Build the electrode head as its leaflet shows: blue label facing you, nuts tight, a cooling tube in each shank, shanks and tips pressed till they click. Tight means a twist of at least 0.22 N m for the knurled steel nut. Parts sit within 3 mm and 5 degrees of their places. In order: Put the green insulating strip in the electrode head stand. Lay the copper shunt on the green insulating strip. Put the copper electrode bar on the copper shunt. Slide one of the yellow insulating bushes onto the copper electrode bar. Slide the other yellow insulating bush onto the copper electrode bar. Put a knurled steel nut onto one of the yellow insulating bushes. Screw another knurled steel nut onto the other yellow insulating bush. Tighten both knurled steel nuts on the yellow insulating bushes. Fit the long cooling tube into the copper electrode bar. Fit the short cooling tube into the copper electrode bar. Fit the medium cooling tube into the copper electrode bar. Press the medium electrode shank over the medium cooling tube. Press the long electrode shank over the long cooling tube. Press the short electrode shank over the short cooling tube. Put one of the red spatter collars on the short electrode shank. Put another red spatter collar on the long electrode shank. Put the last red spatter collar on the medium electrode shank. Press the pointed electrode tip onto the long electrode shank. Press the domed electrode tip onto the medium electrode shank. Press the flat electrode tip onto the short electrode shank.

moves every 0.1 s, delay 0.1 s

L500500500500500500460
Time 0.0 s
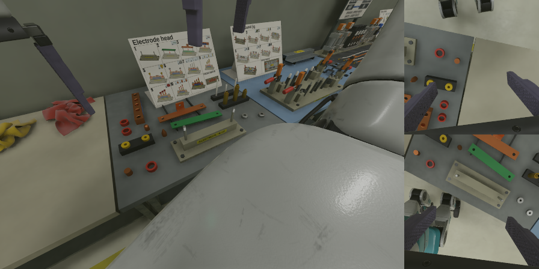C547 R508516328499600500565501576128e575482316 L432543292500600500435500424128e410504225 E451547

L495501491500503500460e494497490
L488503478500507500460e486492475
L481504466500511500500e481489461
L477505457500515500500e480487451
L475505453499516500460e482490447
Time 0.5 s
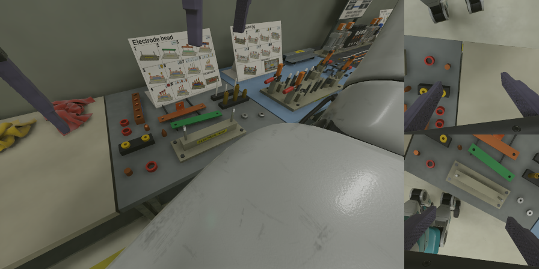C547 R508516328499600500565501576128e575481316 L426545281499600501425500433096e405501215 E451547

L475506453499516499468e483499450
L475506453499516499500
L474506453499515500500e486512454
L474506453499515500500e492508452
L474505453499516500500e496509452
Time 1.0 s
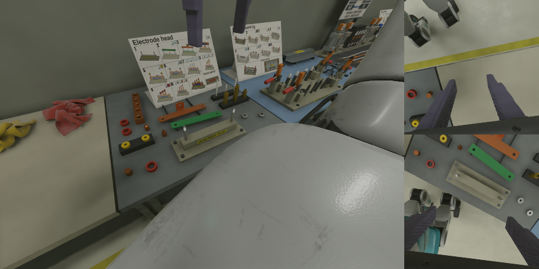C547 R508517328499600500565501576128e575482316 L412549254500600501409500459056e396502187 E451547

L474505453499516500500
L474506454499516500500
L475506455499515500500
L476506455499515501500
L480505463499513501500
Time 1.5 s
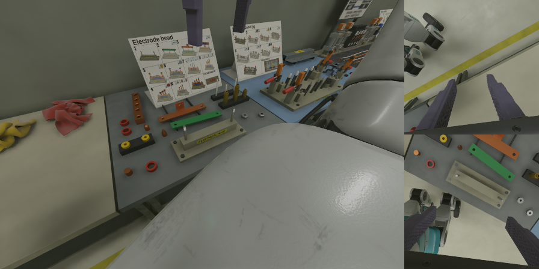C547 R508516328499600500565501576128e575482316 L398552229500600501401501488056e394511161 E451547

L486503475499508500500
L492502487499504500500e504502489
L497500495
hold
L500500500
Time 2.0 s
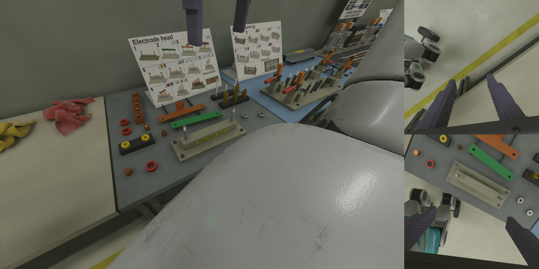C547 R508516328499600500565501576128e575481316 L392553219500600500400500500056e396516150 E451547

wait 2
R502500501500501500500
R504500503500502501500
R506501504500503502500
R509502505500505502500e510503498
R511502507500506502500e511504496
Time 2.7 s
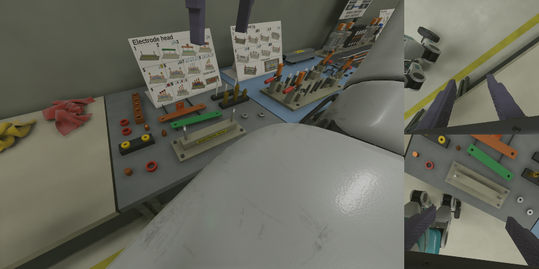C547 R511517329497600500568502573128e578483316 L392553219500600500400500499056e396516150 E451547

R512502508499507503500e513507497
R514503509499508503500e515509498
R516505510499509503500e517511498
R518507510498509504500e518514498
R518509510497509504500e519516498
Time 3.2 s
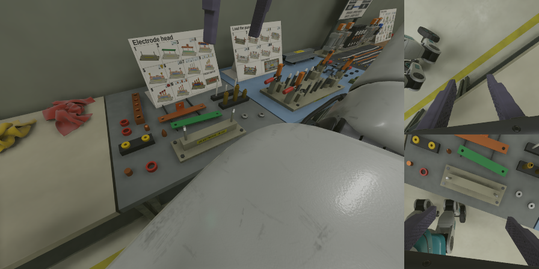C547 R517518334492600499577507564128e585487315 L392553219500600500400500499056e396516150 E451547

R518511510497510505500e519518498
R517513509496510505500e519521499
R516515509496509505500e517523501
R514518508495509504500e516525502
R511520507494509505500e514526504
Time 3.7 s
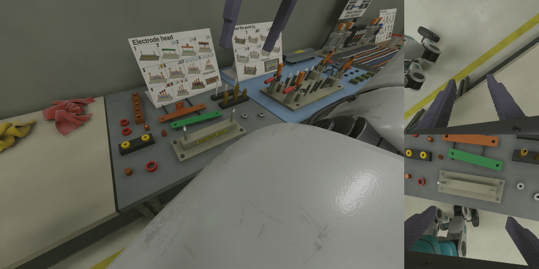C547 R527525339481598494586519548128e596499315 L392553219500600500400500499056e396516150 E451547

R508521506494507505500e512528505
R504523504494506504500
R499524503493505504500
R495524501493504503500e502529511
R491523499493503503500e498530514
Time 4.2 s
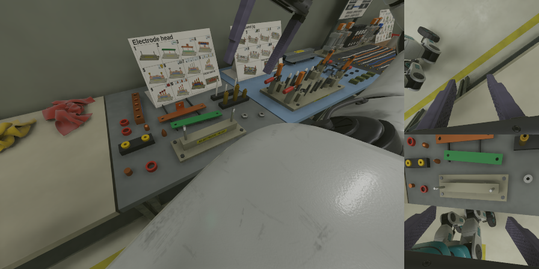C547 R530537342470594485589533533128e602515318 L392553219500600500400500499056e396516150 E451547

R486522499493503502500e495528515
R482520497493503501500e490524517
R479518496493503500500e487521518
R477515495493503499500e486518518
R476513494493504498500e484513517
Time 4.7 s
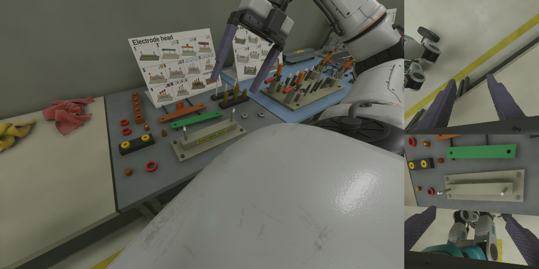C547 R521549341466590474589540522128e598530326 L392553219500600500400500499056e396516150 E451547

R476511493494505497500
R475509493495505496500
R476506493496505495500e479502516 Le501500500
R477505493497505494500e480496513
R477504492498506493500e479491513 Le501499499
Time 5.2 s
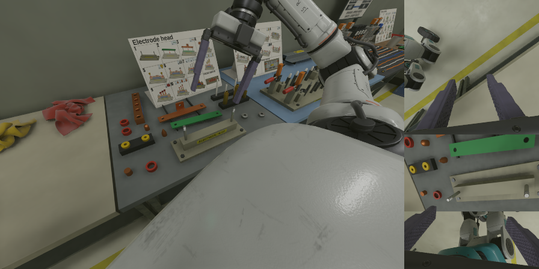C547 R509555337470589467593535510128e588535336 L392553219500600500400500499056e396516150 E451547

R479504493500506492500e479489511
R483501495502506492500e482488509
R486501495503507492500e483485507
R488501496504507493500e486482504
R490500499504507493500e487482503
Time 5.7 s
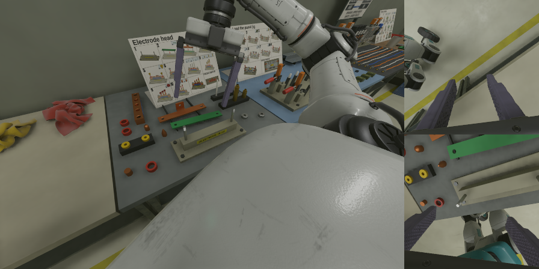C547 R498556334480594471598520499128e577528342 L392553219500600500400500499056e397516150 E451547

R492499500505508493500e487481502
R494499501506508493500e490480500
R497498502506508494500e492480498
R498497504506508494500e493480497
R499497505506508495500e494483497
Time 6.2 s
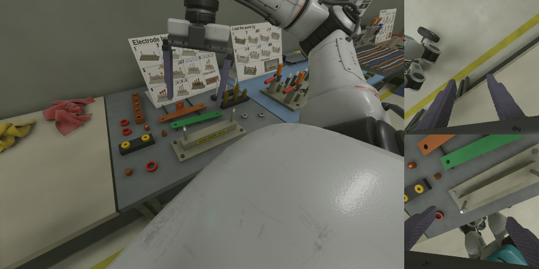C547 R494556334490598483599508485128e571518342 L392553219500600500400500499056e397516150 E451547

R500497505506508495500e496484496
R502497505505507496500e497486496
R502497505505507497500e498487496
R502498505505506497500e499488496
R502498504504505498500e499490496
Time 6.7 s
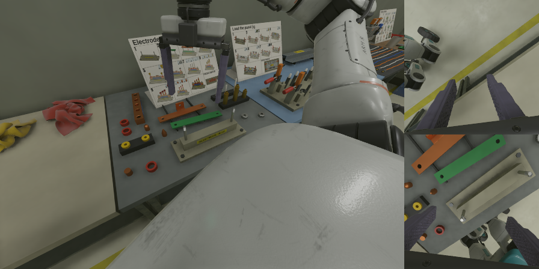C547 R494554336497600494596501471128e568509340 L392553219500600500400500499056e397516150 E451547

R501498503503504498500e499492496
R501498503502503499500
hold
hold
hold
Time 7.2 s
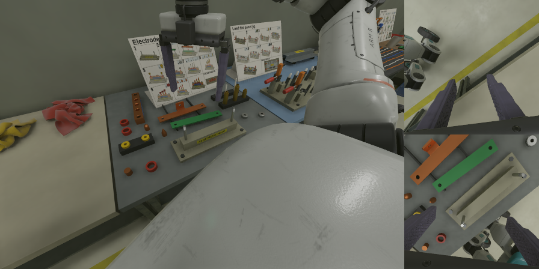C547 R495553338500600500594500465128e568505339 L392553219500600500400500499056e397516150 E451547

R500500500
B500500498
B500500493
B500500486
B500500479
R501500500 L500500501500501500500 B500500472
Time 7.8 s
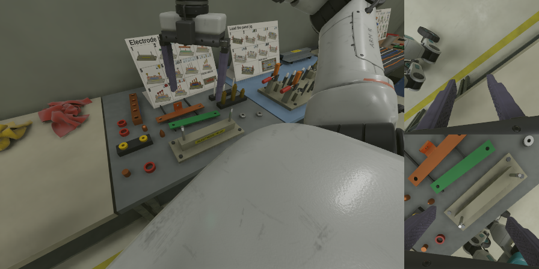C547 R495553338500600500594500465128e568505339 L392553219500600500400500499056e397516150 E451547

B500500466
B500500459
B500500453
R501500500500501499500 B500500448
B500500443
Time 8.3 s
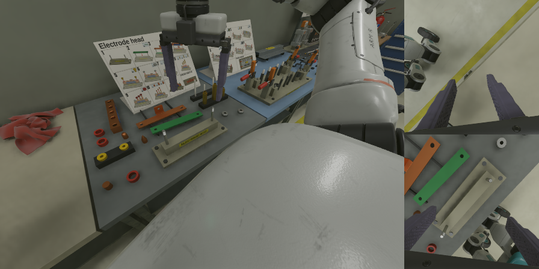C547 R495553338499600500594500465128e568505339 L392553219500600500400500500056e397516151 E451547

B500500438
L500500501 B500500433
B500500429
B500500426
B500500424
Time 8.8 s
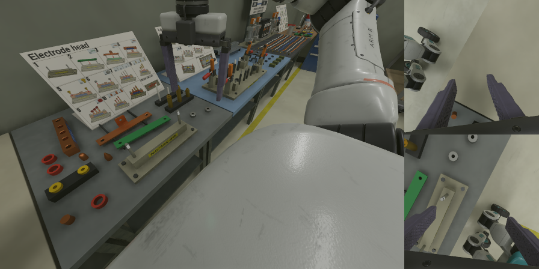C547 R495553338500600500593500464128e568505339 L392553219500600500400500500056e396516151 E451547

B500500421
B500500419
B500500418
B500500418
B500500418
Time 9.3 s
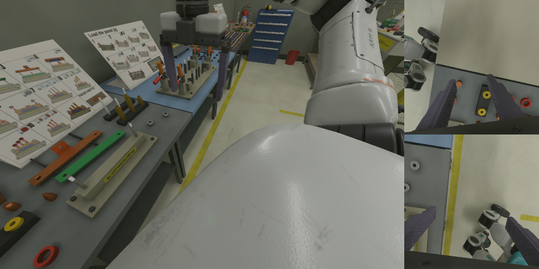C547 R495553338500600499593500464128e568505339 L392553219500600500400500500056e396515151 E451547

B500500418
B500500419
B500500421
B500500424
B500500427
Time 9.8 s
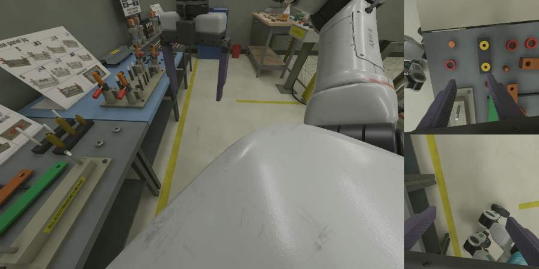C547 R495553338500600499593500464128e568505339 L392553219500600500400500500056e396515151 E451547

B500500431
B500500435
B500500439
B500500443
B500500449
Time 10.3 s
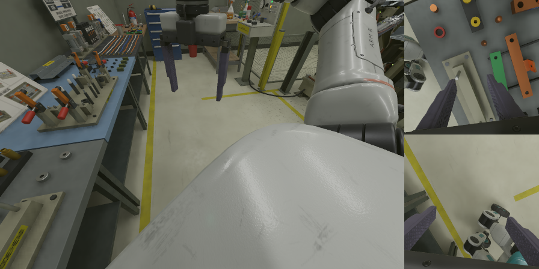C547 R495553338500600499593500464128e570505337 L392553219500600500400500500056e395515153 E451547

B500500455
L500500499 B500500461
R499500500 B500500467
B500500474
B500500481
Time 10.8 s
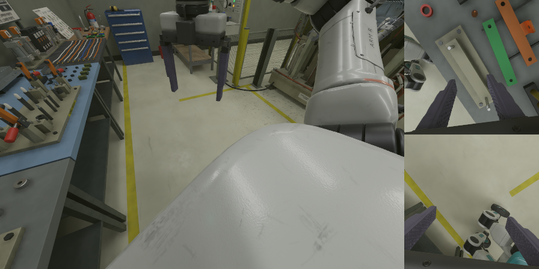C547 R495553338500600500593500464128e568505339 L392553219500600500400500500056e396516151 E451547

L500500499 B500500488
R499500500501499500500 B500500494
B506500499
R500500500500500500500 B519500500
B534500500
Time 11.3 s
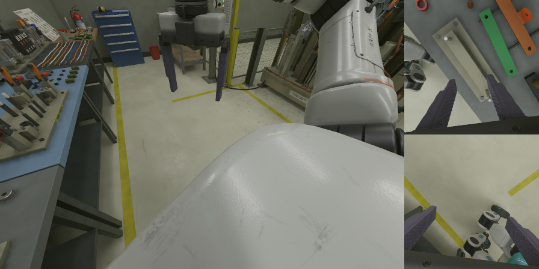C547 R495553338500600500594500465128e567505339 L392553219500600500400500500056e396516151 E451547

B546500500
B554500500
B556500500
B554500500
B547500500
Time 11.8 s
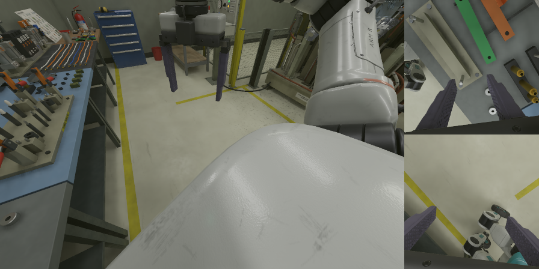C547 R495553338500600500594500465128e568505339 L392553219500600500400500500056e397516150 E451547

B537500500
B523500500
B508500501
B500500505
B500500513
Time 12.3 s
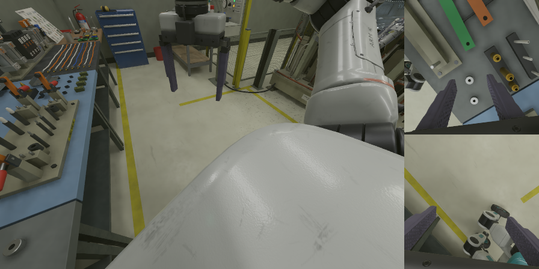C547 R495553338500600500594499465128e568505338 L392553219500600500400500500056e397516150 E451547

B502500522
L498501500 B504500530
R499500499 B505500538
L500500499500499500500 B506500545
R499500500 B507500552
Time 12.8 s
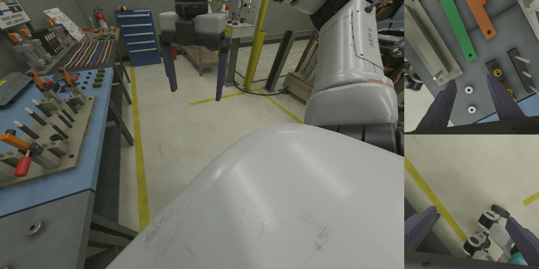C547 R495553338500600500594500465128e567505339 L392553219500600500400500500056e396516150 E451547

B508501558
R499500500 L500500499 B508501564
L500500499 B508501569
B509500573
B509500576
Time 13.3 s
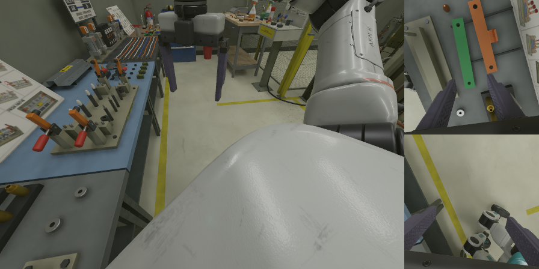C547 R495553338500600500594500465128e567505339 L392553218500600500400500499056e397516150 E451547

L500500500 B509501579
B509501580
B510501580
R500500500 B510501580
B510500579
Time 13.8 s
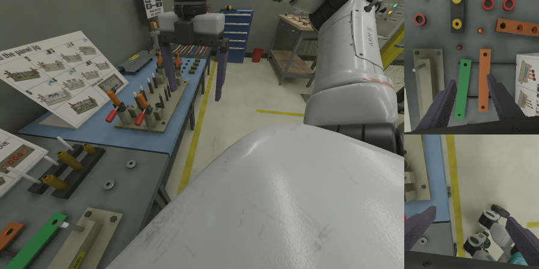C547 R495553338500600500594500465128e563505341 L392553218500600500400500499056e398516146 E451547

B509500576
B508501573
B508501569
B508500564
B507500558
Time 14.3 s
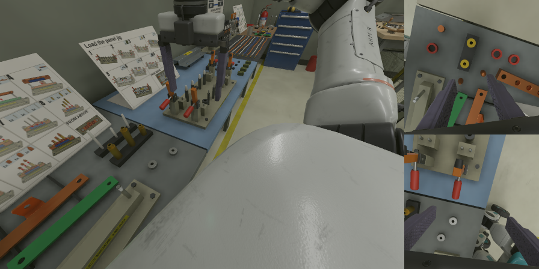C547 R495553338500600500594500465128e564505340 L392553218500600500400500499056e398516148 E451547

B506500552
R501500500 L500500500 B505501545
B505501537
L500500501 B504500529
B503499521
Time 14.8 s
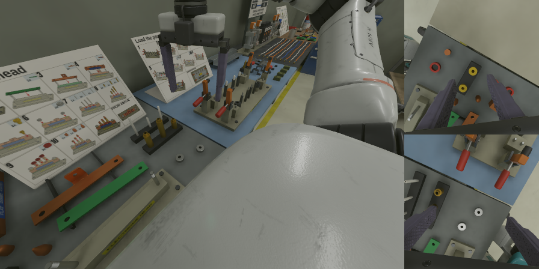C547 R495553338500600500594500465128e567505339 L392553219500600500400500499056e397516150 E451547

R501500500 B501500513
L500500501
R501499500 L500500500
hold
hold
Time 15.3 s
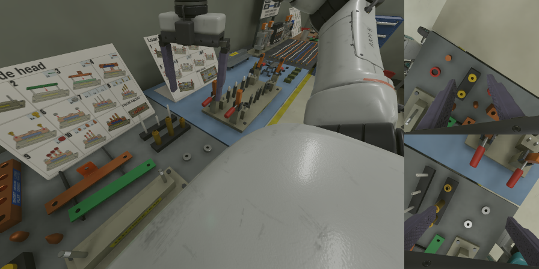C547 R495553338500600500594500465128e567505339 L392553219500600500400500499056e397516150 E451547

L500500500
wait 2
E503500
E520502
E550505
E584509
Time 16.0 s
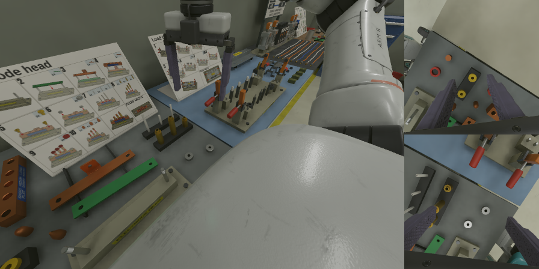C547 R500553338500600500592500460128e572505336 L392553224500600500400500504056e393516155 E454547

E611512
E625513
E622513
E603511
E569508
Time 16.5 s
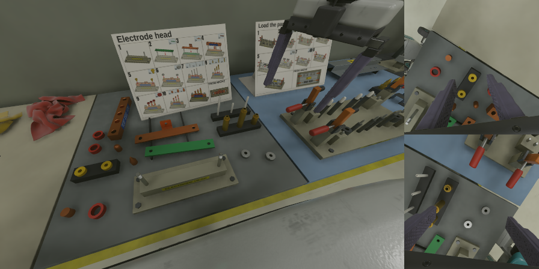C551 R566551317500600500549500413128e622504271 L411551292500600500423500564056e370514237 E491551

hold
hold
hold
hold
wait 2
L502501500500501500503
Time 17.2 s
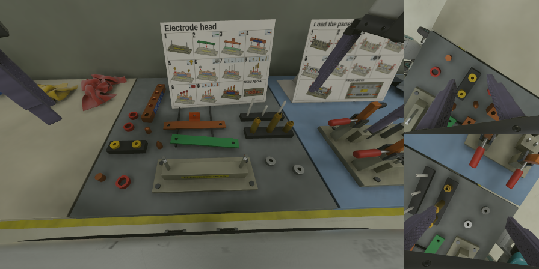C552 R577551308500600500537500407128e626503255 L419551303500600500432500573056e372514253 E498552

L513506502500504500500
L526511505500507500500
L537516507500511500500
L543519508500513500503
L545520508500513500500e520494528
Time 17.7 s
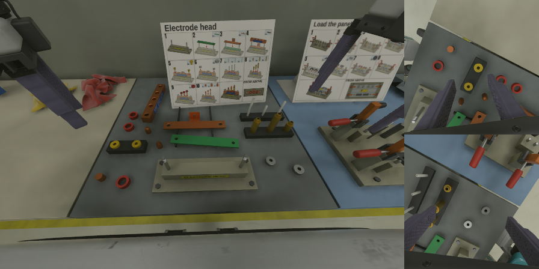C552 R577551308500600500537500407128e626503255 L432557305500600500442500582059e375513260 E498552

L546520508500513499500e522494528
L546519508500514499500e525496529
L545520508500514499500
L545520508501513499500
L546519508501513499500
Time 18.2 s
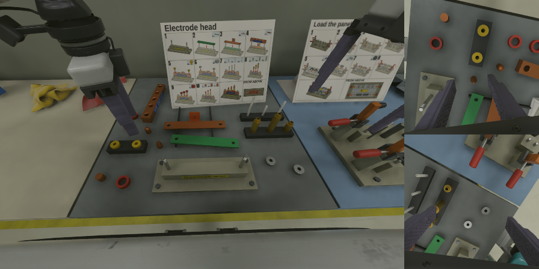C552 R577551308500600500537500407128e626503255 L457568310499600499465500594059e389511276 E498552

L546520508500514500500
L545520509500515500500e536503524
L543520508501516499500e535504520
L541520507501516499500e534508518
L538521507500513499500e533510516
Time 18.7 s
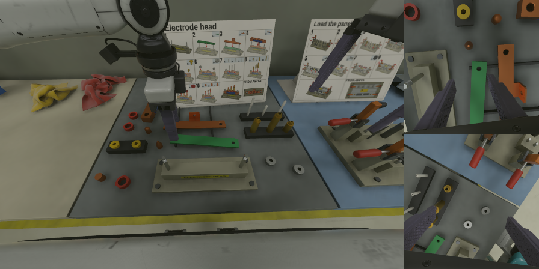C552 R577551308500600500537500407128e626503255 L482579314499600500493500600059e409512291 E498552

L533521507500510499500
L523519505501507499500
L513514502501504499500
L505507501
L501502501
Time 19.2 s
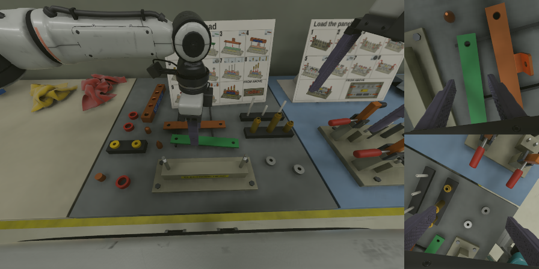C552 R577551308500600500537500407128e626503255 L495588317500600500508500600059e423518297 E498552

hold
hold
L501510500
L501520500
L501520500
L500513500
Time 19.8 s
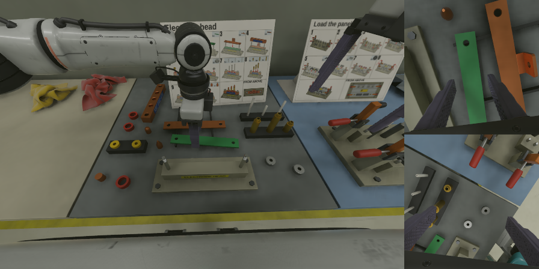C552 R577551308500600500537500407128e626503255 L496594317500600500508500600059e423522298 E498552

L500506500
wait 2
L500500500500500500460
L500500500500500500460
L500500500500500500460
hold
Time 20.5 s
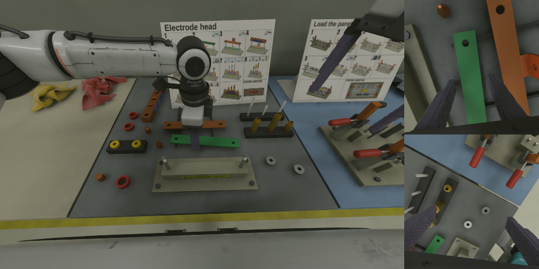C552 R577551308500600500537500407128e626503255 L496597317500600500508500600059e423523298 E498552

L500500500500500500460
L500500500500500500490
L500498500500500500490
L500488500500500500490
L500477499500499500500
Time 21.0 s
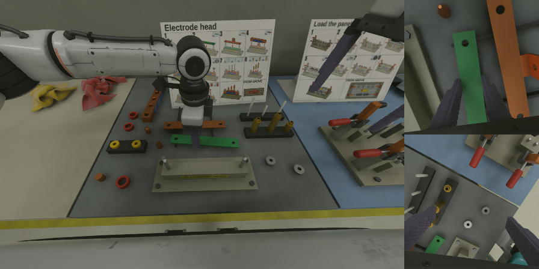C552 R577551308500600500537500407128e626503255 L496595317500600500508500600035e423522298 E498552

L500466495500498500500e500480496
L500460490500497500500e499475494
L500460481500497500500
L499464473500497500500
L499471466500497500500
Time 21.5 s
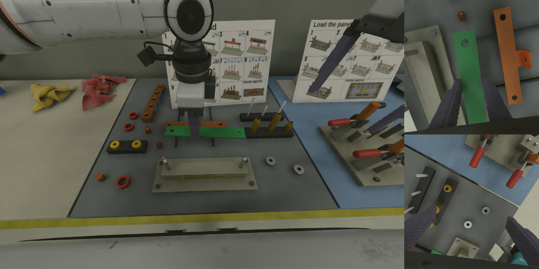C552 R577551308500600500537500407128e626503255 L496577310500600501503499600035e422513296 E498552

L499479460499497500500
L499486459499497500500e497485493
L499492462499497500500e499487494
L499500473499497500500e500494497
L500506486
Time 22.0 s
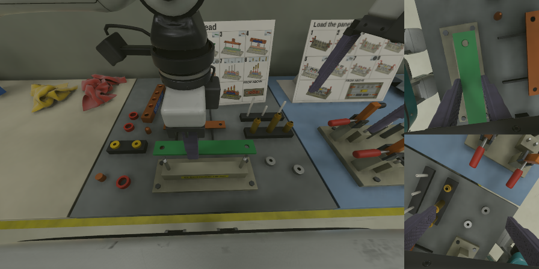C552 R577551308500600500537500407128e626503255 L495568289500600501497499600035e420504292 E498552

L500505494
L500502498499500500500
L500500500
hold
hold
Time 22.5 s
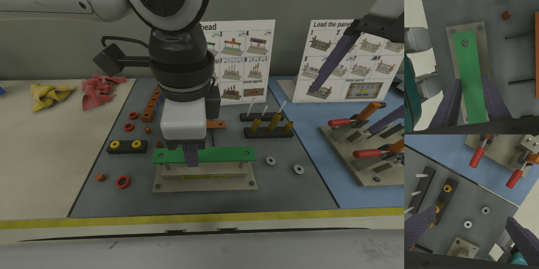C552 R577551308500600500537500407128e626503255 L495570288500600500497500600035e420504292 E498552

hold
L502501500
L503503500
L502504500
L500505500
L500506500
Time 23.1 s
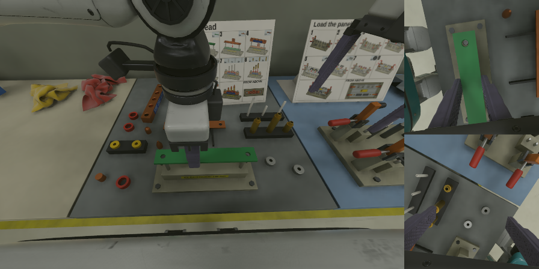C552 R577551308500600500537500407128e626503255 L496571288500600500497500600035e421505292 E498552

L500506500
L500504499
hold
hold
hold
L501513500
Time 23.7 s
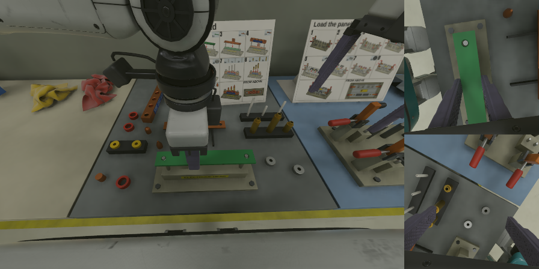C552 R577551308500600500537500407128e626503255 L496573287500600500497500600035e421506293 E498552

L501526500
L500529500
L500525499
L500518499e501506502
L501511500
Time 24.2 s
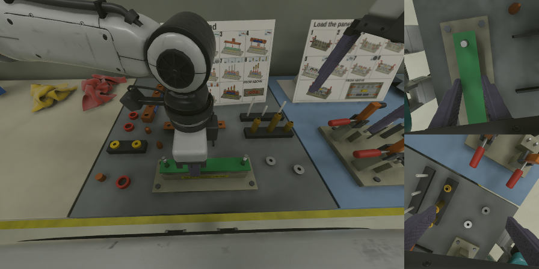C552 R577551308500600500537500407128e626503255 L496585287500600500497500600035e421511295 E498552

L501505500
hold
hold
L500501499500500500514
L500501499500500500511
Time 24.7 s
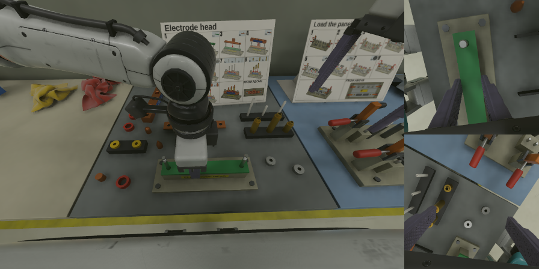C552 R577551308500600500537500407128e626503255 L496587288500600500497500600035e421512295 E498552

hold
hold
L500498502
L501489506
L502480512500500500512
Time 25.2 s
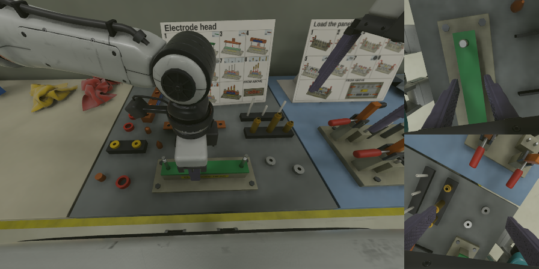C552 R577551308500600500537500407128e626503255 L496587288500600500497500600046e421512295 E498552

L504482527
L506490542
L507495549e509503503
L507497549e512503504
L507498549e515505505
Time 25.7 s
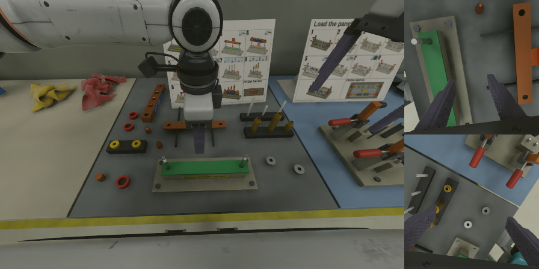C552 R577551308500600500537500407128e626503255 L499579307500600500497500600058e424511296 E498552

L507500549e518506505
L507503548e521507505
L507506544e523508505
L505508531
L503509517
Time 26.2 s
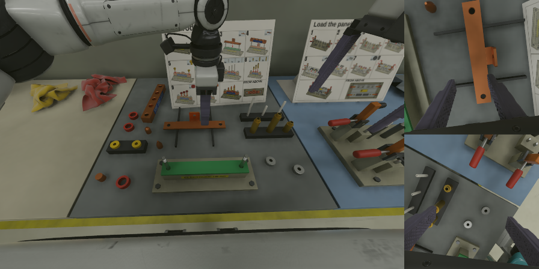C552 R577551308500600500537500407128e626503255 L502581333500600499497501600058e436516299 E498552

L501506508
hold
hold
hold
L499511500
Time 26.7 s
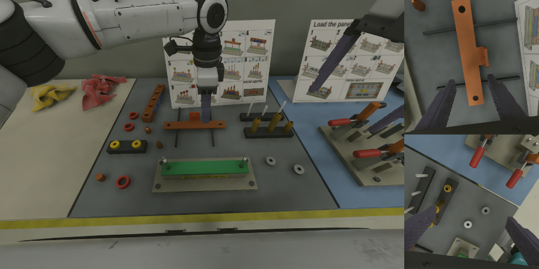C552 R577551308500600500537500407128e626503255 L503583335500600500497500600058e437517299 E498552

L498522500
L499527500
L500524500
L500518500
L500512500
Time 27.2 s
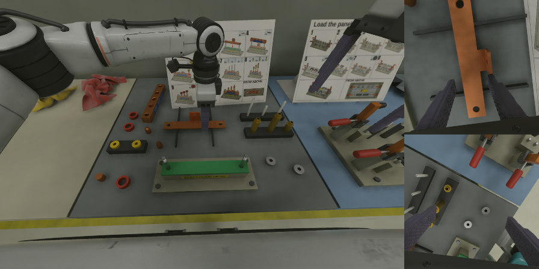C552 R577551308500600500537500407128e626503255 L502594335500600500497500600058e436523300 E498552

L500506500
hold
hold
L500500500500500500460
L500500500500500500460
L500500500500500500460
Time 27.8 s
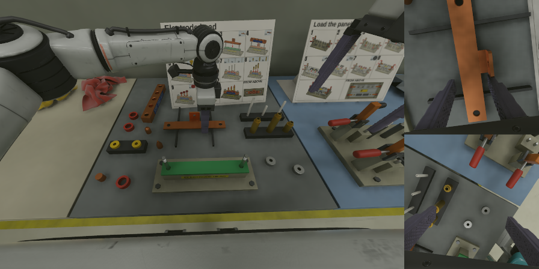C552 R577551308500600500537500407128e626503255 L502597335500600500497500600057e436524300 E498552

L500500500500500500460
L500500500500500500490
L500500500500500500490
L500494499500500500490e500493499
L501483497
L502471490
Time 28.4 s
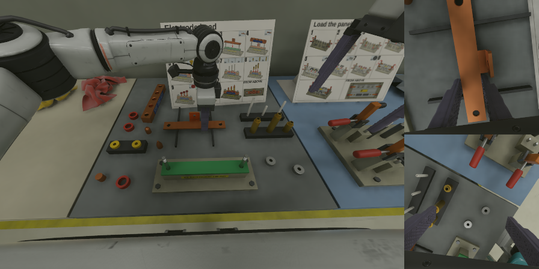C552 R577551308500600500537500407128e626503255 L502595335500600500497500600036e435522300 E498552

L504465478
L506466469
L507471463e497479494
L507475460e498481494
L508478458e500484495
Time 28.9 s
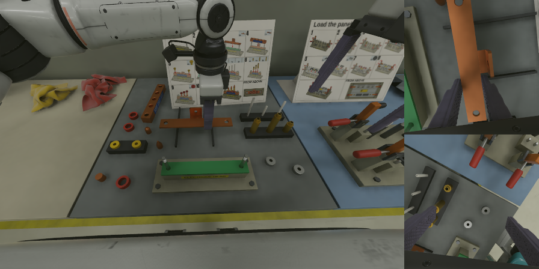C552 R577551308500600500537500407128e626503255 L505580322500600501497499600036e433514298 E498552

L508480457e502484495
L508482456e505485495
L508484457e506486495
L508487458e508486495
L507493466e508490496
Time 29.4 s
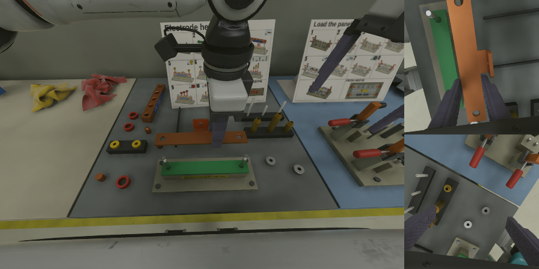C552 R577551308500600500537500407128e626503255 L509570299500600501496499600036e434505295 E498552

L504500478e506496498
L502503489e503500500
Le502500500
hold
hold
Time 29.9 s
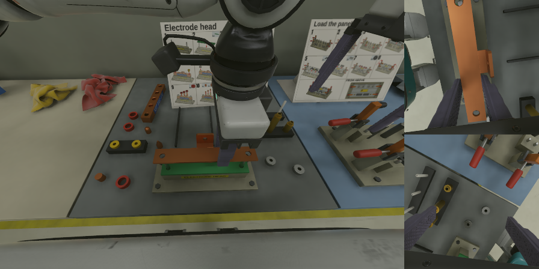C552 R577551308500600500537500407128e626503255 L511569288500600500497500600036e436503294 E498552

hold
L500502500
L500505501
L500507501
L499509500
L499516499
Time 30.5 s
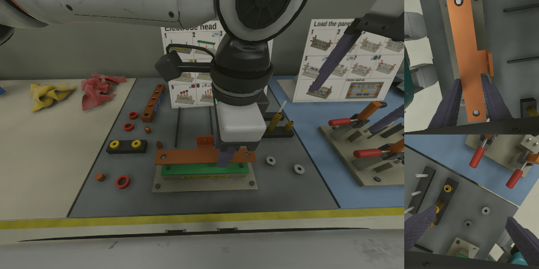C552 R577551308500600500537500407128e626503255 L511572288500600500497500600036e436504295 E498552

L500523500
L500524500
L500520500e502506503
L500514500e502504502
L500508500e502502501
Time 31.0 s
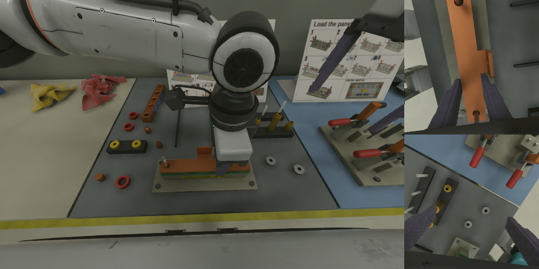C552 R577551308500600500537500407128e626503255 L511584288500600500497500600036e437510297 E498552

L500503500
L500500500
hold
hold
L500501500500500500515
L500501500500500500510
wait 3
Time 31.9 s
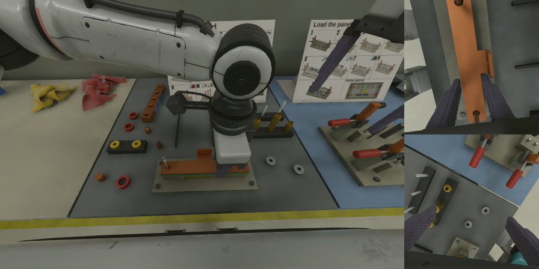C552 R577551308500600500537500407128e626503255 L511586288500600500497500600046e437510297 E498552

hold
L500492500
L500478500
L497466504500497500500
L491462511500492500500
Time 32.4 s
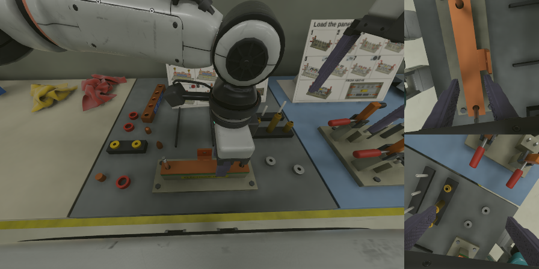C552 R577551308500600500537500407128e626503255 L511579288500600500496500600046e437509297 E498552

L486469518500487500512
L482483523500484500500e482491494
L479495526500483501500e481496495
L477500528500483501500e481501497
L476503531500483500500e480504498
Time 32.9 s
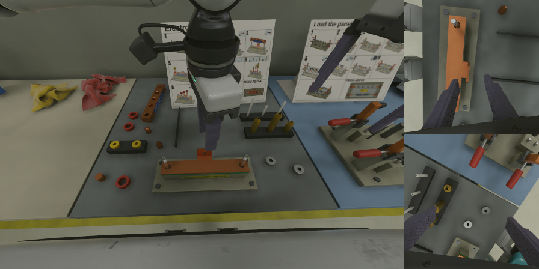C552 R577551308500600500537500407128e626503255 L502568300500600500469500595054e428503293 E498552

L474506535500482500500e480506498
L471507537500482500500e481507498
L470508539500482500500e482508498
L469509540501482501500e485508498
L469509539501482501500e488508499
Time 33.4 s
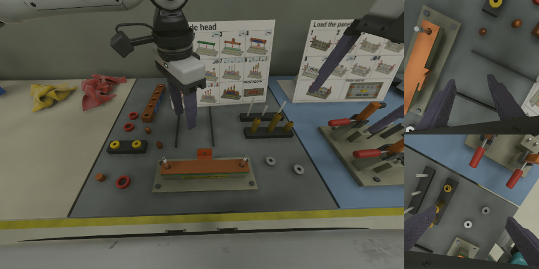C552 R577551308500600500537500407128e626503255 L486572320500600500439501579058e417507292 E498552

L469508539501482500500e489508499
L469508540501482500500e493507500
L469509540500483500500e497508502
L469509540500483500500e500508503
L470508538501482501500
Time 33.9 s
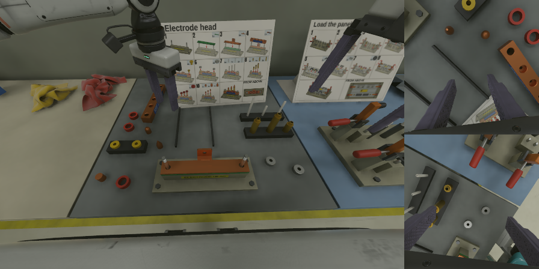C552 R577551308500600500537500407128e626503255 L469577342500600499416501554058e413511292 E498552

L472508536501482501500
L475508534501482500500
L477508531501482500500
L479510528501484501500
L480511527501487501500
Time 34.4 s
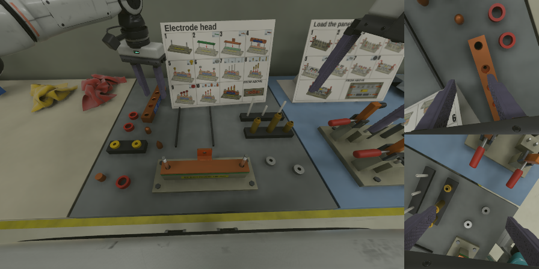C552 R577551308500600500537500407128e626503255 L454581361500600499402500522058e416517295 E498552

L483512524501490500500
L488512517501493500500
L494509509501496500500
hold
L500501501
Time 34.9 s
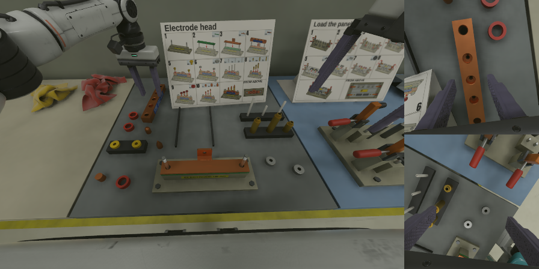C552 R577551308500600500537500407128e626503255 L447587370500600500400500507058e424523298 E498552

hold
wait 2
L502509501
L502518501
L501521501
L500518501e500506501
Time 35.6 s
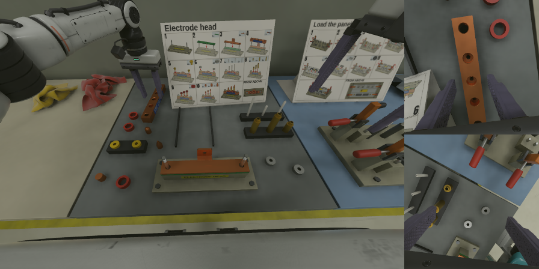C552 R577551308500600500537500407128e626503255 L448591370500600500400500507058e423525299 E498552

L500513500e500501500
L501509500e500501500
Le499504500
hold
hold
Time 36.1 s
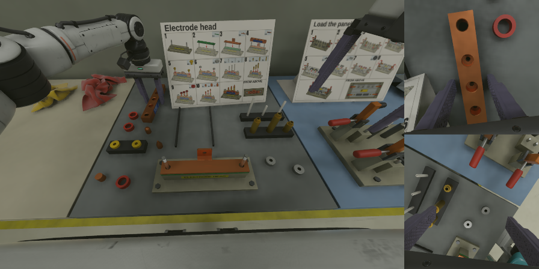C552 R577551308500600500537500407128e626503255 L448598370500600500400500507058e423527299 E498552

L500500500
L500500500500501501460
L500500500500501501460
L500500500500500500460
hold
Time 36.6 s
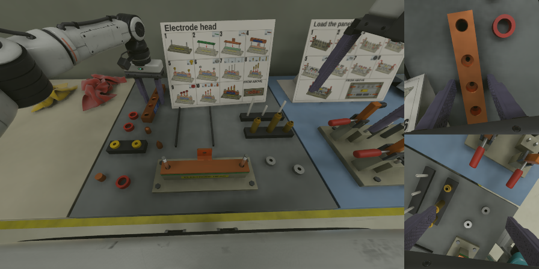C552 R577551308500600500537500407128e626503255 L448598370499600500400499508047e424527299 E498552

L500500500500500500463
hold
L500498499
L497490493
L494478485
L493464475
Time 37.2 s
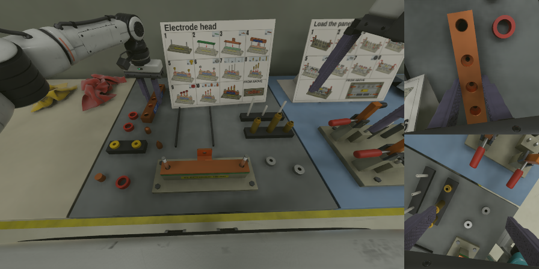C552 R577551308500600500537500407128e626503255 L447597369500600500400500508035e421526298 E498552

L495449467e464470481
L500451462500502499500e468470479
L506459462500504499500e475476481
L512467464500510500500e483482485
L516469467500516500500e489485488
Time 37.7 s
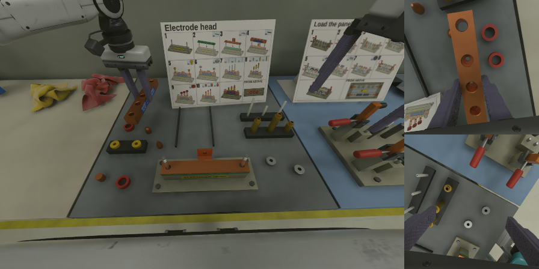C552 R577551308500600500537500407128e626503255 L446580351500600500401500511036e404514289 E498552

L521471467499518499500e494487491
L525473467500518500500e498487493
L529475467500518500500e503487496
L532476466500518500500e506487498
L534477466500517500500e509487500
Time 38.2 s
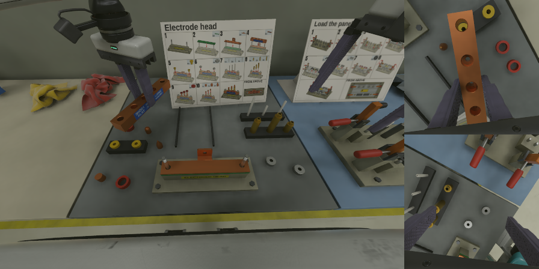C552 R577551308500600500537500407128e626503255 L457569333499600500409499543036e401508284 E498552

L534478466500517500500e512487501
L534479466499518499500e514487501
L534478467500518499500e516486502
L534478467500518500500e519486503
L533480467500518500500e521487503
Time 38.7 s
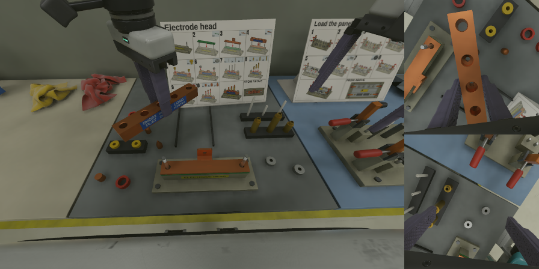C552 R577551308500600500537500407128e626503255 L476560314500600500429500571036e407502285 E498552

L531483468500517500500e521488502
L529485471500517500500e521490502
L526490473499518500500e520493503
L523494476500518499500e518496504
L521501479500517499500e517499505
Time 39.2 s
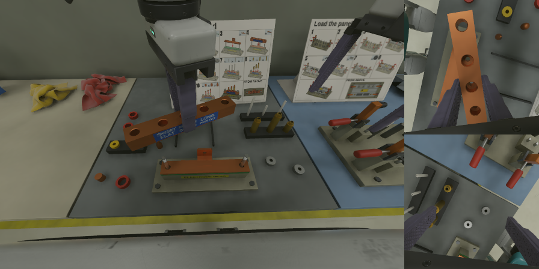C552 R577551308500600500537500407128e626503255 L492554298499600500458500591036e419496287 E498552

L520507481500517500500e516501505
L516515484500517500500e514507507
L511521488500515500500e510511508
L506519494499511500500e506509506
L502512497499507500500e502507504
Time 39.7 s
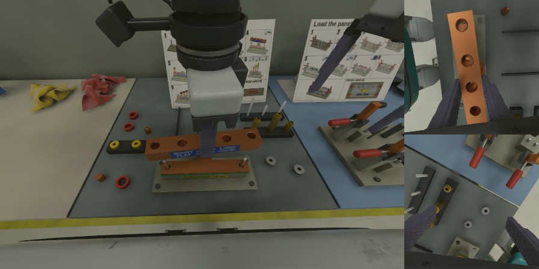C552 R577551308500600500537500407128e626503255 L502563288500600501490499599036e427500291 E498552

L500503499500504500500e500503502
Le500499500
hold
hold
L500497499
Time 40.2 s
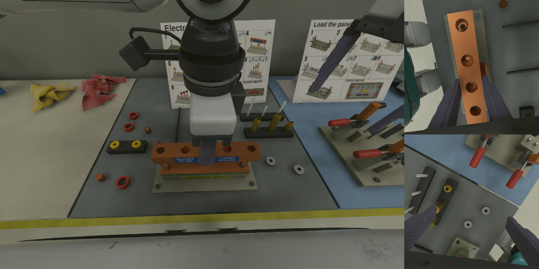C552 R577551308500600500537500407128e626503255 L502568288500600500497500600036e428503293 E498552

L499499499
L499502499
L500504499
L500511499
L500517499e500508503
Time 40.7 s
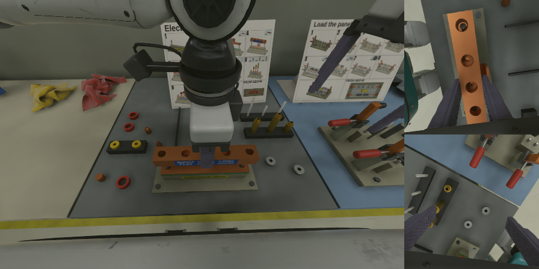C552 R577551308500600500537500407128e626503255 L502572288500600500497500600036e428504294 E498552

L500517499e500507503
L500513500e500505502
L500507500e500503501
L499503499e500502501
L500498499e500499500
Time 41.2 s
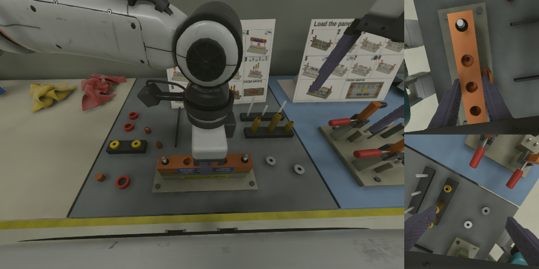C552 R577551308500600500537500407128e626503255 L502582288500600500497500600036e428509295 E498552

Le500498499
hold
hold
L500501499500500500515
L500501499500500500504
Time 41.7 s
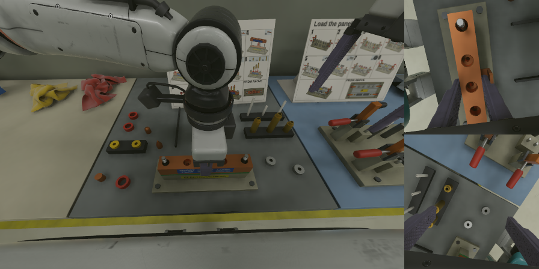C552 R577551308500600500537500407128e626503255 L502582288500600500497500600036e428509296 E498552

L500498499
L500485499
L498469500e496483493
L486464505
L472466512500499500508
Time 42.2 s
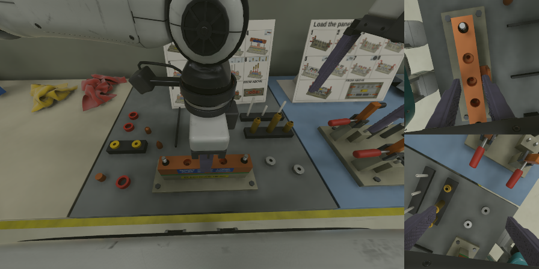C552 R577551308500600500537500407128e626503255 L501574288500600500497500600040e427506294 E498552

L460477517
L453489519
L450496520e456509484
L450500520e457510481
L450504520
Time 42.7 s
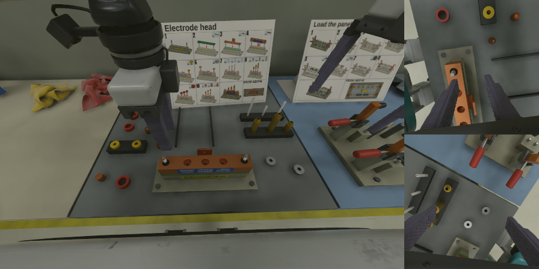C552 R577551308500600500537500407128e626503255 L477565298501600500496500600048e406506287 E498552

L450508521
L452515520
L456522518
L464532515e478518484
L474538511
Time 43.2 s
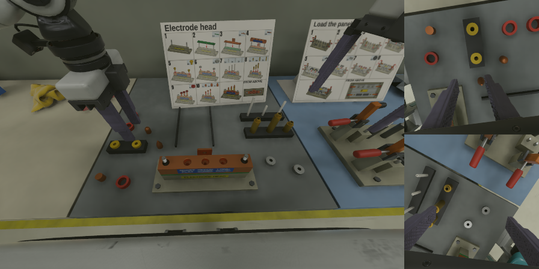C552 R577551308500600500537500407128e626503255 L452573308501600500496500600048e386516276 E498552

L486533506
L495522502
L499511501
hold
hold
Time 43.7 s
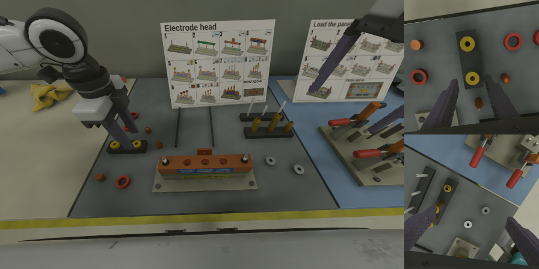C552 R577551308500600500537500407128e626503255 L446586311500600500496500600048e381523273 E498552

hold
L501510500
L501519501
L500518501
L500512500
L500506500
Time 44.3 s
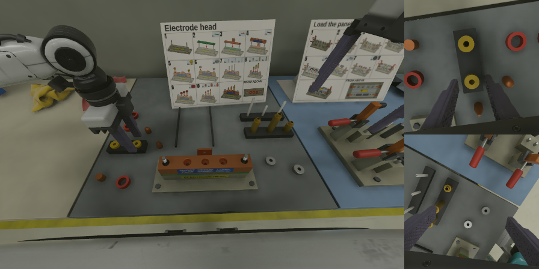C552 R577551308500600500537500407128e626503255 L446592311500600500496500600048e381526273 E498552

L500502500
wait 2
L500500500500500500460
L500500500500500500460
L500500500500500500460
hold
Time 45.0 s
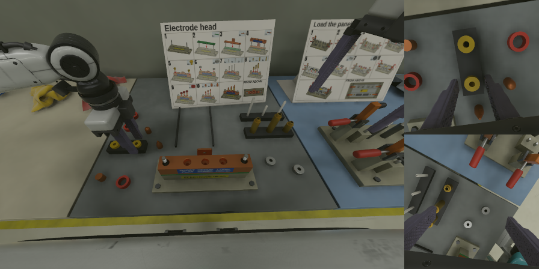C552 R577551308500600500537500407128e626503255 L446594311500600500496500600048e381527273 E498552

L500499500500500500460
L500500500500500500473
L500498500
L500489500
L502478499
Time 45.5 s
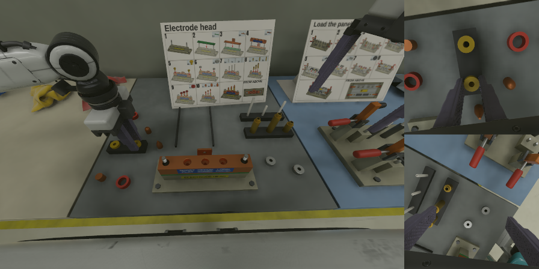C552 R577551308500600500537500407128e626503255 L446592311500600500496500600027e381526273 E498552

L508473494e505484502
L516471488
L525470480
L533470474
L536470472
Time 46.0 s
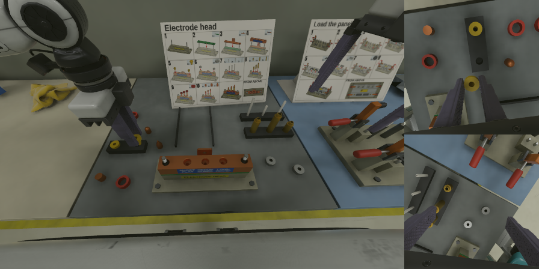C552 R577551308500600500537500407128e626503255 L457575303500600501496499600027e387517277 E498552

L537472472
L537475471
L536478472e529476511
L527488479e523482507
L517499488
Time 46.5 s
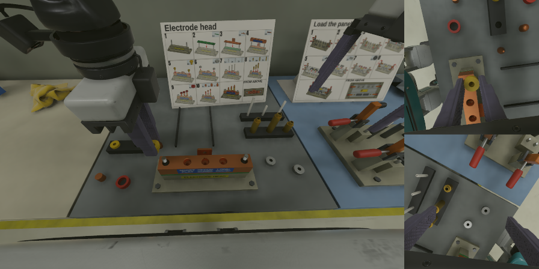C552 R577551308500600500537500407128e626503255 L475563289499600501496499600027e399506283 E498552

L508503495
hold
hold
L500500500
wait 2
L500502500
L500505500
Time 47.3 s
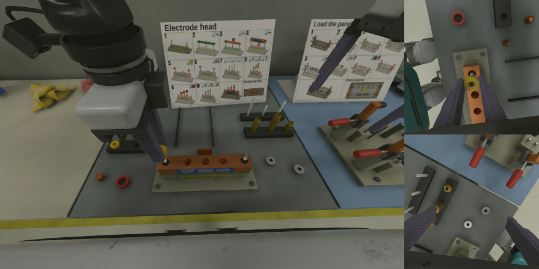C552 R577551308500600500537500407128e626503255 L478564287500600500496500600027e403504284 E498552

L500507501
L500508501
L500514500
L500520499
L500520500
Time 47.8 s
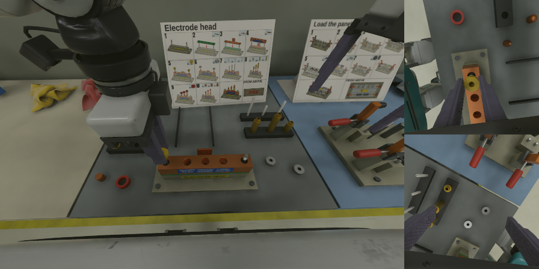C552 R577551308500600500537500407128e626503255 L478569287500600500496500600027e403506285 E498552

L500517500
L500512500
L500508500
L500504500
hold
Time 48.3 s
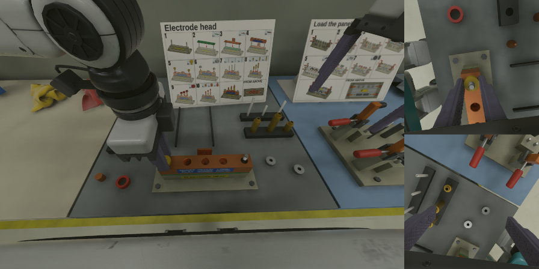C552 R577551308500600500537500407128e626503255 L478577287500600500496500600027e402511287 E498552

hold
L500501500500500500514
L500501500500500500513
hold
hold
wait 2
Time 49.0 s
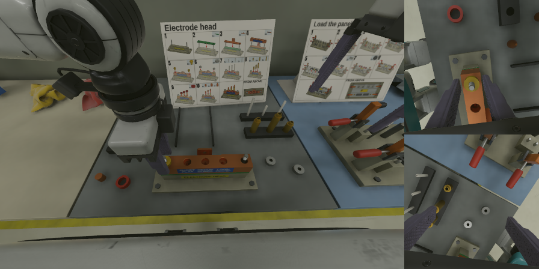C552 R577551308500600500537500407128e626503255 L478577287500600500496500600040e402511287 E498552

L500492500
L500478500
L491476504e493489491
L474487512e478500485
L461500519500500500508e468512481
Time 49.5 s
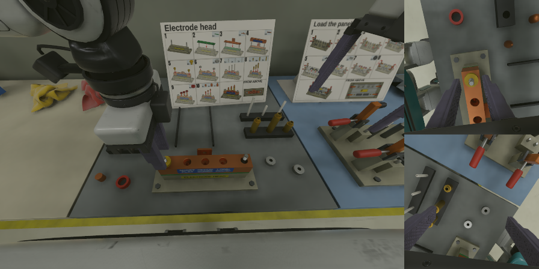C552 R577551308500600500537500407128e626503255 L476570288500600500496500600040e401508285 E498552

L456508522e465517478
L456512522
L456513521
L456514521
L456516521
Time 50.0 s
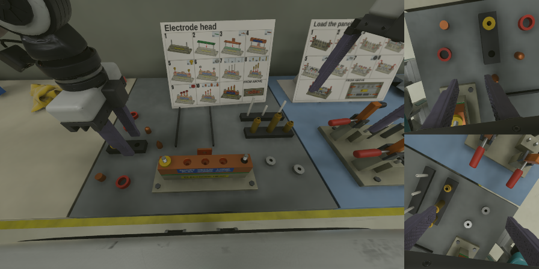C552 R577551308500600500537500407128e626503255 L453574299501600500496500600048e383517273 E498552

L458517520
L461518519
L469517516e490508486
L481515510e495503492
L491510505
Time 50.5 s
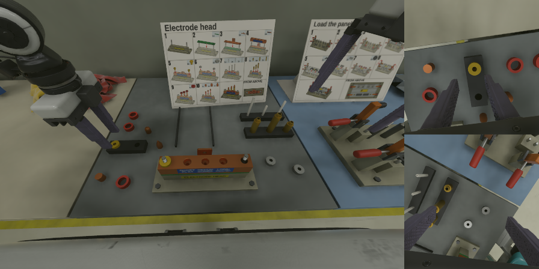C552 R577551308500600500537500407128e626503255 L431584309501600500496500600048e374525262 E498552

hold
hold
hold
hold
L500510500
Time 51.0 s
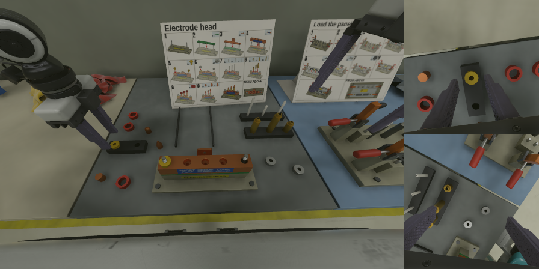C552 R577551308500600500537500407128e626503255 L429586311500600500496500600048e373526261 E498552

L500520500500501500500
L499519499
L500512500500500500500
L500506500
hold
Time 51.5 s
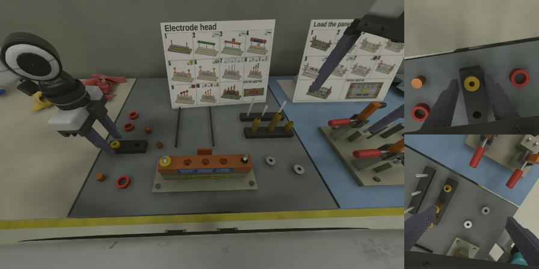C552 R577551308500600500537500407128e626503255 L429594310500600500497500600048e372528261 E498552

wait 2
L500500500500500500460
L500500500500500500460
L500500500500500500460
hold
L500500500500500500460
L500500500500500500490
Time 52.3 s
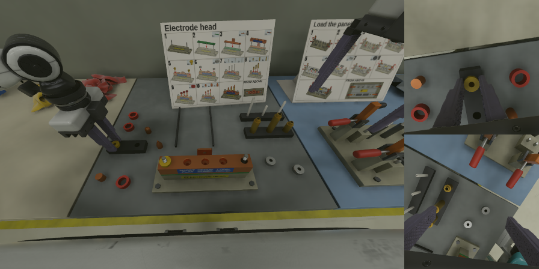C552 R577551308500600500537500407128e626503255 L429594310500600500497500600027e372529261 E498552

L500494500500500500490
L500483500500500500490
L504474500
L510469498
L521469495
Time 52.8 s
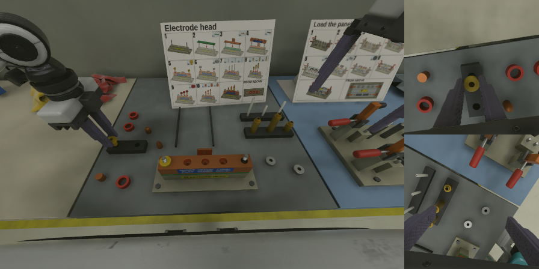C552 R577551308500600500537500407128e626503255 L431584310500600501497499600027e374525262 E498552

L536473492e517482521
L546479490e524479527
L550484488
L551487488
L552490488
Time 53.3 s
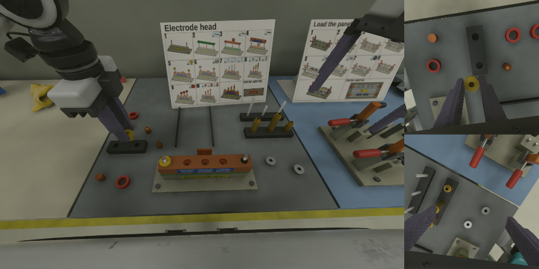C552 R577551308500600500537500407128e626503255 L452573305499600500497500600027e383517273 E498552

L552491489
L552491488e540483523
L552491488e543482520
L552491488e545484518
L552491489e547487515
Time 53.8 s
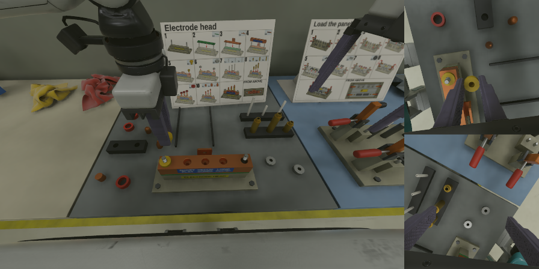C552 R577551308500600500537500407128e626503255 L481568299499600500497500600027e405508287 E498552

L552491489e548488511
L552492488e550489508
L552492488e550489504
L552493488
L551496488
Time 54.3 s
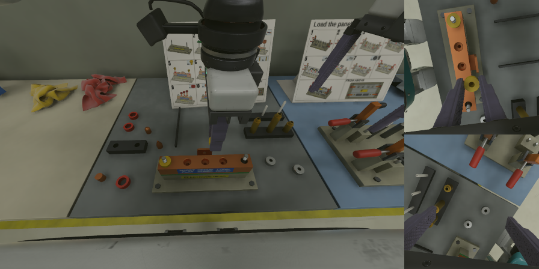C552 R577551308500600500537500407128e626503255 L510563292499600500497500600027e433501293 E498552

L542501491
L527506494
L513506497
L505503500
hold
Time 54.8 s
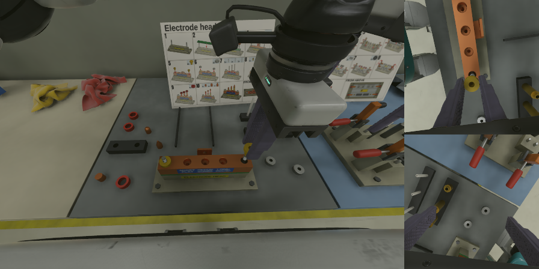C552 R577551308500600500537500407128e626503255 L527564288500600500497500600027e452501292 E498552

hold
hold
L499503500
L499507500
L499511500
L499515500e500502501
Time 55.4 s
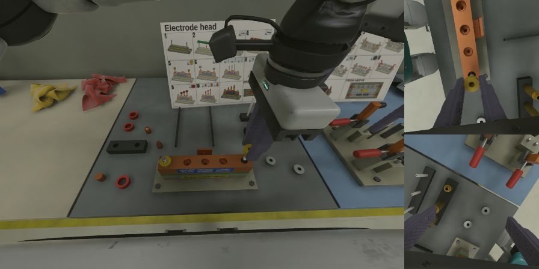C552 R577551308500600500537500407128e626503255 L526566289500600500497500600027e452502293 E498552

L500520500e501505502
L500523500
L500519500
L499512500
L500506500
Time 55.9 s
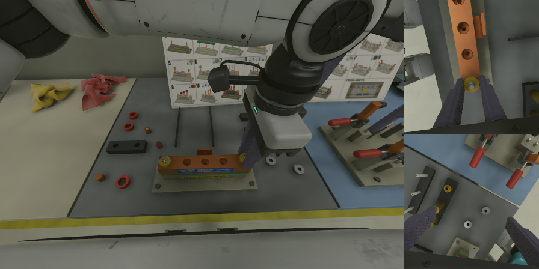C552 R577551308500600500537500407128e626503255 L526576289500600500497500600027e452505294 E498552

hold
L500501500500500501500
hold
R499502499500500500460 L499501500500500500514
R492513496500501500460 L499501500500500500513
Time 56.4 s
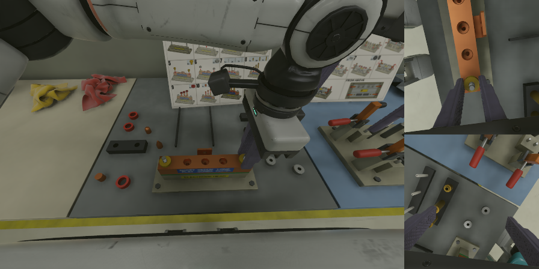C552 R577551308500600500537500407128e626503255 L526577289500600500497500600027e452506295 E498552

R483525493500502500460 L500499500
R477535490500502500500 L500486500
R474541489500502501460e498503507 L497472500
R472543488500503501460 L480472502
R472543488500503501500 L462478505500499500500e463489499
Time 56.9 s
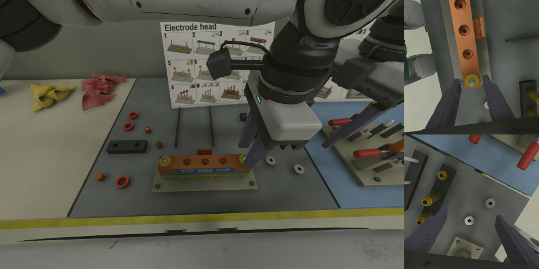C552 R566568304500600500534500406084e626505258 L525569289500600500497500600040e451504294 E498552

R473543489500503501500 L452485507500498500500e453492498
R477542490 L450489507500497500500e451497496
R485533493501502501500 L450491507e451501494
R492521496 L449491507499498501500e452503491
R497510499 L449492507499498501500e453505488
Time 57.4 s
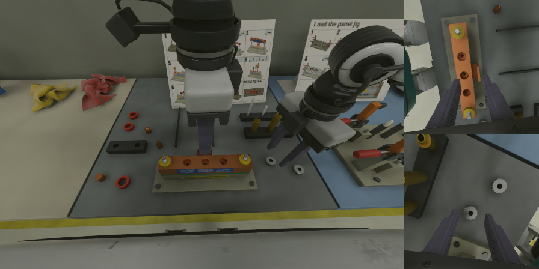C552 R554589298500600500529500404048e621506267 L498562292501600501493499600040e426501292 E498552

L449492507500498501500e454506485
L449492507500498501500e456507483
L449492507499498501500e458508480
L449493507499498501500
L449493507500498501500
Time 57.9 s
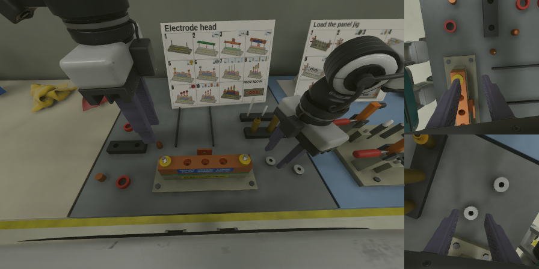C552 R554591298499600500529501404048e621507268 L470558296500600500489500599040e400505283 E498552

L449492507500498501500
L449492507500498501500
L449492507500498501500e472505469
L449493508500498501500e476501468
L451492507500498501500e480505472
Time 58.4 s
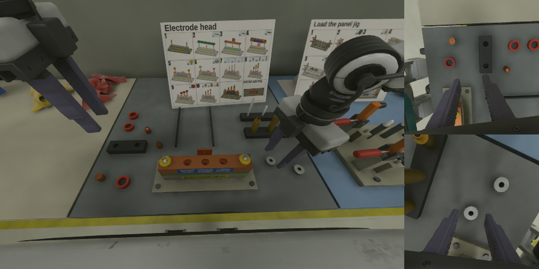C552 R554591298499600500529501404048e621507267 L442553300501600500485500599040e381511267 E498552

L454493507500498501500e484506476
L465495505e490501481
L478496503500499501500e495499489
L490498502
R500500500
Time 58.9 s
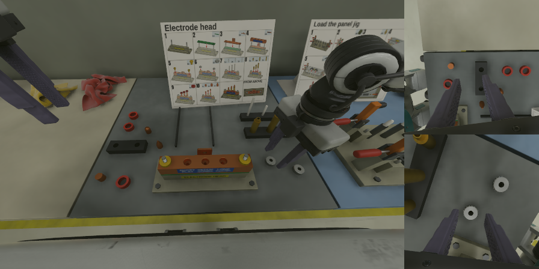C552 R554591298500600500529501404048e621507268 L423550302500600500483500599040e373513255 E498552

hold
hold
hold
R499511501
R499521501
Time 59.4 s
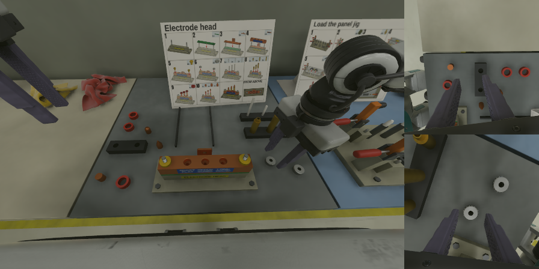C552 R554591298500600501529501404048e621507268 L423550302500600500483500599040e373513255 E498552

R500520501
R500514501500500500500
R500507500
hold
hold
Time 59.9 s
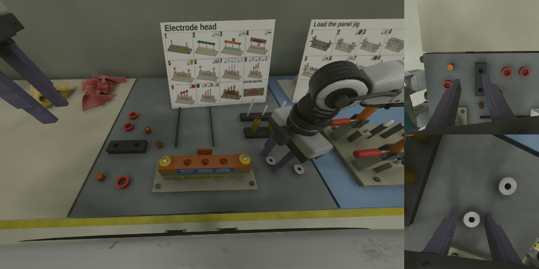C552 R554599298500600500529500404048e620510271 L423550303500600500483500599040e373513255 E498552

hold
R500500500500500500460
R500500500500500500460
R500500500500500500460
R500500500500500500460
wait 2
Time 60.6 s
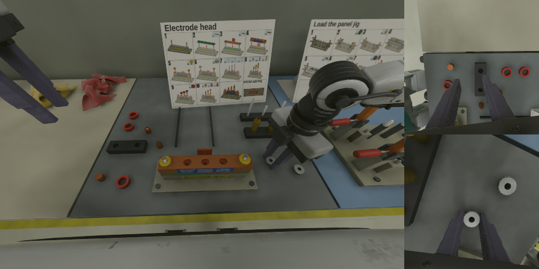C552 R554599298500600500529500404027e620510271 L423550302500600500483500599040e373513255 E498552

R500493500
R500481500
R497468500
R492458499
R485455498
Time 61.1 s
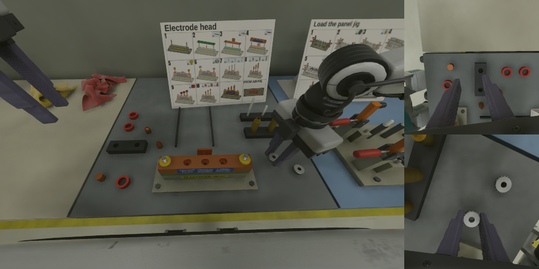C552 R553591298499600500529501404027e621507269 L423550302500600500483500599040e373513255 E498552

R477457497
R469463495
R461471494e468472514
R456480494e462473516
R453488493e459479518
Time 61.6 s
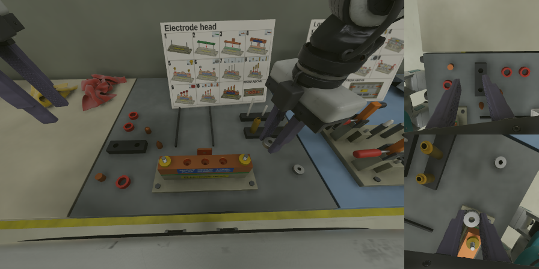C552 R539570296500600500529500404027e609494272 L423550302500600500483500599040e373513255 E498552

R451493493e457483518
R450497493e455486516
R450498493e454489514
R450498493e454491512
R450499493e453493509
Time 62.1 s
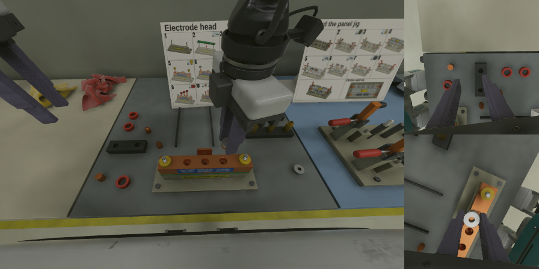C552 R512565292501600500529500404027e585484281 L423550302500600500483500599040e373513255 E498552

R451500493e453496506
R451502493e454499505
R453504493e455501503
R462506495
R476508497
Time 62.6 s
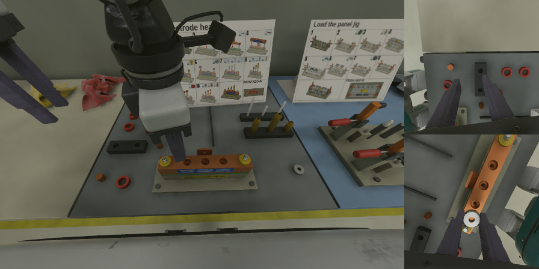C552 R485566288501600500529500404027e558482285 L423551303500600500483500599040e373513255 E498552

R489507499
R497504500
hold
hold
hold
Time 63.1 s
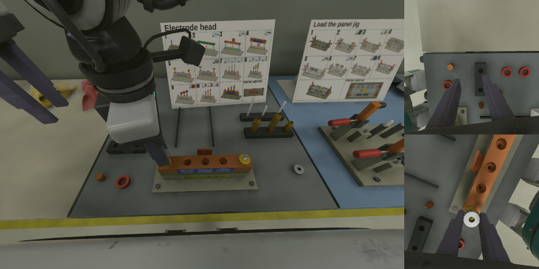C552 R478569287500600500529500404027e551484285 L423551302500600500483500599040e373513255 E498552

R499502501
R498504501
R498506501
R500507500
R501508500
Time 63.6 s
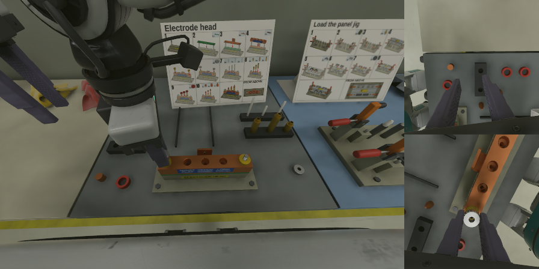C552 R477571287500600500529500404027e550485286 L423551302500600500483500599040e373513255 E498552

R500508500
R500505500
hold
hold
R500501500500500499515
R500501500500500499513
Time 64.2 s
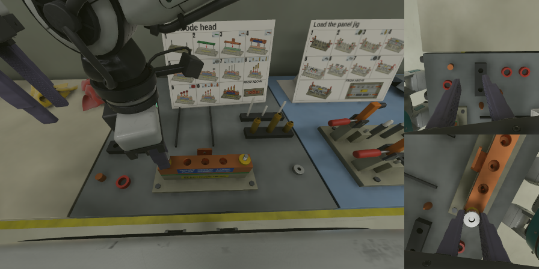C552 R477574287500600500529500404027e550486287 L423551303500600500483500599040e373513255 E498552

hold
hold
hold
hold
R501492500500499500500
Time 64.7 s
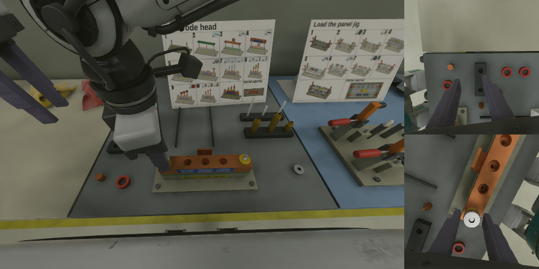C552 R477574287500600500529500404040e549486286 L423551302500600500483500599040e373513255 E498552

R501478500
R509471500500495500508
R525473501500490500500
R536481502500486500500e538496498
R539490502500483500500e539500499
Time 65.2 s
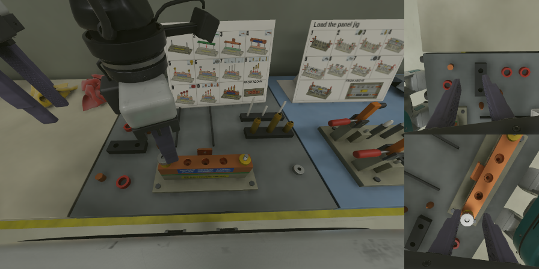C552 R485562287500600501540501408040e557483285 L423551303500600500483500599040e373513255 E498552

R541498501499483499500e541506501
R545503502499483499500e544510501
R548505502500483500500e548513498
R550506502500484499500e549515494
R551507502500485499500e548518491
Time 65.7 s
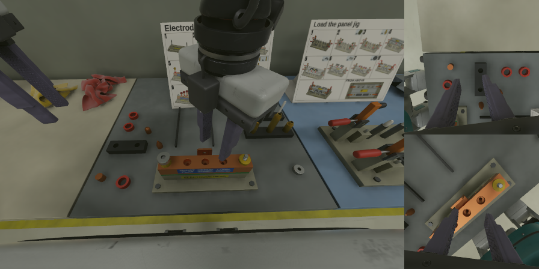C552 R509562288499600501567501426048e582487285 L423550303500600500483500599040e373513255 E498552

R551507502499485499500e548520487
R551506502499485499500e546522484
R551507502500485499500e545524480
R550507502500485499500e542525476
R551508502500485499500e539529473
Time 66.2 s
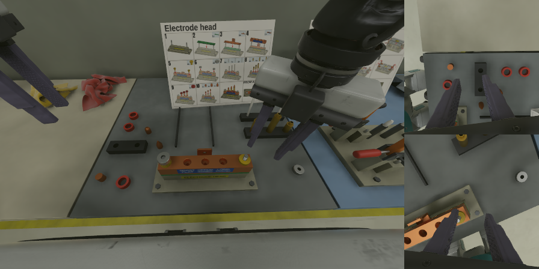C552 R537566290499600500586501449048e609499276 L423551303500600500483500599040e373513255 E498552

R549510502500484499500e535529471
R547513502500483498500
R543517502500483498500
R538522502500483499500
R532529502500483499500
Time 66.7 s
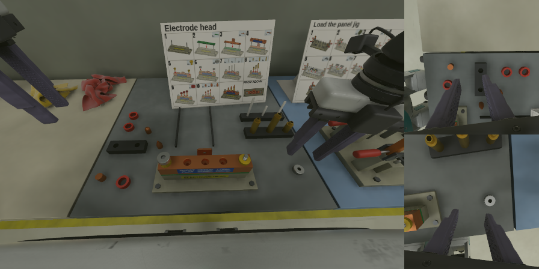C552 R563573291499600500598501479048e629516260 L423551303500600500483500599040e373513255 E498552

R525537502500484499500
R516535501500487499500
R508526500500491499500
R503514500500495499500
R500505501
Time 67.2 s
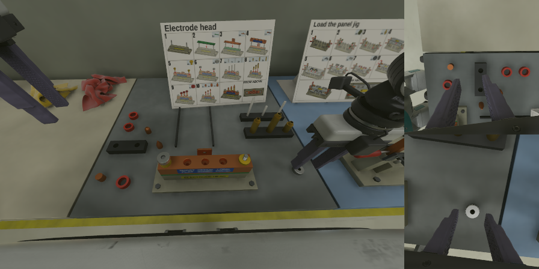C552 R572590291500600499600500503048e635527250 L423551303500600500483500599040e373513255 E498552

hold
R500500500
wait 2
R501511500
R501522500
R501521500
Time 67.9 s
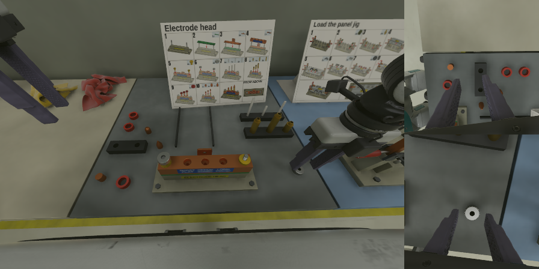C552 R573592291500600500600500503048e635528250 L423551303500600500483500599040e373513255 E498552

R500513500
R500506499
R500502500
hold
hold
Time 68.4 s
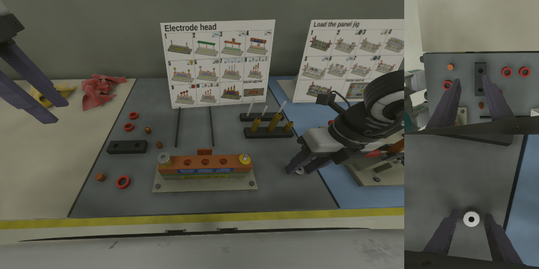C552 R573599291500600500600500503048e635530250 L423551303500600500483500599040e373513255 E498552

R500500500501500500460
R500500500501500500460
R500500500500500500460
R500500500500500500466
R499497500500499500500
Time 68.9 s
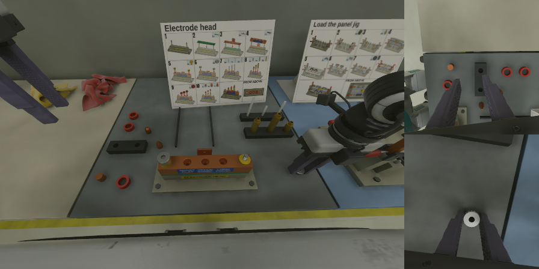C552 R573599291500600500600500503029e635530249 L423551302500600500483500599040e373513255 E498552

R499486500500496500500
R497472500500493500500e498488502
R489461500500488500500
R480457499499484500500
R471462498499482500500
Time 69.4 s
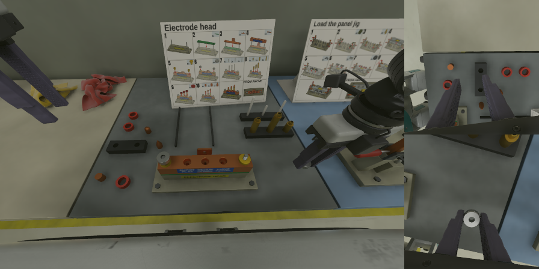C552 R569585291500600501598500518029e634525251 L423550302500600500483500599040e373513255 E498552

R465470499499481500500
R459476498500481500500
R453480498500482501500
R452484498500482501500e465472534
R453487498500482500500
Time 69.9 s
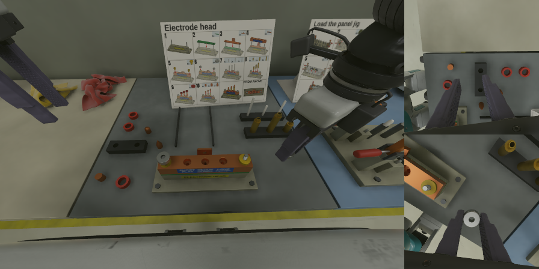C552 R545570290501600500584499554029e617508273 L423550302499600500483500599040e373513255 E498552

R458491498500483500500
R463495498499485501500
R473501499500490501500
R482505500500494501500e486496509
R491504500500497501500
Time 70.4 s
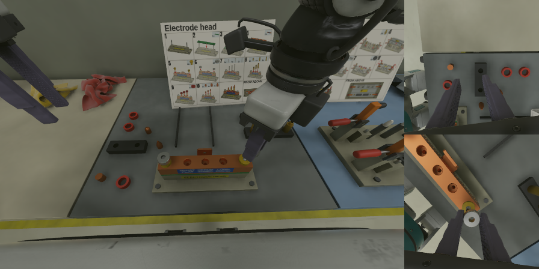C552 R528568289501600500569499572029e603502284 L423551302500600500483500599040e373513255 E498552

hold
hold
hold
R500502499
R501505499
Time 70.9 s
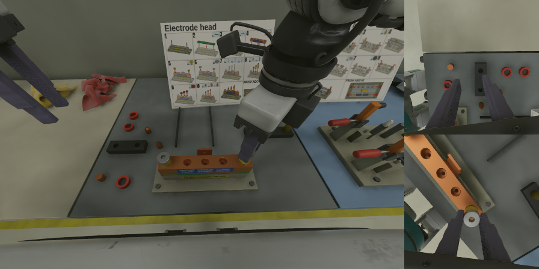C552 R526569289501600500568500573029e601501285 L423551302500600500483500599040e373513255 E498552

R501507499500500501500
R500508500
R500508500
R500508500
R500505500
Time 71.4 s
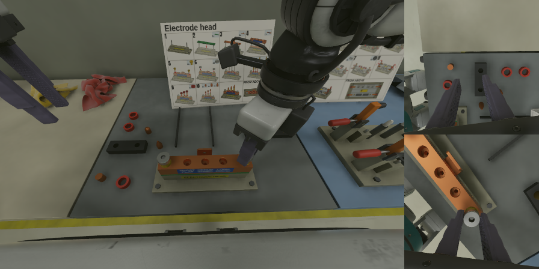C552 R526573289500600500568500573029e602503285 L423551302500600500483500599040e373513255 E498552

hold
hold
L511502497500495500504
L524504493500490500500
L533505490500486500500
L537506489500483500500
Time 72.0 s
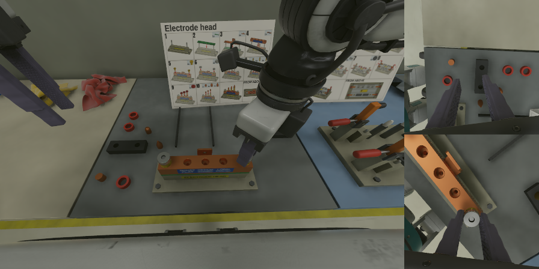C552 R526574289500600500568500573029e602504286 L430552301499600500473500596040e375511258 E498552

L539507489500482500500
L540507488500482499500e516484514
L539507488500482499500e518483514
L538507489500483499500e520484515
L536507490500483499500e521486515
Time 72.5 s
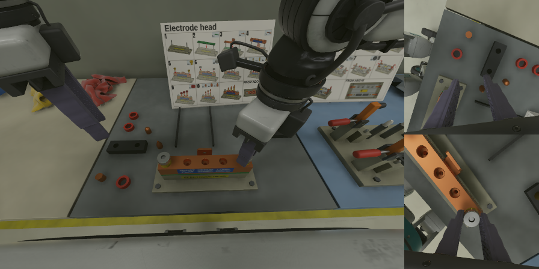C552 R526574289500600500568500573029e602504286 L449555295499600501445499583044e383504265 E498552

L534507490499482499500e521486513
L530507491500482499500
L528507492500483499500
L528508492500485499500
L528510492500487499500
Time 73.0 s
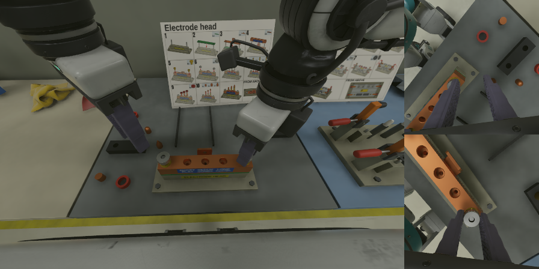C552 R526573289500600500568500573029e602504286 L467559290499600500420499560044e395496272 E498552

L522512494500491499500
L514511497500494499500
L506507498
L502502499
hold
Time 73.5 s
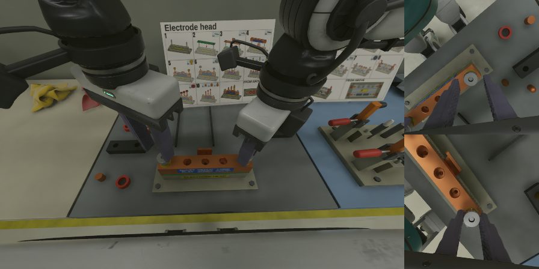C552 R526573289500600500568500573029e602504286 L477564287500600500412499547044e403493277 E498552

hold
hold
L500512501e501501502
L501523501
L501521501
L500514500
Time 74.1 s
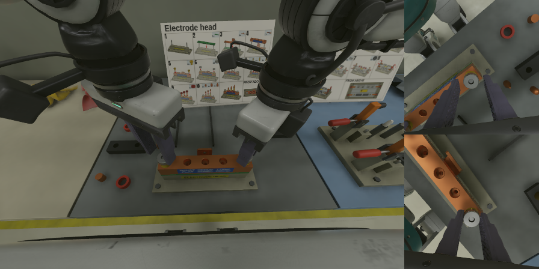C552 R526574289500600500568500573029e602504286 L477570287500600500412500547044e403494278 E498552

L500507500
L500502500
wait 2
L500499500500500500460
L500499500500500500460
L500500501500500500460
hold
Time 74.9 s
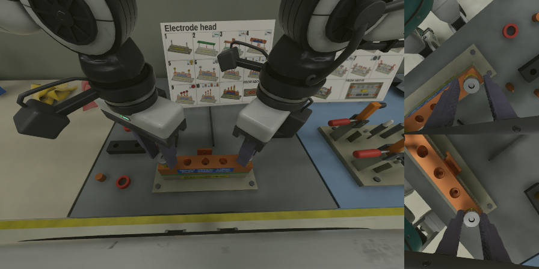C552 R526574289500600500568500573029e602504286 L477573287500600500412500547044e403496279 E498552

L500500500500500500460
hold
hold
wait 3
R501501500500522500500 L499500500500522501500
R501501500500544500500e499488494 L499500500500545501500e499512507
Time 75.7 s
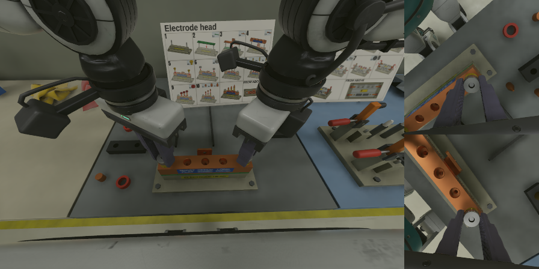C552 R526574289499600500571500570029e602504286 L478574287500600500414500551027e403496279 E498552

R501501500500551500500 L499500500500553501500
R501501500500552500500 L499500500500554501500e499513507
R501501500500552500500e497486492 L499500500500554501500
R501501500500552500500 L499500500500553501500
R501501500500552500500e497486492 L499500500500553501500
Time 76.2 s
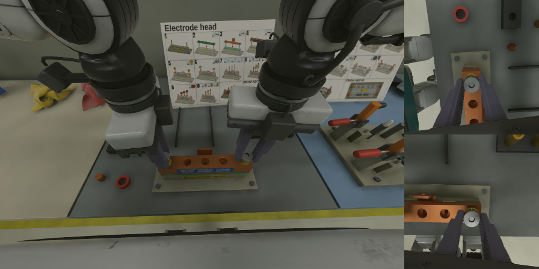C552 R526573289500600500598500481029e601497282 L478574287500600500498500600027e402503283 E498552

R501501500500552500500 L499500500500553501500
R501501499500553500500e496485490 L499500500500554500500e501512505
R502501499500553500500 L499500500500554500500
R502501499500552500500e496485489 L499500500500553501500
R502501499500552500500 L499500500500553501500
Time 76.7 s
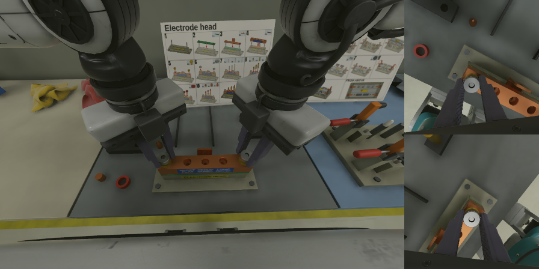C552 R526573289500600500538500407029e599489277 L478574287500600500584500554027e402511287 E498552

R502501499500552499500e493483488 L499500500500554500500e501511504
R502501499500552499500 L499500500500554500500
R502501499500552499500e490482486 L499500500500553500500
R502501498500552500500 L499500500500553500500
R502501498500552500500e494490492 L499500500500554500500e502510504
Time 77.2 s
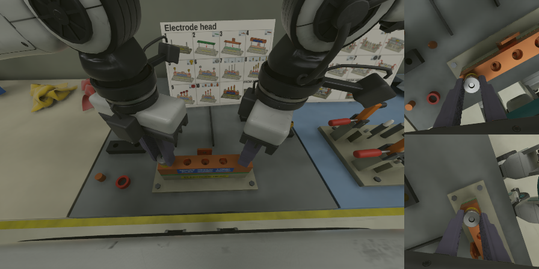C552 R526573289499600501444500417029e595480271 L478573287500600500590500456027e403518290 E498552

R502501498499552499500e497497499 L499500500500554500500
R502501498499552499500e498499500 L499500500500553500500
R501501498499553500500e499499500 L499500500500549500515
R501501498499553500500e500501501 L499500500500531500511
R501501498499552500500e501502501 L499500500500511500500
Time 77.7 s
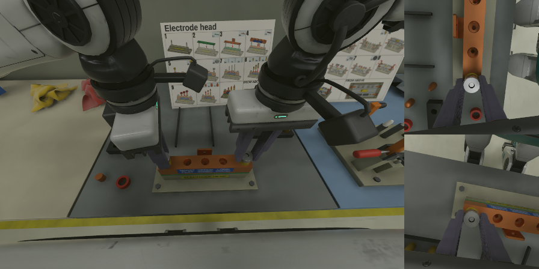C552 R526574289500600501400500502029e593478269 L477574287500600500516500401028e405524292 E498552

R501501498499552500500e499499498
R501501498500552500500e499498499
R501501498500552500500e500500501
R501501498500552500500e498497498
R501501498500552500500
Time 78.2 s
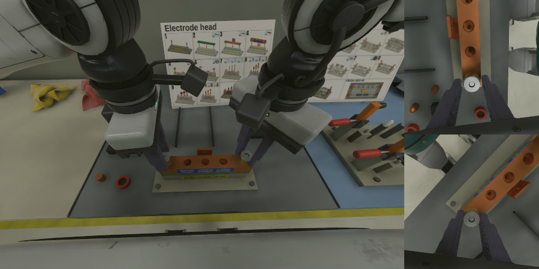C552 R526574289500600501447499585029e593477268 L477574287500600500512500401038e405525292 E498552

R500501498500552500500
R500501498500552500500e481480480
R500502497499548500515e463469465 L501500500500496500500
R500501498500530500509e466474469 L500500500500478500500
R501501498500511500500 L499500499500459500500
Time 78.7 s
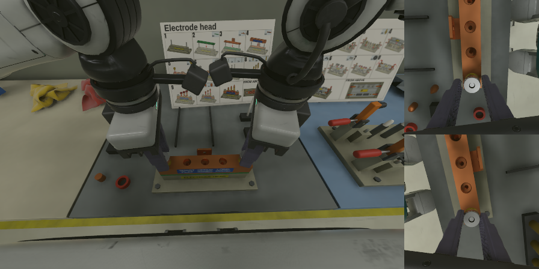C552 R526574289500600500535500594029e583467258 L477574287500600500519500402038e405524292 E498552

L501499500500451500500
R500501498500497499500 L501499500500449500500e498487496
R499500500500479500500 L500500500501449500500
R499500501500459500500e522516520 L499500500501449500500
R500500501500450500500e531527530 L500500500500449500500
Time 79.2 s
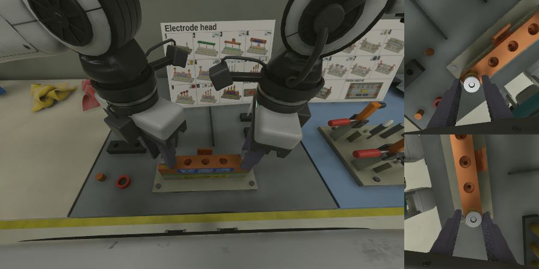C552 R527574288500600500517500599038e581466257 L478574287500600501591500458038e404519290 E498552

R500500501500449500500e530529530 L500500500500449500500
R500500501500450500500 L500500501500449500500
R500500500500449500500 L500500500500449500500e499487495
R500500500500449500500 L500500500500449500500
R500500500500449500500 L500500500500449500500
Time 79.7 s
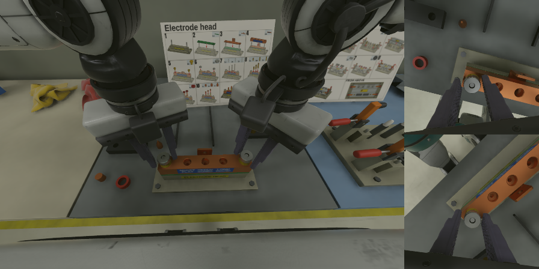C552 R526574288500600500427500569038e594479270 L477574287500600500585500552038e403512288 E498552

R500500500500449500500 L500500500500449500500e499486494
R500500500500450500500 L500500500500449500500
R500500500500449500500e506514510 L500500500500449500500
R500500500500449500500 L500500500500449500500
R500500500500449500500 L500500500500449500500
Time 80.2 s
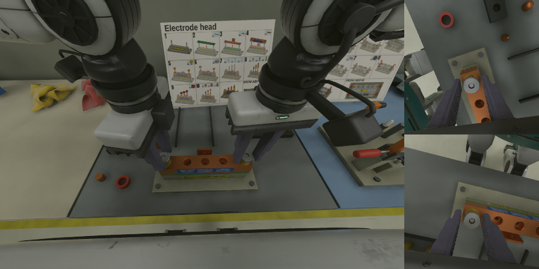C552 R527574288500600500405500468038e599490278 L477574287500600500494500600038e403504284 E498552

R500501500500453500500 L500500500500453500500e501486493
R500501500500471500500 L500500500500471500500
R500500500 L500499499500490500500
hold
L500500500
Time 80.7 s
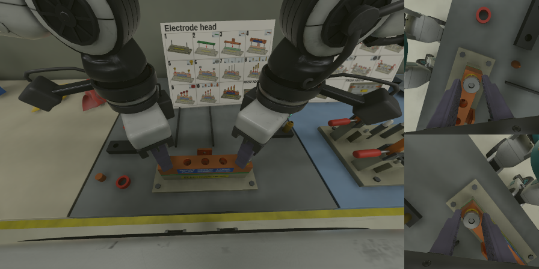C552 R527574289500600501429500430038e601494280 L477574287500600500451500587038e403500282 E498552

R500500500500496500500 L500501500500497500500
R500500500500478500500 L500500500500478500500
R500500500500459499500e501509506 L500500500500459500500
R500500500500451499500 L500500500501451500500
R500500500499449500500e502512507 L500500500500449500500e503484491
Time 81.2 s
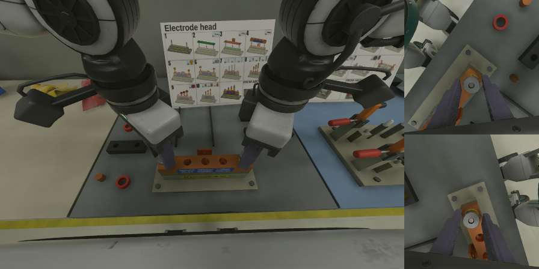C552 R526574289500600501464501407038e601496282 L477574287500600500419500559038e403498281 E498552

R500500500499449500500 L500500500500449500500
R500500500500449500500 L500499501500449500500
R500501500500449500500e501512506 L500500500500449500500e504485489
R500501500500449500500 L500500500501449499500
R500500500500449500500 L500500500501449500500
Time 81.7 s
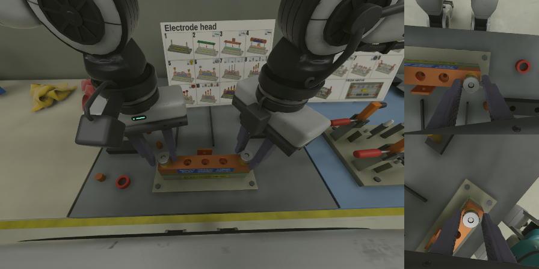C552 R526574288500600500565500424038e602505286 L477574287500600500410500457038e406488274 E498552

R500500500500449499500e500510506 L500500500500452500462e507484489
R500500500500449499500 L500500500500471500500
R500500500500449500500 L500499500500490500500
R500500501500449500500e500510504
R500500500500453500500
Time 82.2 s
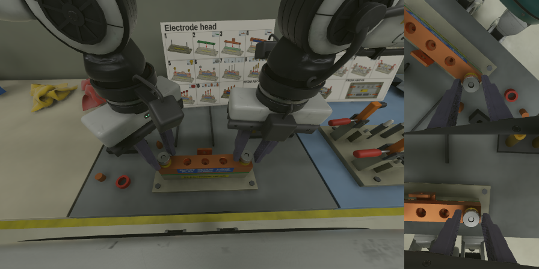C552 R527574289500600500600500503038e602510289 L477573287499600500439500421028e408483271 E498552

R500500499500471499500
R500500500500490499500
hold
R500500500500500500462
hold
hold
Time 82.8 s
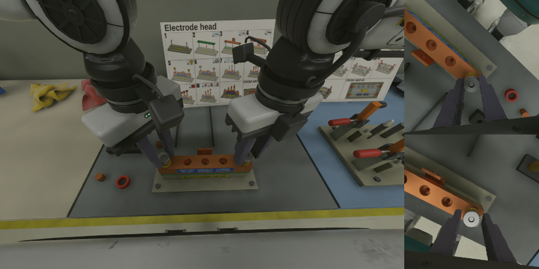C552 R526574289500600500593500538038e601513290 L477573287499600500439500421027e408483272 E498552

hold
hold
hold
L500500500500504500500
L500500499500522500500
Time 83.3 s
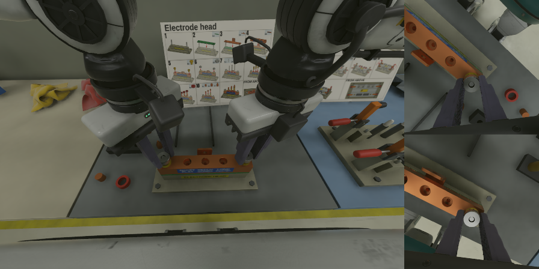C552 R526574288500600500593500538029e601513290 L477573287499600500438500421027e408483272 E498552

L500500499500541500500
L500500499499550500500e493515511
R501500500500504500500 L500500499499552500500
R501500500500522500500 L500500499499551500500
R501500500500541500500e502490495 L500500499499551500500e495515509
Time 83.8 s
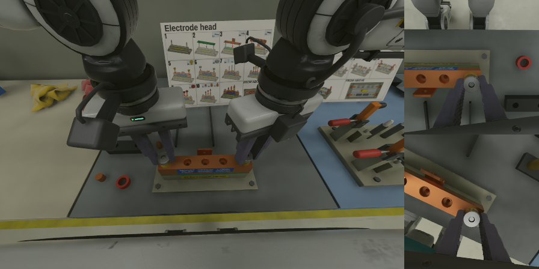C552 R526574288500600500595500531029e601513290 L478574287500600501400500491027e405490276 E498552

R501500500500550500500 L499500499499551500500
R501500500500552500500 L499500499499551500500
R501500500500552500500e502488493 L499500499499551501500e498514508
R501500500500552500500 L499500499500551501500
R502500500501552500500 L499500499500551501500
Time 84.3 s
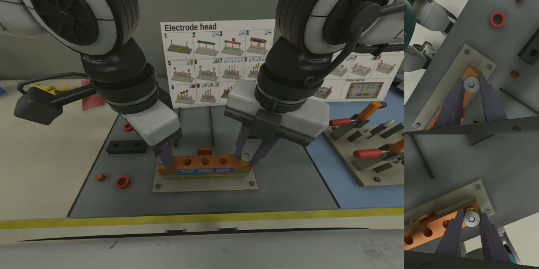C552 R526574288500600500581500442029e601507288 L478574287500600501437500578027e403498281 E498552

R502500500501552500500e501487493 L499500500499551501500e499512507
R502500500500552500500 L498500500500551501500
R502500500500552500500 L498500500500551501500
R502500499500552499500e499485492 L498500500500551501500e500512506
R502500499500551499500 L498500500500551501500
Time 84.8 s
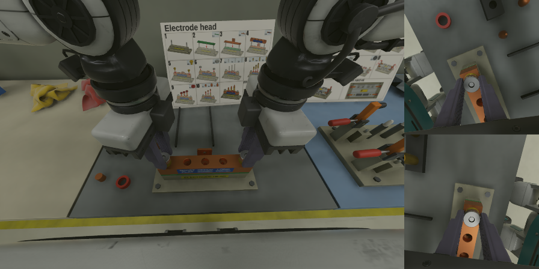C552 R526574289499600500486500401029e601499283 L478574287500600500539500592027e402508286 E498552

R502500499500551499500 L499500500500551501500
R502500499500552499500e496484491 L499500501500551501500e501511505
R502500498500552499500 L499500501500551501500
R502500498500552499500 L499500501500551501500
R502500498499552500500e495484490 L499500501500551500500e501511503
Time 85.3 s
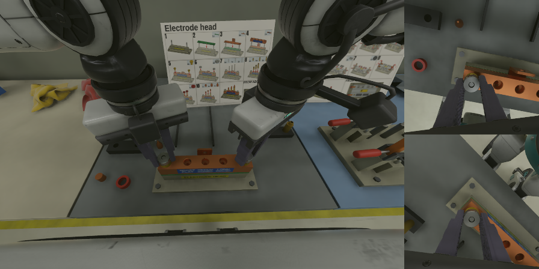C552 R526574289499600501415500447029e600493280 L478574287500600500596500528027e403513288 E498552

R502500498499551500500 L499500501501551500500
R501501498500551499500 L499500501501551500500
R501501498500552499500e492483488 L500500501500552500500e502511504
R501501498499552500500 L500500501500551500500
R501501498499552500500 L500500501501551500500
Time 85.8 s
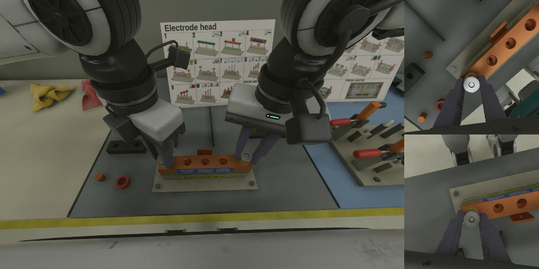C552 R526574289500600501409499541029e597484274 L477574287500600500577500436027e404520290 E498552

R501501498500552500500e489481486 L500500501500551500500e503510503
R500501498500552500500 L500500501500547500515
R500501498500551500500 L500500500500530500511
R500501498500551500500
R500501498499552500500e480479479
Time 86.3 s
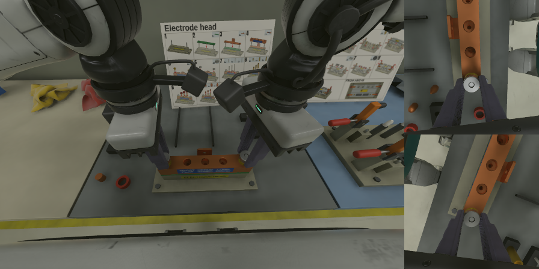C552 R527574289500600501484499599029e591475267 L477574287500600500512500401027e405525292 E498552

R500501497499548500500e462468464
R500501498500530500500e466475470 L500500500
hold
hold
hold
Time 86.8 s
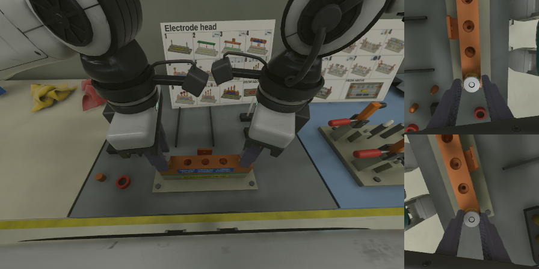C552 R526574289500600501539500592029e579465255 L477574287500600500512500401038e405525292 E498552

hold
hold
R500500499500500500514 L500500500501478500500
R500500499500500500509 L500500500501457500500e497490497
L500500499500450500500
R500500499500496499500 L500500500500449500500
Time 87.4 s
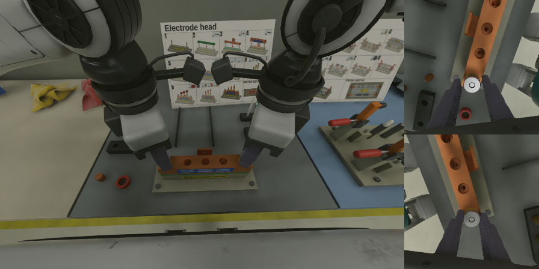C552 R527574289500600501539500592029e579465255 L477574287500600500552501414038e404523291 E498552

R500500499500478499500 L500500500500449500500e498488496
R500500500500459500500e522516520 L500500500500449500500
R500500500499450500500e533527531 L501500500500448500500
R500501501500449500500e530530531 L500500500500449500500
R500500501500450500500 L500500500500449500500
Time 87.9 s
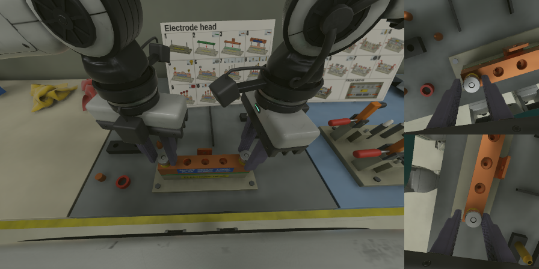C552 R526574288500600500478500597038e588471263 L477574287499600500600501496038e403517289 E498552

R500500500500449500500 L500500500501449500500
R500500500500449500500 L500500500501449500500e498485494
R500500500500449500500 L500500500500449500500
R499500500500449500500 L500499500500449500500
R500501500499450500500 L500500500500449500500
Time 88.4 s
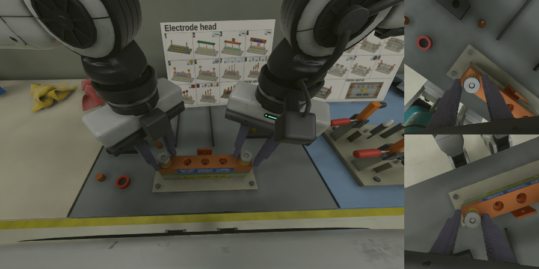C552 R526574289500600501407500535038e596483273 L477574287500600500559500581038e403510287 E498552

R500501500499450500500e506514510 L500500500500449500500e499486493
R500500500500449500500 L500500500500449500500
R500499500500449500500 L500499500500449500500
R500500500500449500500e505514508 L500500500500449500500e500487493
R500501500500449500500 L500500500500449500500
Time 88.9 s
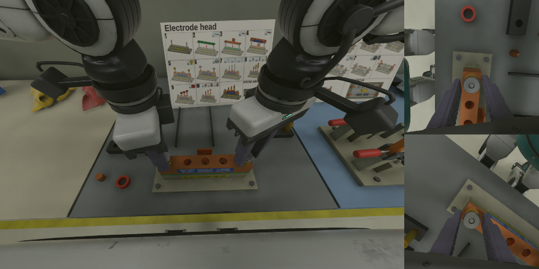C552 R527574288500600500424500435038e600493280 L477574287499600500457500590038e403501283 E498552

R500500500500449500500 L500500499500449500500
R500500500500449500500e503512508 L500500500500449500500e502485492
R500500500500449500500 L500500500500449500500
R500500500499449500500 L500500500500449500500
R500501501500449500500e501512506 L500500500501449500500e503485490
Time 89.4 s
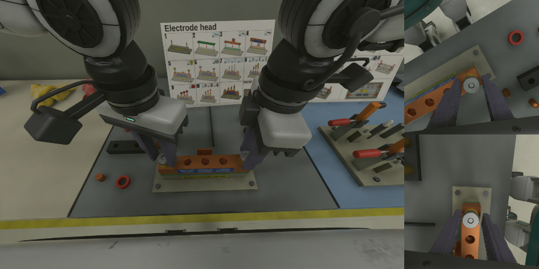C552 R527574288500600500503500400038e601499283 L477574287499600500403499524038e404495280 E498552

R500501500500449500500 L500500500501449500500
R500500499500449499500 L500499500500449499500e504484489
R500500500500449499500 L500500500500449499500
R500500500500449500500 L500500500500453500462
R500500500500449500500e500510504 L500500500500471500500
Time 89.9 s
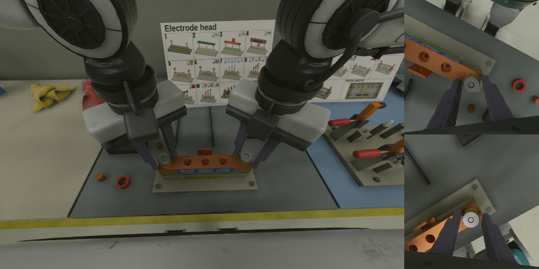C552 R527575288500600500585500447038e602506287 L477574287500600500426500433038e406487274 E498552

R500500500500449500500 L500499501500490500500
R500500500500449499500 L500500500
R500500500500453499500e498509505
R500500500500471500500
R500500500500490500500
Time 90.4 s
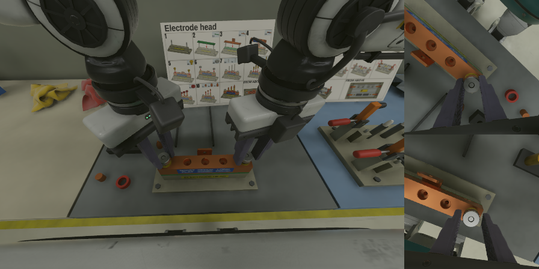C552 R527574288500600500594500534038e602512290 L477574287500600500439500421027e407485273 E498552

hold
R500500500500500500462
hold
hold
hold
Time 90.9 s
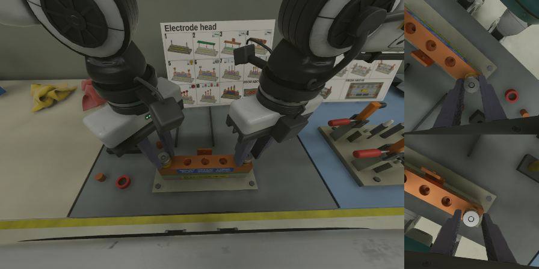C552 R527574288500600500592500538036e602513290 L477574287500600500439500421027e407485273 E498552

hold
hold
L500500500500504500500
L500500500500522500500e497505503
L500500500500541500500
L500500500500549500500
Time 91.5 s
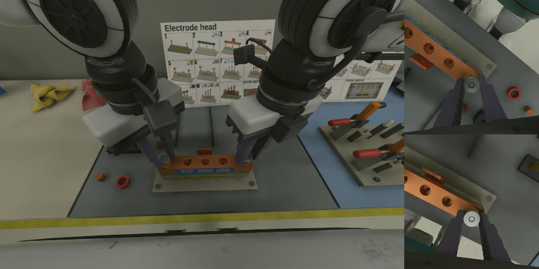C552 R526574288499600500592500538029e602513290 L478574287500600500422500438027e406487275 E498552

R501500501500504499500 L500500500500551500500e494515509
R501500501500522499500 L500500500500551500500
R501500501500542500500e500490496 L500500500500551500500
R501500501500550500500 L499500500500551500500
R501501501500552500500e500487494 L499500500500551500500e497513507
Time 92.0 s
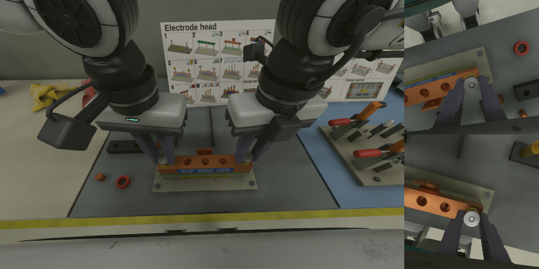C552 R526574288500600500600500506029e602511289 L478574287500600500402500520027e404495279 E498552

R501501501500552500500 L499500500500551501500
R502501501500552500500 L499500500500551501500
R502501501500552500500e500488493 L499500500499551501500e499513507
R502501500500552499500 L499500500500551501500
R502501500500552499500 L499500500500551501500
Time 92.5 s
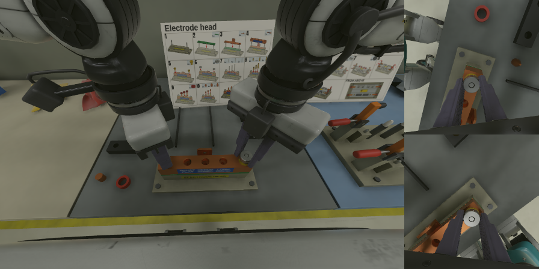C552 R526574289499600500561500421029e602504286 L478574287500600500462500593027e403502283 E498552

R503501500500549499500e499487493 L499500500500548501500e500511505
R503500500500531499500 L499500500500530501500
hold
R503500499
hold
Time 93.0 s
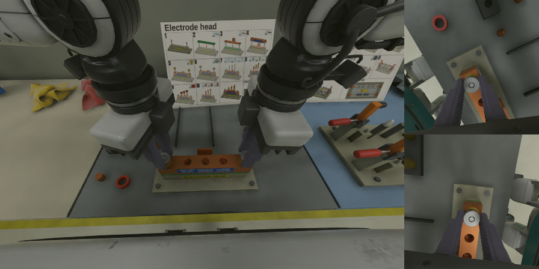C552 R526574289499600500500500400029e601500284 L478574287500600500527500596027e402507285 E498552

R503500499500504499500 L499500500500503501500
R503500499500522499500 L499500500500521501500
R503501499500541499500 L499500500500541501500
R503501499500550499500e498486492 L499500500500550501500e500510505
R503501498500552499500 L499500500500551501500
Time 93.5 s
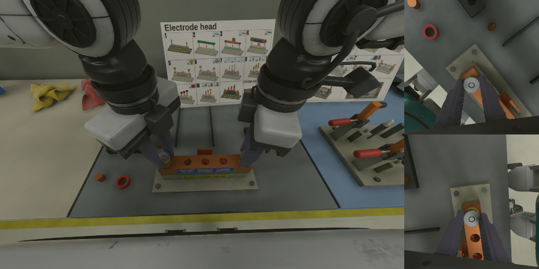C552 R526574289499600501468500405029e601498283 L478574287500600500556500583027e403510287 E498552

R503501498499552499500 L499500500500551501500
R502501498499552500500e496484490 L499500500500551500500e501510504
R502501497499552499500 L499500500500551500500
R502501497499552499500 L499500500500551501500
R502501497499552500500 L499500500500551500500e502509503
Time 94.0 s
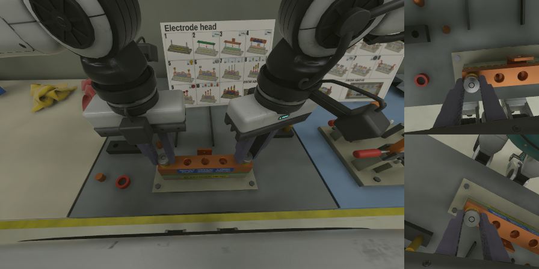C552 R526575289499600501403500474029e599490278 L477574287500600500600500499027e403516289 E498552

R501501497499552500500 L500500500500551500500
R501501497499552500500e491482487 L500500500500551500500
R501501497499552500500 L500500500500551500500
R500501497500552500500 L500500500500551500500
R500501497500551500500 L500500500500548500514
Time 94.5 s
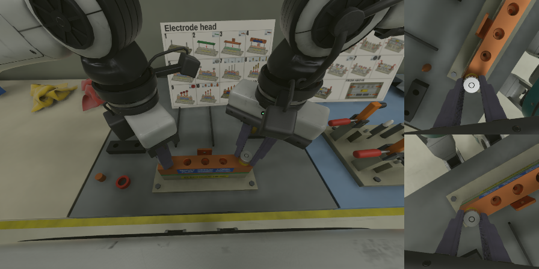C552 R527575289500600500425499566029e595481271 L478574287500600500555500416027e404523291 E498552

R500501497499551500500 L500500500500530500511e501503501
R500501498499552500500 L500500500500510500500
R499501497499552500500e478478479
R499501497499548500515e461467465 L500500500500496500500
R499501498500530500509e466475470 L500500500500478500500
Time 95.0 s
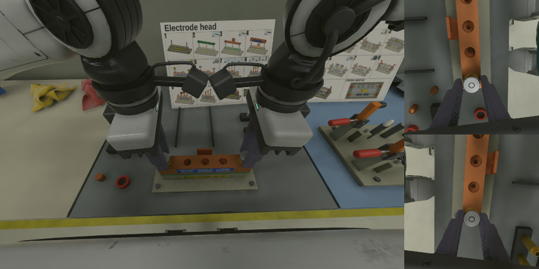C552 R526575289500600500522500598029e582467258 L477574287500600500513500401038e405525292 E498552

R500500499500511500500 L499500499501459500500
L500500500500450500500
R500500499500497499500 L500499500500449500500
R499500499500478499500 L500500500500449500500e498487496
R499501500500459500500e522515521 L500500500500449500500
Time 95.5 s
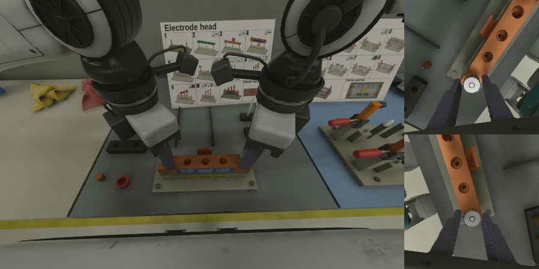C552 R527574289500600500537500593038e579465255 L477574287500600500574500433038e404521291 E498552

R500500501500450501500e530524528 L501500500500449500500
R501500501500449500500e530529530 L500500500500449500500
R500500501500450500500 L499500500501449500500
R500500500500450500500 L500500500500449500500
R500500500500449500500 L500500500500449500500
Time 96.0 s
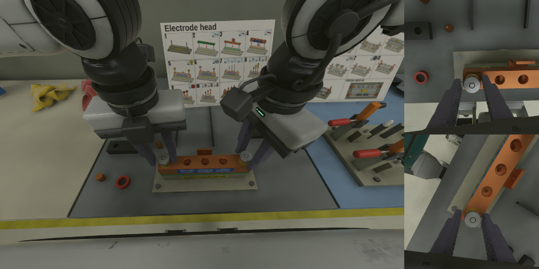C552 R526575289500600500451500587038e592477268 L477575287500600500597500525038e403514288 E498552

R500501500500449500500 L500500500500449500500e499486494
R500500500500449500500 L500500500500449500500
R500500500500449500500 L500499500500449500500
R500500500500449500500e505514510 L500500500500449500500e500487494
R500500500500449500500 L500500500500449500500
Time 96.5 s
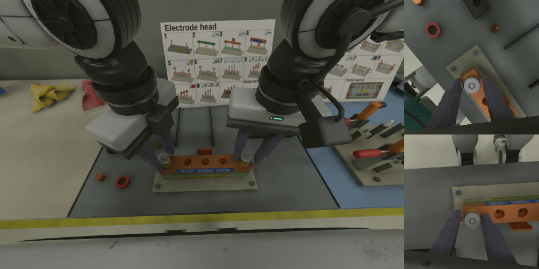C552 R527575289500600500400500507038e598487276 L477574287500600500533500594038e402508286 E498552

R500500500500449500500 L500500500500449500500
R500501500500449500500 L500500500500449500500e500486493
R500500500500449500500 L501500500500449500500
R500500500500449499500e502511507 L500500500500449500500
R500500500500450499500 L500500500500449500500
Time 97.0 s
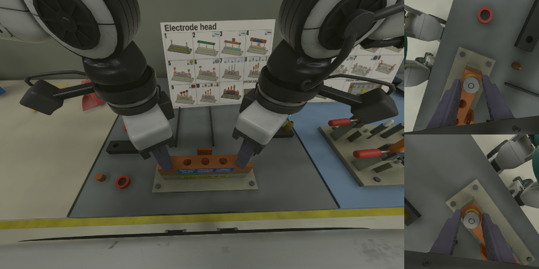C552 R527575288500600500439500421038e601495281 L477574287500600500440500580038e403500282 E498552

R499500500500449500500 L500499500500449500500e502485492
R500500500500449500500 L500500500500449500500
R501500500500449500500e502512506 L500500500500449500500e503484490
R500500500499449500500 L500500500500449500500
R500500500499449500500 L500499500501449500500
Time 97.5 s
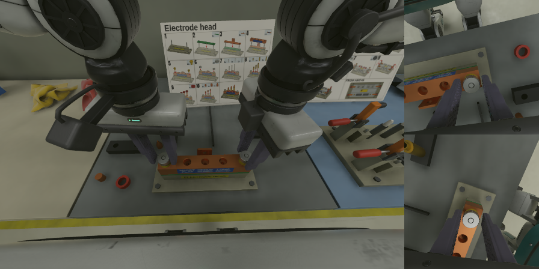C552 R527575289500600501532501405038e602502285 L477574287499600500400499494038e405492278 E498552

R500501500500449500500e500510505 L500500500500449500500e505484489
R500501500500449500500 L500500500500453499462
R500500500500449499500 L500500500500471499500
R500500500500453499500e499509505 L500500500500490500500
R500500500500471500500 L500500500
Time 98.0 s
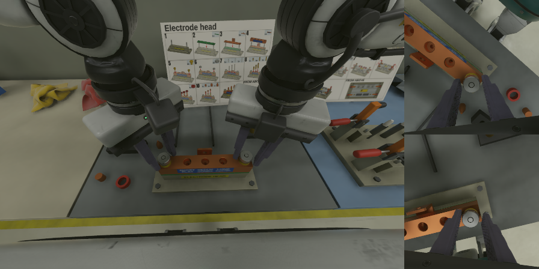C552 R527575289500600500596500473038e602509288 L477574287500600500437500422038e407485273 E498552

R500500500500490500500
hold
hold
hold
hold
R500500500500478500500
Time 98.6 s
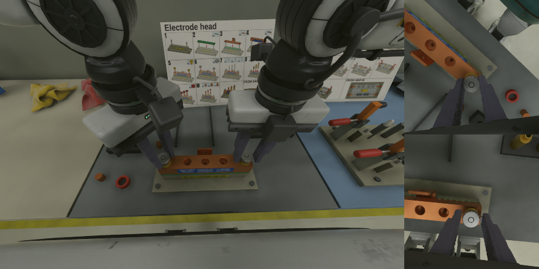C552 R527574289500600500600500499038e602510289 L477574287500600500439500421027e407485273 E498552

R500500500500460500492
R500500500500472500500
R500500500500490500492
hold
R501500500500500500492
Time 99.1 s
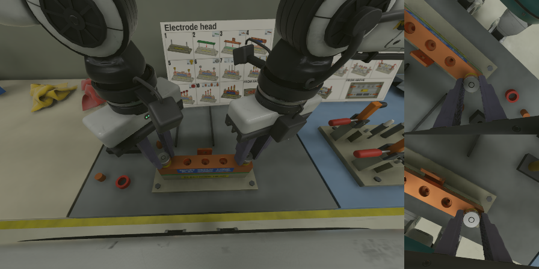C552 R526574289500600500592500538030e602513290 L477574287500600500438500421027e407485273 E498552

hold
hold
hold
L500500499500504500500
L500500499500522500500
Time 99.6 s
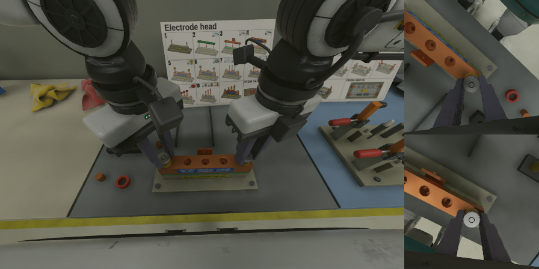C552 R526574289500600500593500538029e602513290 L477574287500600500438500421027e407485273 E498552

L500500499500541500500e495511508
L500500499500550500500
R501500500500504499500 L500500499500551500500
R501500500500522500500e500491496 L500500499500552500500
R501500500500542500500 L500500499500552500500
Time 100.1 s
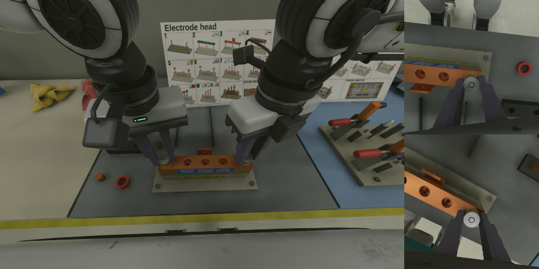C552 R526575288500600500595500532029e602512289 L478574287500600500400500490027e404493278 E498552

R501500500500550500500 L499500499500552500500e497513507
R501500500500552500500 L499500499500552500500
R501500500500552499500 L499500499500551500500
R501500500500552499500e500486494 L499500499500551500500e498514507
R501500500500552500500 L499500499500552500500
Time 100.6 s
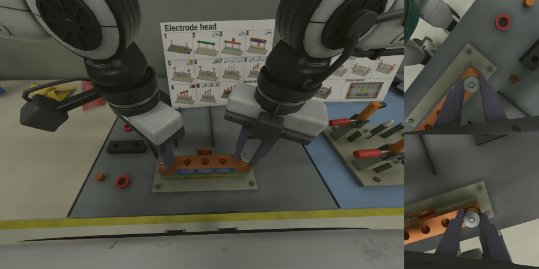C552 R526575289500600500587500450029e602508288 L478575287500600500429500571027e403500282 E498552

R502500499500552500500 L498500499500552500500
R502500499500552499500e499486493 L498500500500552501500e499512505
R502500499500552499500 L498500500500552501500
R502500499500552499500 L498500500500551501500
R502500499500551499500e497485492 L498500500500551501500e500512505
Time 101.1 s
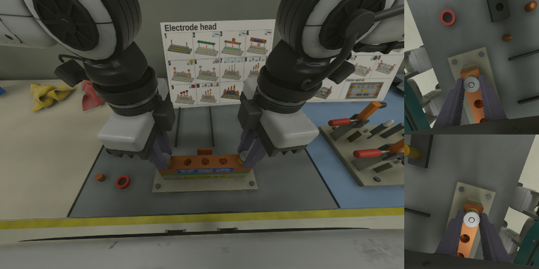C552 R526575289499600500506500400029e602500284 L478575287500600500520500598027e403507285 E498552

R502500499500551499500 L498500500500552501500
R502500499500552499500 L498500501500552501500
R502500499500552500500e496485492 L499500501500552501500e501510504
R501500498500552500500 L499500501500552501500
R501500498499552500500 L499500501500552501500
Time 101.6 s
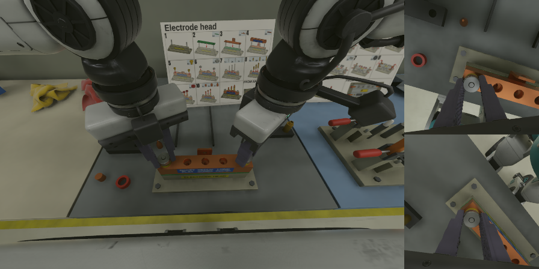C552 R526575289499600501421500439029e600493280 L478575287500600500593500538027e403514288 E498552

R501500498499552500500e494484489 L499500501500551500500e502511504
R501500498499552500500 L499500501500551500500
R501500498500552500500 L500500501500551500500
R501500498500552500500e491483488 L500500501500551500500e503510503
R501500498499552500500 L500500501500551500500
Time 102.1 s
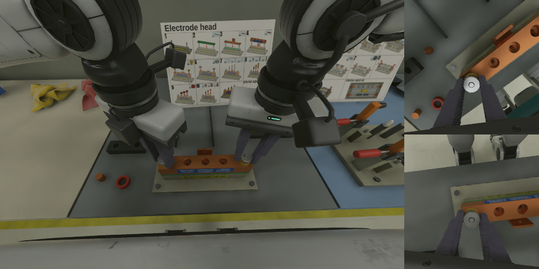C552 R526575289499600501405499532029e597485274 L477575287500600500583500444027e404521291 E498552

R501500498499552500500 L500500501500551500500
R501500498499551500500e487481484 L500500501500547500515
R501500498499551499500 L500500500500529500511
R501500498499552499500 L501500500500510500500
R501500498499552499500e480480481
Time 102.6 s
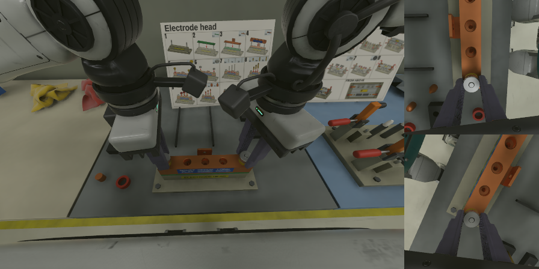C552 R526575289500600500483500599029e590473265 L477575287500600500512500401035e405526292 E498552

R501501497499548499515e462470466 L500500500500496500500
R501500498500531499509e466475470 L499500500500478500500e497492498
L499500499501459500500
R500500501500502500500 L501499500501451500500
L501500500500449500500
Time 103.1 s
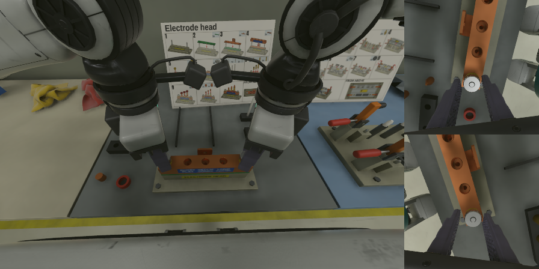C552 R527575288500600500539500592038e579465255 L477575287499600500552501414038e404523291 E498552

L500500500500448499500e498489496
L500500500500449500500
L500500500500449500500e497486495
L500500500500449500500
L500499500500449500500
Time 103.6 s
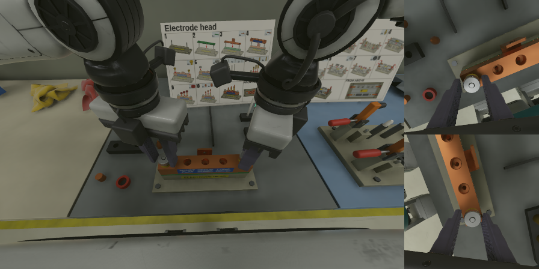C552 R526575289500600500539500592038e579465255 L477575287500600500599500486038e403517290 E498552

L500500500500449500500
L500500500500449500500e498487495
L500500500500453500500
L500500500500471500500
L500500500500490500500
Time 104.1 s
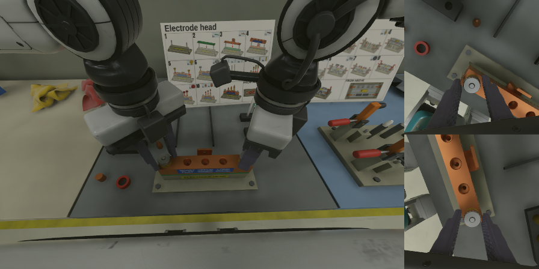C552 R526575289500600500539500592038e579465256 L477575287500600500568500573038e403511287 E498552

hold
hold
L500500500500479500500
L500500500500456500500e500487494
L500500500501449500500
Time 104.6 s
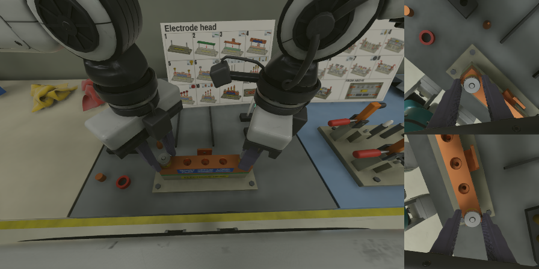C552 R526575289500600500539500592038e579465255 L477575287500600500551500586038e402510287 E498552

R500500500500496500500 L500500500500449500500
R500500500500478500500 L500500500500449500500
R500500500500459500500e522515518 L500500500500449500500e501486493
R500500500500451500500e530523527 L501500500500449500500
R500500500500449500500e530529530 L500499500500449500500
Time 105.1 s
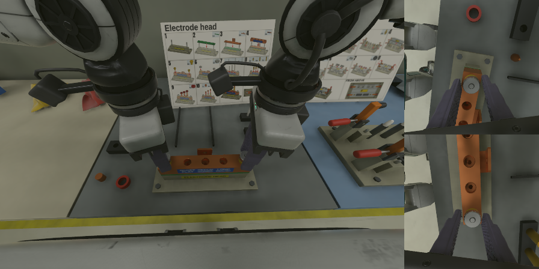C552 R527575288500600500507500600038e584468259 L477575287500600500457500590038e403502283 E498552

R500500501500449500500 L500500500500449500500
R500500500500450500500 L500500500500449500500
R500500500500450500500 L500500500500449500500e502486492
R500501500500449500500 L500500500500449500500
R500500500500449500500 L500500500500449500500
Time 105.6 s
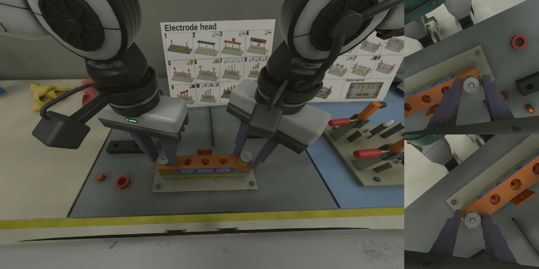C552 R527575288500600500421500562038e595481272 L477575287499600500401499514038e404495279 E498552

R500500500500449500500 L500499500500449499500e503484489
R500500500500449500500 L500500500501449500500
R500500500500449500500e505513509 L500500500500453500492
R500500500500449500500 L500500500500471500500
R500500500500449499500 L500500500500490500492
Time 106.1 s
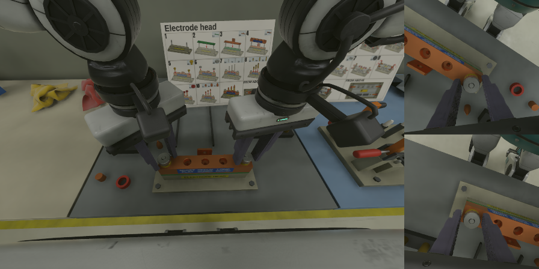C552 R527575289500600500405500468038e599490278 L477575287499600500432500427038e407487274 E498552

R500501500500449499500 L500500500
R500500500499449500500e503513507
R500500500499449500500 L500500500500500500492
R500500500500449500500 L500500500500504500500
R500500500500449500500e502512506 L500500500500522500500
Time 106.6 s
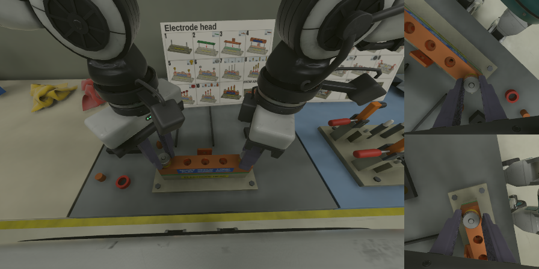C552 R527575289500600500474500404038e601498283 L477575287499600500439500421027e407486274 E498552

R500500500500453500492 L500500500500542500500e494512508
R500500500500471500500 L500500500500550500492
R500500500500490500492 L500500500500552500500
R500500499500499500492 L500500499499552500500e495515509
R500500499 L500500499499551500500
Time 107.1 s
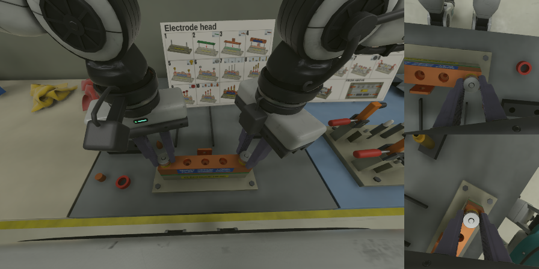C552 R527575289500600501538501408030e602502285 L477575287499600500402500482027e405493278 E498552

R500500499499501500492 L499500499499551500500
R500500499499504500500 L499500499499552500500e497513507
R500500499499523500500 L499500499499552500500
R500500499500544500500 L499500500500552500500
R500501499500553500500e497486493 L499500500500552500500e499513506
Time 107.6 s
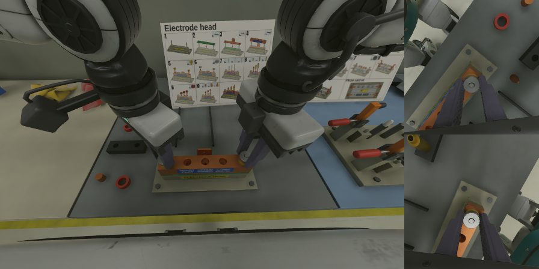C552 R526575289499600501523501403029e602502285 L478575287500600500431500573027e403501282 E498552

R500501499500554500500 L499500500500552501500
R500501499500554500500e497485492 L499500500500551501500
R500501499500554500500 L499500500500551501500
R500501499500554500500e496485491 L499500500500552501500
R500501500500555500500 L499500500500552501500
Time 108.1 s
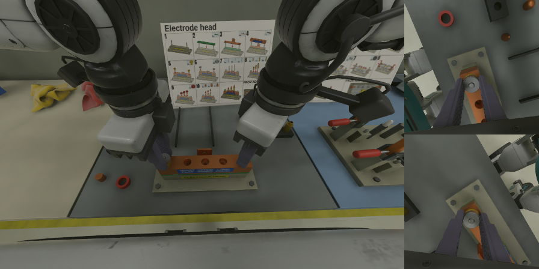C552 R526575289500600501429500430029e600494281 L478575287500600500523500597027e402508286 E498552

R500501500500555500500 L499500500500552501500e501509504
R501501500500554500500e494484489 L499500500500552501500
R501501500500554500500 L499500501500552501500
R501501500500554500500 L499500501500552501500
R501501500500554500500e491481486 L499500501500551501500
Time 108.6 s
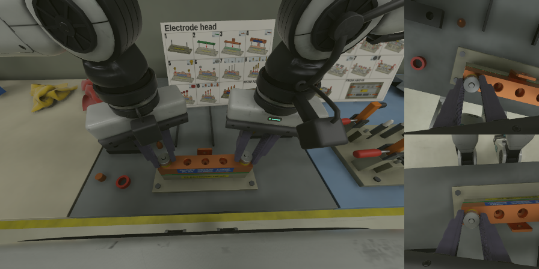C552 R526575289500600500404500526029e597485275 L478575287500600500594500533027e403515289 E498552

R502501500500554500500 L499500501500551501500
R502501499500555499500 L499500501500552501500e502507503
R502501499500551499500 L499500501500552501500
R502500499500532499500 L500500501500552500500
L500500501500548500500
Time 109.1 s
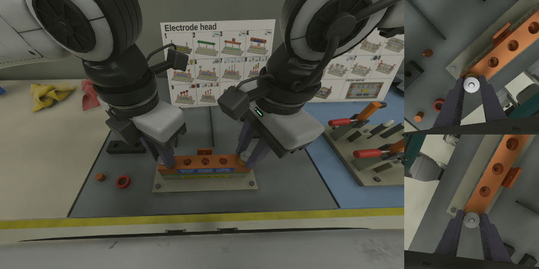C552 R526575289500600500471499596029e591475267 L477575287500600500580500439027e404521291 E498552

L500500501500531500500
hold
L499500500
hold
R501500498500502500500
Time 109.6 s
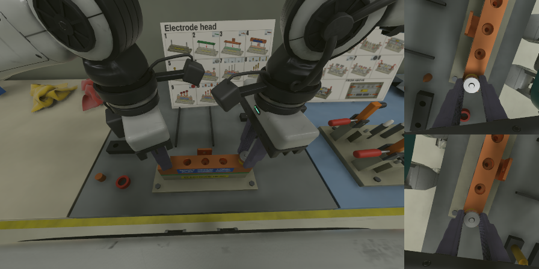C552 R526575289500600501481499598028e590474266 L478575287500600499545499411028e404525292 E498552

R501500498500514500500
R500500498499524500492
R500500498499518500500
hold
hold
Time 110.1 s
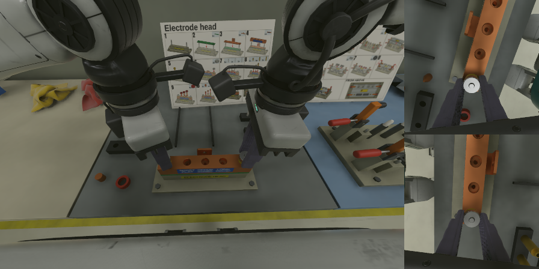C552 R526575289499600501505499600028e588472264 L478575287500600499544499410028e404525292 E498552

hold
hold
R500500499499501499515 L499500500501501501514
R500500499499501499512 L499500500501501501512
R500500499500501500500
R500500499
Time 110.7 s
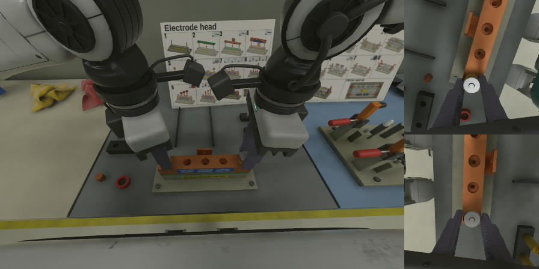C552 R526575289500600500507500600042e588472264 L478575287500600500544500410028e404524292 E498552

hold
L500500500500500500500
R500493502500499500500 L499492500500499500500
R500481506500497500500 L496478501500498500500e498485496
R502478519500494500490 L488473503500495500500e489478489
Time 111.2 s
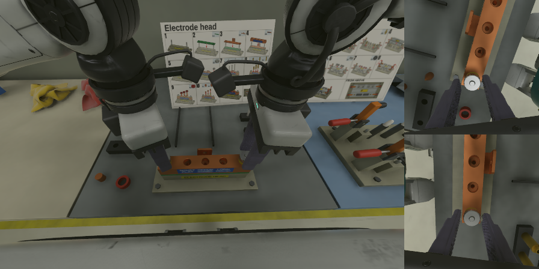C552 R527573289500600500506500600040e589472263 L477572287500600500544500410040e404524291 E498552

R505484537500488500500 L477478507500491500500e477480481
R508491546500484500500 L471485509500486500500e473488479
R510495544500482499500 L473490508499483500500e477495482
R512496540500482499500e505518521 L474492507500482500500
R513496540501482500500e509523521 L473492507500481501500
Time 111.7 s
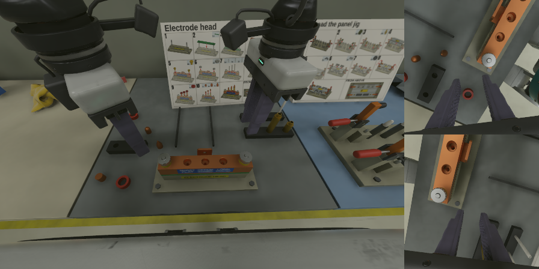C552 R530566309500600500479500598030e592478270 L464563291500600500564500423040e393516282 E498552

R515497542501481500500 L471491508500481501500e479492477
R517498543501481500500 L468490509500481500500e479492474
R517498541501482500500 L466490510500481500500e480499477
R516499537501482500500 L465491510500481501500e483503480
R514501534500482499500 L465490511500482501500e484499478
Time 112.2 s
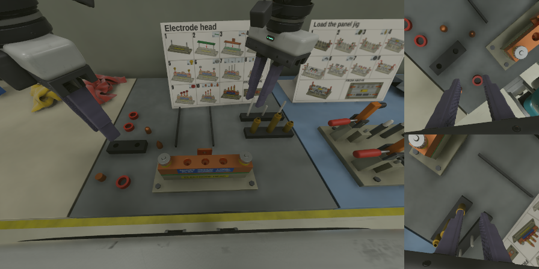C552 R539564332499600500447500585030e594489280 L447557296500600500588500452040e382514270 E498552

R513503532500483499500 L464489510500482500500e486497477
R510505527501487500500 L464490510500481500500e488498479
R508509519501491500500 L465491510500482501500e490501483
R505508511501495500500 L471492509500485501500e493498486
R502504505 L479494506501489501500e496496489
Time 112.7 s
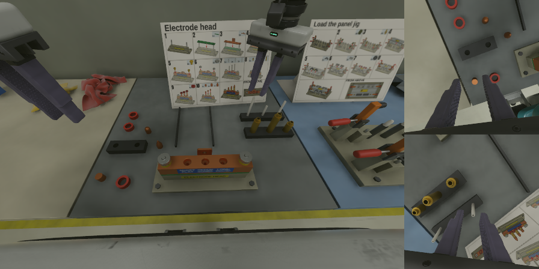C552 R545567346500600499427500569030e591495287 L427552301500600499599500485040e374514258 E498552

L489496503501494501500
L496498501
hold
L500500500500500500500
hold
R499506500
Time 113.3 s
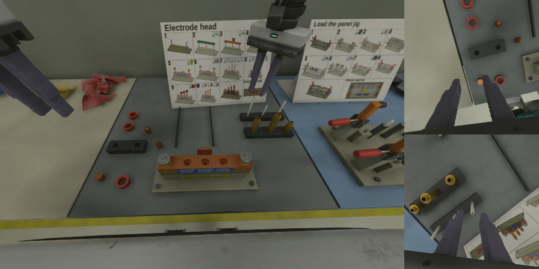C552 R545568347500600500427500569030e591496287 L423550302500600500600500493040e373513255 E498552

R499516501
R499524501
R499525501
R500521500
R500515500
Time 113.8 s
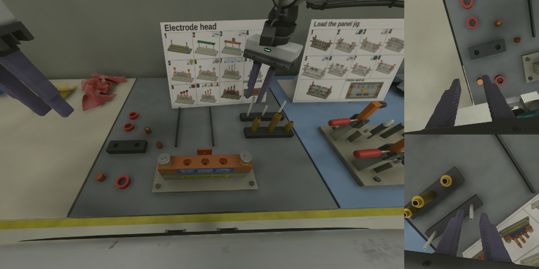C552 R545577347500600500427500569030e592499289 L423550302500600500600500493040e373513255 E498552

R500508500
R500503500
hold
hold
hold
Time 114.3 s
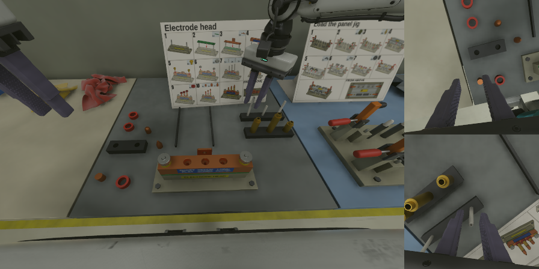C552 R545581347500600500427500569030e592501290 L423550302500600500600500493040e373513255 E498552

R500500500500500500470
hold
hold
hold
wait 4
R500494500
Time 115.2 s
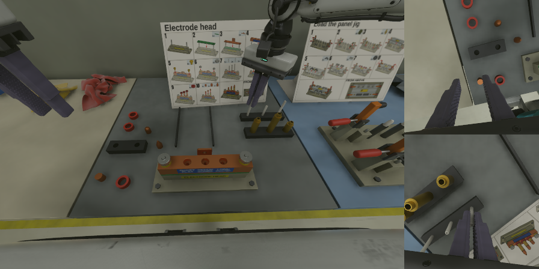C552 R545581347500600500427500569006e592501290 L423550302500600500600500493040e373513255 E498552

R500484500
R498477495500499500500
R493476487500497500500
R488479479500494500500
R485483472500490500500
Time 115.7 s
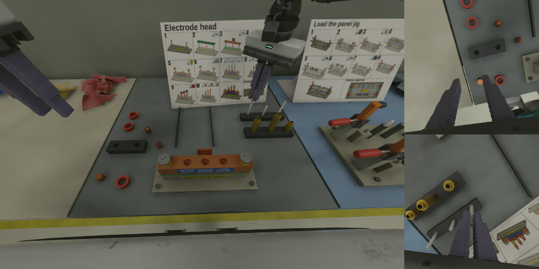C552 R542570342500600501424499565006e593496287 L423550302500600500600500493040e373513255 E498552

R482485466499486500500
R479486461499483500500e502486489
R477486459499483500500
R477486457499484500500
R477486457499484500500
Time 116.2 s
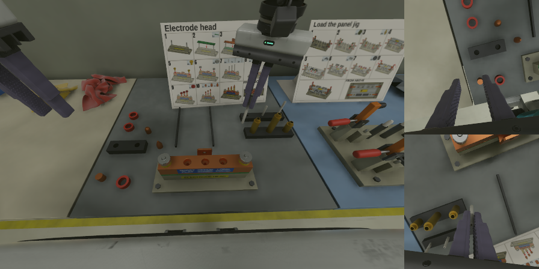C552 R532563323500600500409500542006e594490282 L423551302500600500600500493040e373513255 E498552

R476486457499484500500
R476486457499484500500
R478488459499483501500
R480491462499483501500e492490494
R481494465499486500500
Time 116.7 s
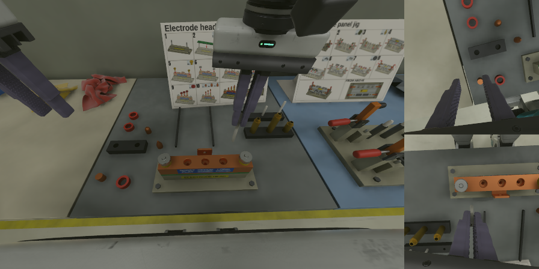C552 R519556300500600500401500512006e592484278 L423551302500600500600500493040e373513255 E498552

R483498472499490500500
R488503480499493501500
R494505489499496501500
hold
R499500500500500500500
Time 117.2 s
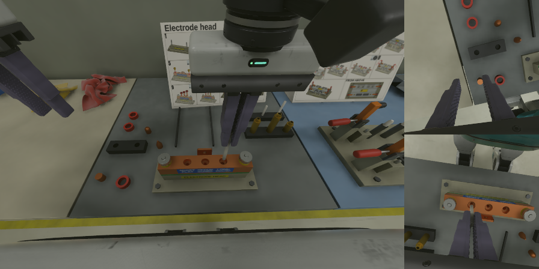C552 R513556288500600500400500497006e587481277 L423550302500600500600500493040e373513255 E498552

R500500500
hold
hold
hold
R500502502
R500505502
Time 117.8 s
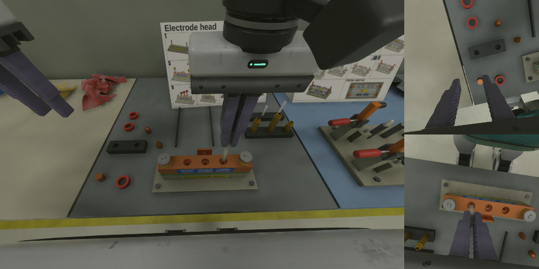C552 R513556288500600500400500497006e587481277 L423551302500600500600500493040e373513255 E498552

R501510502
R501513501
R500512500
R499509500
R500508500
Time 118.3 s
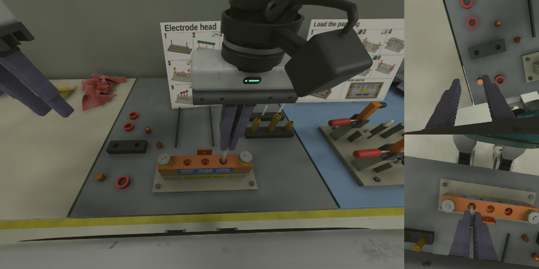C552 R513561289500600500400500497006e587482279 L423551302500600500600500493040e373513255 E498552

R500508500
R500508500501500501500
R500507500
R500504501
hold
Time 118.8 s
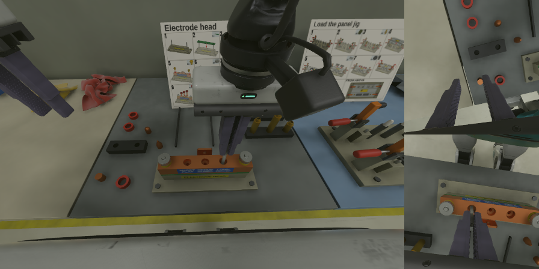C552 R513566288499600500400499497006e587484280 L423550302500600500600500493040e373513255 E498552

hold
hold
R499500500501500500515
hold
hold
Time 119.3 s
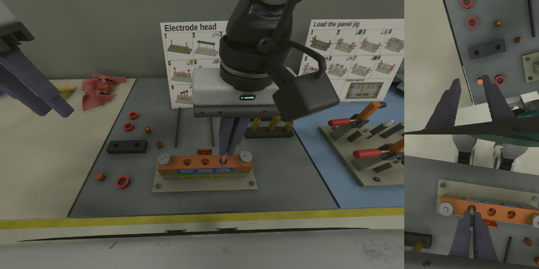C552 R513566288500600500400500497006e586484280 L423551302500600500600500493040e373513255 E498552

hold
hold
hold
R501492500
R500477500
R505471507500499500500
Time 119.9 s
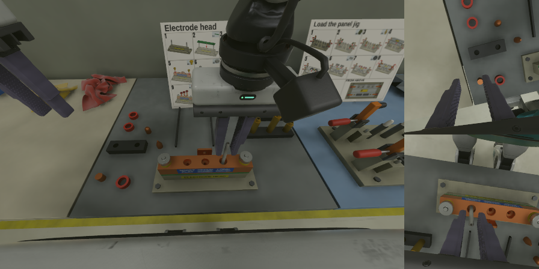C552 R513565288500600501400500497021e587483279 L423551302500600500600500493040e373513255 E498552

R514477518499496500500
R521487526499491500508
R522497527500486499500e515511502
R523504528500483499500e514513504
R525507532500482499500
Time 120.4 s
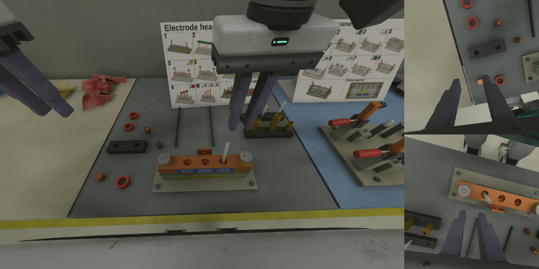C552 R521555298499600500401499483021e593486278 L423550302500600500600500493040e373513255 E498552

R528509536500482500500
R531509539501482500500
R532510540501482500500
R532510541501482499500
R531510540501482499500
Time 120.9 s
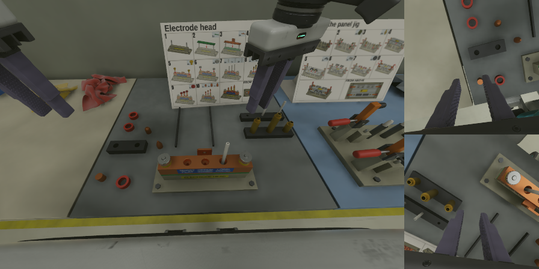C552 R536559318499600500413499451029e602497282 L423551302500600500600500493040e373513255 E498552

R529511537501482500500e504512504
R527512534501482500500
R524513531501482499500 L500500500
R521517528501482499500
R520524527500484500500
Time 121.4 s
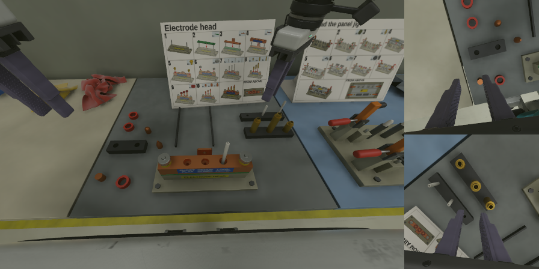C552 R552566338500600500435500424029e604505284 L423550302500600500600500493040e373513255 E498552

R517525522500487500500
R509522512501491500500
R502514504501495500500
R501506501501498499500
hold
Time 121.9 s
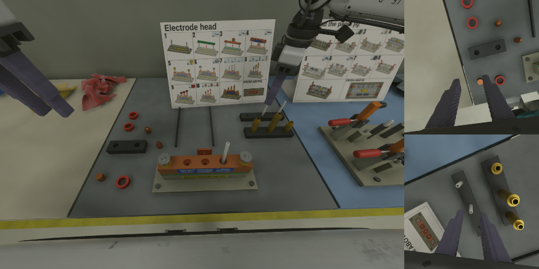C552 R559577348500600499452499412029e605512288 L423551303500600500600500493040e373513255 E498552

hold
R499509500
R500519500
R501523500
R500520500500500501500
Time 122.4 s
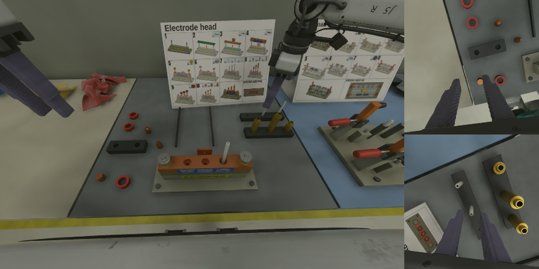C552 R559582348500600500453500412029e605514288 L423551303500600500600500493040e373513255 E498552

R500515500
R500510500
hold
R500501500
hold
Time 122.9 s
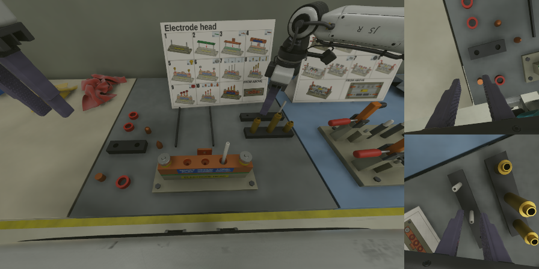C552 R559589348500600500453500412029e606517288 L423551302500600500600500493040e373513255 E498552

hold
R500500500500500500470
hold
hold
hold
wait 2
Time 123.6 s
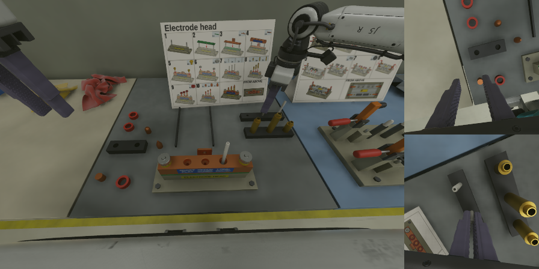C552 R559589348500600500453500412006e606517288 L423551303500600500600500493040e373513255 E498552

R500494500
R500484500
R499474499e497486498
R498468498
R492465493
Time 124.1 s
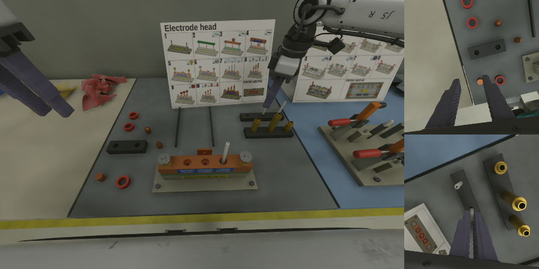C552 R559579347500600500453500412006e605512287 L423551303500600500600500493040e373513255 E498552

R482463485
R473466477
R467475471
R463484468
R461491467e488486500
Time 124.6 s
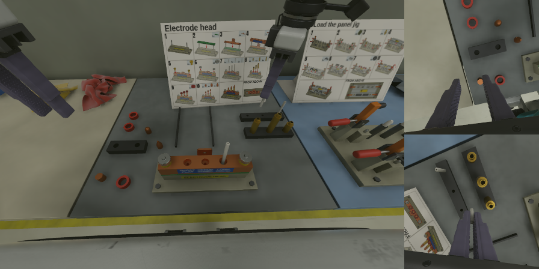C552 R546564336500600501453501412006e603505286 L423551303500600500600500493040e373513255 E498552

R461495466
R460497466
R460497466
R460498466
R461498466
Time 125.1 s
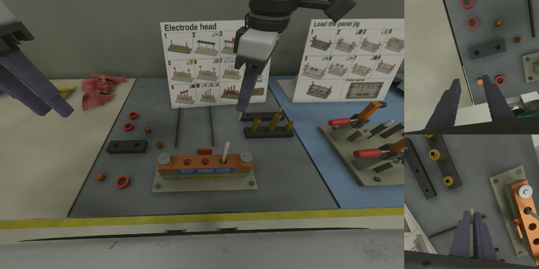C552 R524561317500600501453501412006e594498287 L423550303500600500600500493040e373513255 E498552

R461498466e474485503
R460498466
R460499466
R461501467
R462503468
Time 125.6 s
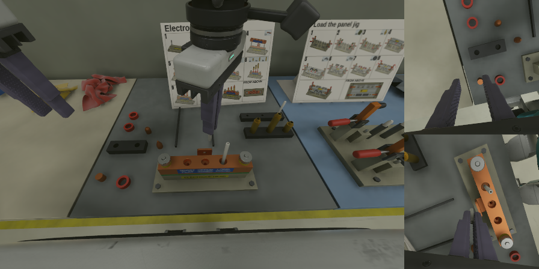C552 R502561298500600500453500412006e579491289 L423551303500600500600500493040e373513255 E498552

R469506474
R480509483
R490507491
R497503497
hold
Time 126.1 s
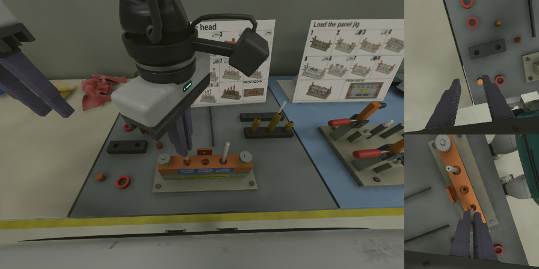C552 R490564287500600500453500412006e565489290 L423551302500600500600500493040e373513255 E498552

hold
R500504501
R500509500
R500513500
R500515500
R500514500
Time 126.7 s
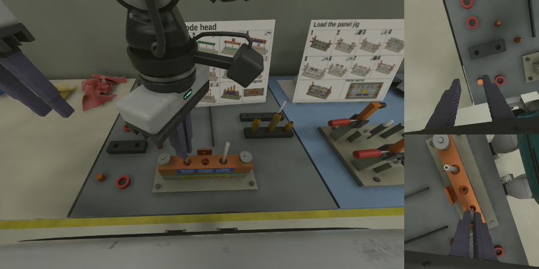C552 R490567288500600500453500412006e565490291 L423551303500600500600500493040e373513255 E498552

R500511500e499500500
R501509500e499500499
R500508500
R500505500
hold
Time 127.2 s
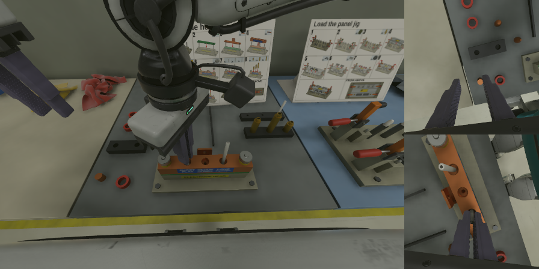C552 R490573288500600500453500412006e564491291 L423550302500600500600500493040e373513255 E498552

hold
R500500500500500500516
hold
hold
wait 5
R500498500
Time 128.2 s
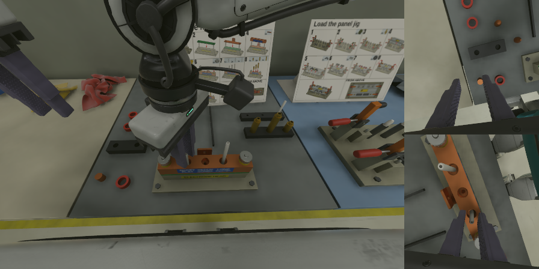C552 R490574288500600500453500412022e564491292 L423550303500600500600500493040e373513255 E498552

R500485500
R502473502
R515475511
R530483521500500500507
R539492528
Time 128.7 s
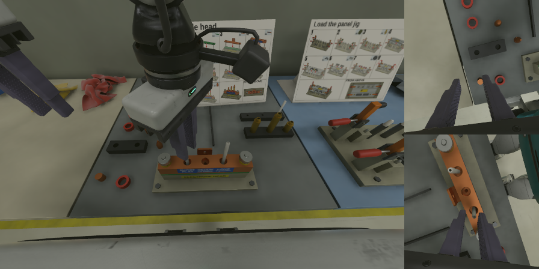C552 R493565290500600500453500412022e568489290 L423550303500600500600500493040e373513255 E498552

R542499529
R542502529
R542503530e533510494
R542503530
R542503530
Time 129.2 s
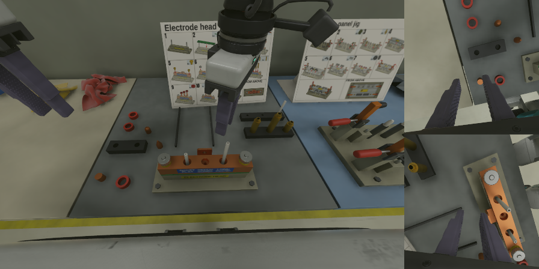C552 R515564306499600500453499412029e589495288 L423551302500600500600500493040e373513255 E498552

R542504530
R542503530
R542503530
R541503530e516508492
R542503530
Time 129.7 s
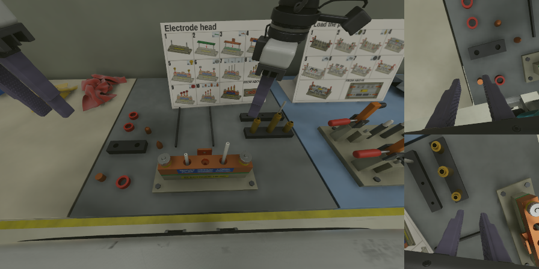C552 R539566323499600500453499412029e604503284 L423551302500600500600500493040e373513255 E498552

R542503530
R542505530
R541506530
R539507529
R537509526
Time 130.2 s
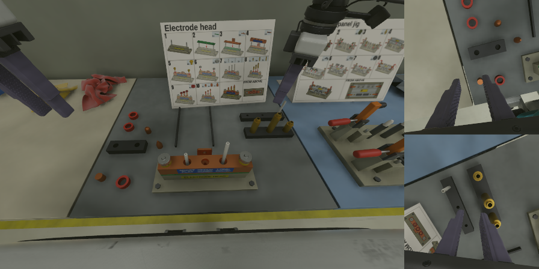C552 R562568339499600500453499412029e610508282 L423551303500600500600500493040e373513255 E498552

R526510518
R514510510
R506506505
hold
hold
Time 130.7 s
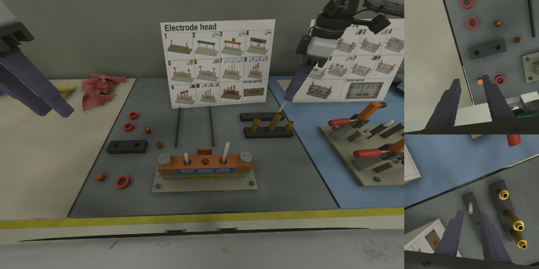C552 R574573348499600500453500412029e611512282 L423551303500600500600500493040e373513255 E498552

R499500500
hold
hold
R500510500
R500521500e502504500
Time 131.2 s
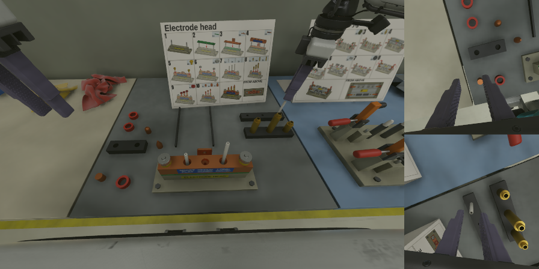C552 R574573348500600501453500412029e611512282 L423551303500600500600500493040e373513255 E498552

R501525500
R500522500
R500517500
R500510500
R500505500
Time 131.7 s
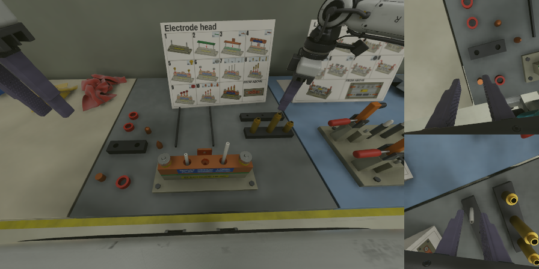C552 R574584348500600500453500412029e612516283 L423551302500600500600500493040e373513255 E498552

hold
hold
hold
R500500500500500500470
hold
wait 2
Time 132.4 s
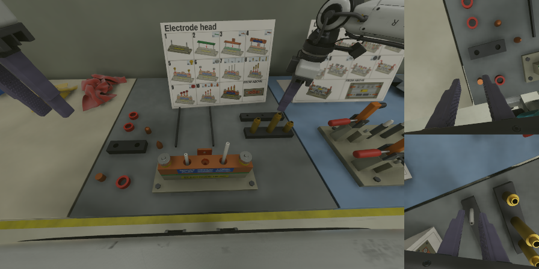C552 R574585348500600500453500412015e612516283 L423551302500600500600500493040e373513255 E498552

hold
hold
R500494500
R500484500
R499475499
R498471499
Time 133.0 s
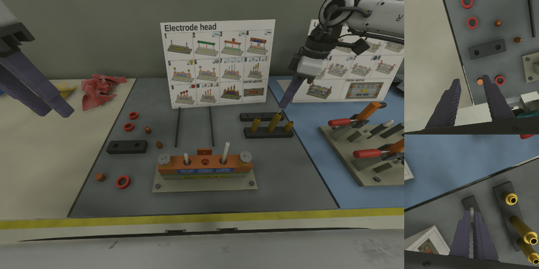C552 R574582348499600500453500412006e612515282 L423551302500600500600500493040e373513255 E498552

R493466495
R485462487
R476464480
R469471475e494482496
R465480471
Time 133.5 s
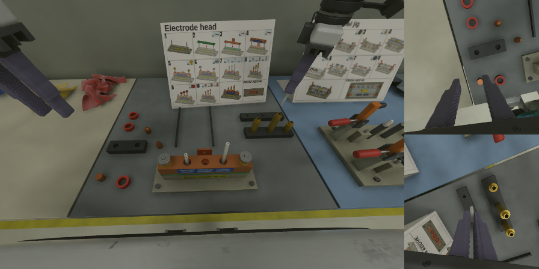C552 R568563343500600501453501412006e610508281 L423551303500600500600500493040e373513255 E498552

R463486469
R462490469
R461493469
R461495468
R461495468e485485502
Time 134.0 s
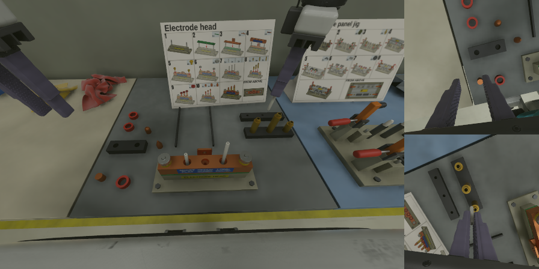C552 R547555326500600501453501412006e606501280 L423551303500600500600500493040e373513255 E498552

R461494468
R461494468
R461495469
R461495469
R460497468
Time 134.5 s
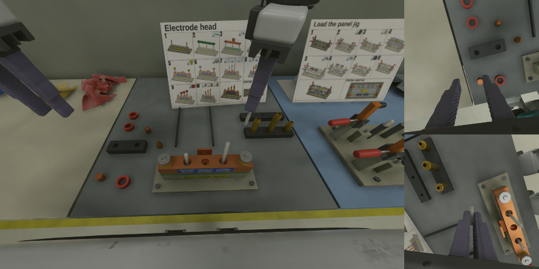C552 R526552308500600501453501412006e596493282 L423551303500600500600500493040e373513255 E498552

R460500468e471484502
R463506470
R466513473
R474518479
R486518489
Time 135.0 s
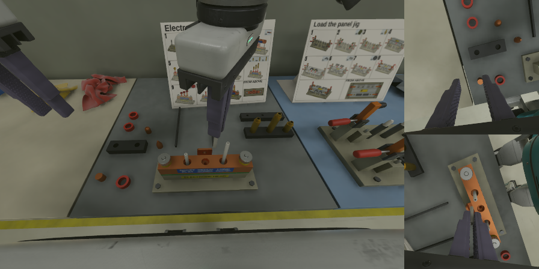C552 R505555291500600500453501412006e580485284 L423551303500600500600500493040e373513255 E498552

R496513497
R500506500
hold
hold
R500504500501500500500
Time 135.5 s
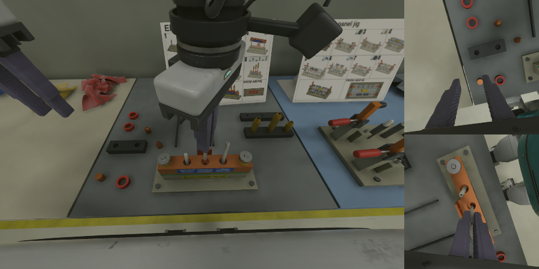C552 R501560288499600500453500412006e577486286 L423551303500600500600500493040e373513255 E498552

R500509500
R500513500
R500514500500500501500
R500513500
R500511500
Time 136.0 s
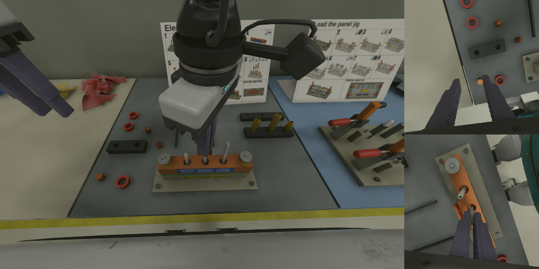C552 R501565288499600501453500412006e577488287 L423551302500600500600500493040e373513255 E498552

R500509500
R499508500
R499505500
hold
hold
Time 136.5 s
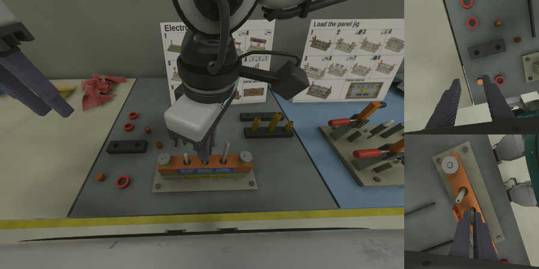C552 R501570288499600501453500412006e576489288 L423551302500600500600500493040e373513255 E498552

R499500500500500500516
hold
hold
hold
R501498500
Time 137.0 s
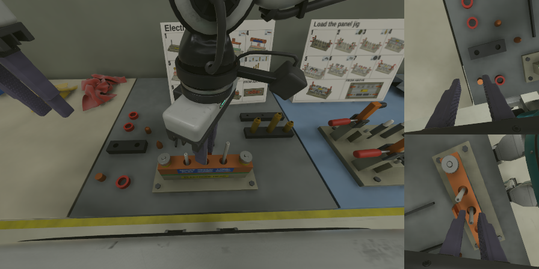C552 R501570288499600501453501412022e576489288 L423551302500600500600500493040e373513255 E498552

R501485500
R501469501e504489490
R504458504e507487487
R511456509500500500519e511490488
R523470520
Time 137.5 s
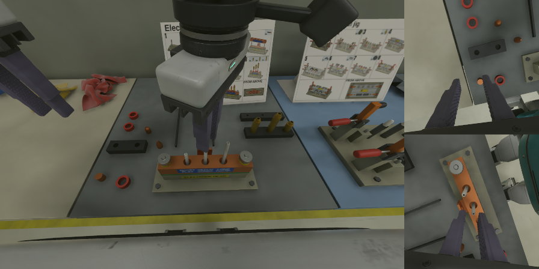C552 R503555289499600501453501412022e578485285 L423551303500600500600500493040e373513255 E498552

R533488530
R538504534
R538514533
R537520532500500499500
R537523532
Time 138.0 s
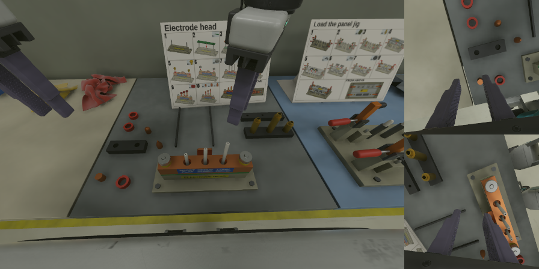C552 R521554306498600501453500412041e593491283 L423551303500600500600500493040e373513255 E498552

R536524532500500499500e521517498
R535524531
R534525530
R531526527
R521522519
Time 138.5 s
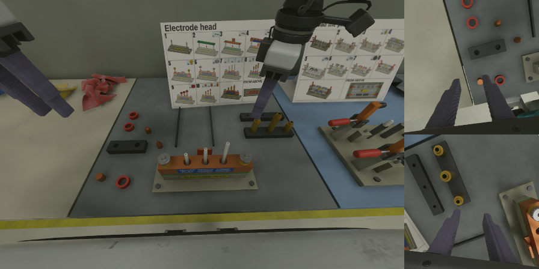C552 R541568323499600500453500412041e604502283 L423551303500600500600500493040e373513255 E498552

R511516511
R505509504
R501503501
hold
hold
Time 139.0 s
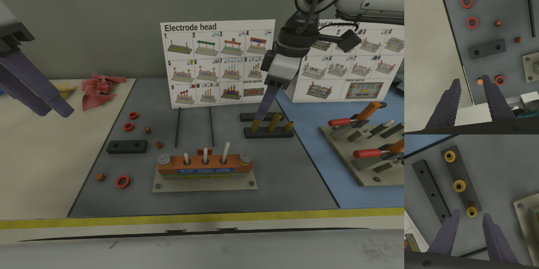C552 R545574327500600500453500412041e607507283 L423551303500600500600500493040e373513255 E498552

hold
R500511500
R500523500
R500528500
R500526500
R500520500e499503502
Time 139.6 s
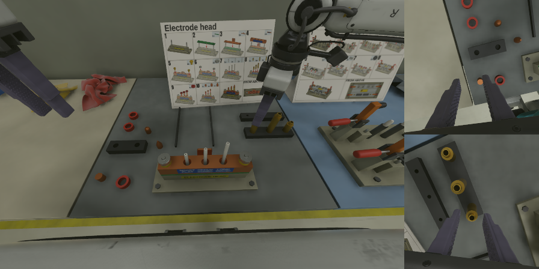C552 R545582327500600500453500412041e607510284 L423551302500600500600500493040e373513255 E498552

R500513500e498501502
R500505500
R500501500500500500500
R500500500
hold
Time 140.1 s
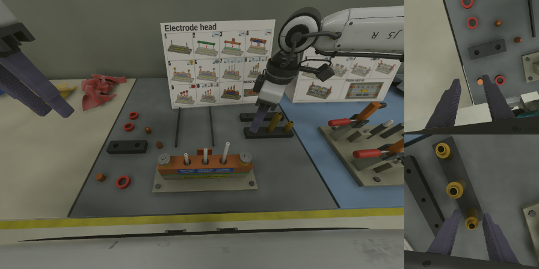C552 R545588327500600500453500412041e607512285 L423551303500600500600500493040e373513255 E498552

R500500500500500500460
R500500500500500500460
R500500500500500500460
R500500500500500500467
hold
hold
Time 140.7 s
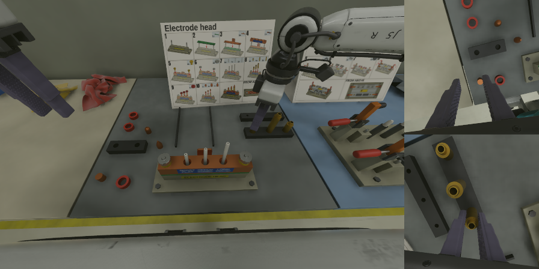C552 R545588327500600500453500412020e607512285 L423551302500600500600500493040e373513255 E498552

R500498500
R500489500
R499478499
R495469495
R489465490
R479465483
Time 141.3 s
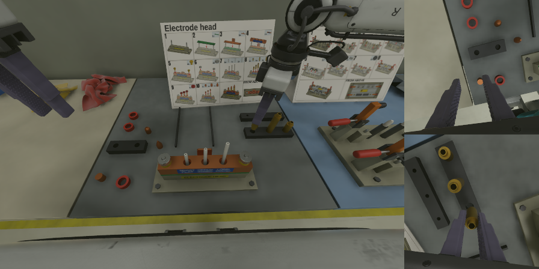C552 R544578326500600501453500412020e607509284 L423551302500600500600500493040e373513255 E498552

R471467475
R468471471e482478500
R466474470e480477500
R465476469
R464478468
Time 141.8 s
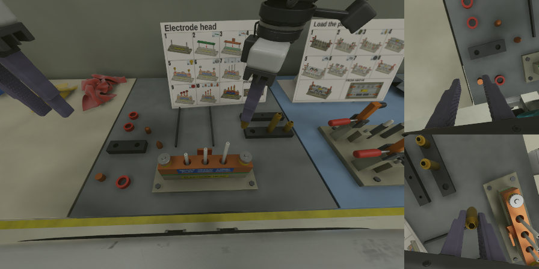C552 R525560309500600501453501412020e596495284 L423551303500600500600500493040e373513255 E498552

R464479468
R464479468
R464482468
R465486470e470482496
R474493478
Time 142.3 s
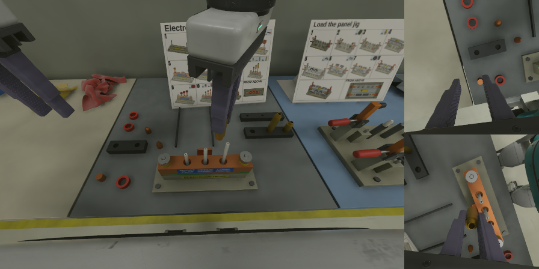C552 R507551293500600501453501412020e584487284 L423551302500600500600500493040e373513255 E498552

R485500487
R494503495
hold
R500500500
hold
hold
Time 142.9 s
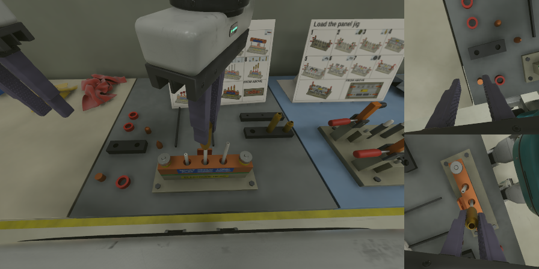C552 R501550288500600500453500412020e577483283 L423551303500600500600500493040e373513255 E498552

R500502500
R500505500
R500508500
R500510500
R500518500
R501526500
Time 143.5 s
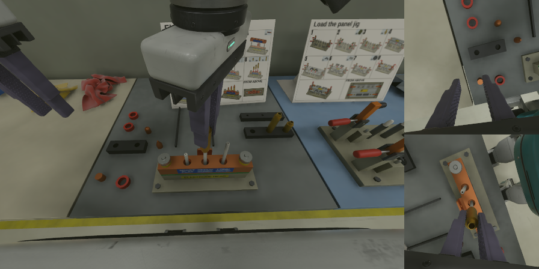C552 R501554288500600500453500412020e577484284 L423551302500600500600500493040e373513255 E498552

R500529500
R500527501
R500521500
R500514500
R499510500
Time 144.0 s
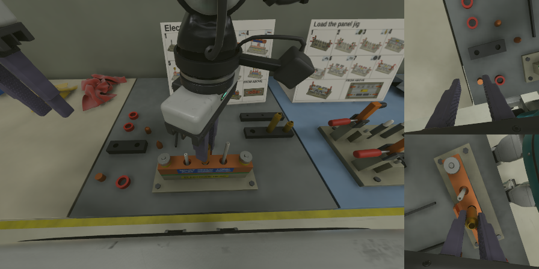C552 R502568288500600500453500412020e576489288 L423551302500600500600500493040e373513255 E498552

R499507500e499499500
R499505500
hold
hold
R499505500500500500514
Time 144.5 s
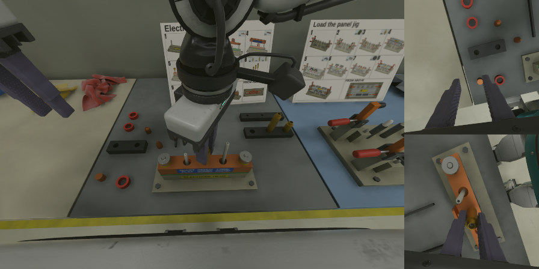C552 R502571288500600500453500412020e575489289 L423551303500600500600500493040e373513255 E498552

hold
hold
hold
hold
hold
R500492500
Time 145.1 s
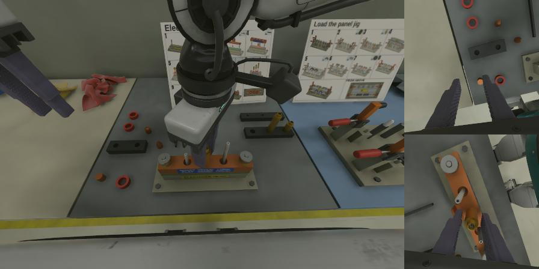C552 R501572288500600500453500412034e575490289 L423551302500600500600500493040e373513255 E498552

R500478501
R503465502
R508458505
R518465512500500500507
R531481520
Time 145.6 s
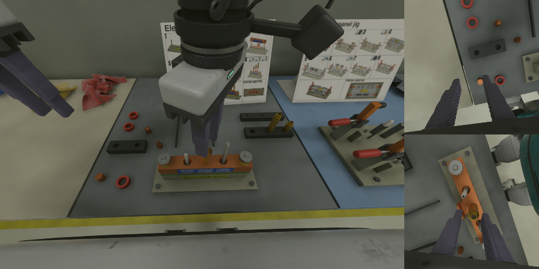C552 R503558289500600500453500412034e578486286 L423551303500600500600500493040e373513255 E498552

R540495526
R543503528e534513493
R542507528
R541509528
R542511528
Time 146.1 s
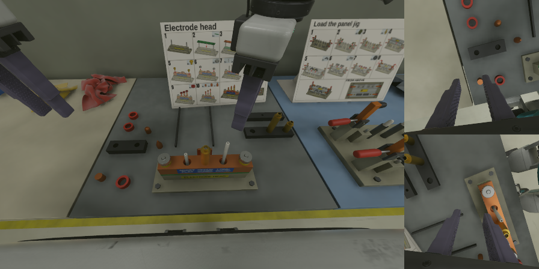C552 R523554303499600500453500412041e596492282 L423551303500600500600500493040e373513255 E498552

R542511528
R541511528
R540512527e518513492
R540514526
R538515526
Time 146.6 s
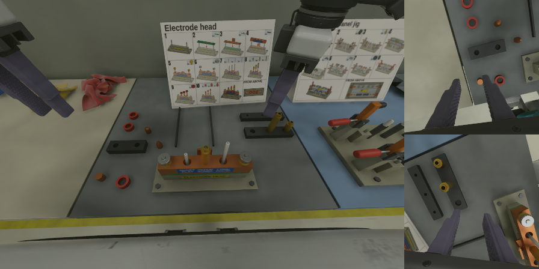C552 R546561318499600500453499412041e610502278 L423551302500600500600500493040e373513255 E498552

R531516521
R519514513
R509510506
hold
hold
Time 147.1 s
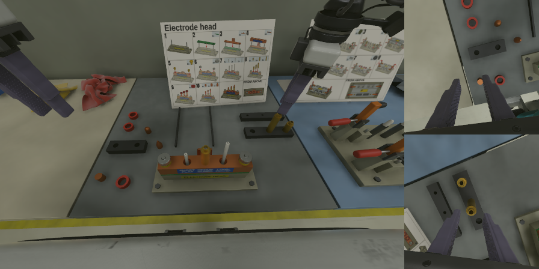C552 R560568328499600500453500412041e615509276 L423551302500600500600500493040e373513255 E498552

hold
hold
R499512500
R499525500
R500531500
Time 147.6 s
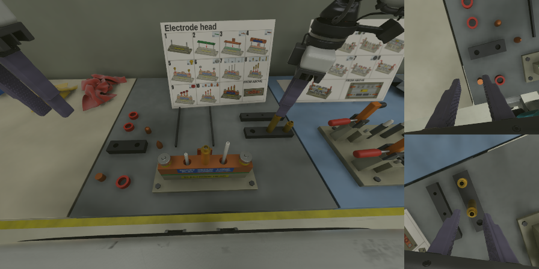C552 R560572328500600501453500412041e616509277 L423551303500600500600500493040e373513255 E498552

R500529500e501507502
R500521500
R500513500
R500507499500500500500
R500502500
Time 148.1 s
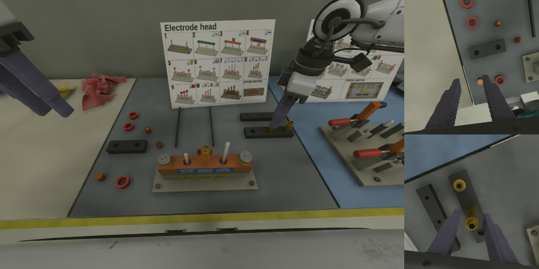C552 R560584328500600500453500412041e616513277 L423550303500600500600500493040e373513255 E498552

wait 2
R500500500500500500460
R500500500500500500460
R500500500500500500460
hold
R500500500500500500471
hold
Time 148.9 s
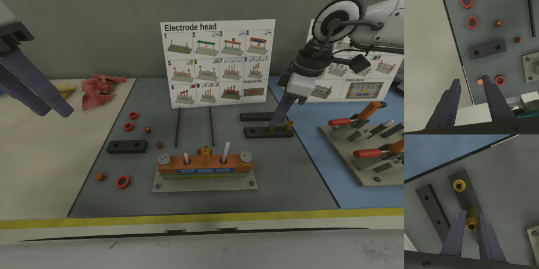C552 R560584328500600500453500412021e616514277 L423550303500600500600500493040e373513255 E498552

R500498500
R500490500
R499479500
R496471497
R491467493
R483466486
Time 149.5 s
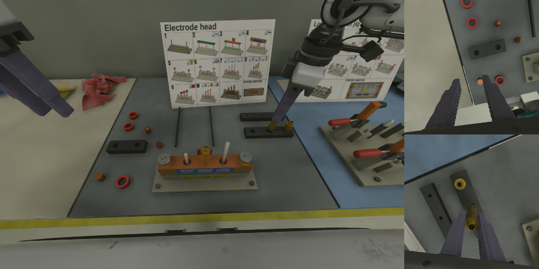C552 R560576327500600500453500412021e616511277 L423550302500600500600500493040e373513255 E498552

R475467480
R471469476e487479501
R468472474e485478501
R467475473e484480503
R467477472e482481503
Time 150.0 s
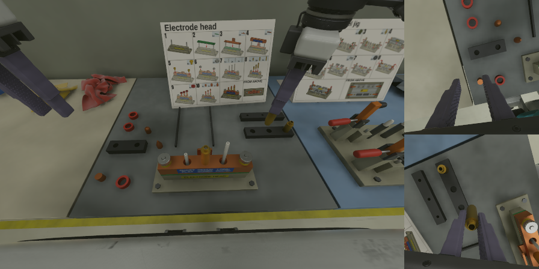C552 R546559316500600501453501412021e610501277 L423550303500600500600500493040e373513255 E498552

R466477472e480480502
R466477472
R465478472
R465480472
R466482473500500500500
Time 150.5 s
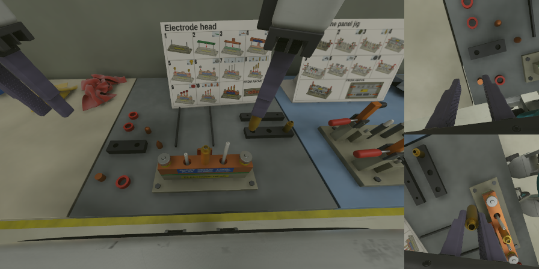C552 R527547300500600501453501412021e598490278 L423550302500600500600500493040e373513255 E498552

R469485474
R477493481
R486500489e490493498
R494502496
hold
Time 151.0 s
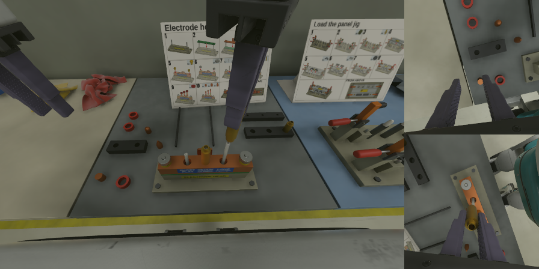C552 R513541288501600501453501412021e587482278 L423550302500600500600500493040e373513255 E498552

hold
hold
R501502500
R501505500500500501500
R501507500
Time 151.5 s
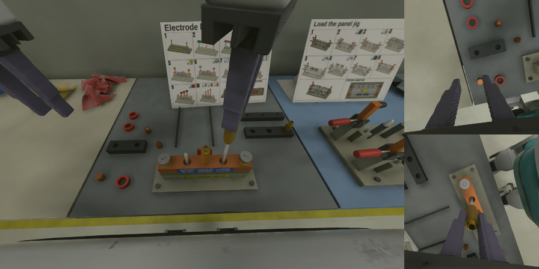C552 R513542288500600501453501412021e587482278 L423550303500600500600500493040e373513255 E498552

R500509500
R499516500
R500523500
R501528500
R500529500
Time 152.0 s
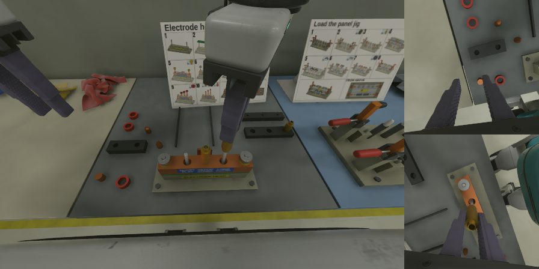C552 R513552288500600500453500412021e588485280 L423550302500600500600500493040e373513255 E498552

R500528499e499506506
R500525499e499505505
R500518500e499505505
R500512500e499503503
R500509500
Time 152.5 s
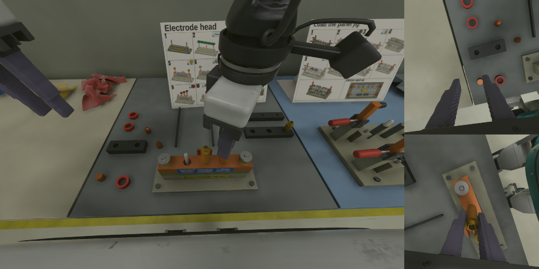C552 R513565288500600500453500412021e588489284 L423551302500600500600500493040e373513255 E498552

R500507500
R499505500
hold
hold
R499506500500500500514
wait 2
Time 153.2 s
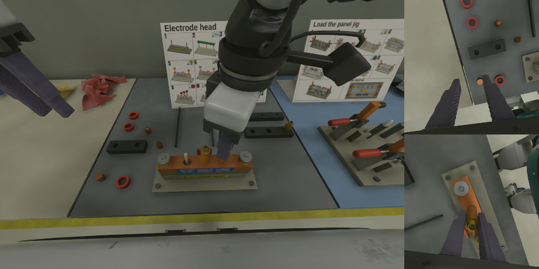C552 R513566289499600500453500412020e588489285 L423551303500600500600500493040e373513255 E498552

hold
hold
hold
R500492500
R500479500
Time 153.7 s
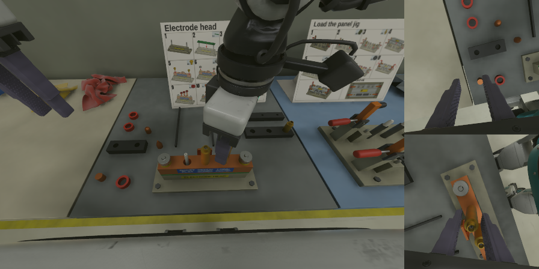C552 R513568288500600500453500412035e587490285 L423551302500600500600500493040e373513255 E498552

R502466501
R505458503
R514465509500500499507
R529483518
R539500524e531514492
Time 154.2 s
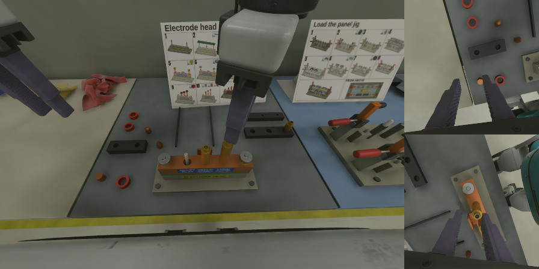C552 R517550291500600501453501412035e591486281 L423551303500600500600500493040e373513255 E498552

R541510526e532517492
R540515525e529520494
R539518525e527521494
R539519524e525521493
R539518524e523520492
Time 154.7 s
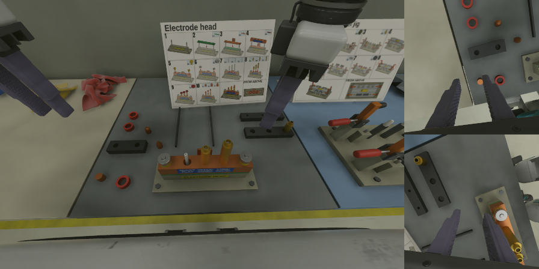C552 R539557305500600500453500412042e607497277 L423551303500600500600500493040e373513255 E498552

R539518525e520519491
R538519525e518518491
R538520524e515517492
R538520524
R537521523500500500500
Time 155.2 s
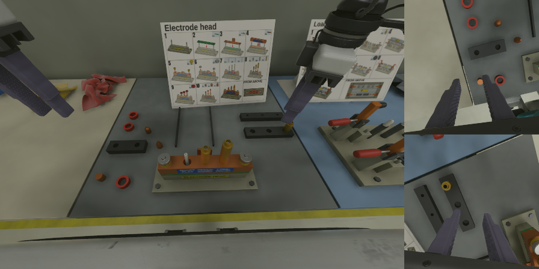C552 R561567319500600500453500412042e618507272 L423550303500600500600500493040e373513255 E498552

R534522521
R527520517
R516517511
R507511505
hold
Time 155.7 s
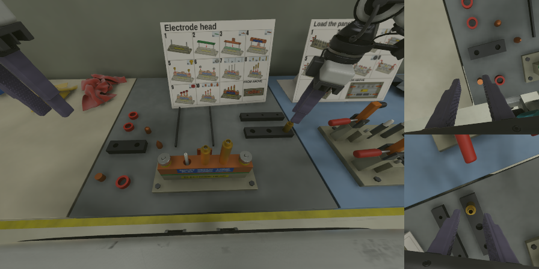C552 R575578328499600500453499412042e623515270 L423550303500600500600500493040e373513255 E498552

hold
hold
R500500501
hold
R500500500
R500506500
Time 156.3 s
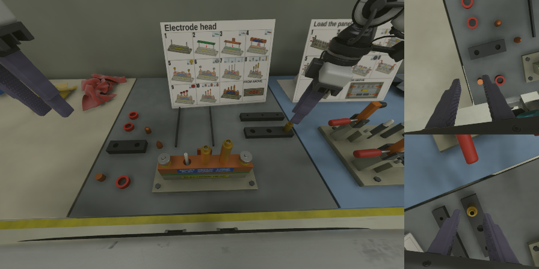C552 R575578328500600500453500412042e623515270 L423550303500600500600500493040e373513255 E498552

R500516500
R500524500
R500526500e501505501
R501522499
R500515499
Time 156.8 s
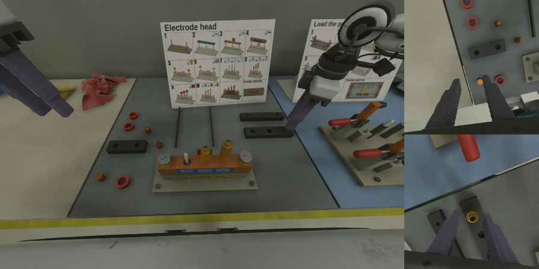C552 R575588329500600500453500412042e623518270 L423551302500600500600500493040e373513255 E498552

R500508500
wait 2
R500500500
hold
R500500500500500500460
R500500500500500500460
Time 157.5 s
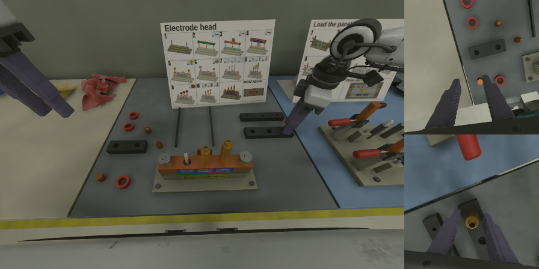C552 R576592328500600500453500412042e624519270 L423551302500600500600500493040e373513255 E498552

R500500500500500500460
R500500500500500500469
hold
hold
R500495500
R500485500
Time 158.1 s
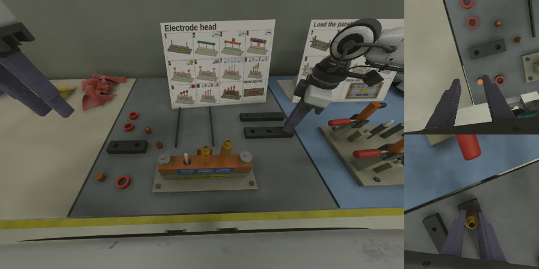C552 R576592328500600500453500412020e624519270 L423551302500600500600500493040e373513255 E498552

R494477498
R485474493
R474475488
R466476484
R461476481e485481510
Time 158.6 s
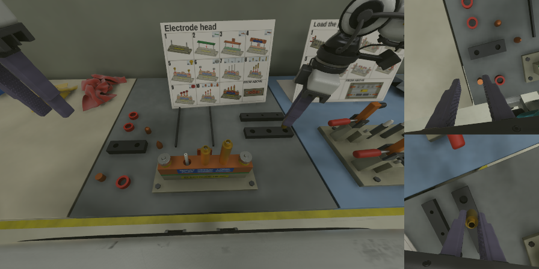C552 R567580324500600501453500412020e622515271 L423551303500600500600500493040e373513255 E498552

R459477480
R459478480
R459479480
R459479480
R458479480e474478511
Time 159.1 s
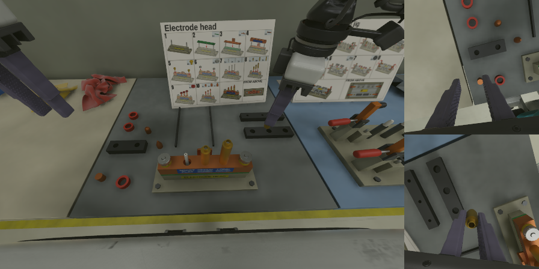C552 R545567313500600500453500412020e612505277 L423551302500600500600500493040e373513255 E498552

R458478481e471476509
R459478481
R459479481
R459479481
R458479480
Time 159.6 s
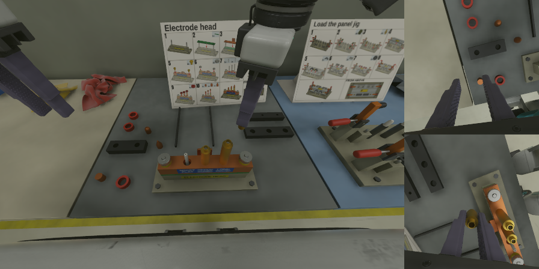C552 R521555302500600500453500412020e596493283 L423551302500600500600500493040e373513255 E498552

R458480480
R457485480e462482500
R456492479
R460506481
R469522486
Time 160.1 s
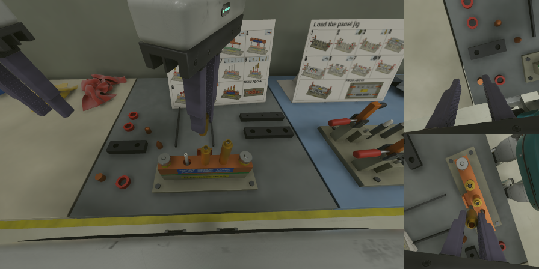C552 R498548291500600500453500412020e575484284 L423551303500600500600500493040e373513255 E498552

R480528491
R491524496
R498515499
hold
hold
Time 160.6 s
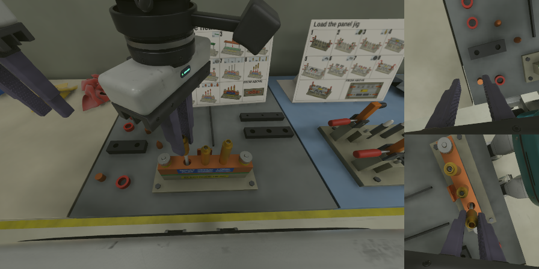C552 R490559287500600500453500412020e566486287 L423551302500600500600500493040e373513255 E498552

hold
hold
R500503501
R500506501
R500509501
R500513500
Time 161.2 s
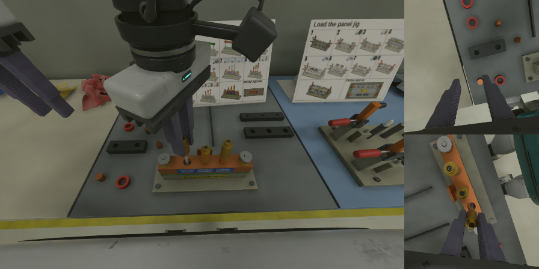C552 R490561288500600500453500412020e566486288 L423551302500600500600500493040e373513255 E498552

R500521500
R500526500e496505504
R500523500
R500516500
R500511500
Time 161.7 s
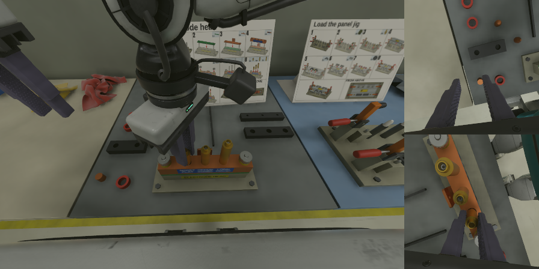C552 R490573288500600500453500412020e564489290 L423551303500600500600500493040e373513255 E498552

R501508500
R500506500
hold
hold
R500506500500500499514 L502510509500497500515
R500504500 L504521519500494500500
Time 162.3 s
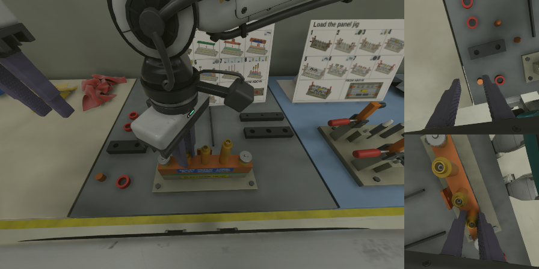C552 R490574288500600500453500412020e564490291 L423551303500600500600500493040e373514256 E498552

R500491500 L505530527500492500500
R500475500 L506534530500491500500
R502457501500498500500 L507535530501491500500
R507453501500497500500 L507535531501490500500e509505517
R519457504500495500500 L507536532501489500500
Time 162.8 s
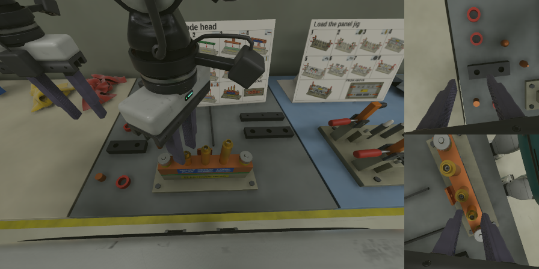C552 R491562288500600500455500411034e567486287 L426569318500600500600500510055e377517266 E498552

R531465507500494499500 L507537531501489500500
R541476509500494499500 L506537528501490500500
R547486511500493499500 L505534524501492500500
R549494511500493499500e544511491 L504526516501495500500
R550499511500494499500e543513488 L502517508501497500500
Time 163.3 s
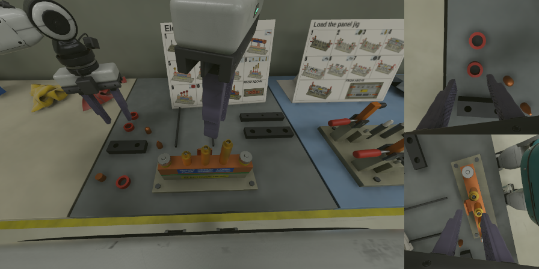C552 R511547292500600501466500406034e589488283 L429588333500600499596501527055e383523275 E498552

R550502511500495499500e542516487 L500508503
R550504511499495499500e540519487
R550504512499495499500e538520485 L500500500
R550503511500495499500
R550503511500495499500
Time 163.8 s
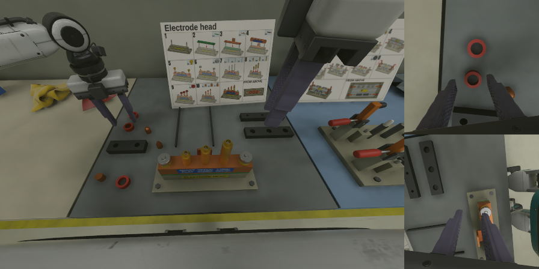C552 R536548298499600500474500403034e607496276 L430591334500600500596500529055e383524275 E498552

R549503511500495499500 L500500500
R549503512500495499500
R550503512500495499500e523518479
R549503511500496499500e520516479
R544502510500496499500e516515482
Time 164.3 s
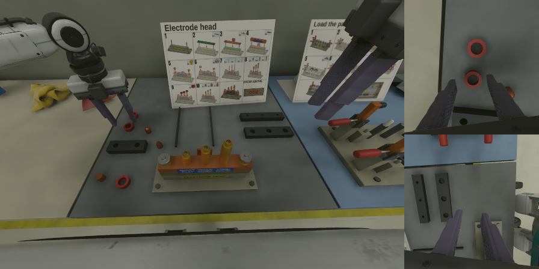C552 R564550304499600500484500401034e623508265 L430591334500600500596500529055e383524275 E498552

R533503508500496499500
R521502506
R510500503
hold
hold
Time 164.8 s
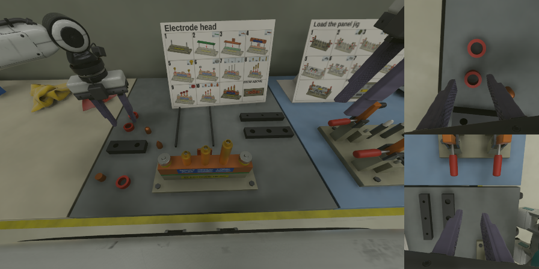C552 R580551308500600500489500401034e628514259 L430591334500600500596500529055e383524275 E498552

L501510500
R500500500 L503519499e500505501
L502519499e500502500
L501512500e500502500
L500506500
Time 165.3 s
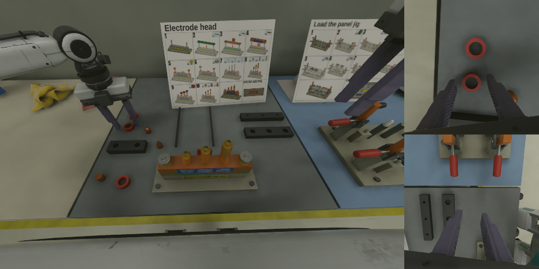C552 R580551308500600500489500401034e628514259 L430597334500600500596500529055e383525275 E498552

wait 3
L500500500500500500460
L500500500500500500460
L500500500500500500460
hold
hold
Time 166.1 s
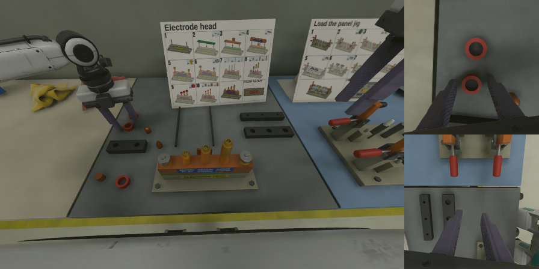C552 R580550308500600500489500401034e628514259 L430599334500600500596500529049e383526275 E498552

L500500500500500500461
hold
hold
L501493499500498500500
L503481497500495500500
L510472493500492500500
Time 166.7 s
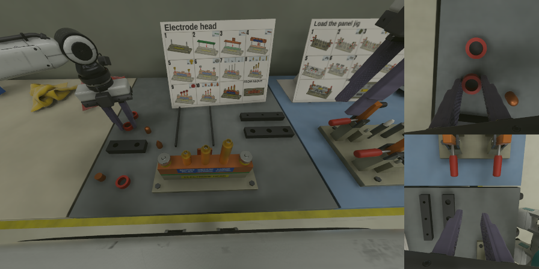C552 R580550308500600500489500401034e628514259 L431596333500600500595500531034e383525275 E498552

L520469486500490500500
L526472480500487500500
L528477478499484500500
L529481477499483500500e509485505
L533481475499483500500e510483505
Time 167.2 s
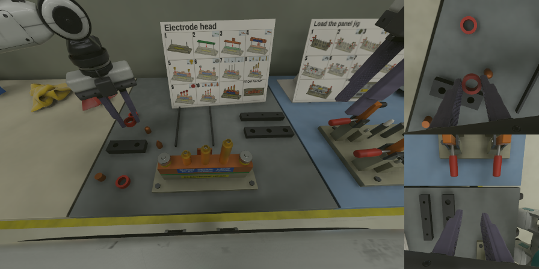C552 R580550308500600500489500401034e628514260 L443582324499600500585500553034e385519276 E498552

L536481472500483500500
L538482471500483500500
L538483471499483499500
L538483471499484499500e522480509
L538483471499484499500e524478508
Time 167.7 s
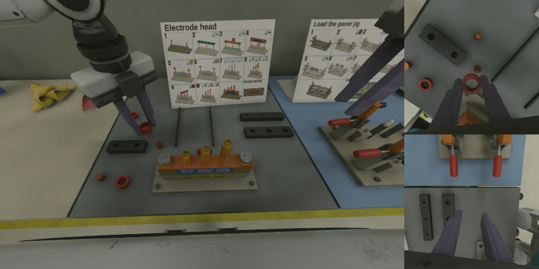C552 R580551308500600500489500401034e628514259 L463572309499600500563500578033e393510280 E498552

L538483471499483499500e526478507
L535485473499482499500
L531488476500482500500
L529491478500484500500
L529493479500487499500
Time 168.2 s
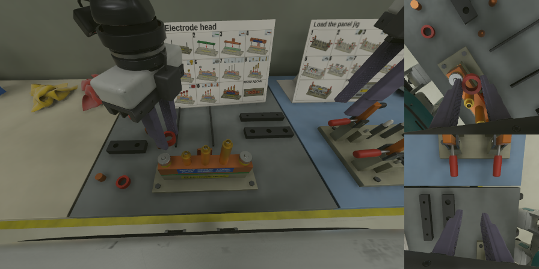C552 R580551308500600500489500401034e628514259 L482564294499600500535500594033e407498283 E498552

L523498483499491499500
L514506490499495499500e512495501
L506511496500497499500
L502511499
L500508500500500500500
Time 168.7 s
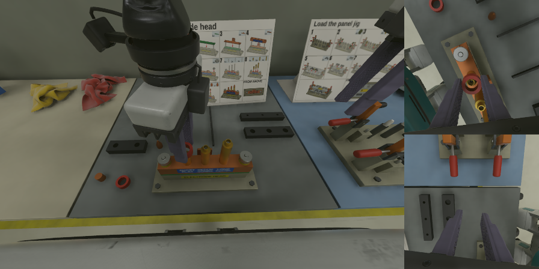C552 R580550308500600500489500401034e628514259 L491566288500600500522500597033e416493284 E498552

hold
L500501500
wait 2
L500501500
hold
L500502500
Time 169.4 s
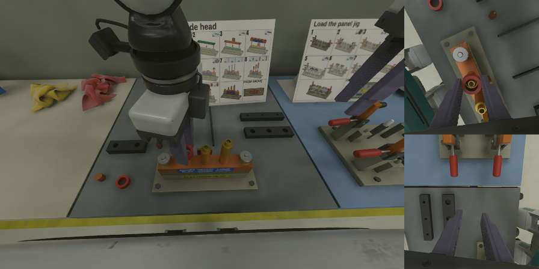C552 R580550308500600500489500401034e628514259 L491567288500600500523500597033e416494285 E498552

L500502500
L500503500
L500503500
L500502500
hold
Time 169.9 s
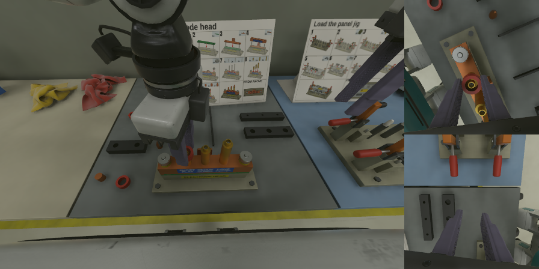C552 R580550308500600500489500401034e628514259 L491569288500600500523500597033e416495285 E498552

hold
L500509500
L500516500
L500516500
L500512500
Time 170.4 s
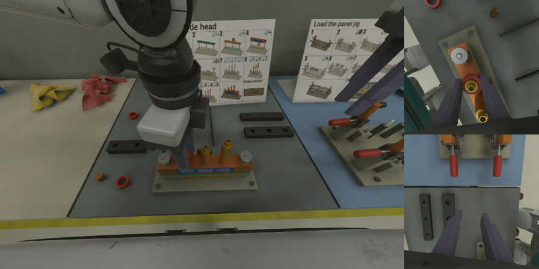C552 R580550308500600500489500401034e628514259 L491573288500600500523500597033e417496287 E498552

L500508500
L500506500
hold
hold
L500501500500500500514
L500501500500500500512
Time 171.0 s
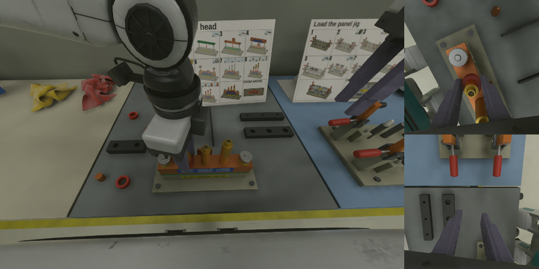C552 R580550308500600500489500401034e628514259 L491577288500600500523500597033e417498288 E498552

hold
hold
L500498500
L500484500e499491495
L498470501e496486491
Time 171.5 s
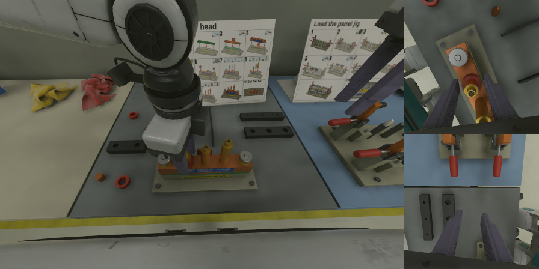C552 R580550308500600500489500401034e628514259 L491576287500600500523500597045e417498288 E498552

L489469507e488491490
L478477516500500500510e479499490
L467491524e472509491
L460504529e468516492
L458511531e468518491
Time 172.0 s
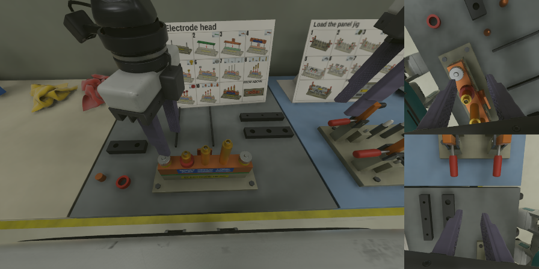C552 R580551308500600500489500401034e628514259 L477566297500600500523500597055e404499282 E498552

L458513532e471518490
L458513531e474518490
L458513531e477517490
L458514532e481516491
L459514532e485514492
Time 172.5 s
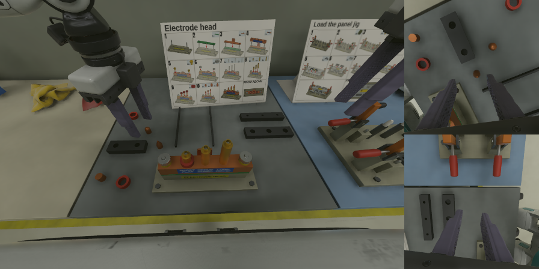C552 R580551308500600500489500401034e628514259 L456572313501600499523500597055e392507277 E498552

L461515533
L463517536
L467520538
L472521540
L478522542e511509514
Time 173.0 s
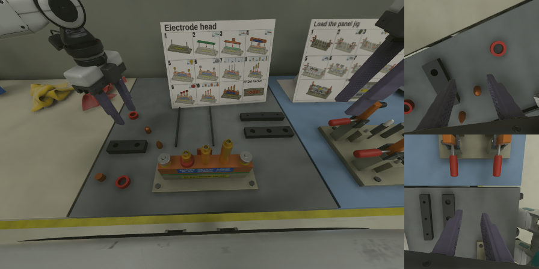C552 R580550308500600500489500401034e628514259 L436581332500600499523501597055e386515276 E498552

L485523541e516508518
L492518532
L498512521
L501506511
hold
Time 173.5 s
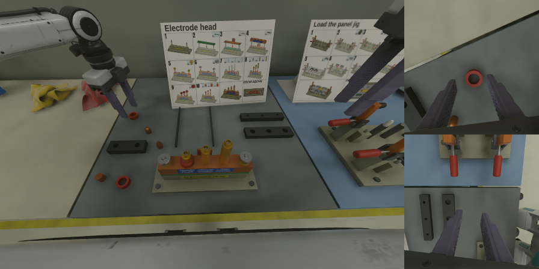C552 R580551308500600500489500401034e628514259 L429591349500600499523501597055e393520283 E498552

hold
hold
hold
hold
L500510500
L500519500
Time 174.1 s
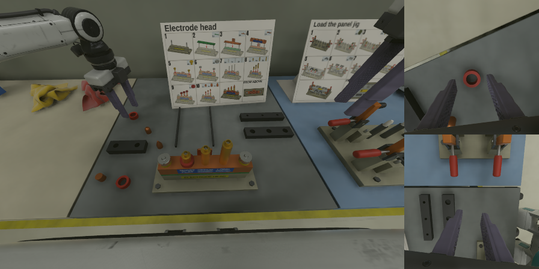C552 R580551308500600500489500401034e628514259 L430591349500600500523500597055e393521284 E498552

L500518500
L500512500
L500506500
hold
hold
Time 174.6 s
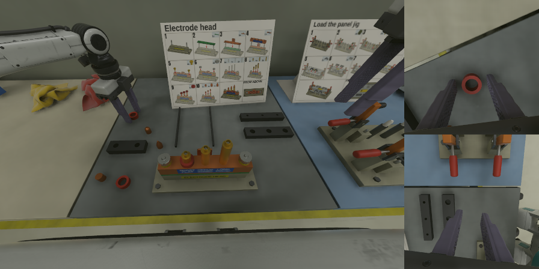C552 R580551308500600500489500401034e628514259 L430599349500600500523500597055e393524284 E498552

hold
L500500500500500500460
L500500500500500500460
L500500500500500500460
hold
L500500500500500500466
hold
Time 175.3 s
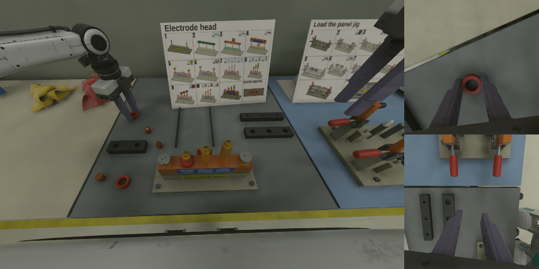C552 R580551308500600500489500401034e628514259 L430599349500600500523500597034e393524284 E498552

L502492499
L504479497
L512470491e501483497
L524467482
L534468476
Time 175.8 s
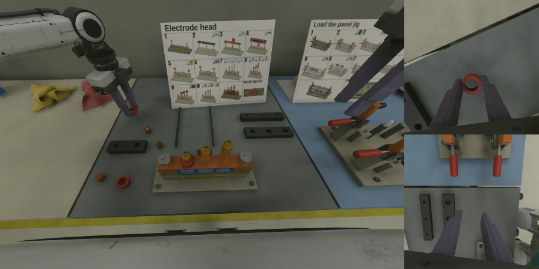C552 R580551308500600500489500401034e629514259 L434589346500600501523499597034e393520283 E498552

L538472473
L539477471
L540480470e511484502
L541481470e514483503
L542481470e517484505
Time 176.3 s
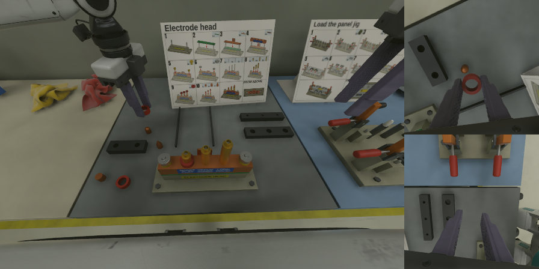C552 R580551308500600500489500401034e628514259 L455575331499600501523499597034e396511283 E498552

L542482470e519485506
L541482469e521484505
L541481469
L541481470
L541482470
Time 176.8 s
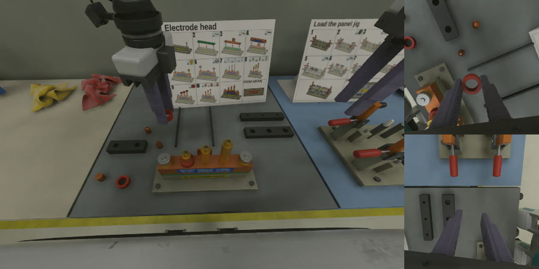C552 R580551308500600500489500401034e628514259 L480564312499600501522500597034e410500286 E498552

L541482470e531482502
L542482470e533481500
L542482470e535483499
L541485470e536485498
L540488471e536487497
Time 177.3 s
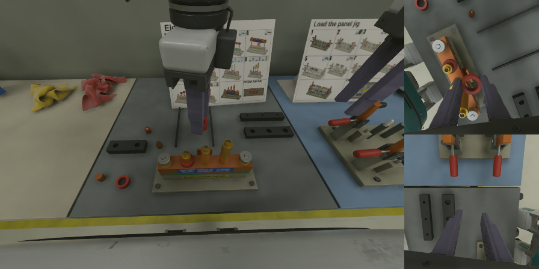C552 R580550308500600500489500401034e628514259 L501555297499600500523500597034e425492286 E498552

L532495476e529491497
L519505485
L509510494
L502511499
L500509500
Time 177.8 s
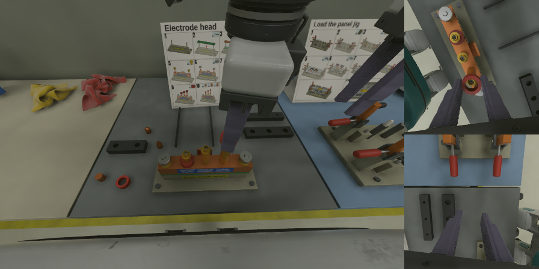C552 R580551308500600500489500401034e628514259 L513556288500600500523500597034e438489286 E498552

hold
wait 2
L500500500
L500501500
L500502500
L500502500
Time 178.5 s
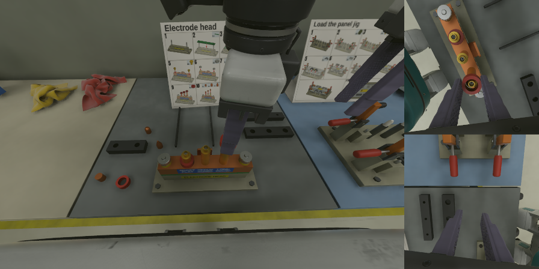C552 R580551308500600500489500401034e628514259 L513558288500600500523500597034e438490287 E498552

L500503500
L500504500
hold
hold
hold
L500511500
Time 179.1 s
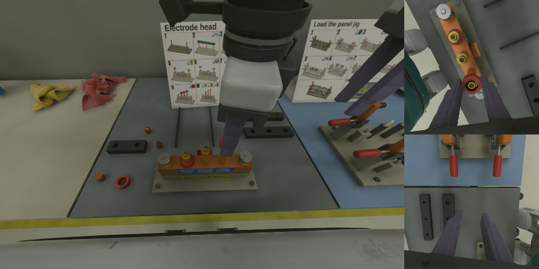C552 R580551308500600500489500401034e628514259 L513559288500600500523500597034e438490287 E498552

L500522500
L500528500
L500528500e502507505
L500524500
L500519500
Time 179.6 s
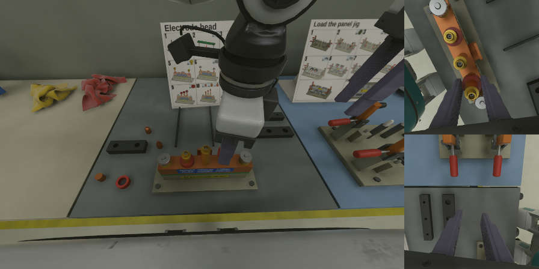C552 R580551308500600500489500401034e628514259 L513570288500600500523500597034e439494290 E498552

L499513500
L499509500
L500504500
hold
hold
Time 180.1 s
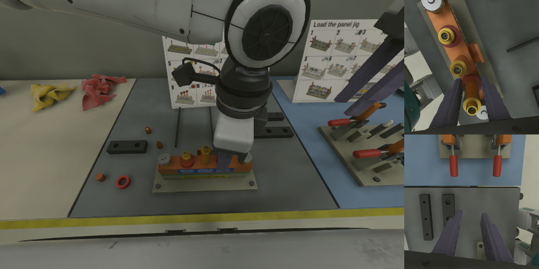C552 R580551308500600500489500401034e629514259 L513577288500600500523500597034e439497291 E498552

L500501500500500500514
L500501500500500501511
hold
L500501500500500500500
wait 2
L500491500
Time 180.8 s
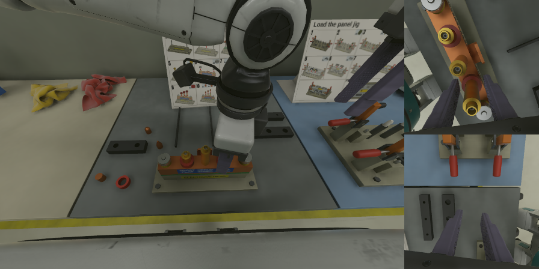C552 R580551308500600500489500401034e628514259 L513577288499600500523500597045e440497291 E498552

L500476500
L501462500e497485490
L500453500e498481487
L492457500500499501500
L477473499500496501500
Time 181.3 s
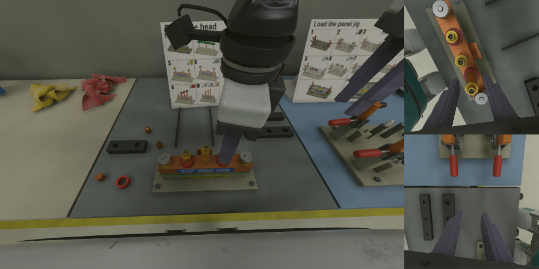C552 R580551308500600500489500401034e628514259 L513562288500600500523500597045e438491287 E498552

L464491499500492503510
L457504499500487505500e470496492
L454511499500484506500e468497490
L451514498500484506500e465501490
L448516498500485505500e463504490
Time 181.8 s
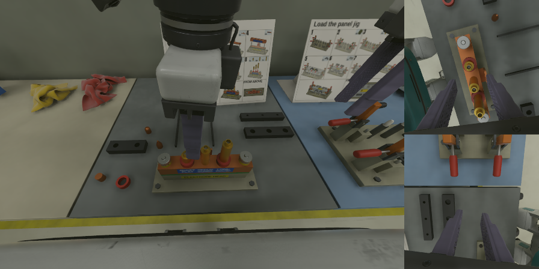C552 R580551308500600500489500401034e628514259 L494557288494600500504500600055e423487283 E498552

L448517498500486505500e462507489
L449519497499485506500e464509488
L450521497498485506500e467511488
L453525496498485506500
L456530495499484506500
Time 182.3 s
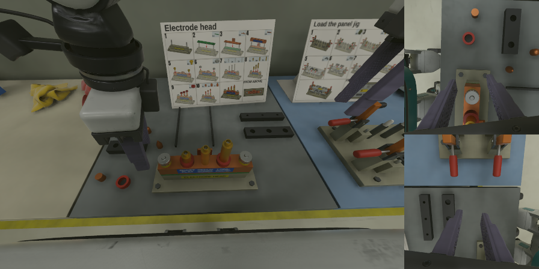C552 R580551308500600500489500401034e628514259 L463569286484599495472500596055e399494275 E498552

L462534494499485505500
L469538494498486505500
L477535494498489504500e490514500
L487526495499493503500
L494515497500496502500
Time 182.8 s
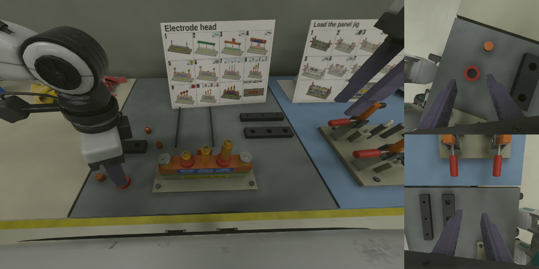C552 R580551308500600500489500401034e629514259 L446588282478597487449500586055e390503273 E498552

L498506499
hold
hold
L498509499
L496518498
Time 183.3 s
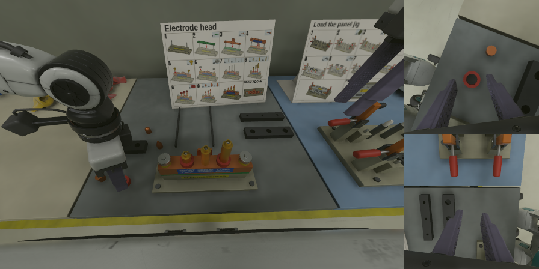C552 R580551308500600500489500401034e628514259 L445590282477596487447499585055e390504274 E498552

L496517498
L497511499
L499506499
hold
hold
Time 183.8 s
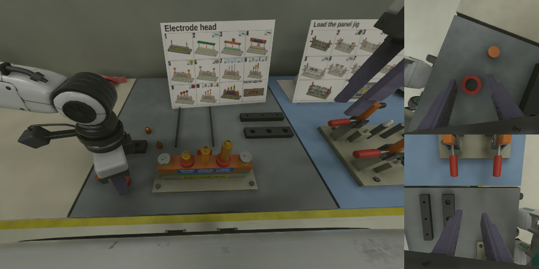C552 R580551308500600500489500401034e628514259 L443598281478597487447499585055e389507275 E498552

hold
L500500500500500499460
L500500500500500499460
L500500500500500500460
hold
L500500500500500500464
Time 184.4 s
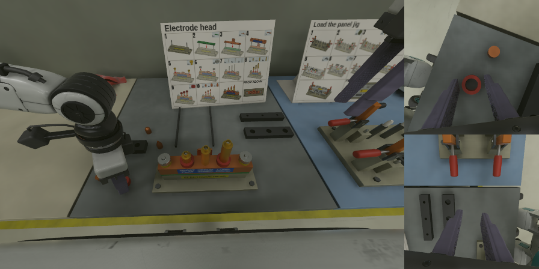C552 R580551308500600500489500401034e629514259 L443598281478597487447500585036e389507275 E498552

hold
L500493500
L500481500500501500500
L503469500500502500500e502484491
L507459501500503501500e506478492
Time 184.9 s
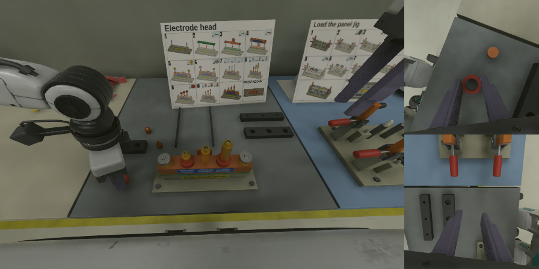C552 R580551308500600500489500401034e628514259 L443594281478597487448500585034e388506273 E498552

L513454502500504501500e511477495
L519455502499505500500e517478500
L526460502499505500500e524478505
L534465503499505500500e532478510
L540471505500505500500e538480513
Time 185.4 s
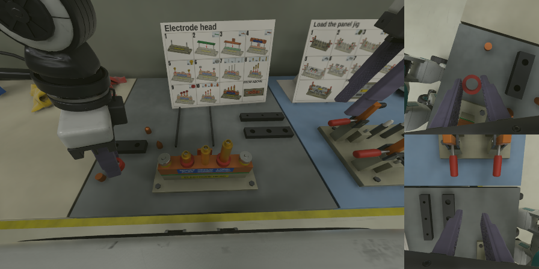C552 R580551308500600500489500401034e629514259 L452570282477597489455500589034e396493271 E498552

L544478505500505500500e542483514
L546484505500504500500e544487513
L547488505500504500500e545490512
L548490505500504499500e546493511
L549491505500505499500e546496509
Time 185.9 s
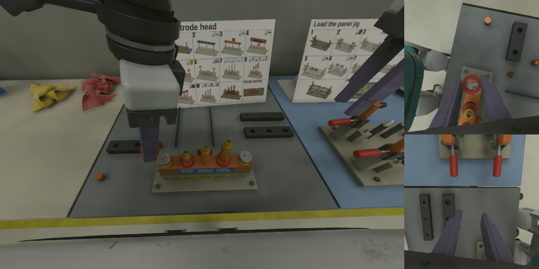C552 R580551308500600500489500401034e628514259 L476558285475596490463499593034e419484279 E498552

L547494505501505499500e545499506
L544499505501504499500e542502505
L534504504500503499500e532504504
L518509503
L505512502
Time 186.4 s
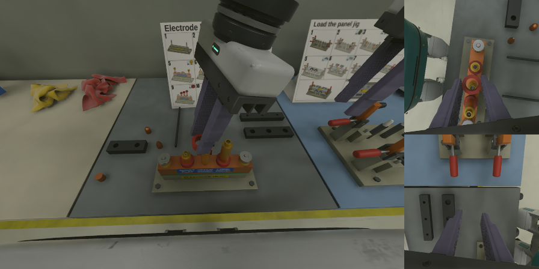C552 R580551308500600500489500401034e628514259 L500556287474596492470500596034e443484282 E498552

L500512501
L500508500
hold
L500501500
hold
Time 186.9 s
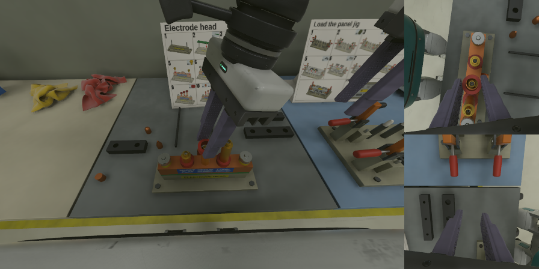C552 R580551308500600500489500401034e628514259 L502561288475596492470500596034e445486284 E498552

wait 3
L500501500
L500502500
L500502500
L500503500
L500504500
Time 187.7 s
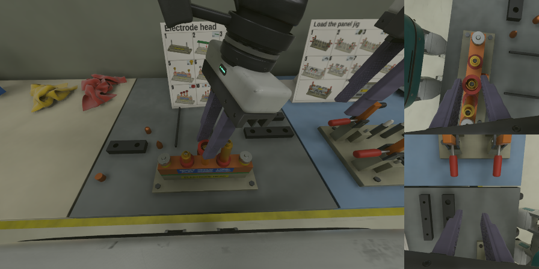C552 R580551308500600500489500401034e628514259 L502561288475596492470500596034e445486284 E498552

hold
hold
hold
L500512500
L500524500
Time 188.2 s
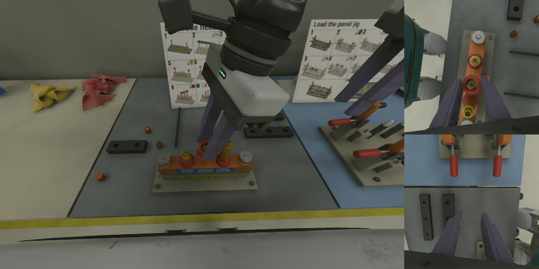C552 R580551308500600500489500401034e628514259 L502563288475597493470500596034e445487284 E498552

L500526500e503507505
L500522500
L500516500
L500510500
L500505500
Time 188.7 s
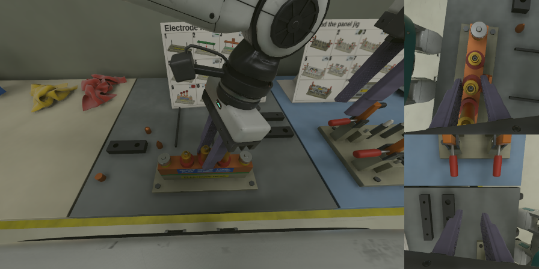C552 R580551308500600500489500401034e628514259 L502575288475596492470500596034e446491287 E498552

hold
hold
L500501500500500500514
L500501500500500500511
hold
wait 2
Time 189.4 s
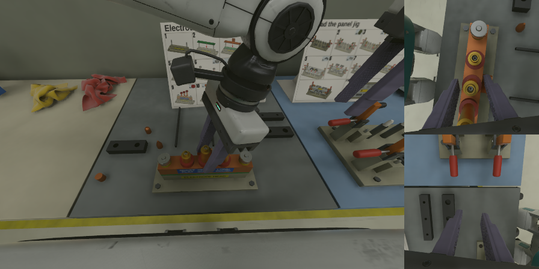C552 R580551308500600500489500401034e628514259 L502575288475596492471500596045e446491288 E498552

hold
L500491500
L500477500
L500464501e496485490
L500455500500500499500e495482487
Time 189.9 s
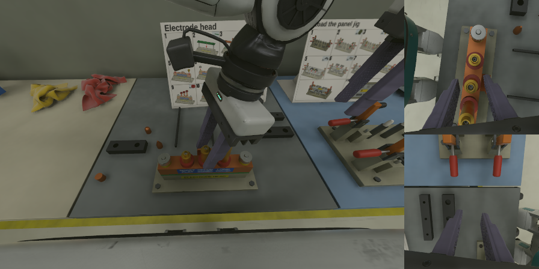C552 R580551308500600500489500401034e628514259 L502569288475597493470500596045e445490287 E498552

L491461506501500497495
L475480517502500495500
L463500524502500494500
L460514526502500494500
L462522525501500494500e454516500
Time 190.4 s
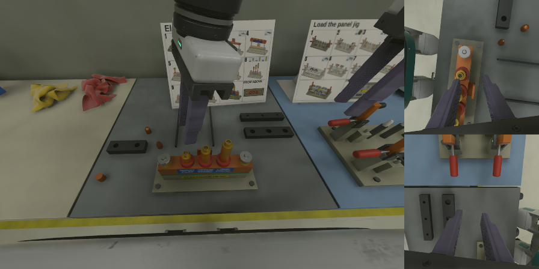C552 R580551308500600500489500401034e629514259 L490557295483598496470499596040e431486283 E498552

L464526524501500495500e457517498
L465528523502500495500e459520497
L466530523502500494500e460522495
L469533521502501494500
L474536517502500496500
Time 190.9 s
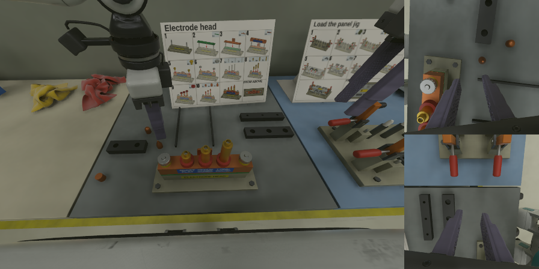C552 R580551308500600500489500401034e628514259 L470573309495600498470500596040e406497282 E498552

L482533512502500497500
L491525507501500498500
L497515502501500499500
hold
hold
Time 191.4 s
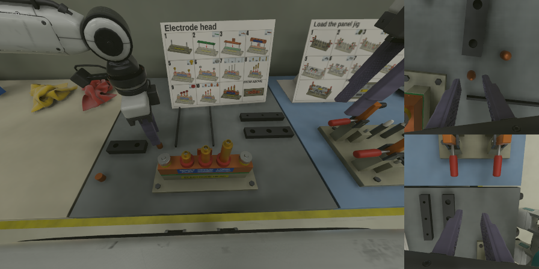C552 R580551308500600500489500401034e628514259 L463586313500600500471500596040e397507281 E498552

hold
L500511500
L501521500e502506504
L501524500e502507505
L500522501e502508505
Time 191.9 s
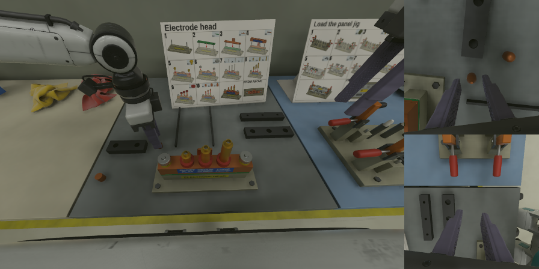C552 R580550308500600500489500401034e628514259 L464592313500600501471499596040e397508282 E498552

L500517500
L500510500
L500505500
hold
hold
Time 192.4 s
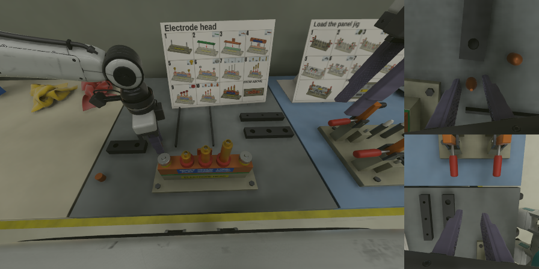C552 R580551308500600500489500401034e628514259 L464599313500600500471499596040e397511284 E498552

hold
L500499500500500500460
hold
L500500500
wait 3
L500493500
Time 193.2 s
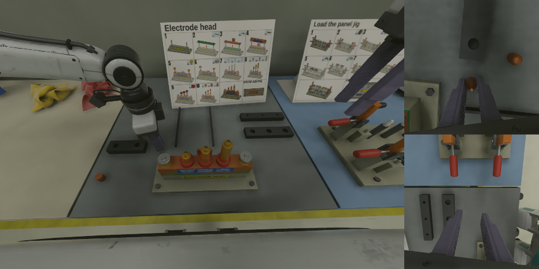C552 R580551308500600500489500401034e628514259 L464599313500600501471499596019e397511284 E498552

L500479500
L503464499
L508454496e504479493
L513451493e509475494
L520452490e514476497
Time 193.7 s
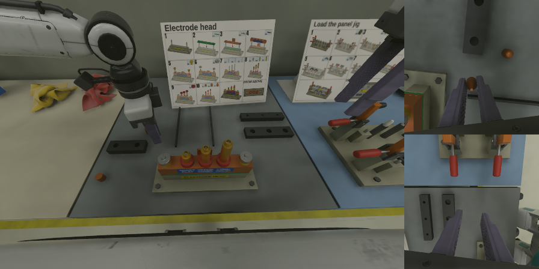C552 R580551308500600500489500401034e628514259 L465584312500600501471499596019e398505281 E498552

L527457487e520478500
L533462484e526478501
L538469481e530479502
L542475479e534480503
L544480478e536482503
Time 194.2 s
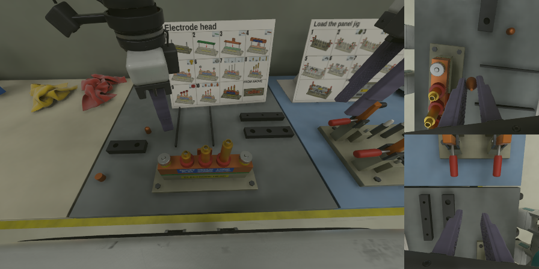C552 R580551308500600500489500401034e628514259 L481562304499600501471499596019e410492281 E498552

L546483477e538485502
L546486477e540487500
L545489477e540489498
L538494481e534492498
L525501488
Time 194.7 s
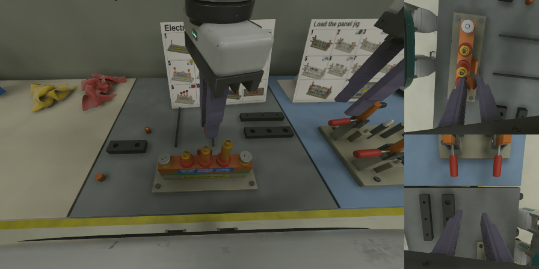C552 R580551308500600500489500401034e628514259 L506553292499600500471499596019e432484281 E498552

L513504494
L505503498
hold
hold
hold
L500502500
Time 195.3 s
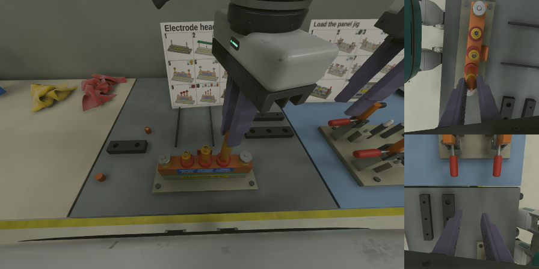C552 R580551308500600500489500401034e628514259 L514554288500600500471499596019e439483282 E498552

L500505500
L500507500
L500507500
L500507500
L500509500
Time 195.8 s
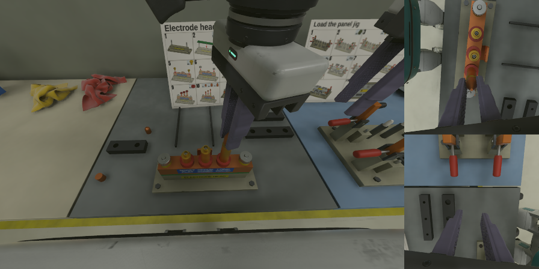C552 R580551308500600500489500401034e628514259 L514556288500600500471499596019e439484282 E498552

L500510500
L500511500
L500508500
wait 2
L500508500500500501514
L500508500500500501513
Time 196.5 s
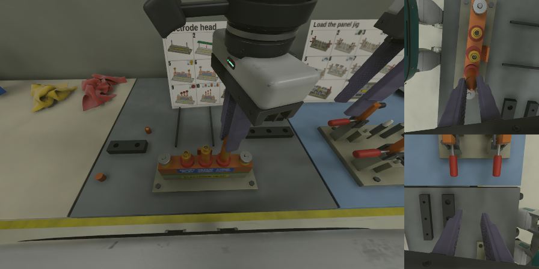C552 R580551308500600500489500401034e629514260 L514558288500600501471499596019e439485283 E498552

hold
hold
hold
hold
L500491500
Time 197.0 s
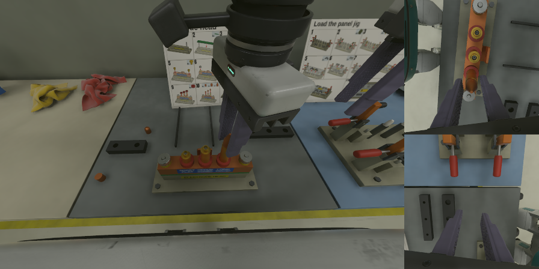C552 R580551308500600500489500401034e628514259 L514560288499600501471499596032e440485283 E498552

L500477500e498492493
L495467503e494490491
L488464508e488491492
L478476514499500500508e480497496
L467499521e470507502
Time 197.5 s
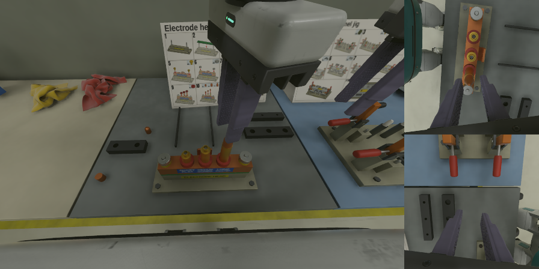C552 R580551308500600500489500401034e628514259 L511547290499600501471499596032e437482280 E498552

L461517525500500500500e464514506
L460523526e465516505
L461525525e467517504
L463527524e469518503
L463527524e471519502
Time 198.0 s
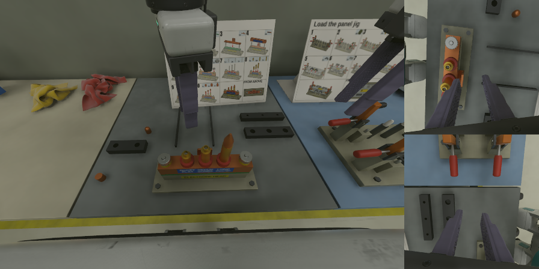C552 R580551308500600500489500401034e628514259 L489556304500600500471500596040e415491282 E498552

L463527524e472519500
L463527525e474518498
L463527524
L463527524
L463528524
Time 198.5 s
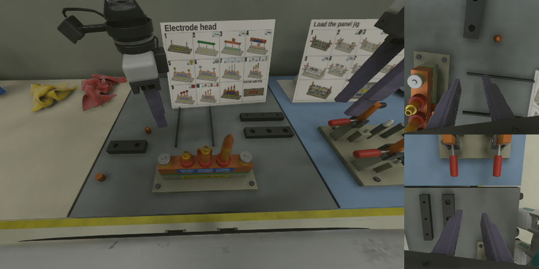C552 R580551308500600500489500401034e628514259 L470569316500600500471500596040e403500282 E498552

L465529523500500500500
L467530521e485516497
L474527517
L484520511
L492513505
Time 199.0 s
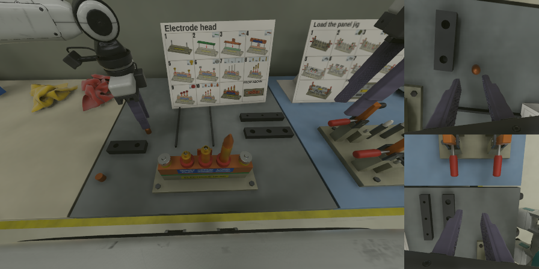C552 R580551308500600500489500401034e629514259 L452585328500600500471501596040e394510281 E498552

hold
hold
hold
hold
L500509500
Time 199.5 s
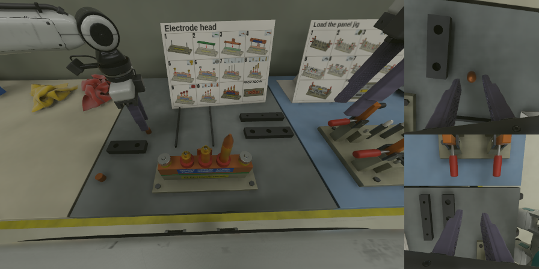C552 R580551308500600500489500401034e628514259 L450589329500600500471500596040e393512281 E498552

L500518500
L500521500
L500518500
L500513500
L500509500
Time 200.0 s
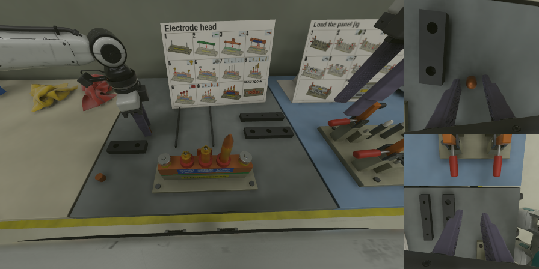C552 R580551308500600500489500401034e628514259 L450597329500600500471500596040e393516282 E498552

L500505500
hold
hold
hold
L500500500500500500460
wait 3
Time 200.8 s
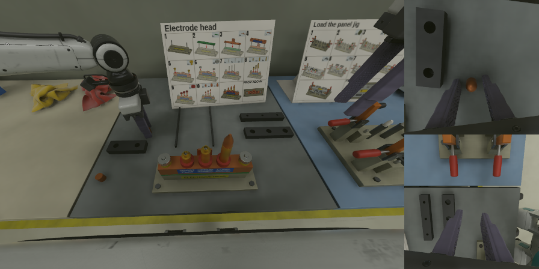C552 R580551308500600500489500401034e628514259 L450599329500600500471500596040e393517282 E498552

hold
hold
L503494498e502493499
L506484495
L513475490
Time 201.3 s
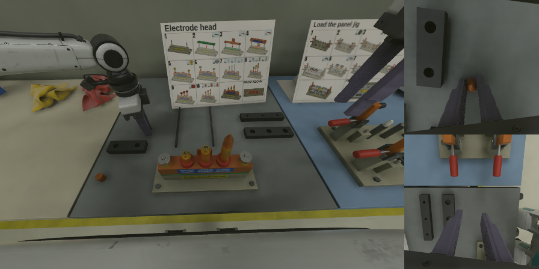C552 R580551308500600500489500401034e629514259 L450598329500600500471500596019e393516282 E498552

L522470482
L529469477
L531470476
L531472476e516480502
L531472475e518479501
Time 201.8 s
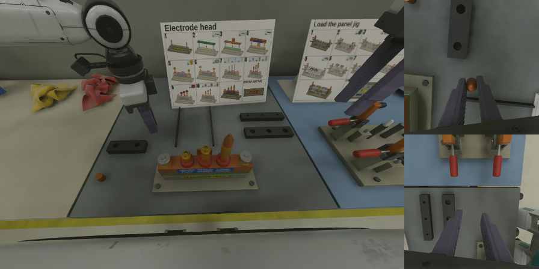C552 R580551308500600500489500401034e628514259 L463582319500600501471499596019e398507282 E498552

L532471474e519480501
L531472474e520481501
L531472475e522481500
L532472475e523481499
L533473475e525481499
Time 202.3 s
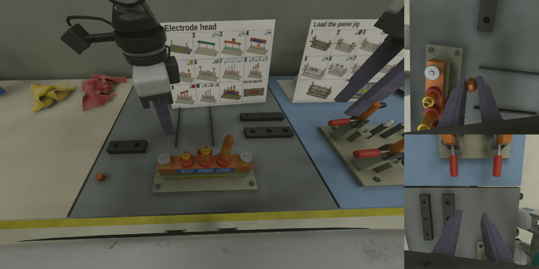C552 R580551308500600500489500401034e628514259 L482565304500600501471499596019e412493282 E498552

L533475474e527482498
L533481474e528484498
L533490474e528487499
L526499479
L514509489
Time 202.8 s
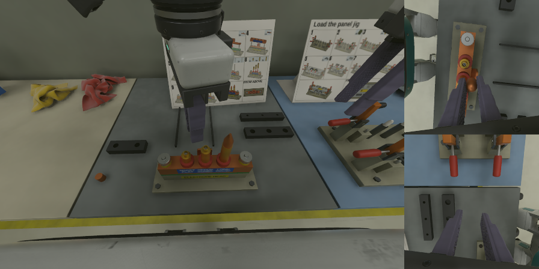C552 R580551308500600500489500401034e628514259 L498555291499600500471499596019e424486282 E498552

L505511496
hold
hold
hold
L499502501
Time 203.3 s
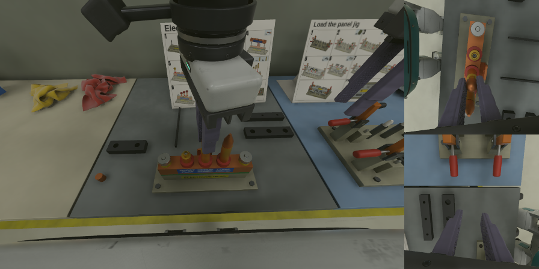C552 R580551308500600500489500401034e628514259 L502559288500600500471500596019e428486283 E498552

L499505501
L499507500
L500507500
L500507500
L500509500
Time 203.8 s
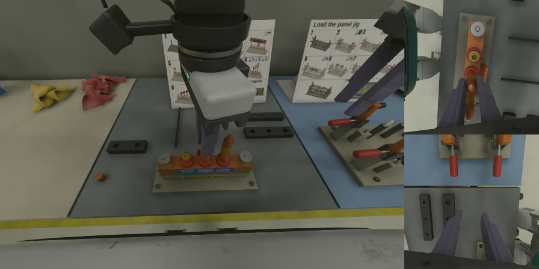C552 R580551308500600500489500401034e628514259 L502561288500600500471500596019e427487283 E498552

L500510500
L500510500
L500508500500500500500
hold
hold
L500507500500500500515
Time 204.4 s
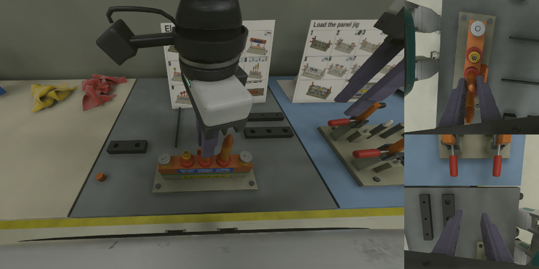C552 R580551308500600500489500401034e629514260 L502563288500600501471499596019e427488284 E498552

L500507500500500500513
hold
hold
hold
hold
L500491500
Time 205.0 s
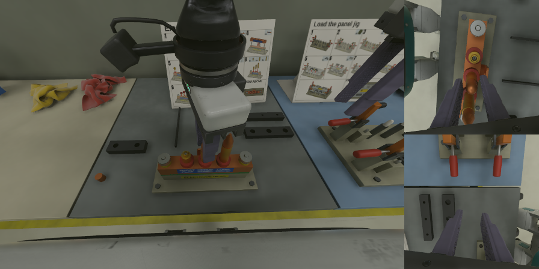C552 R580551308500600500489500401034e628514259 L502565288500600501471500596032e427488284 E498552

L500476500e499490492
L490473499e490490489
L471484499e472498490
L456499499500500500508e458506490
L450510499e453511488
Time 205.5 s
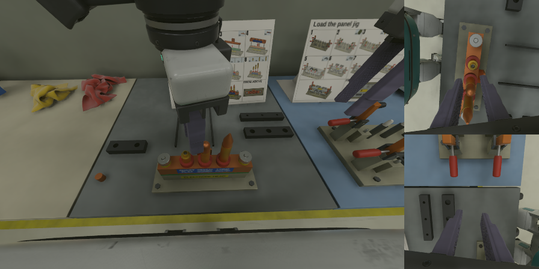C552 R580551308500600500489500401034e628514259 L491557287501600501470499596032e416487279 E498552

L448515498499500501500e452516486
L448517497e452520484
L448518498e453523481
L448518498e455524476
L449518498
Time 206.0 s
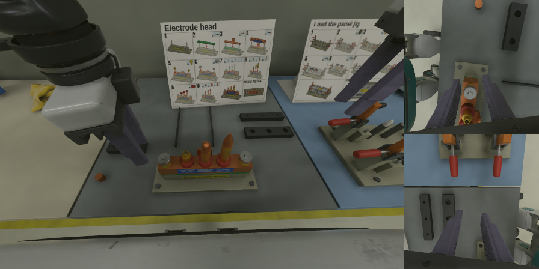C552 R580551308500600500489500401034e628514259 L462566286501600500471500596040e389498268 E498552

L449518498
L449520499
L450523499
L454527498
L459532499
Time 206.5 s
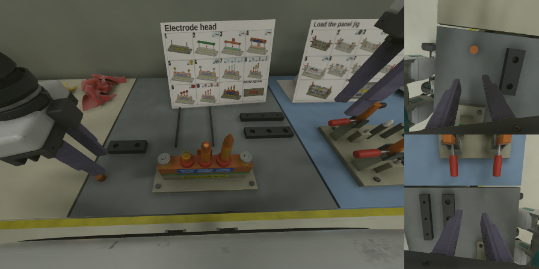C552 R580551308500600500489500401034e629514259 L437576285501600500471500596040e372514253 E498552

L470531500
L484525500
L494516500
hold
hold
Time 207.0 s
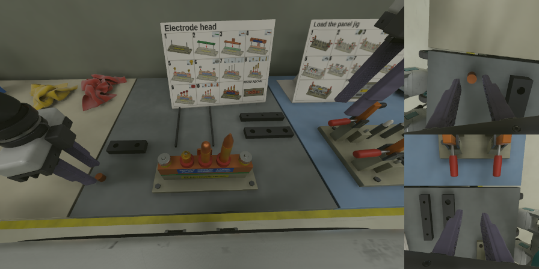C552 R580551308500600500489500401034e628514259 L426590284500600500471500596040e365526241 E498552

hold
L500500501
hold
L500500501
hold
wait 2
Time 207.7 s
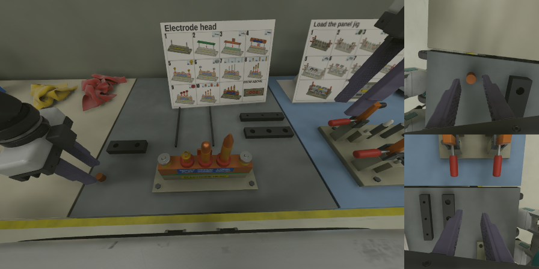C552 R580551308500600500489500401034e628514259 L426589285500600500471500596040e365526241 E498552

L501513500
L501525500e500503501
L500523499e500502500
L500514500
L500507499
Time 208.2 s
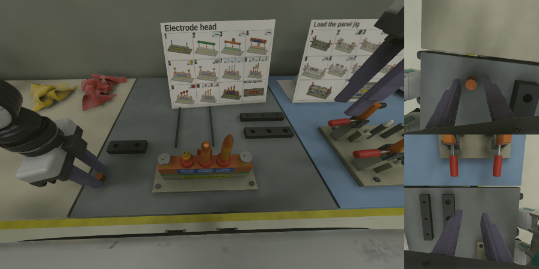C552 R580551308500600500489500401034e628514259 L426598285500600500471500596040e365527242 E498552

L500503499
hold
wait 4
L500499500
hold
hold
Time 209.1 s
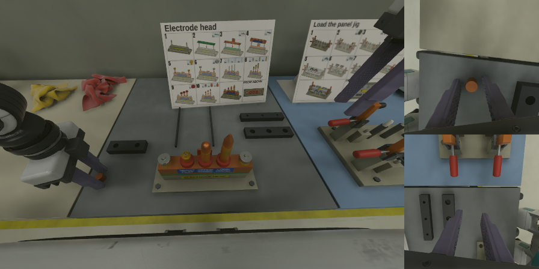C552 R580551308500600500489500401034e628514259 L427599285500600500471500596040e365528241 E498552

hold
L500500500500501500460
hold
L500500500500500500500
hold
hold
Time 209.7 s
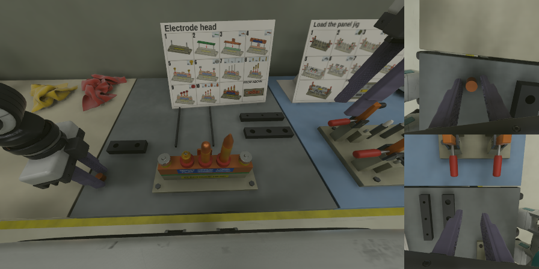C552 R580551308500600500489500401034e628514259 L427599285500600500471500596023e365528241 E498552

hold
L501493500
L502480500
L508467500
L518458500
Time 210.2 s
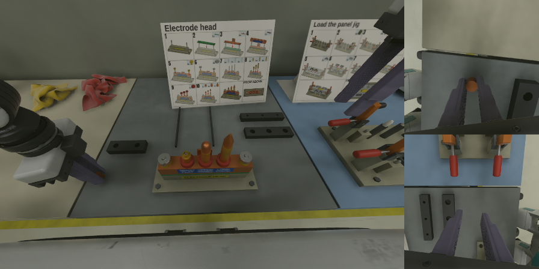C552 R580551308500600500489500401034e629514259 L427595285500600500471500596019e365527242 E498552

L528458501e514469526
L537464502
L544471502
L548476502
L550481502e536468534
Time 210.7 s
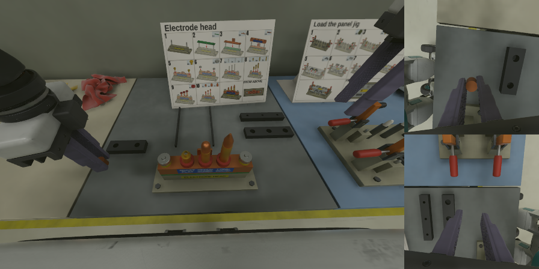C552 R580551308500600500489500401034e628514259 L444574285499600500471499596019e375510257 E498552

L551484502e540470531
L552485502e543473528
L552486502e545477525
L551487502e546481522
L551490503e546484519
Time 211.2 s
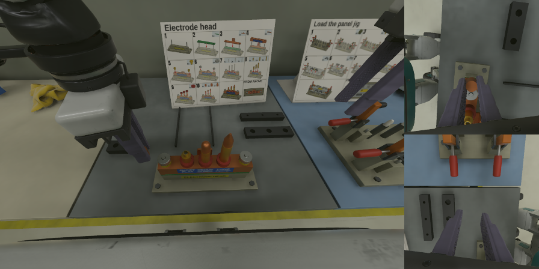C552 R580550308500600500489500401034e628514259 L472565286499600500471500596019e398494274 E498552

L543495503
L528502501
L514505501
hold
hold
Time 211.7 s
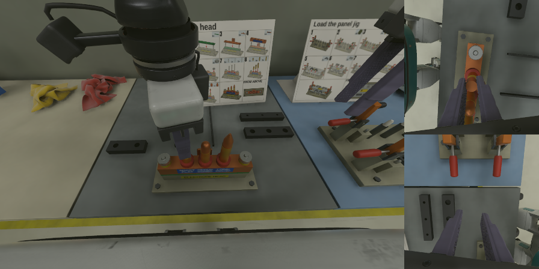C552 R580551308500600500489500401034e628514259 L491563287499600500471500596019e416489282 E498552

L500500500
hold
hold
L500502501
L500505501
L500507500
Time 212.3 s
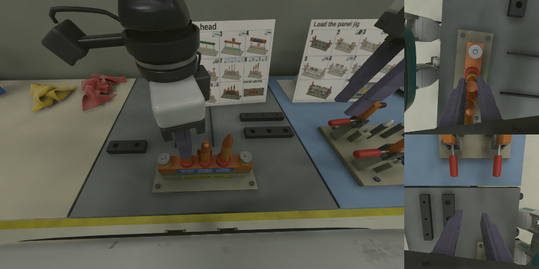C552 R580551308500600500489500401034e628514259 L491564287500600500471500596019e416490282 E498552

L500507500
L500507500
L500508500
L500510500
L500511500
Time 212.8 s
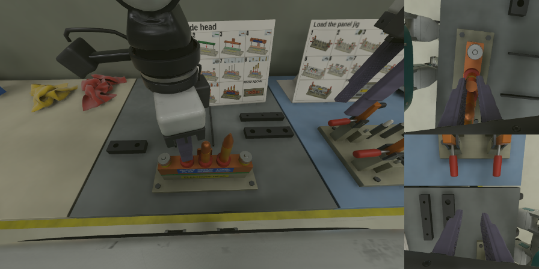C552 R580551308500600500489500401034e628514259 L491567288500600500471500596019e417491283 E498552

hold
L500507500
hold
hold
L500507500500500500515
L500507500500500500513
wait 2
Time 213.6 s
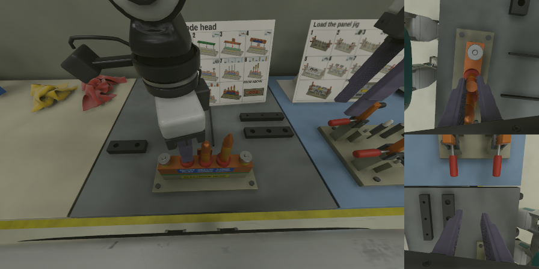C552 R580551308500600500489500401034e629514260 L491568288500600501471499596019e417491283 E498552

hold
hold
L500492500
L500478500e498490492
L490471502e489491488
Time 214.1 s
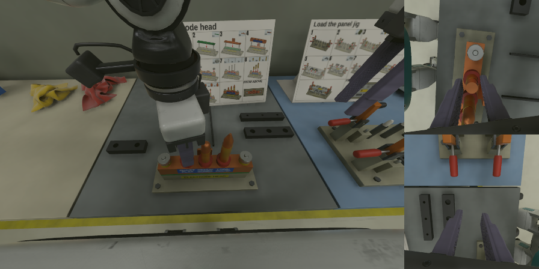C552 R580551308500600500489500401034e628514259 L491568287500600500471500596032e417491283 E498552

L472475506500501500500e472499486
L457484510499502500500e461507484
L452489511500503500500
L451492511500503501500
L450494511500503501500
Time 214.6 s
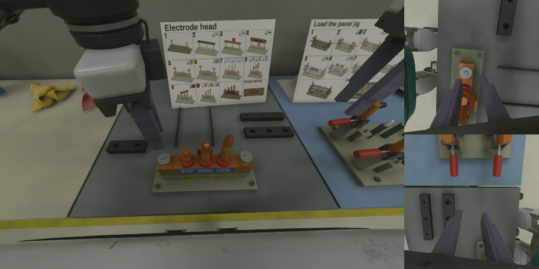C552 R580550308500600500489500401034e628514259 L475557291501600500474500596032e401492275 E498552

L450495511500503501500e465516478
L450495512500503501500e469515477
L450494512500502501500e473517478
L450494512500502501500e476517478
L450495512500503501500
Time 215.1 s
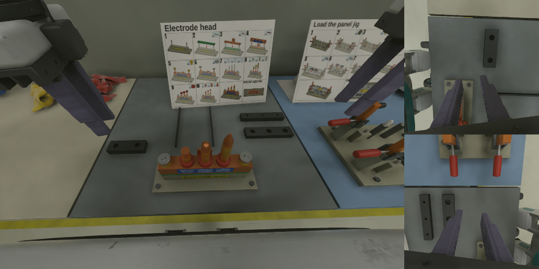C552 R580551308500600500489500401034e628514259 L447553297501600500479500598032e382502263 E498552

L452495511
L460496509500502502500
L472497507
L485498504
L494499502
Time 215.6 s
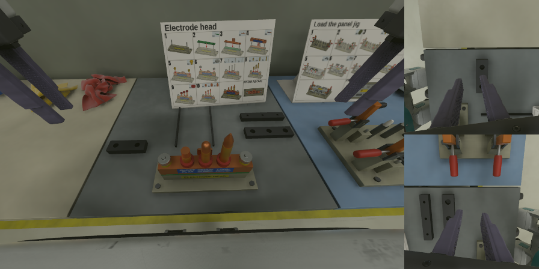C552 R580550308500600500489500401034e629514259 L425551302501600500483500598032e373510254 E498552

hold
hold
hold
hold
hold
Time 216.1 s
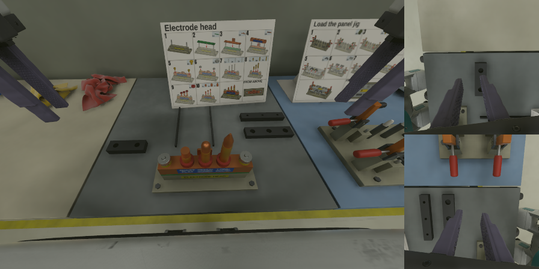C552 R580551308500600500489500401034e628514259 L423551303500600500483500598032e373510254 E498552

hold
hold
hold
hold
hold
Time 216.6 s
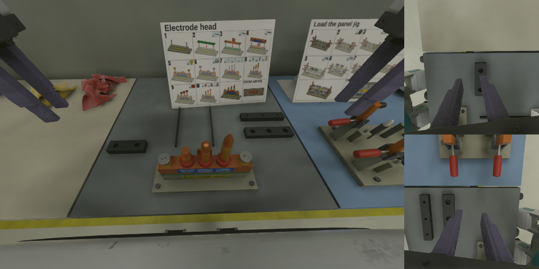C552 R580551308500600500489500401034e628514259 L423551303500600500483500598032e373510254 E498552

done
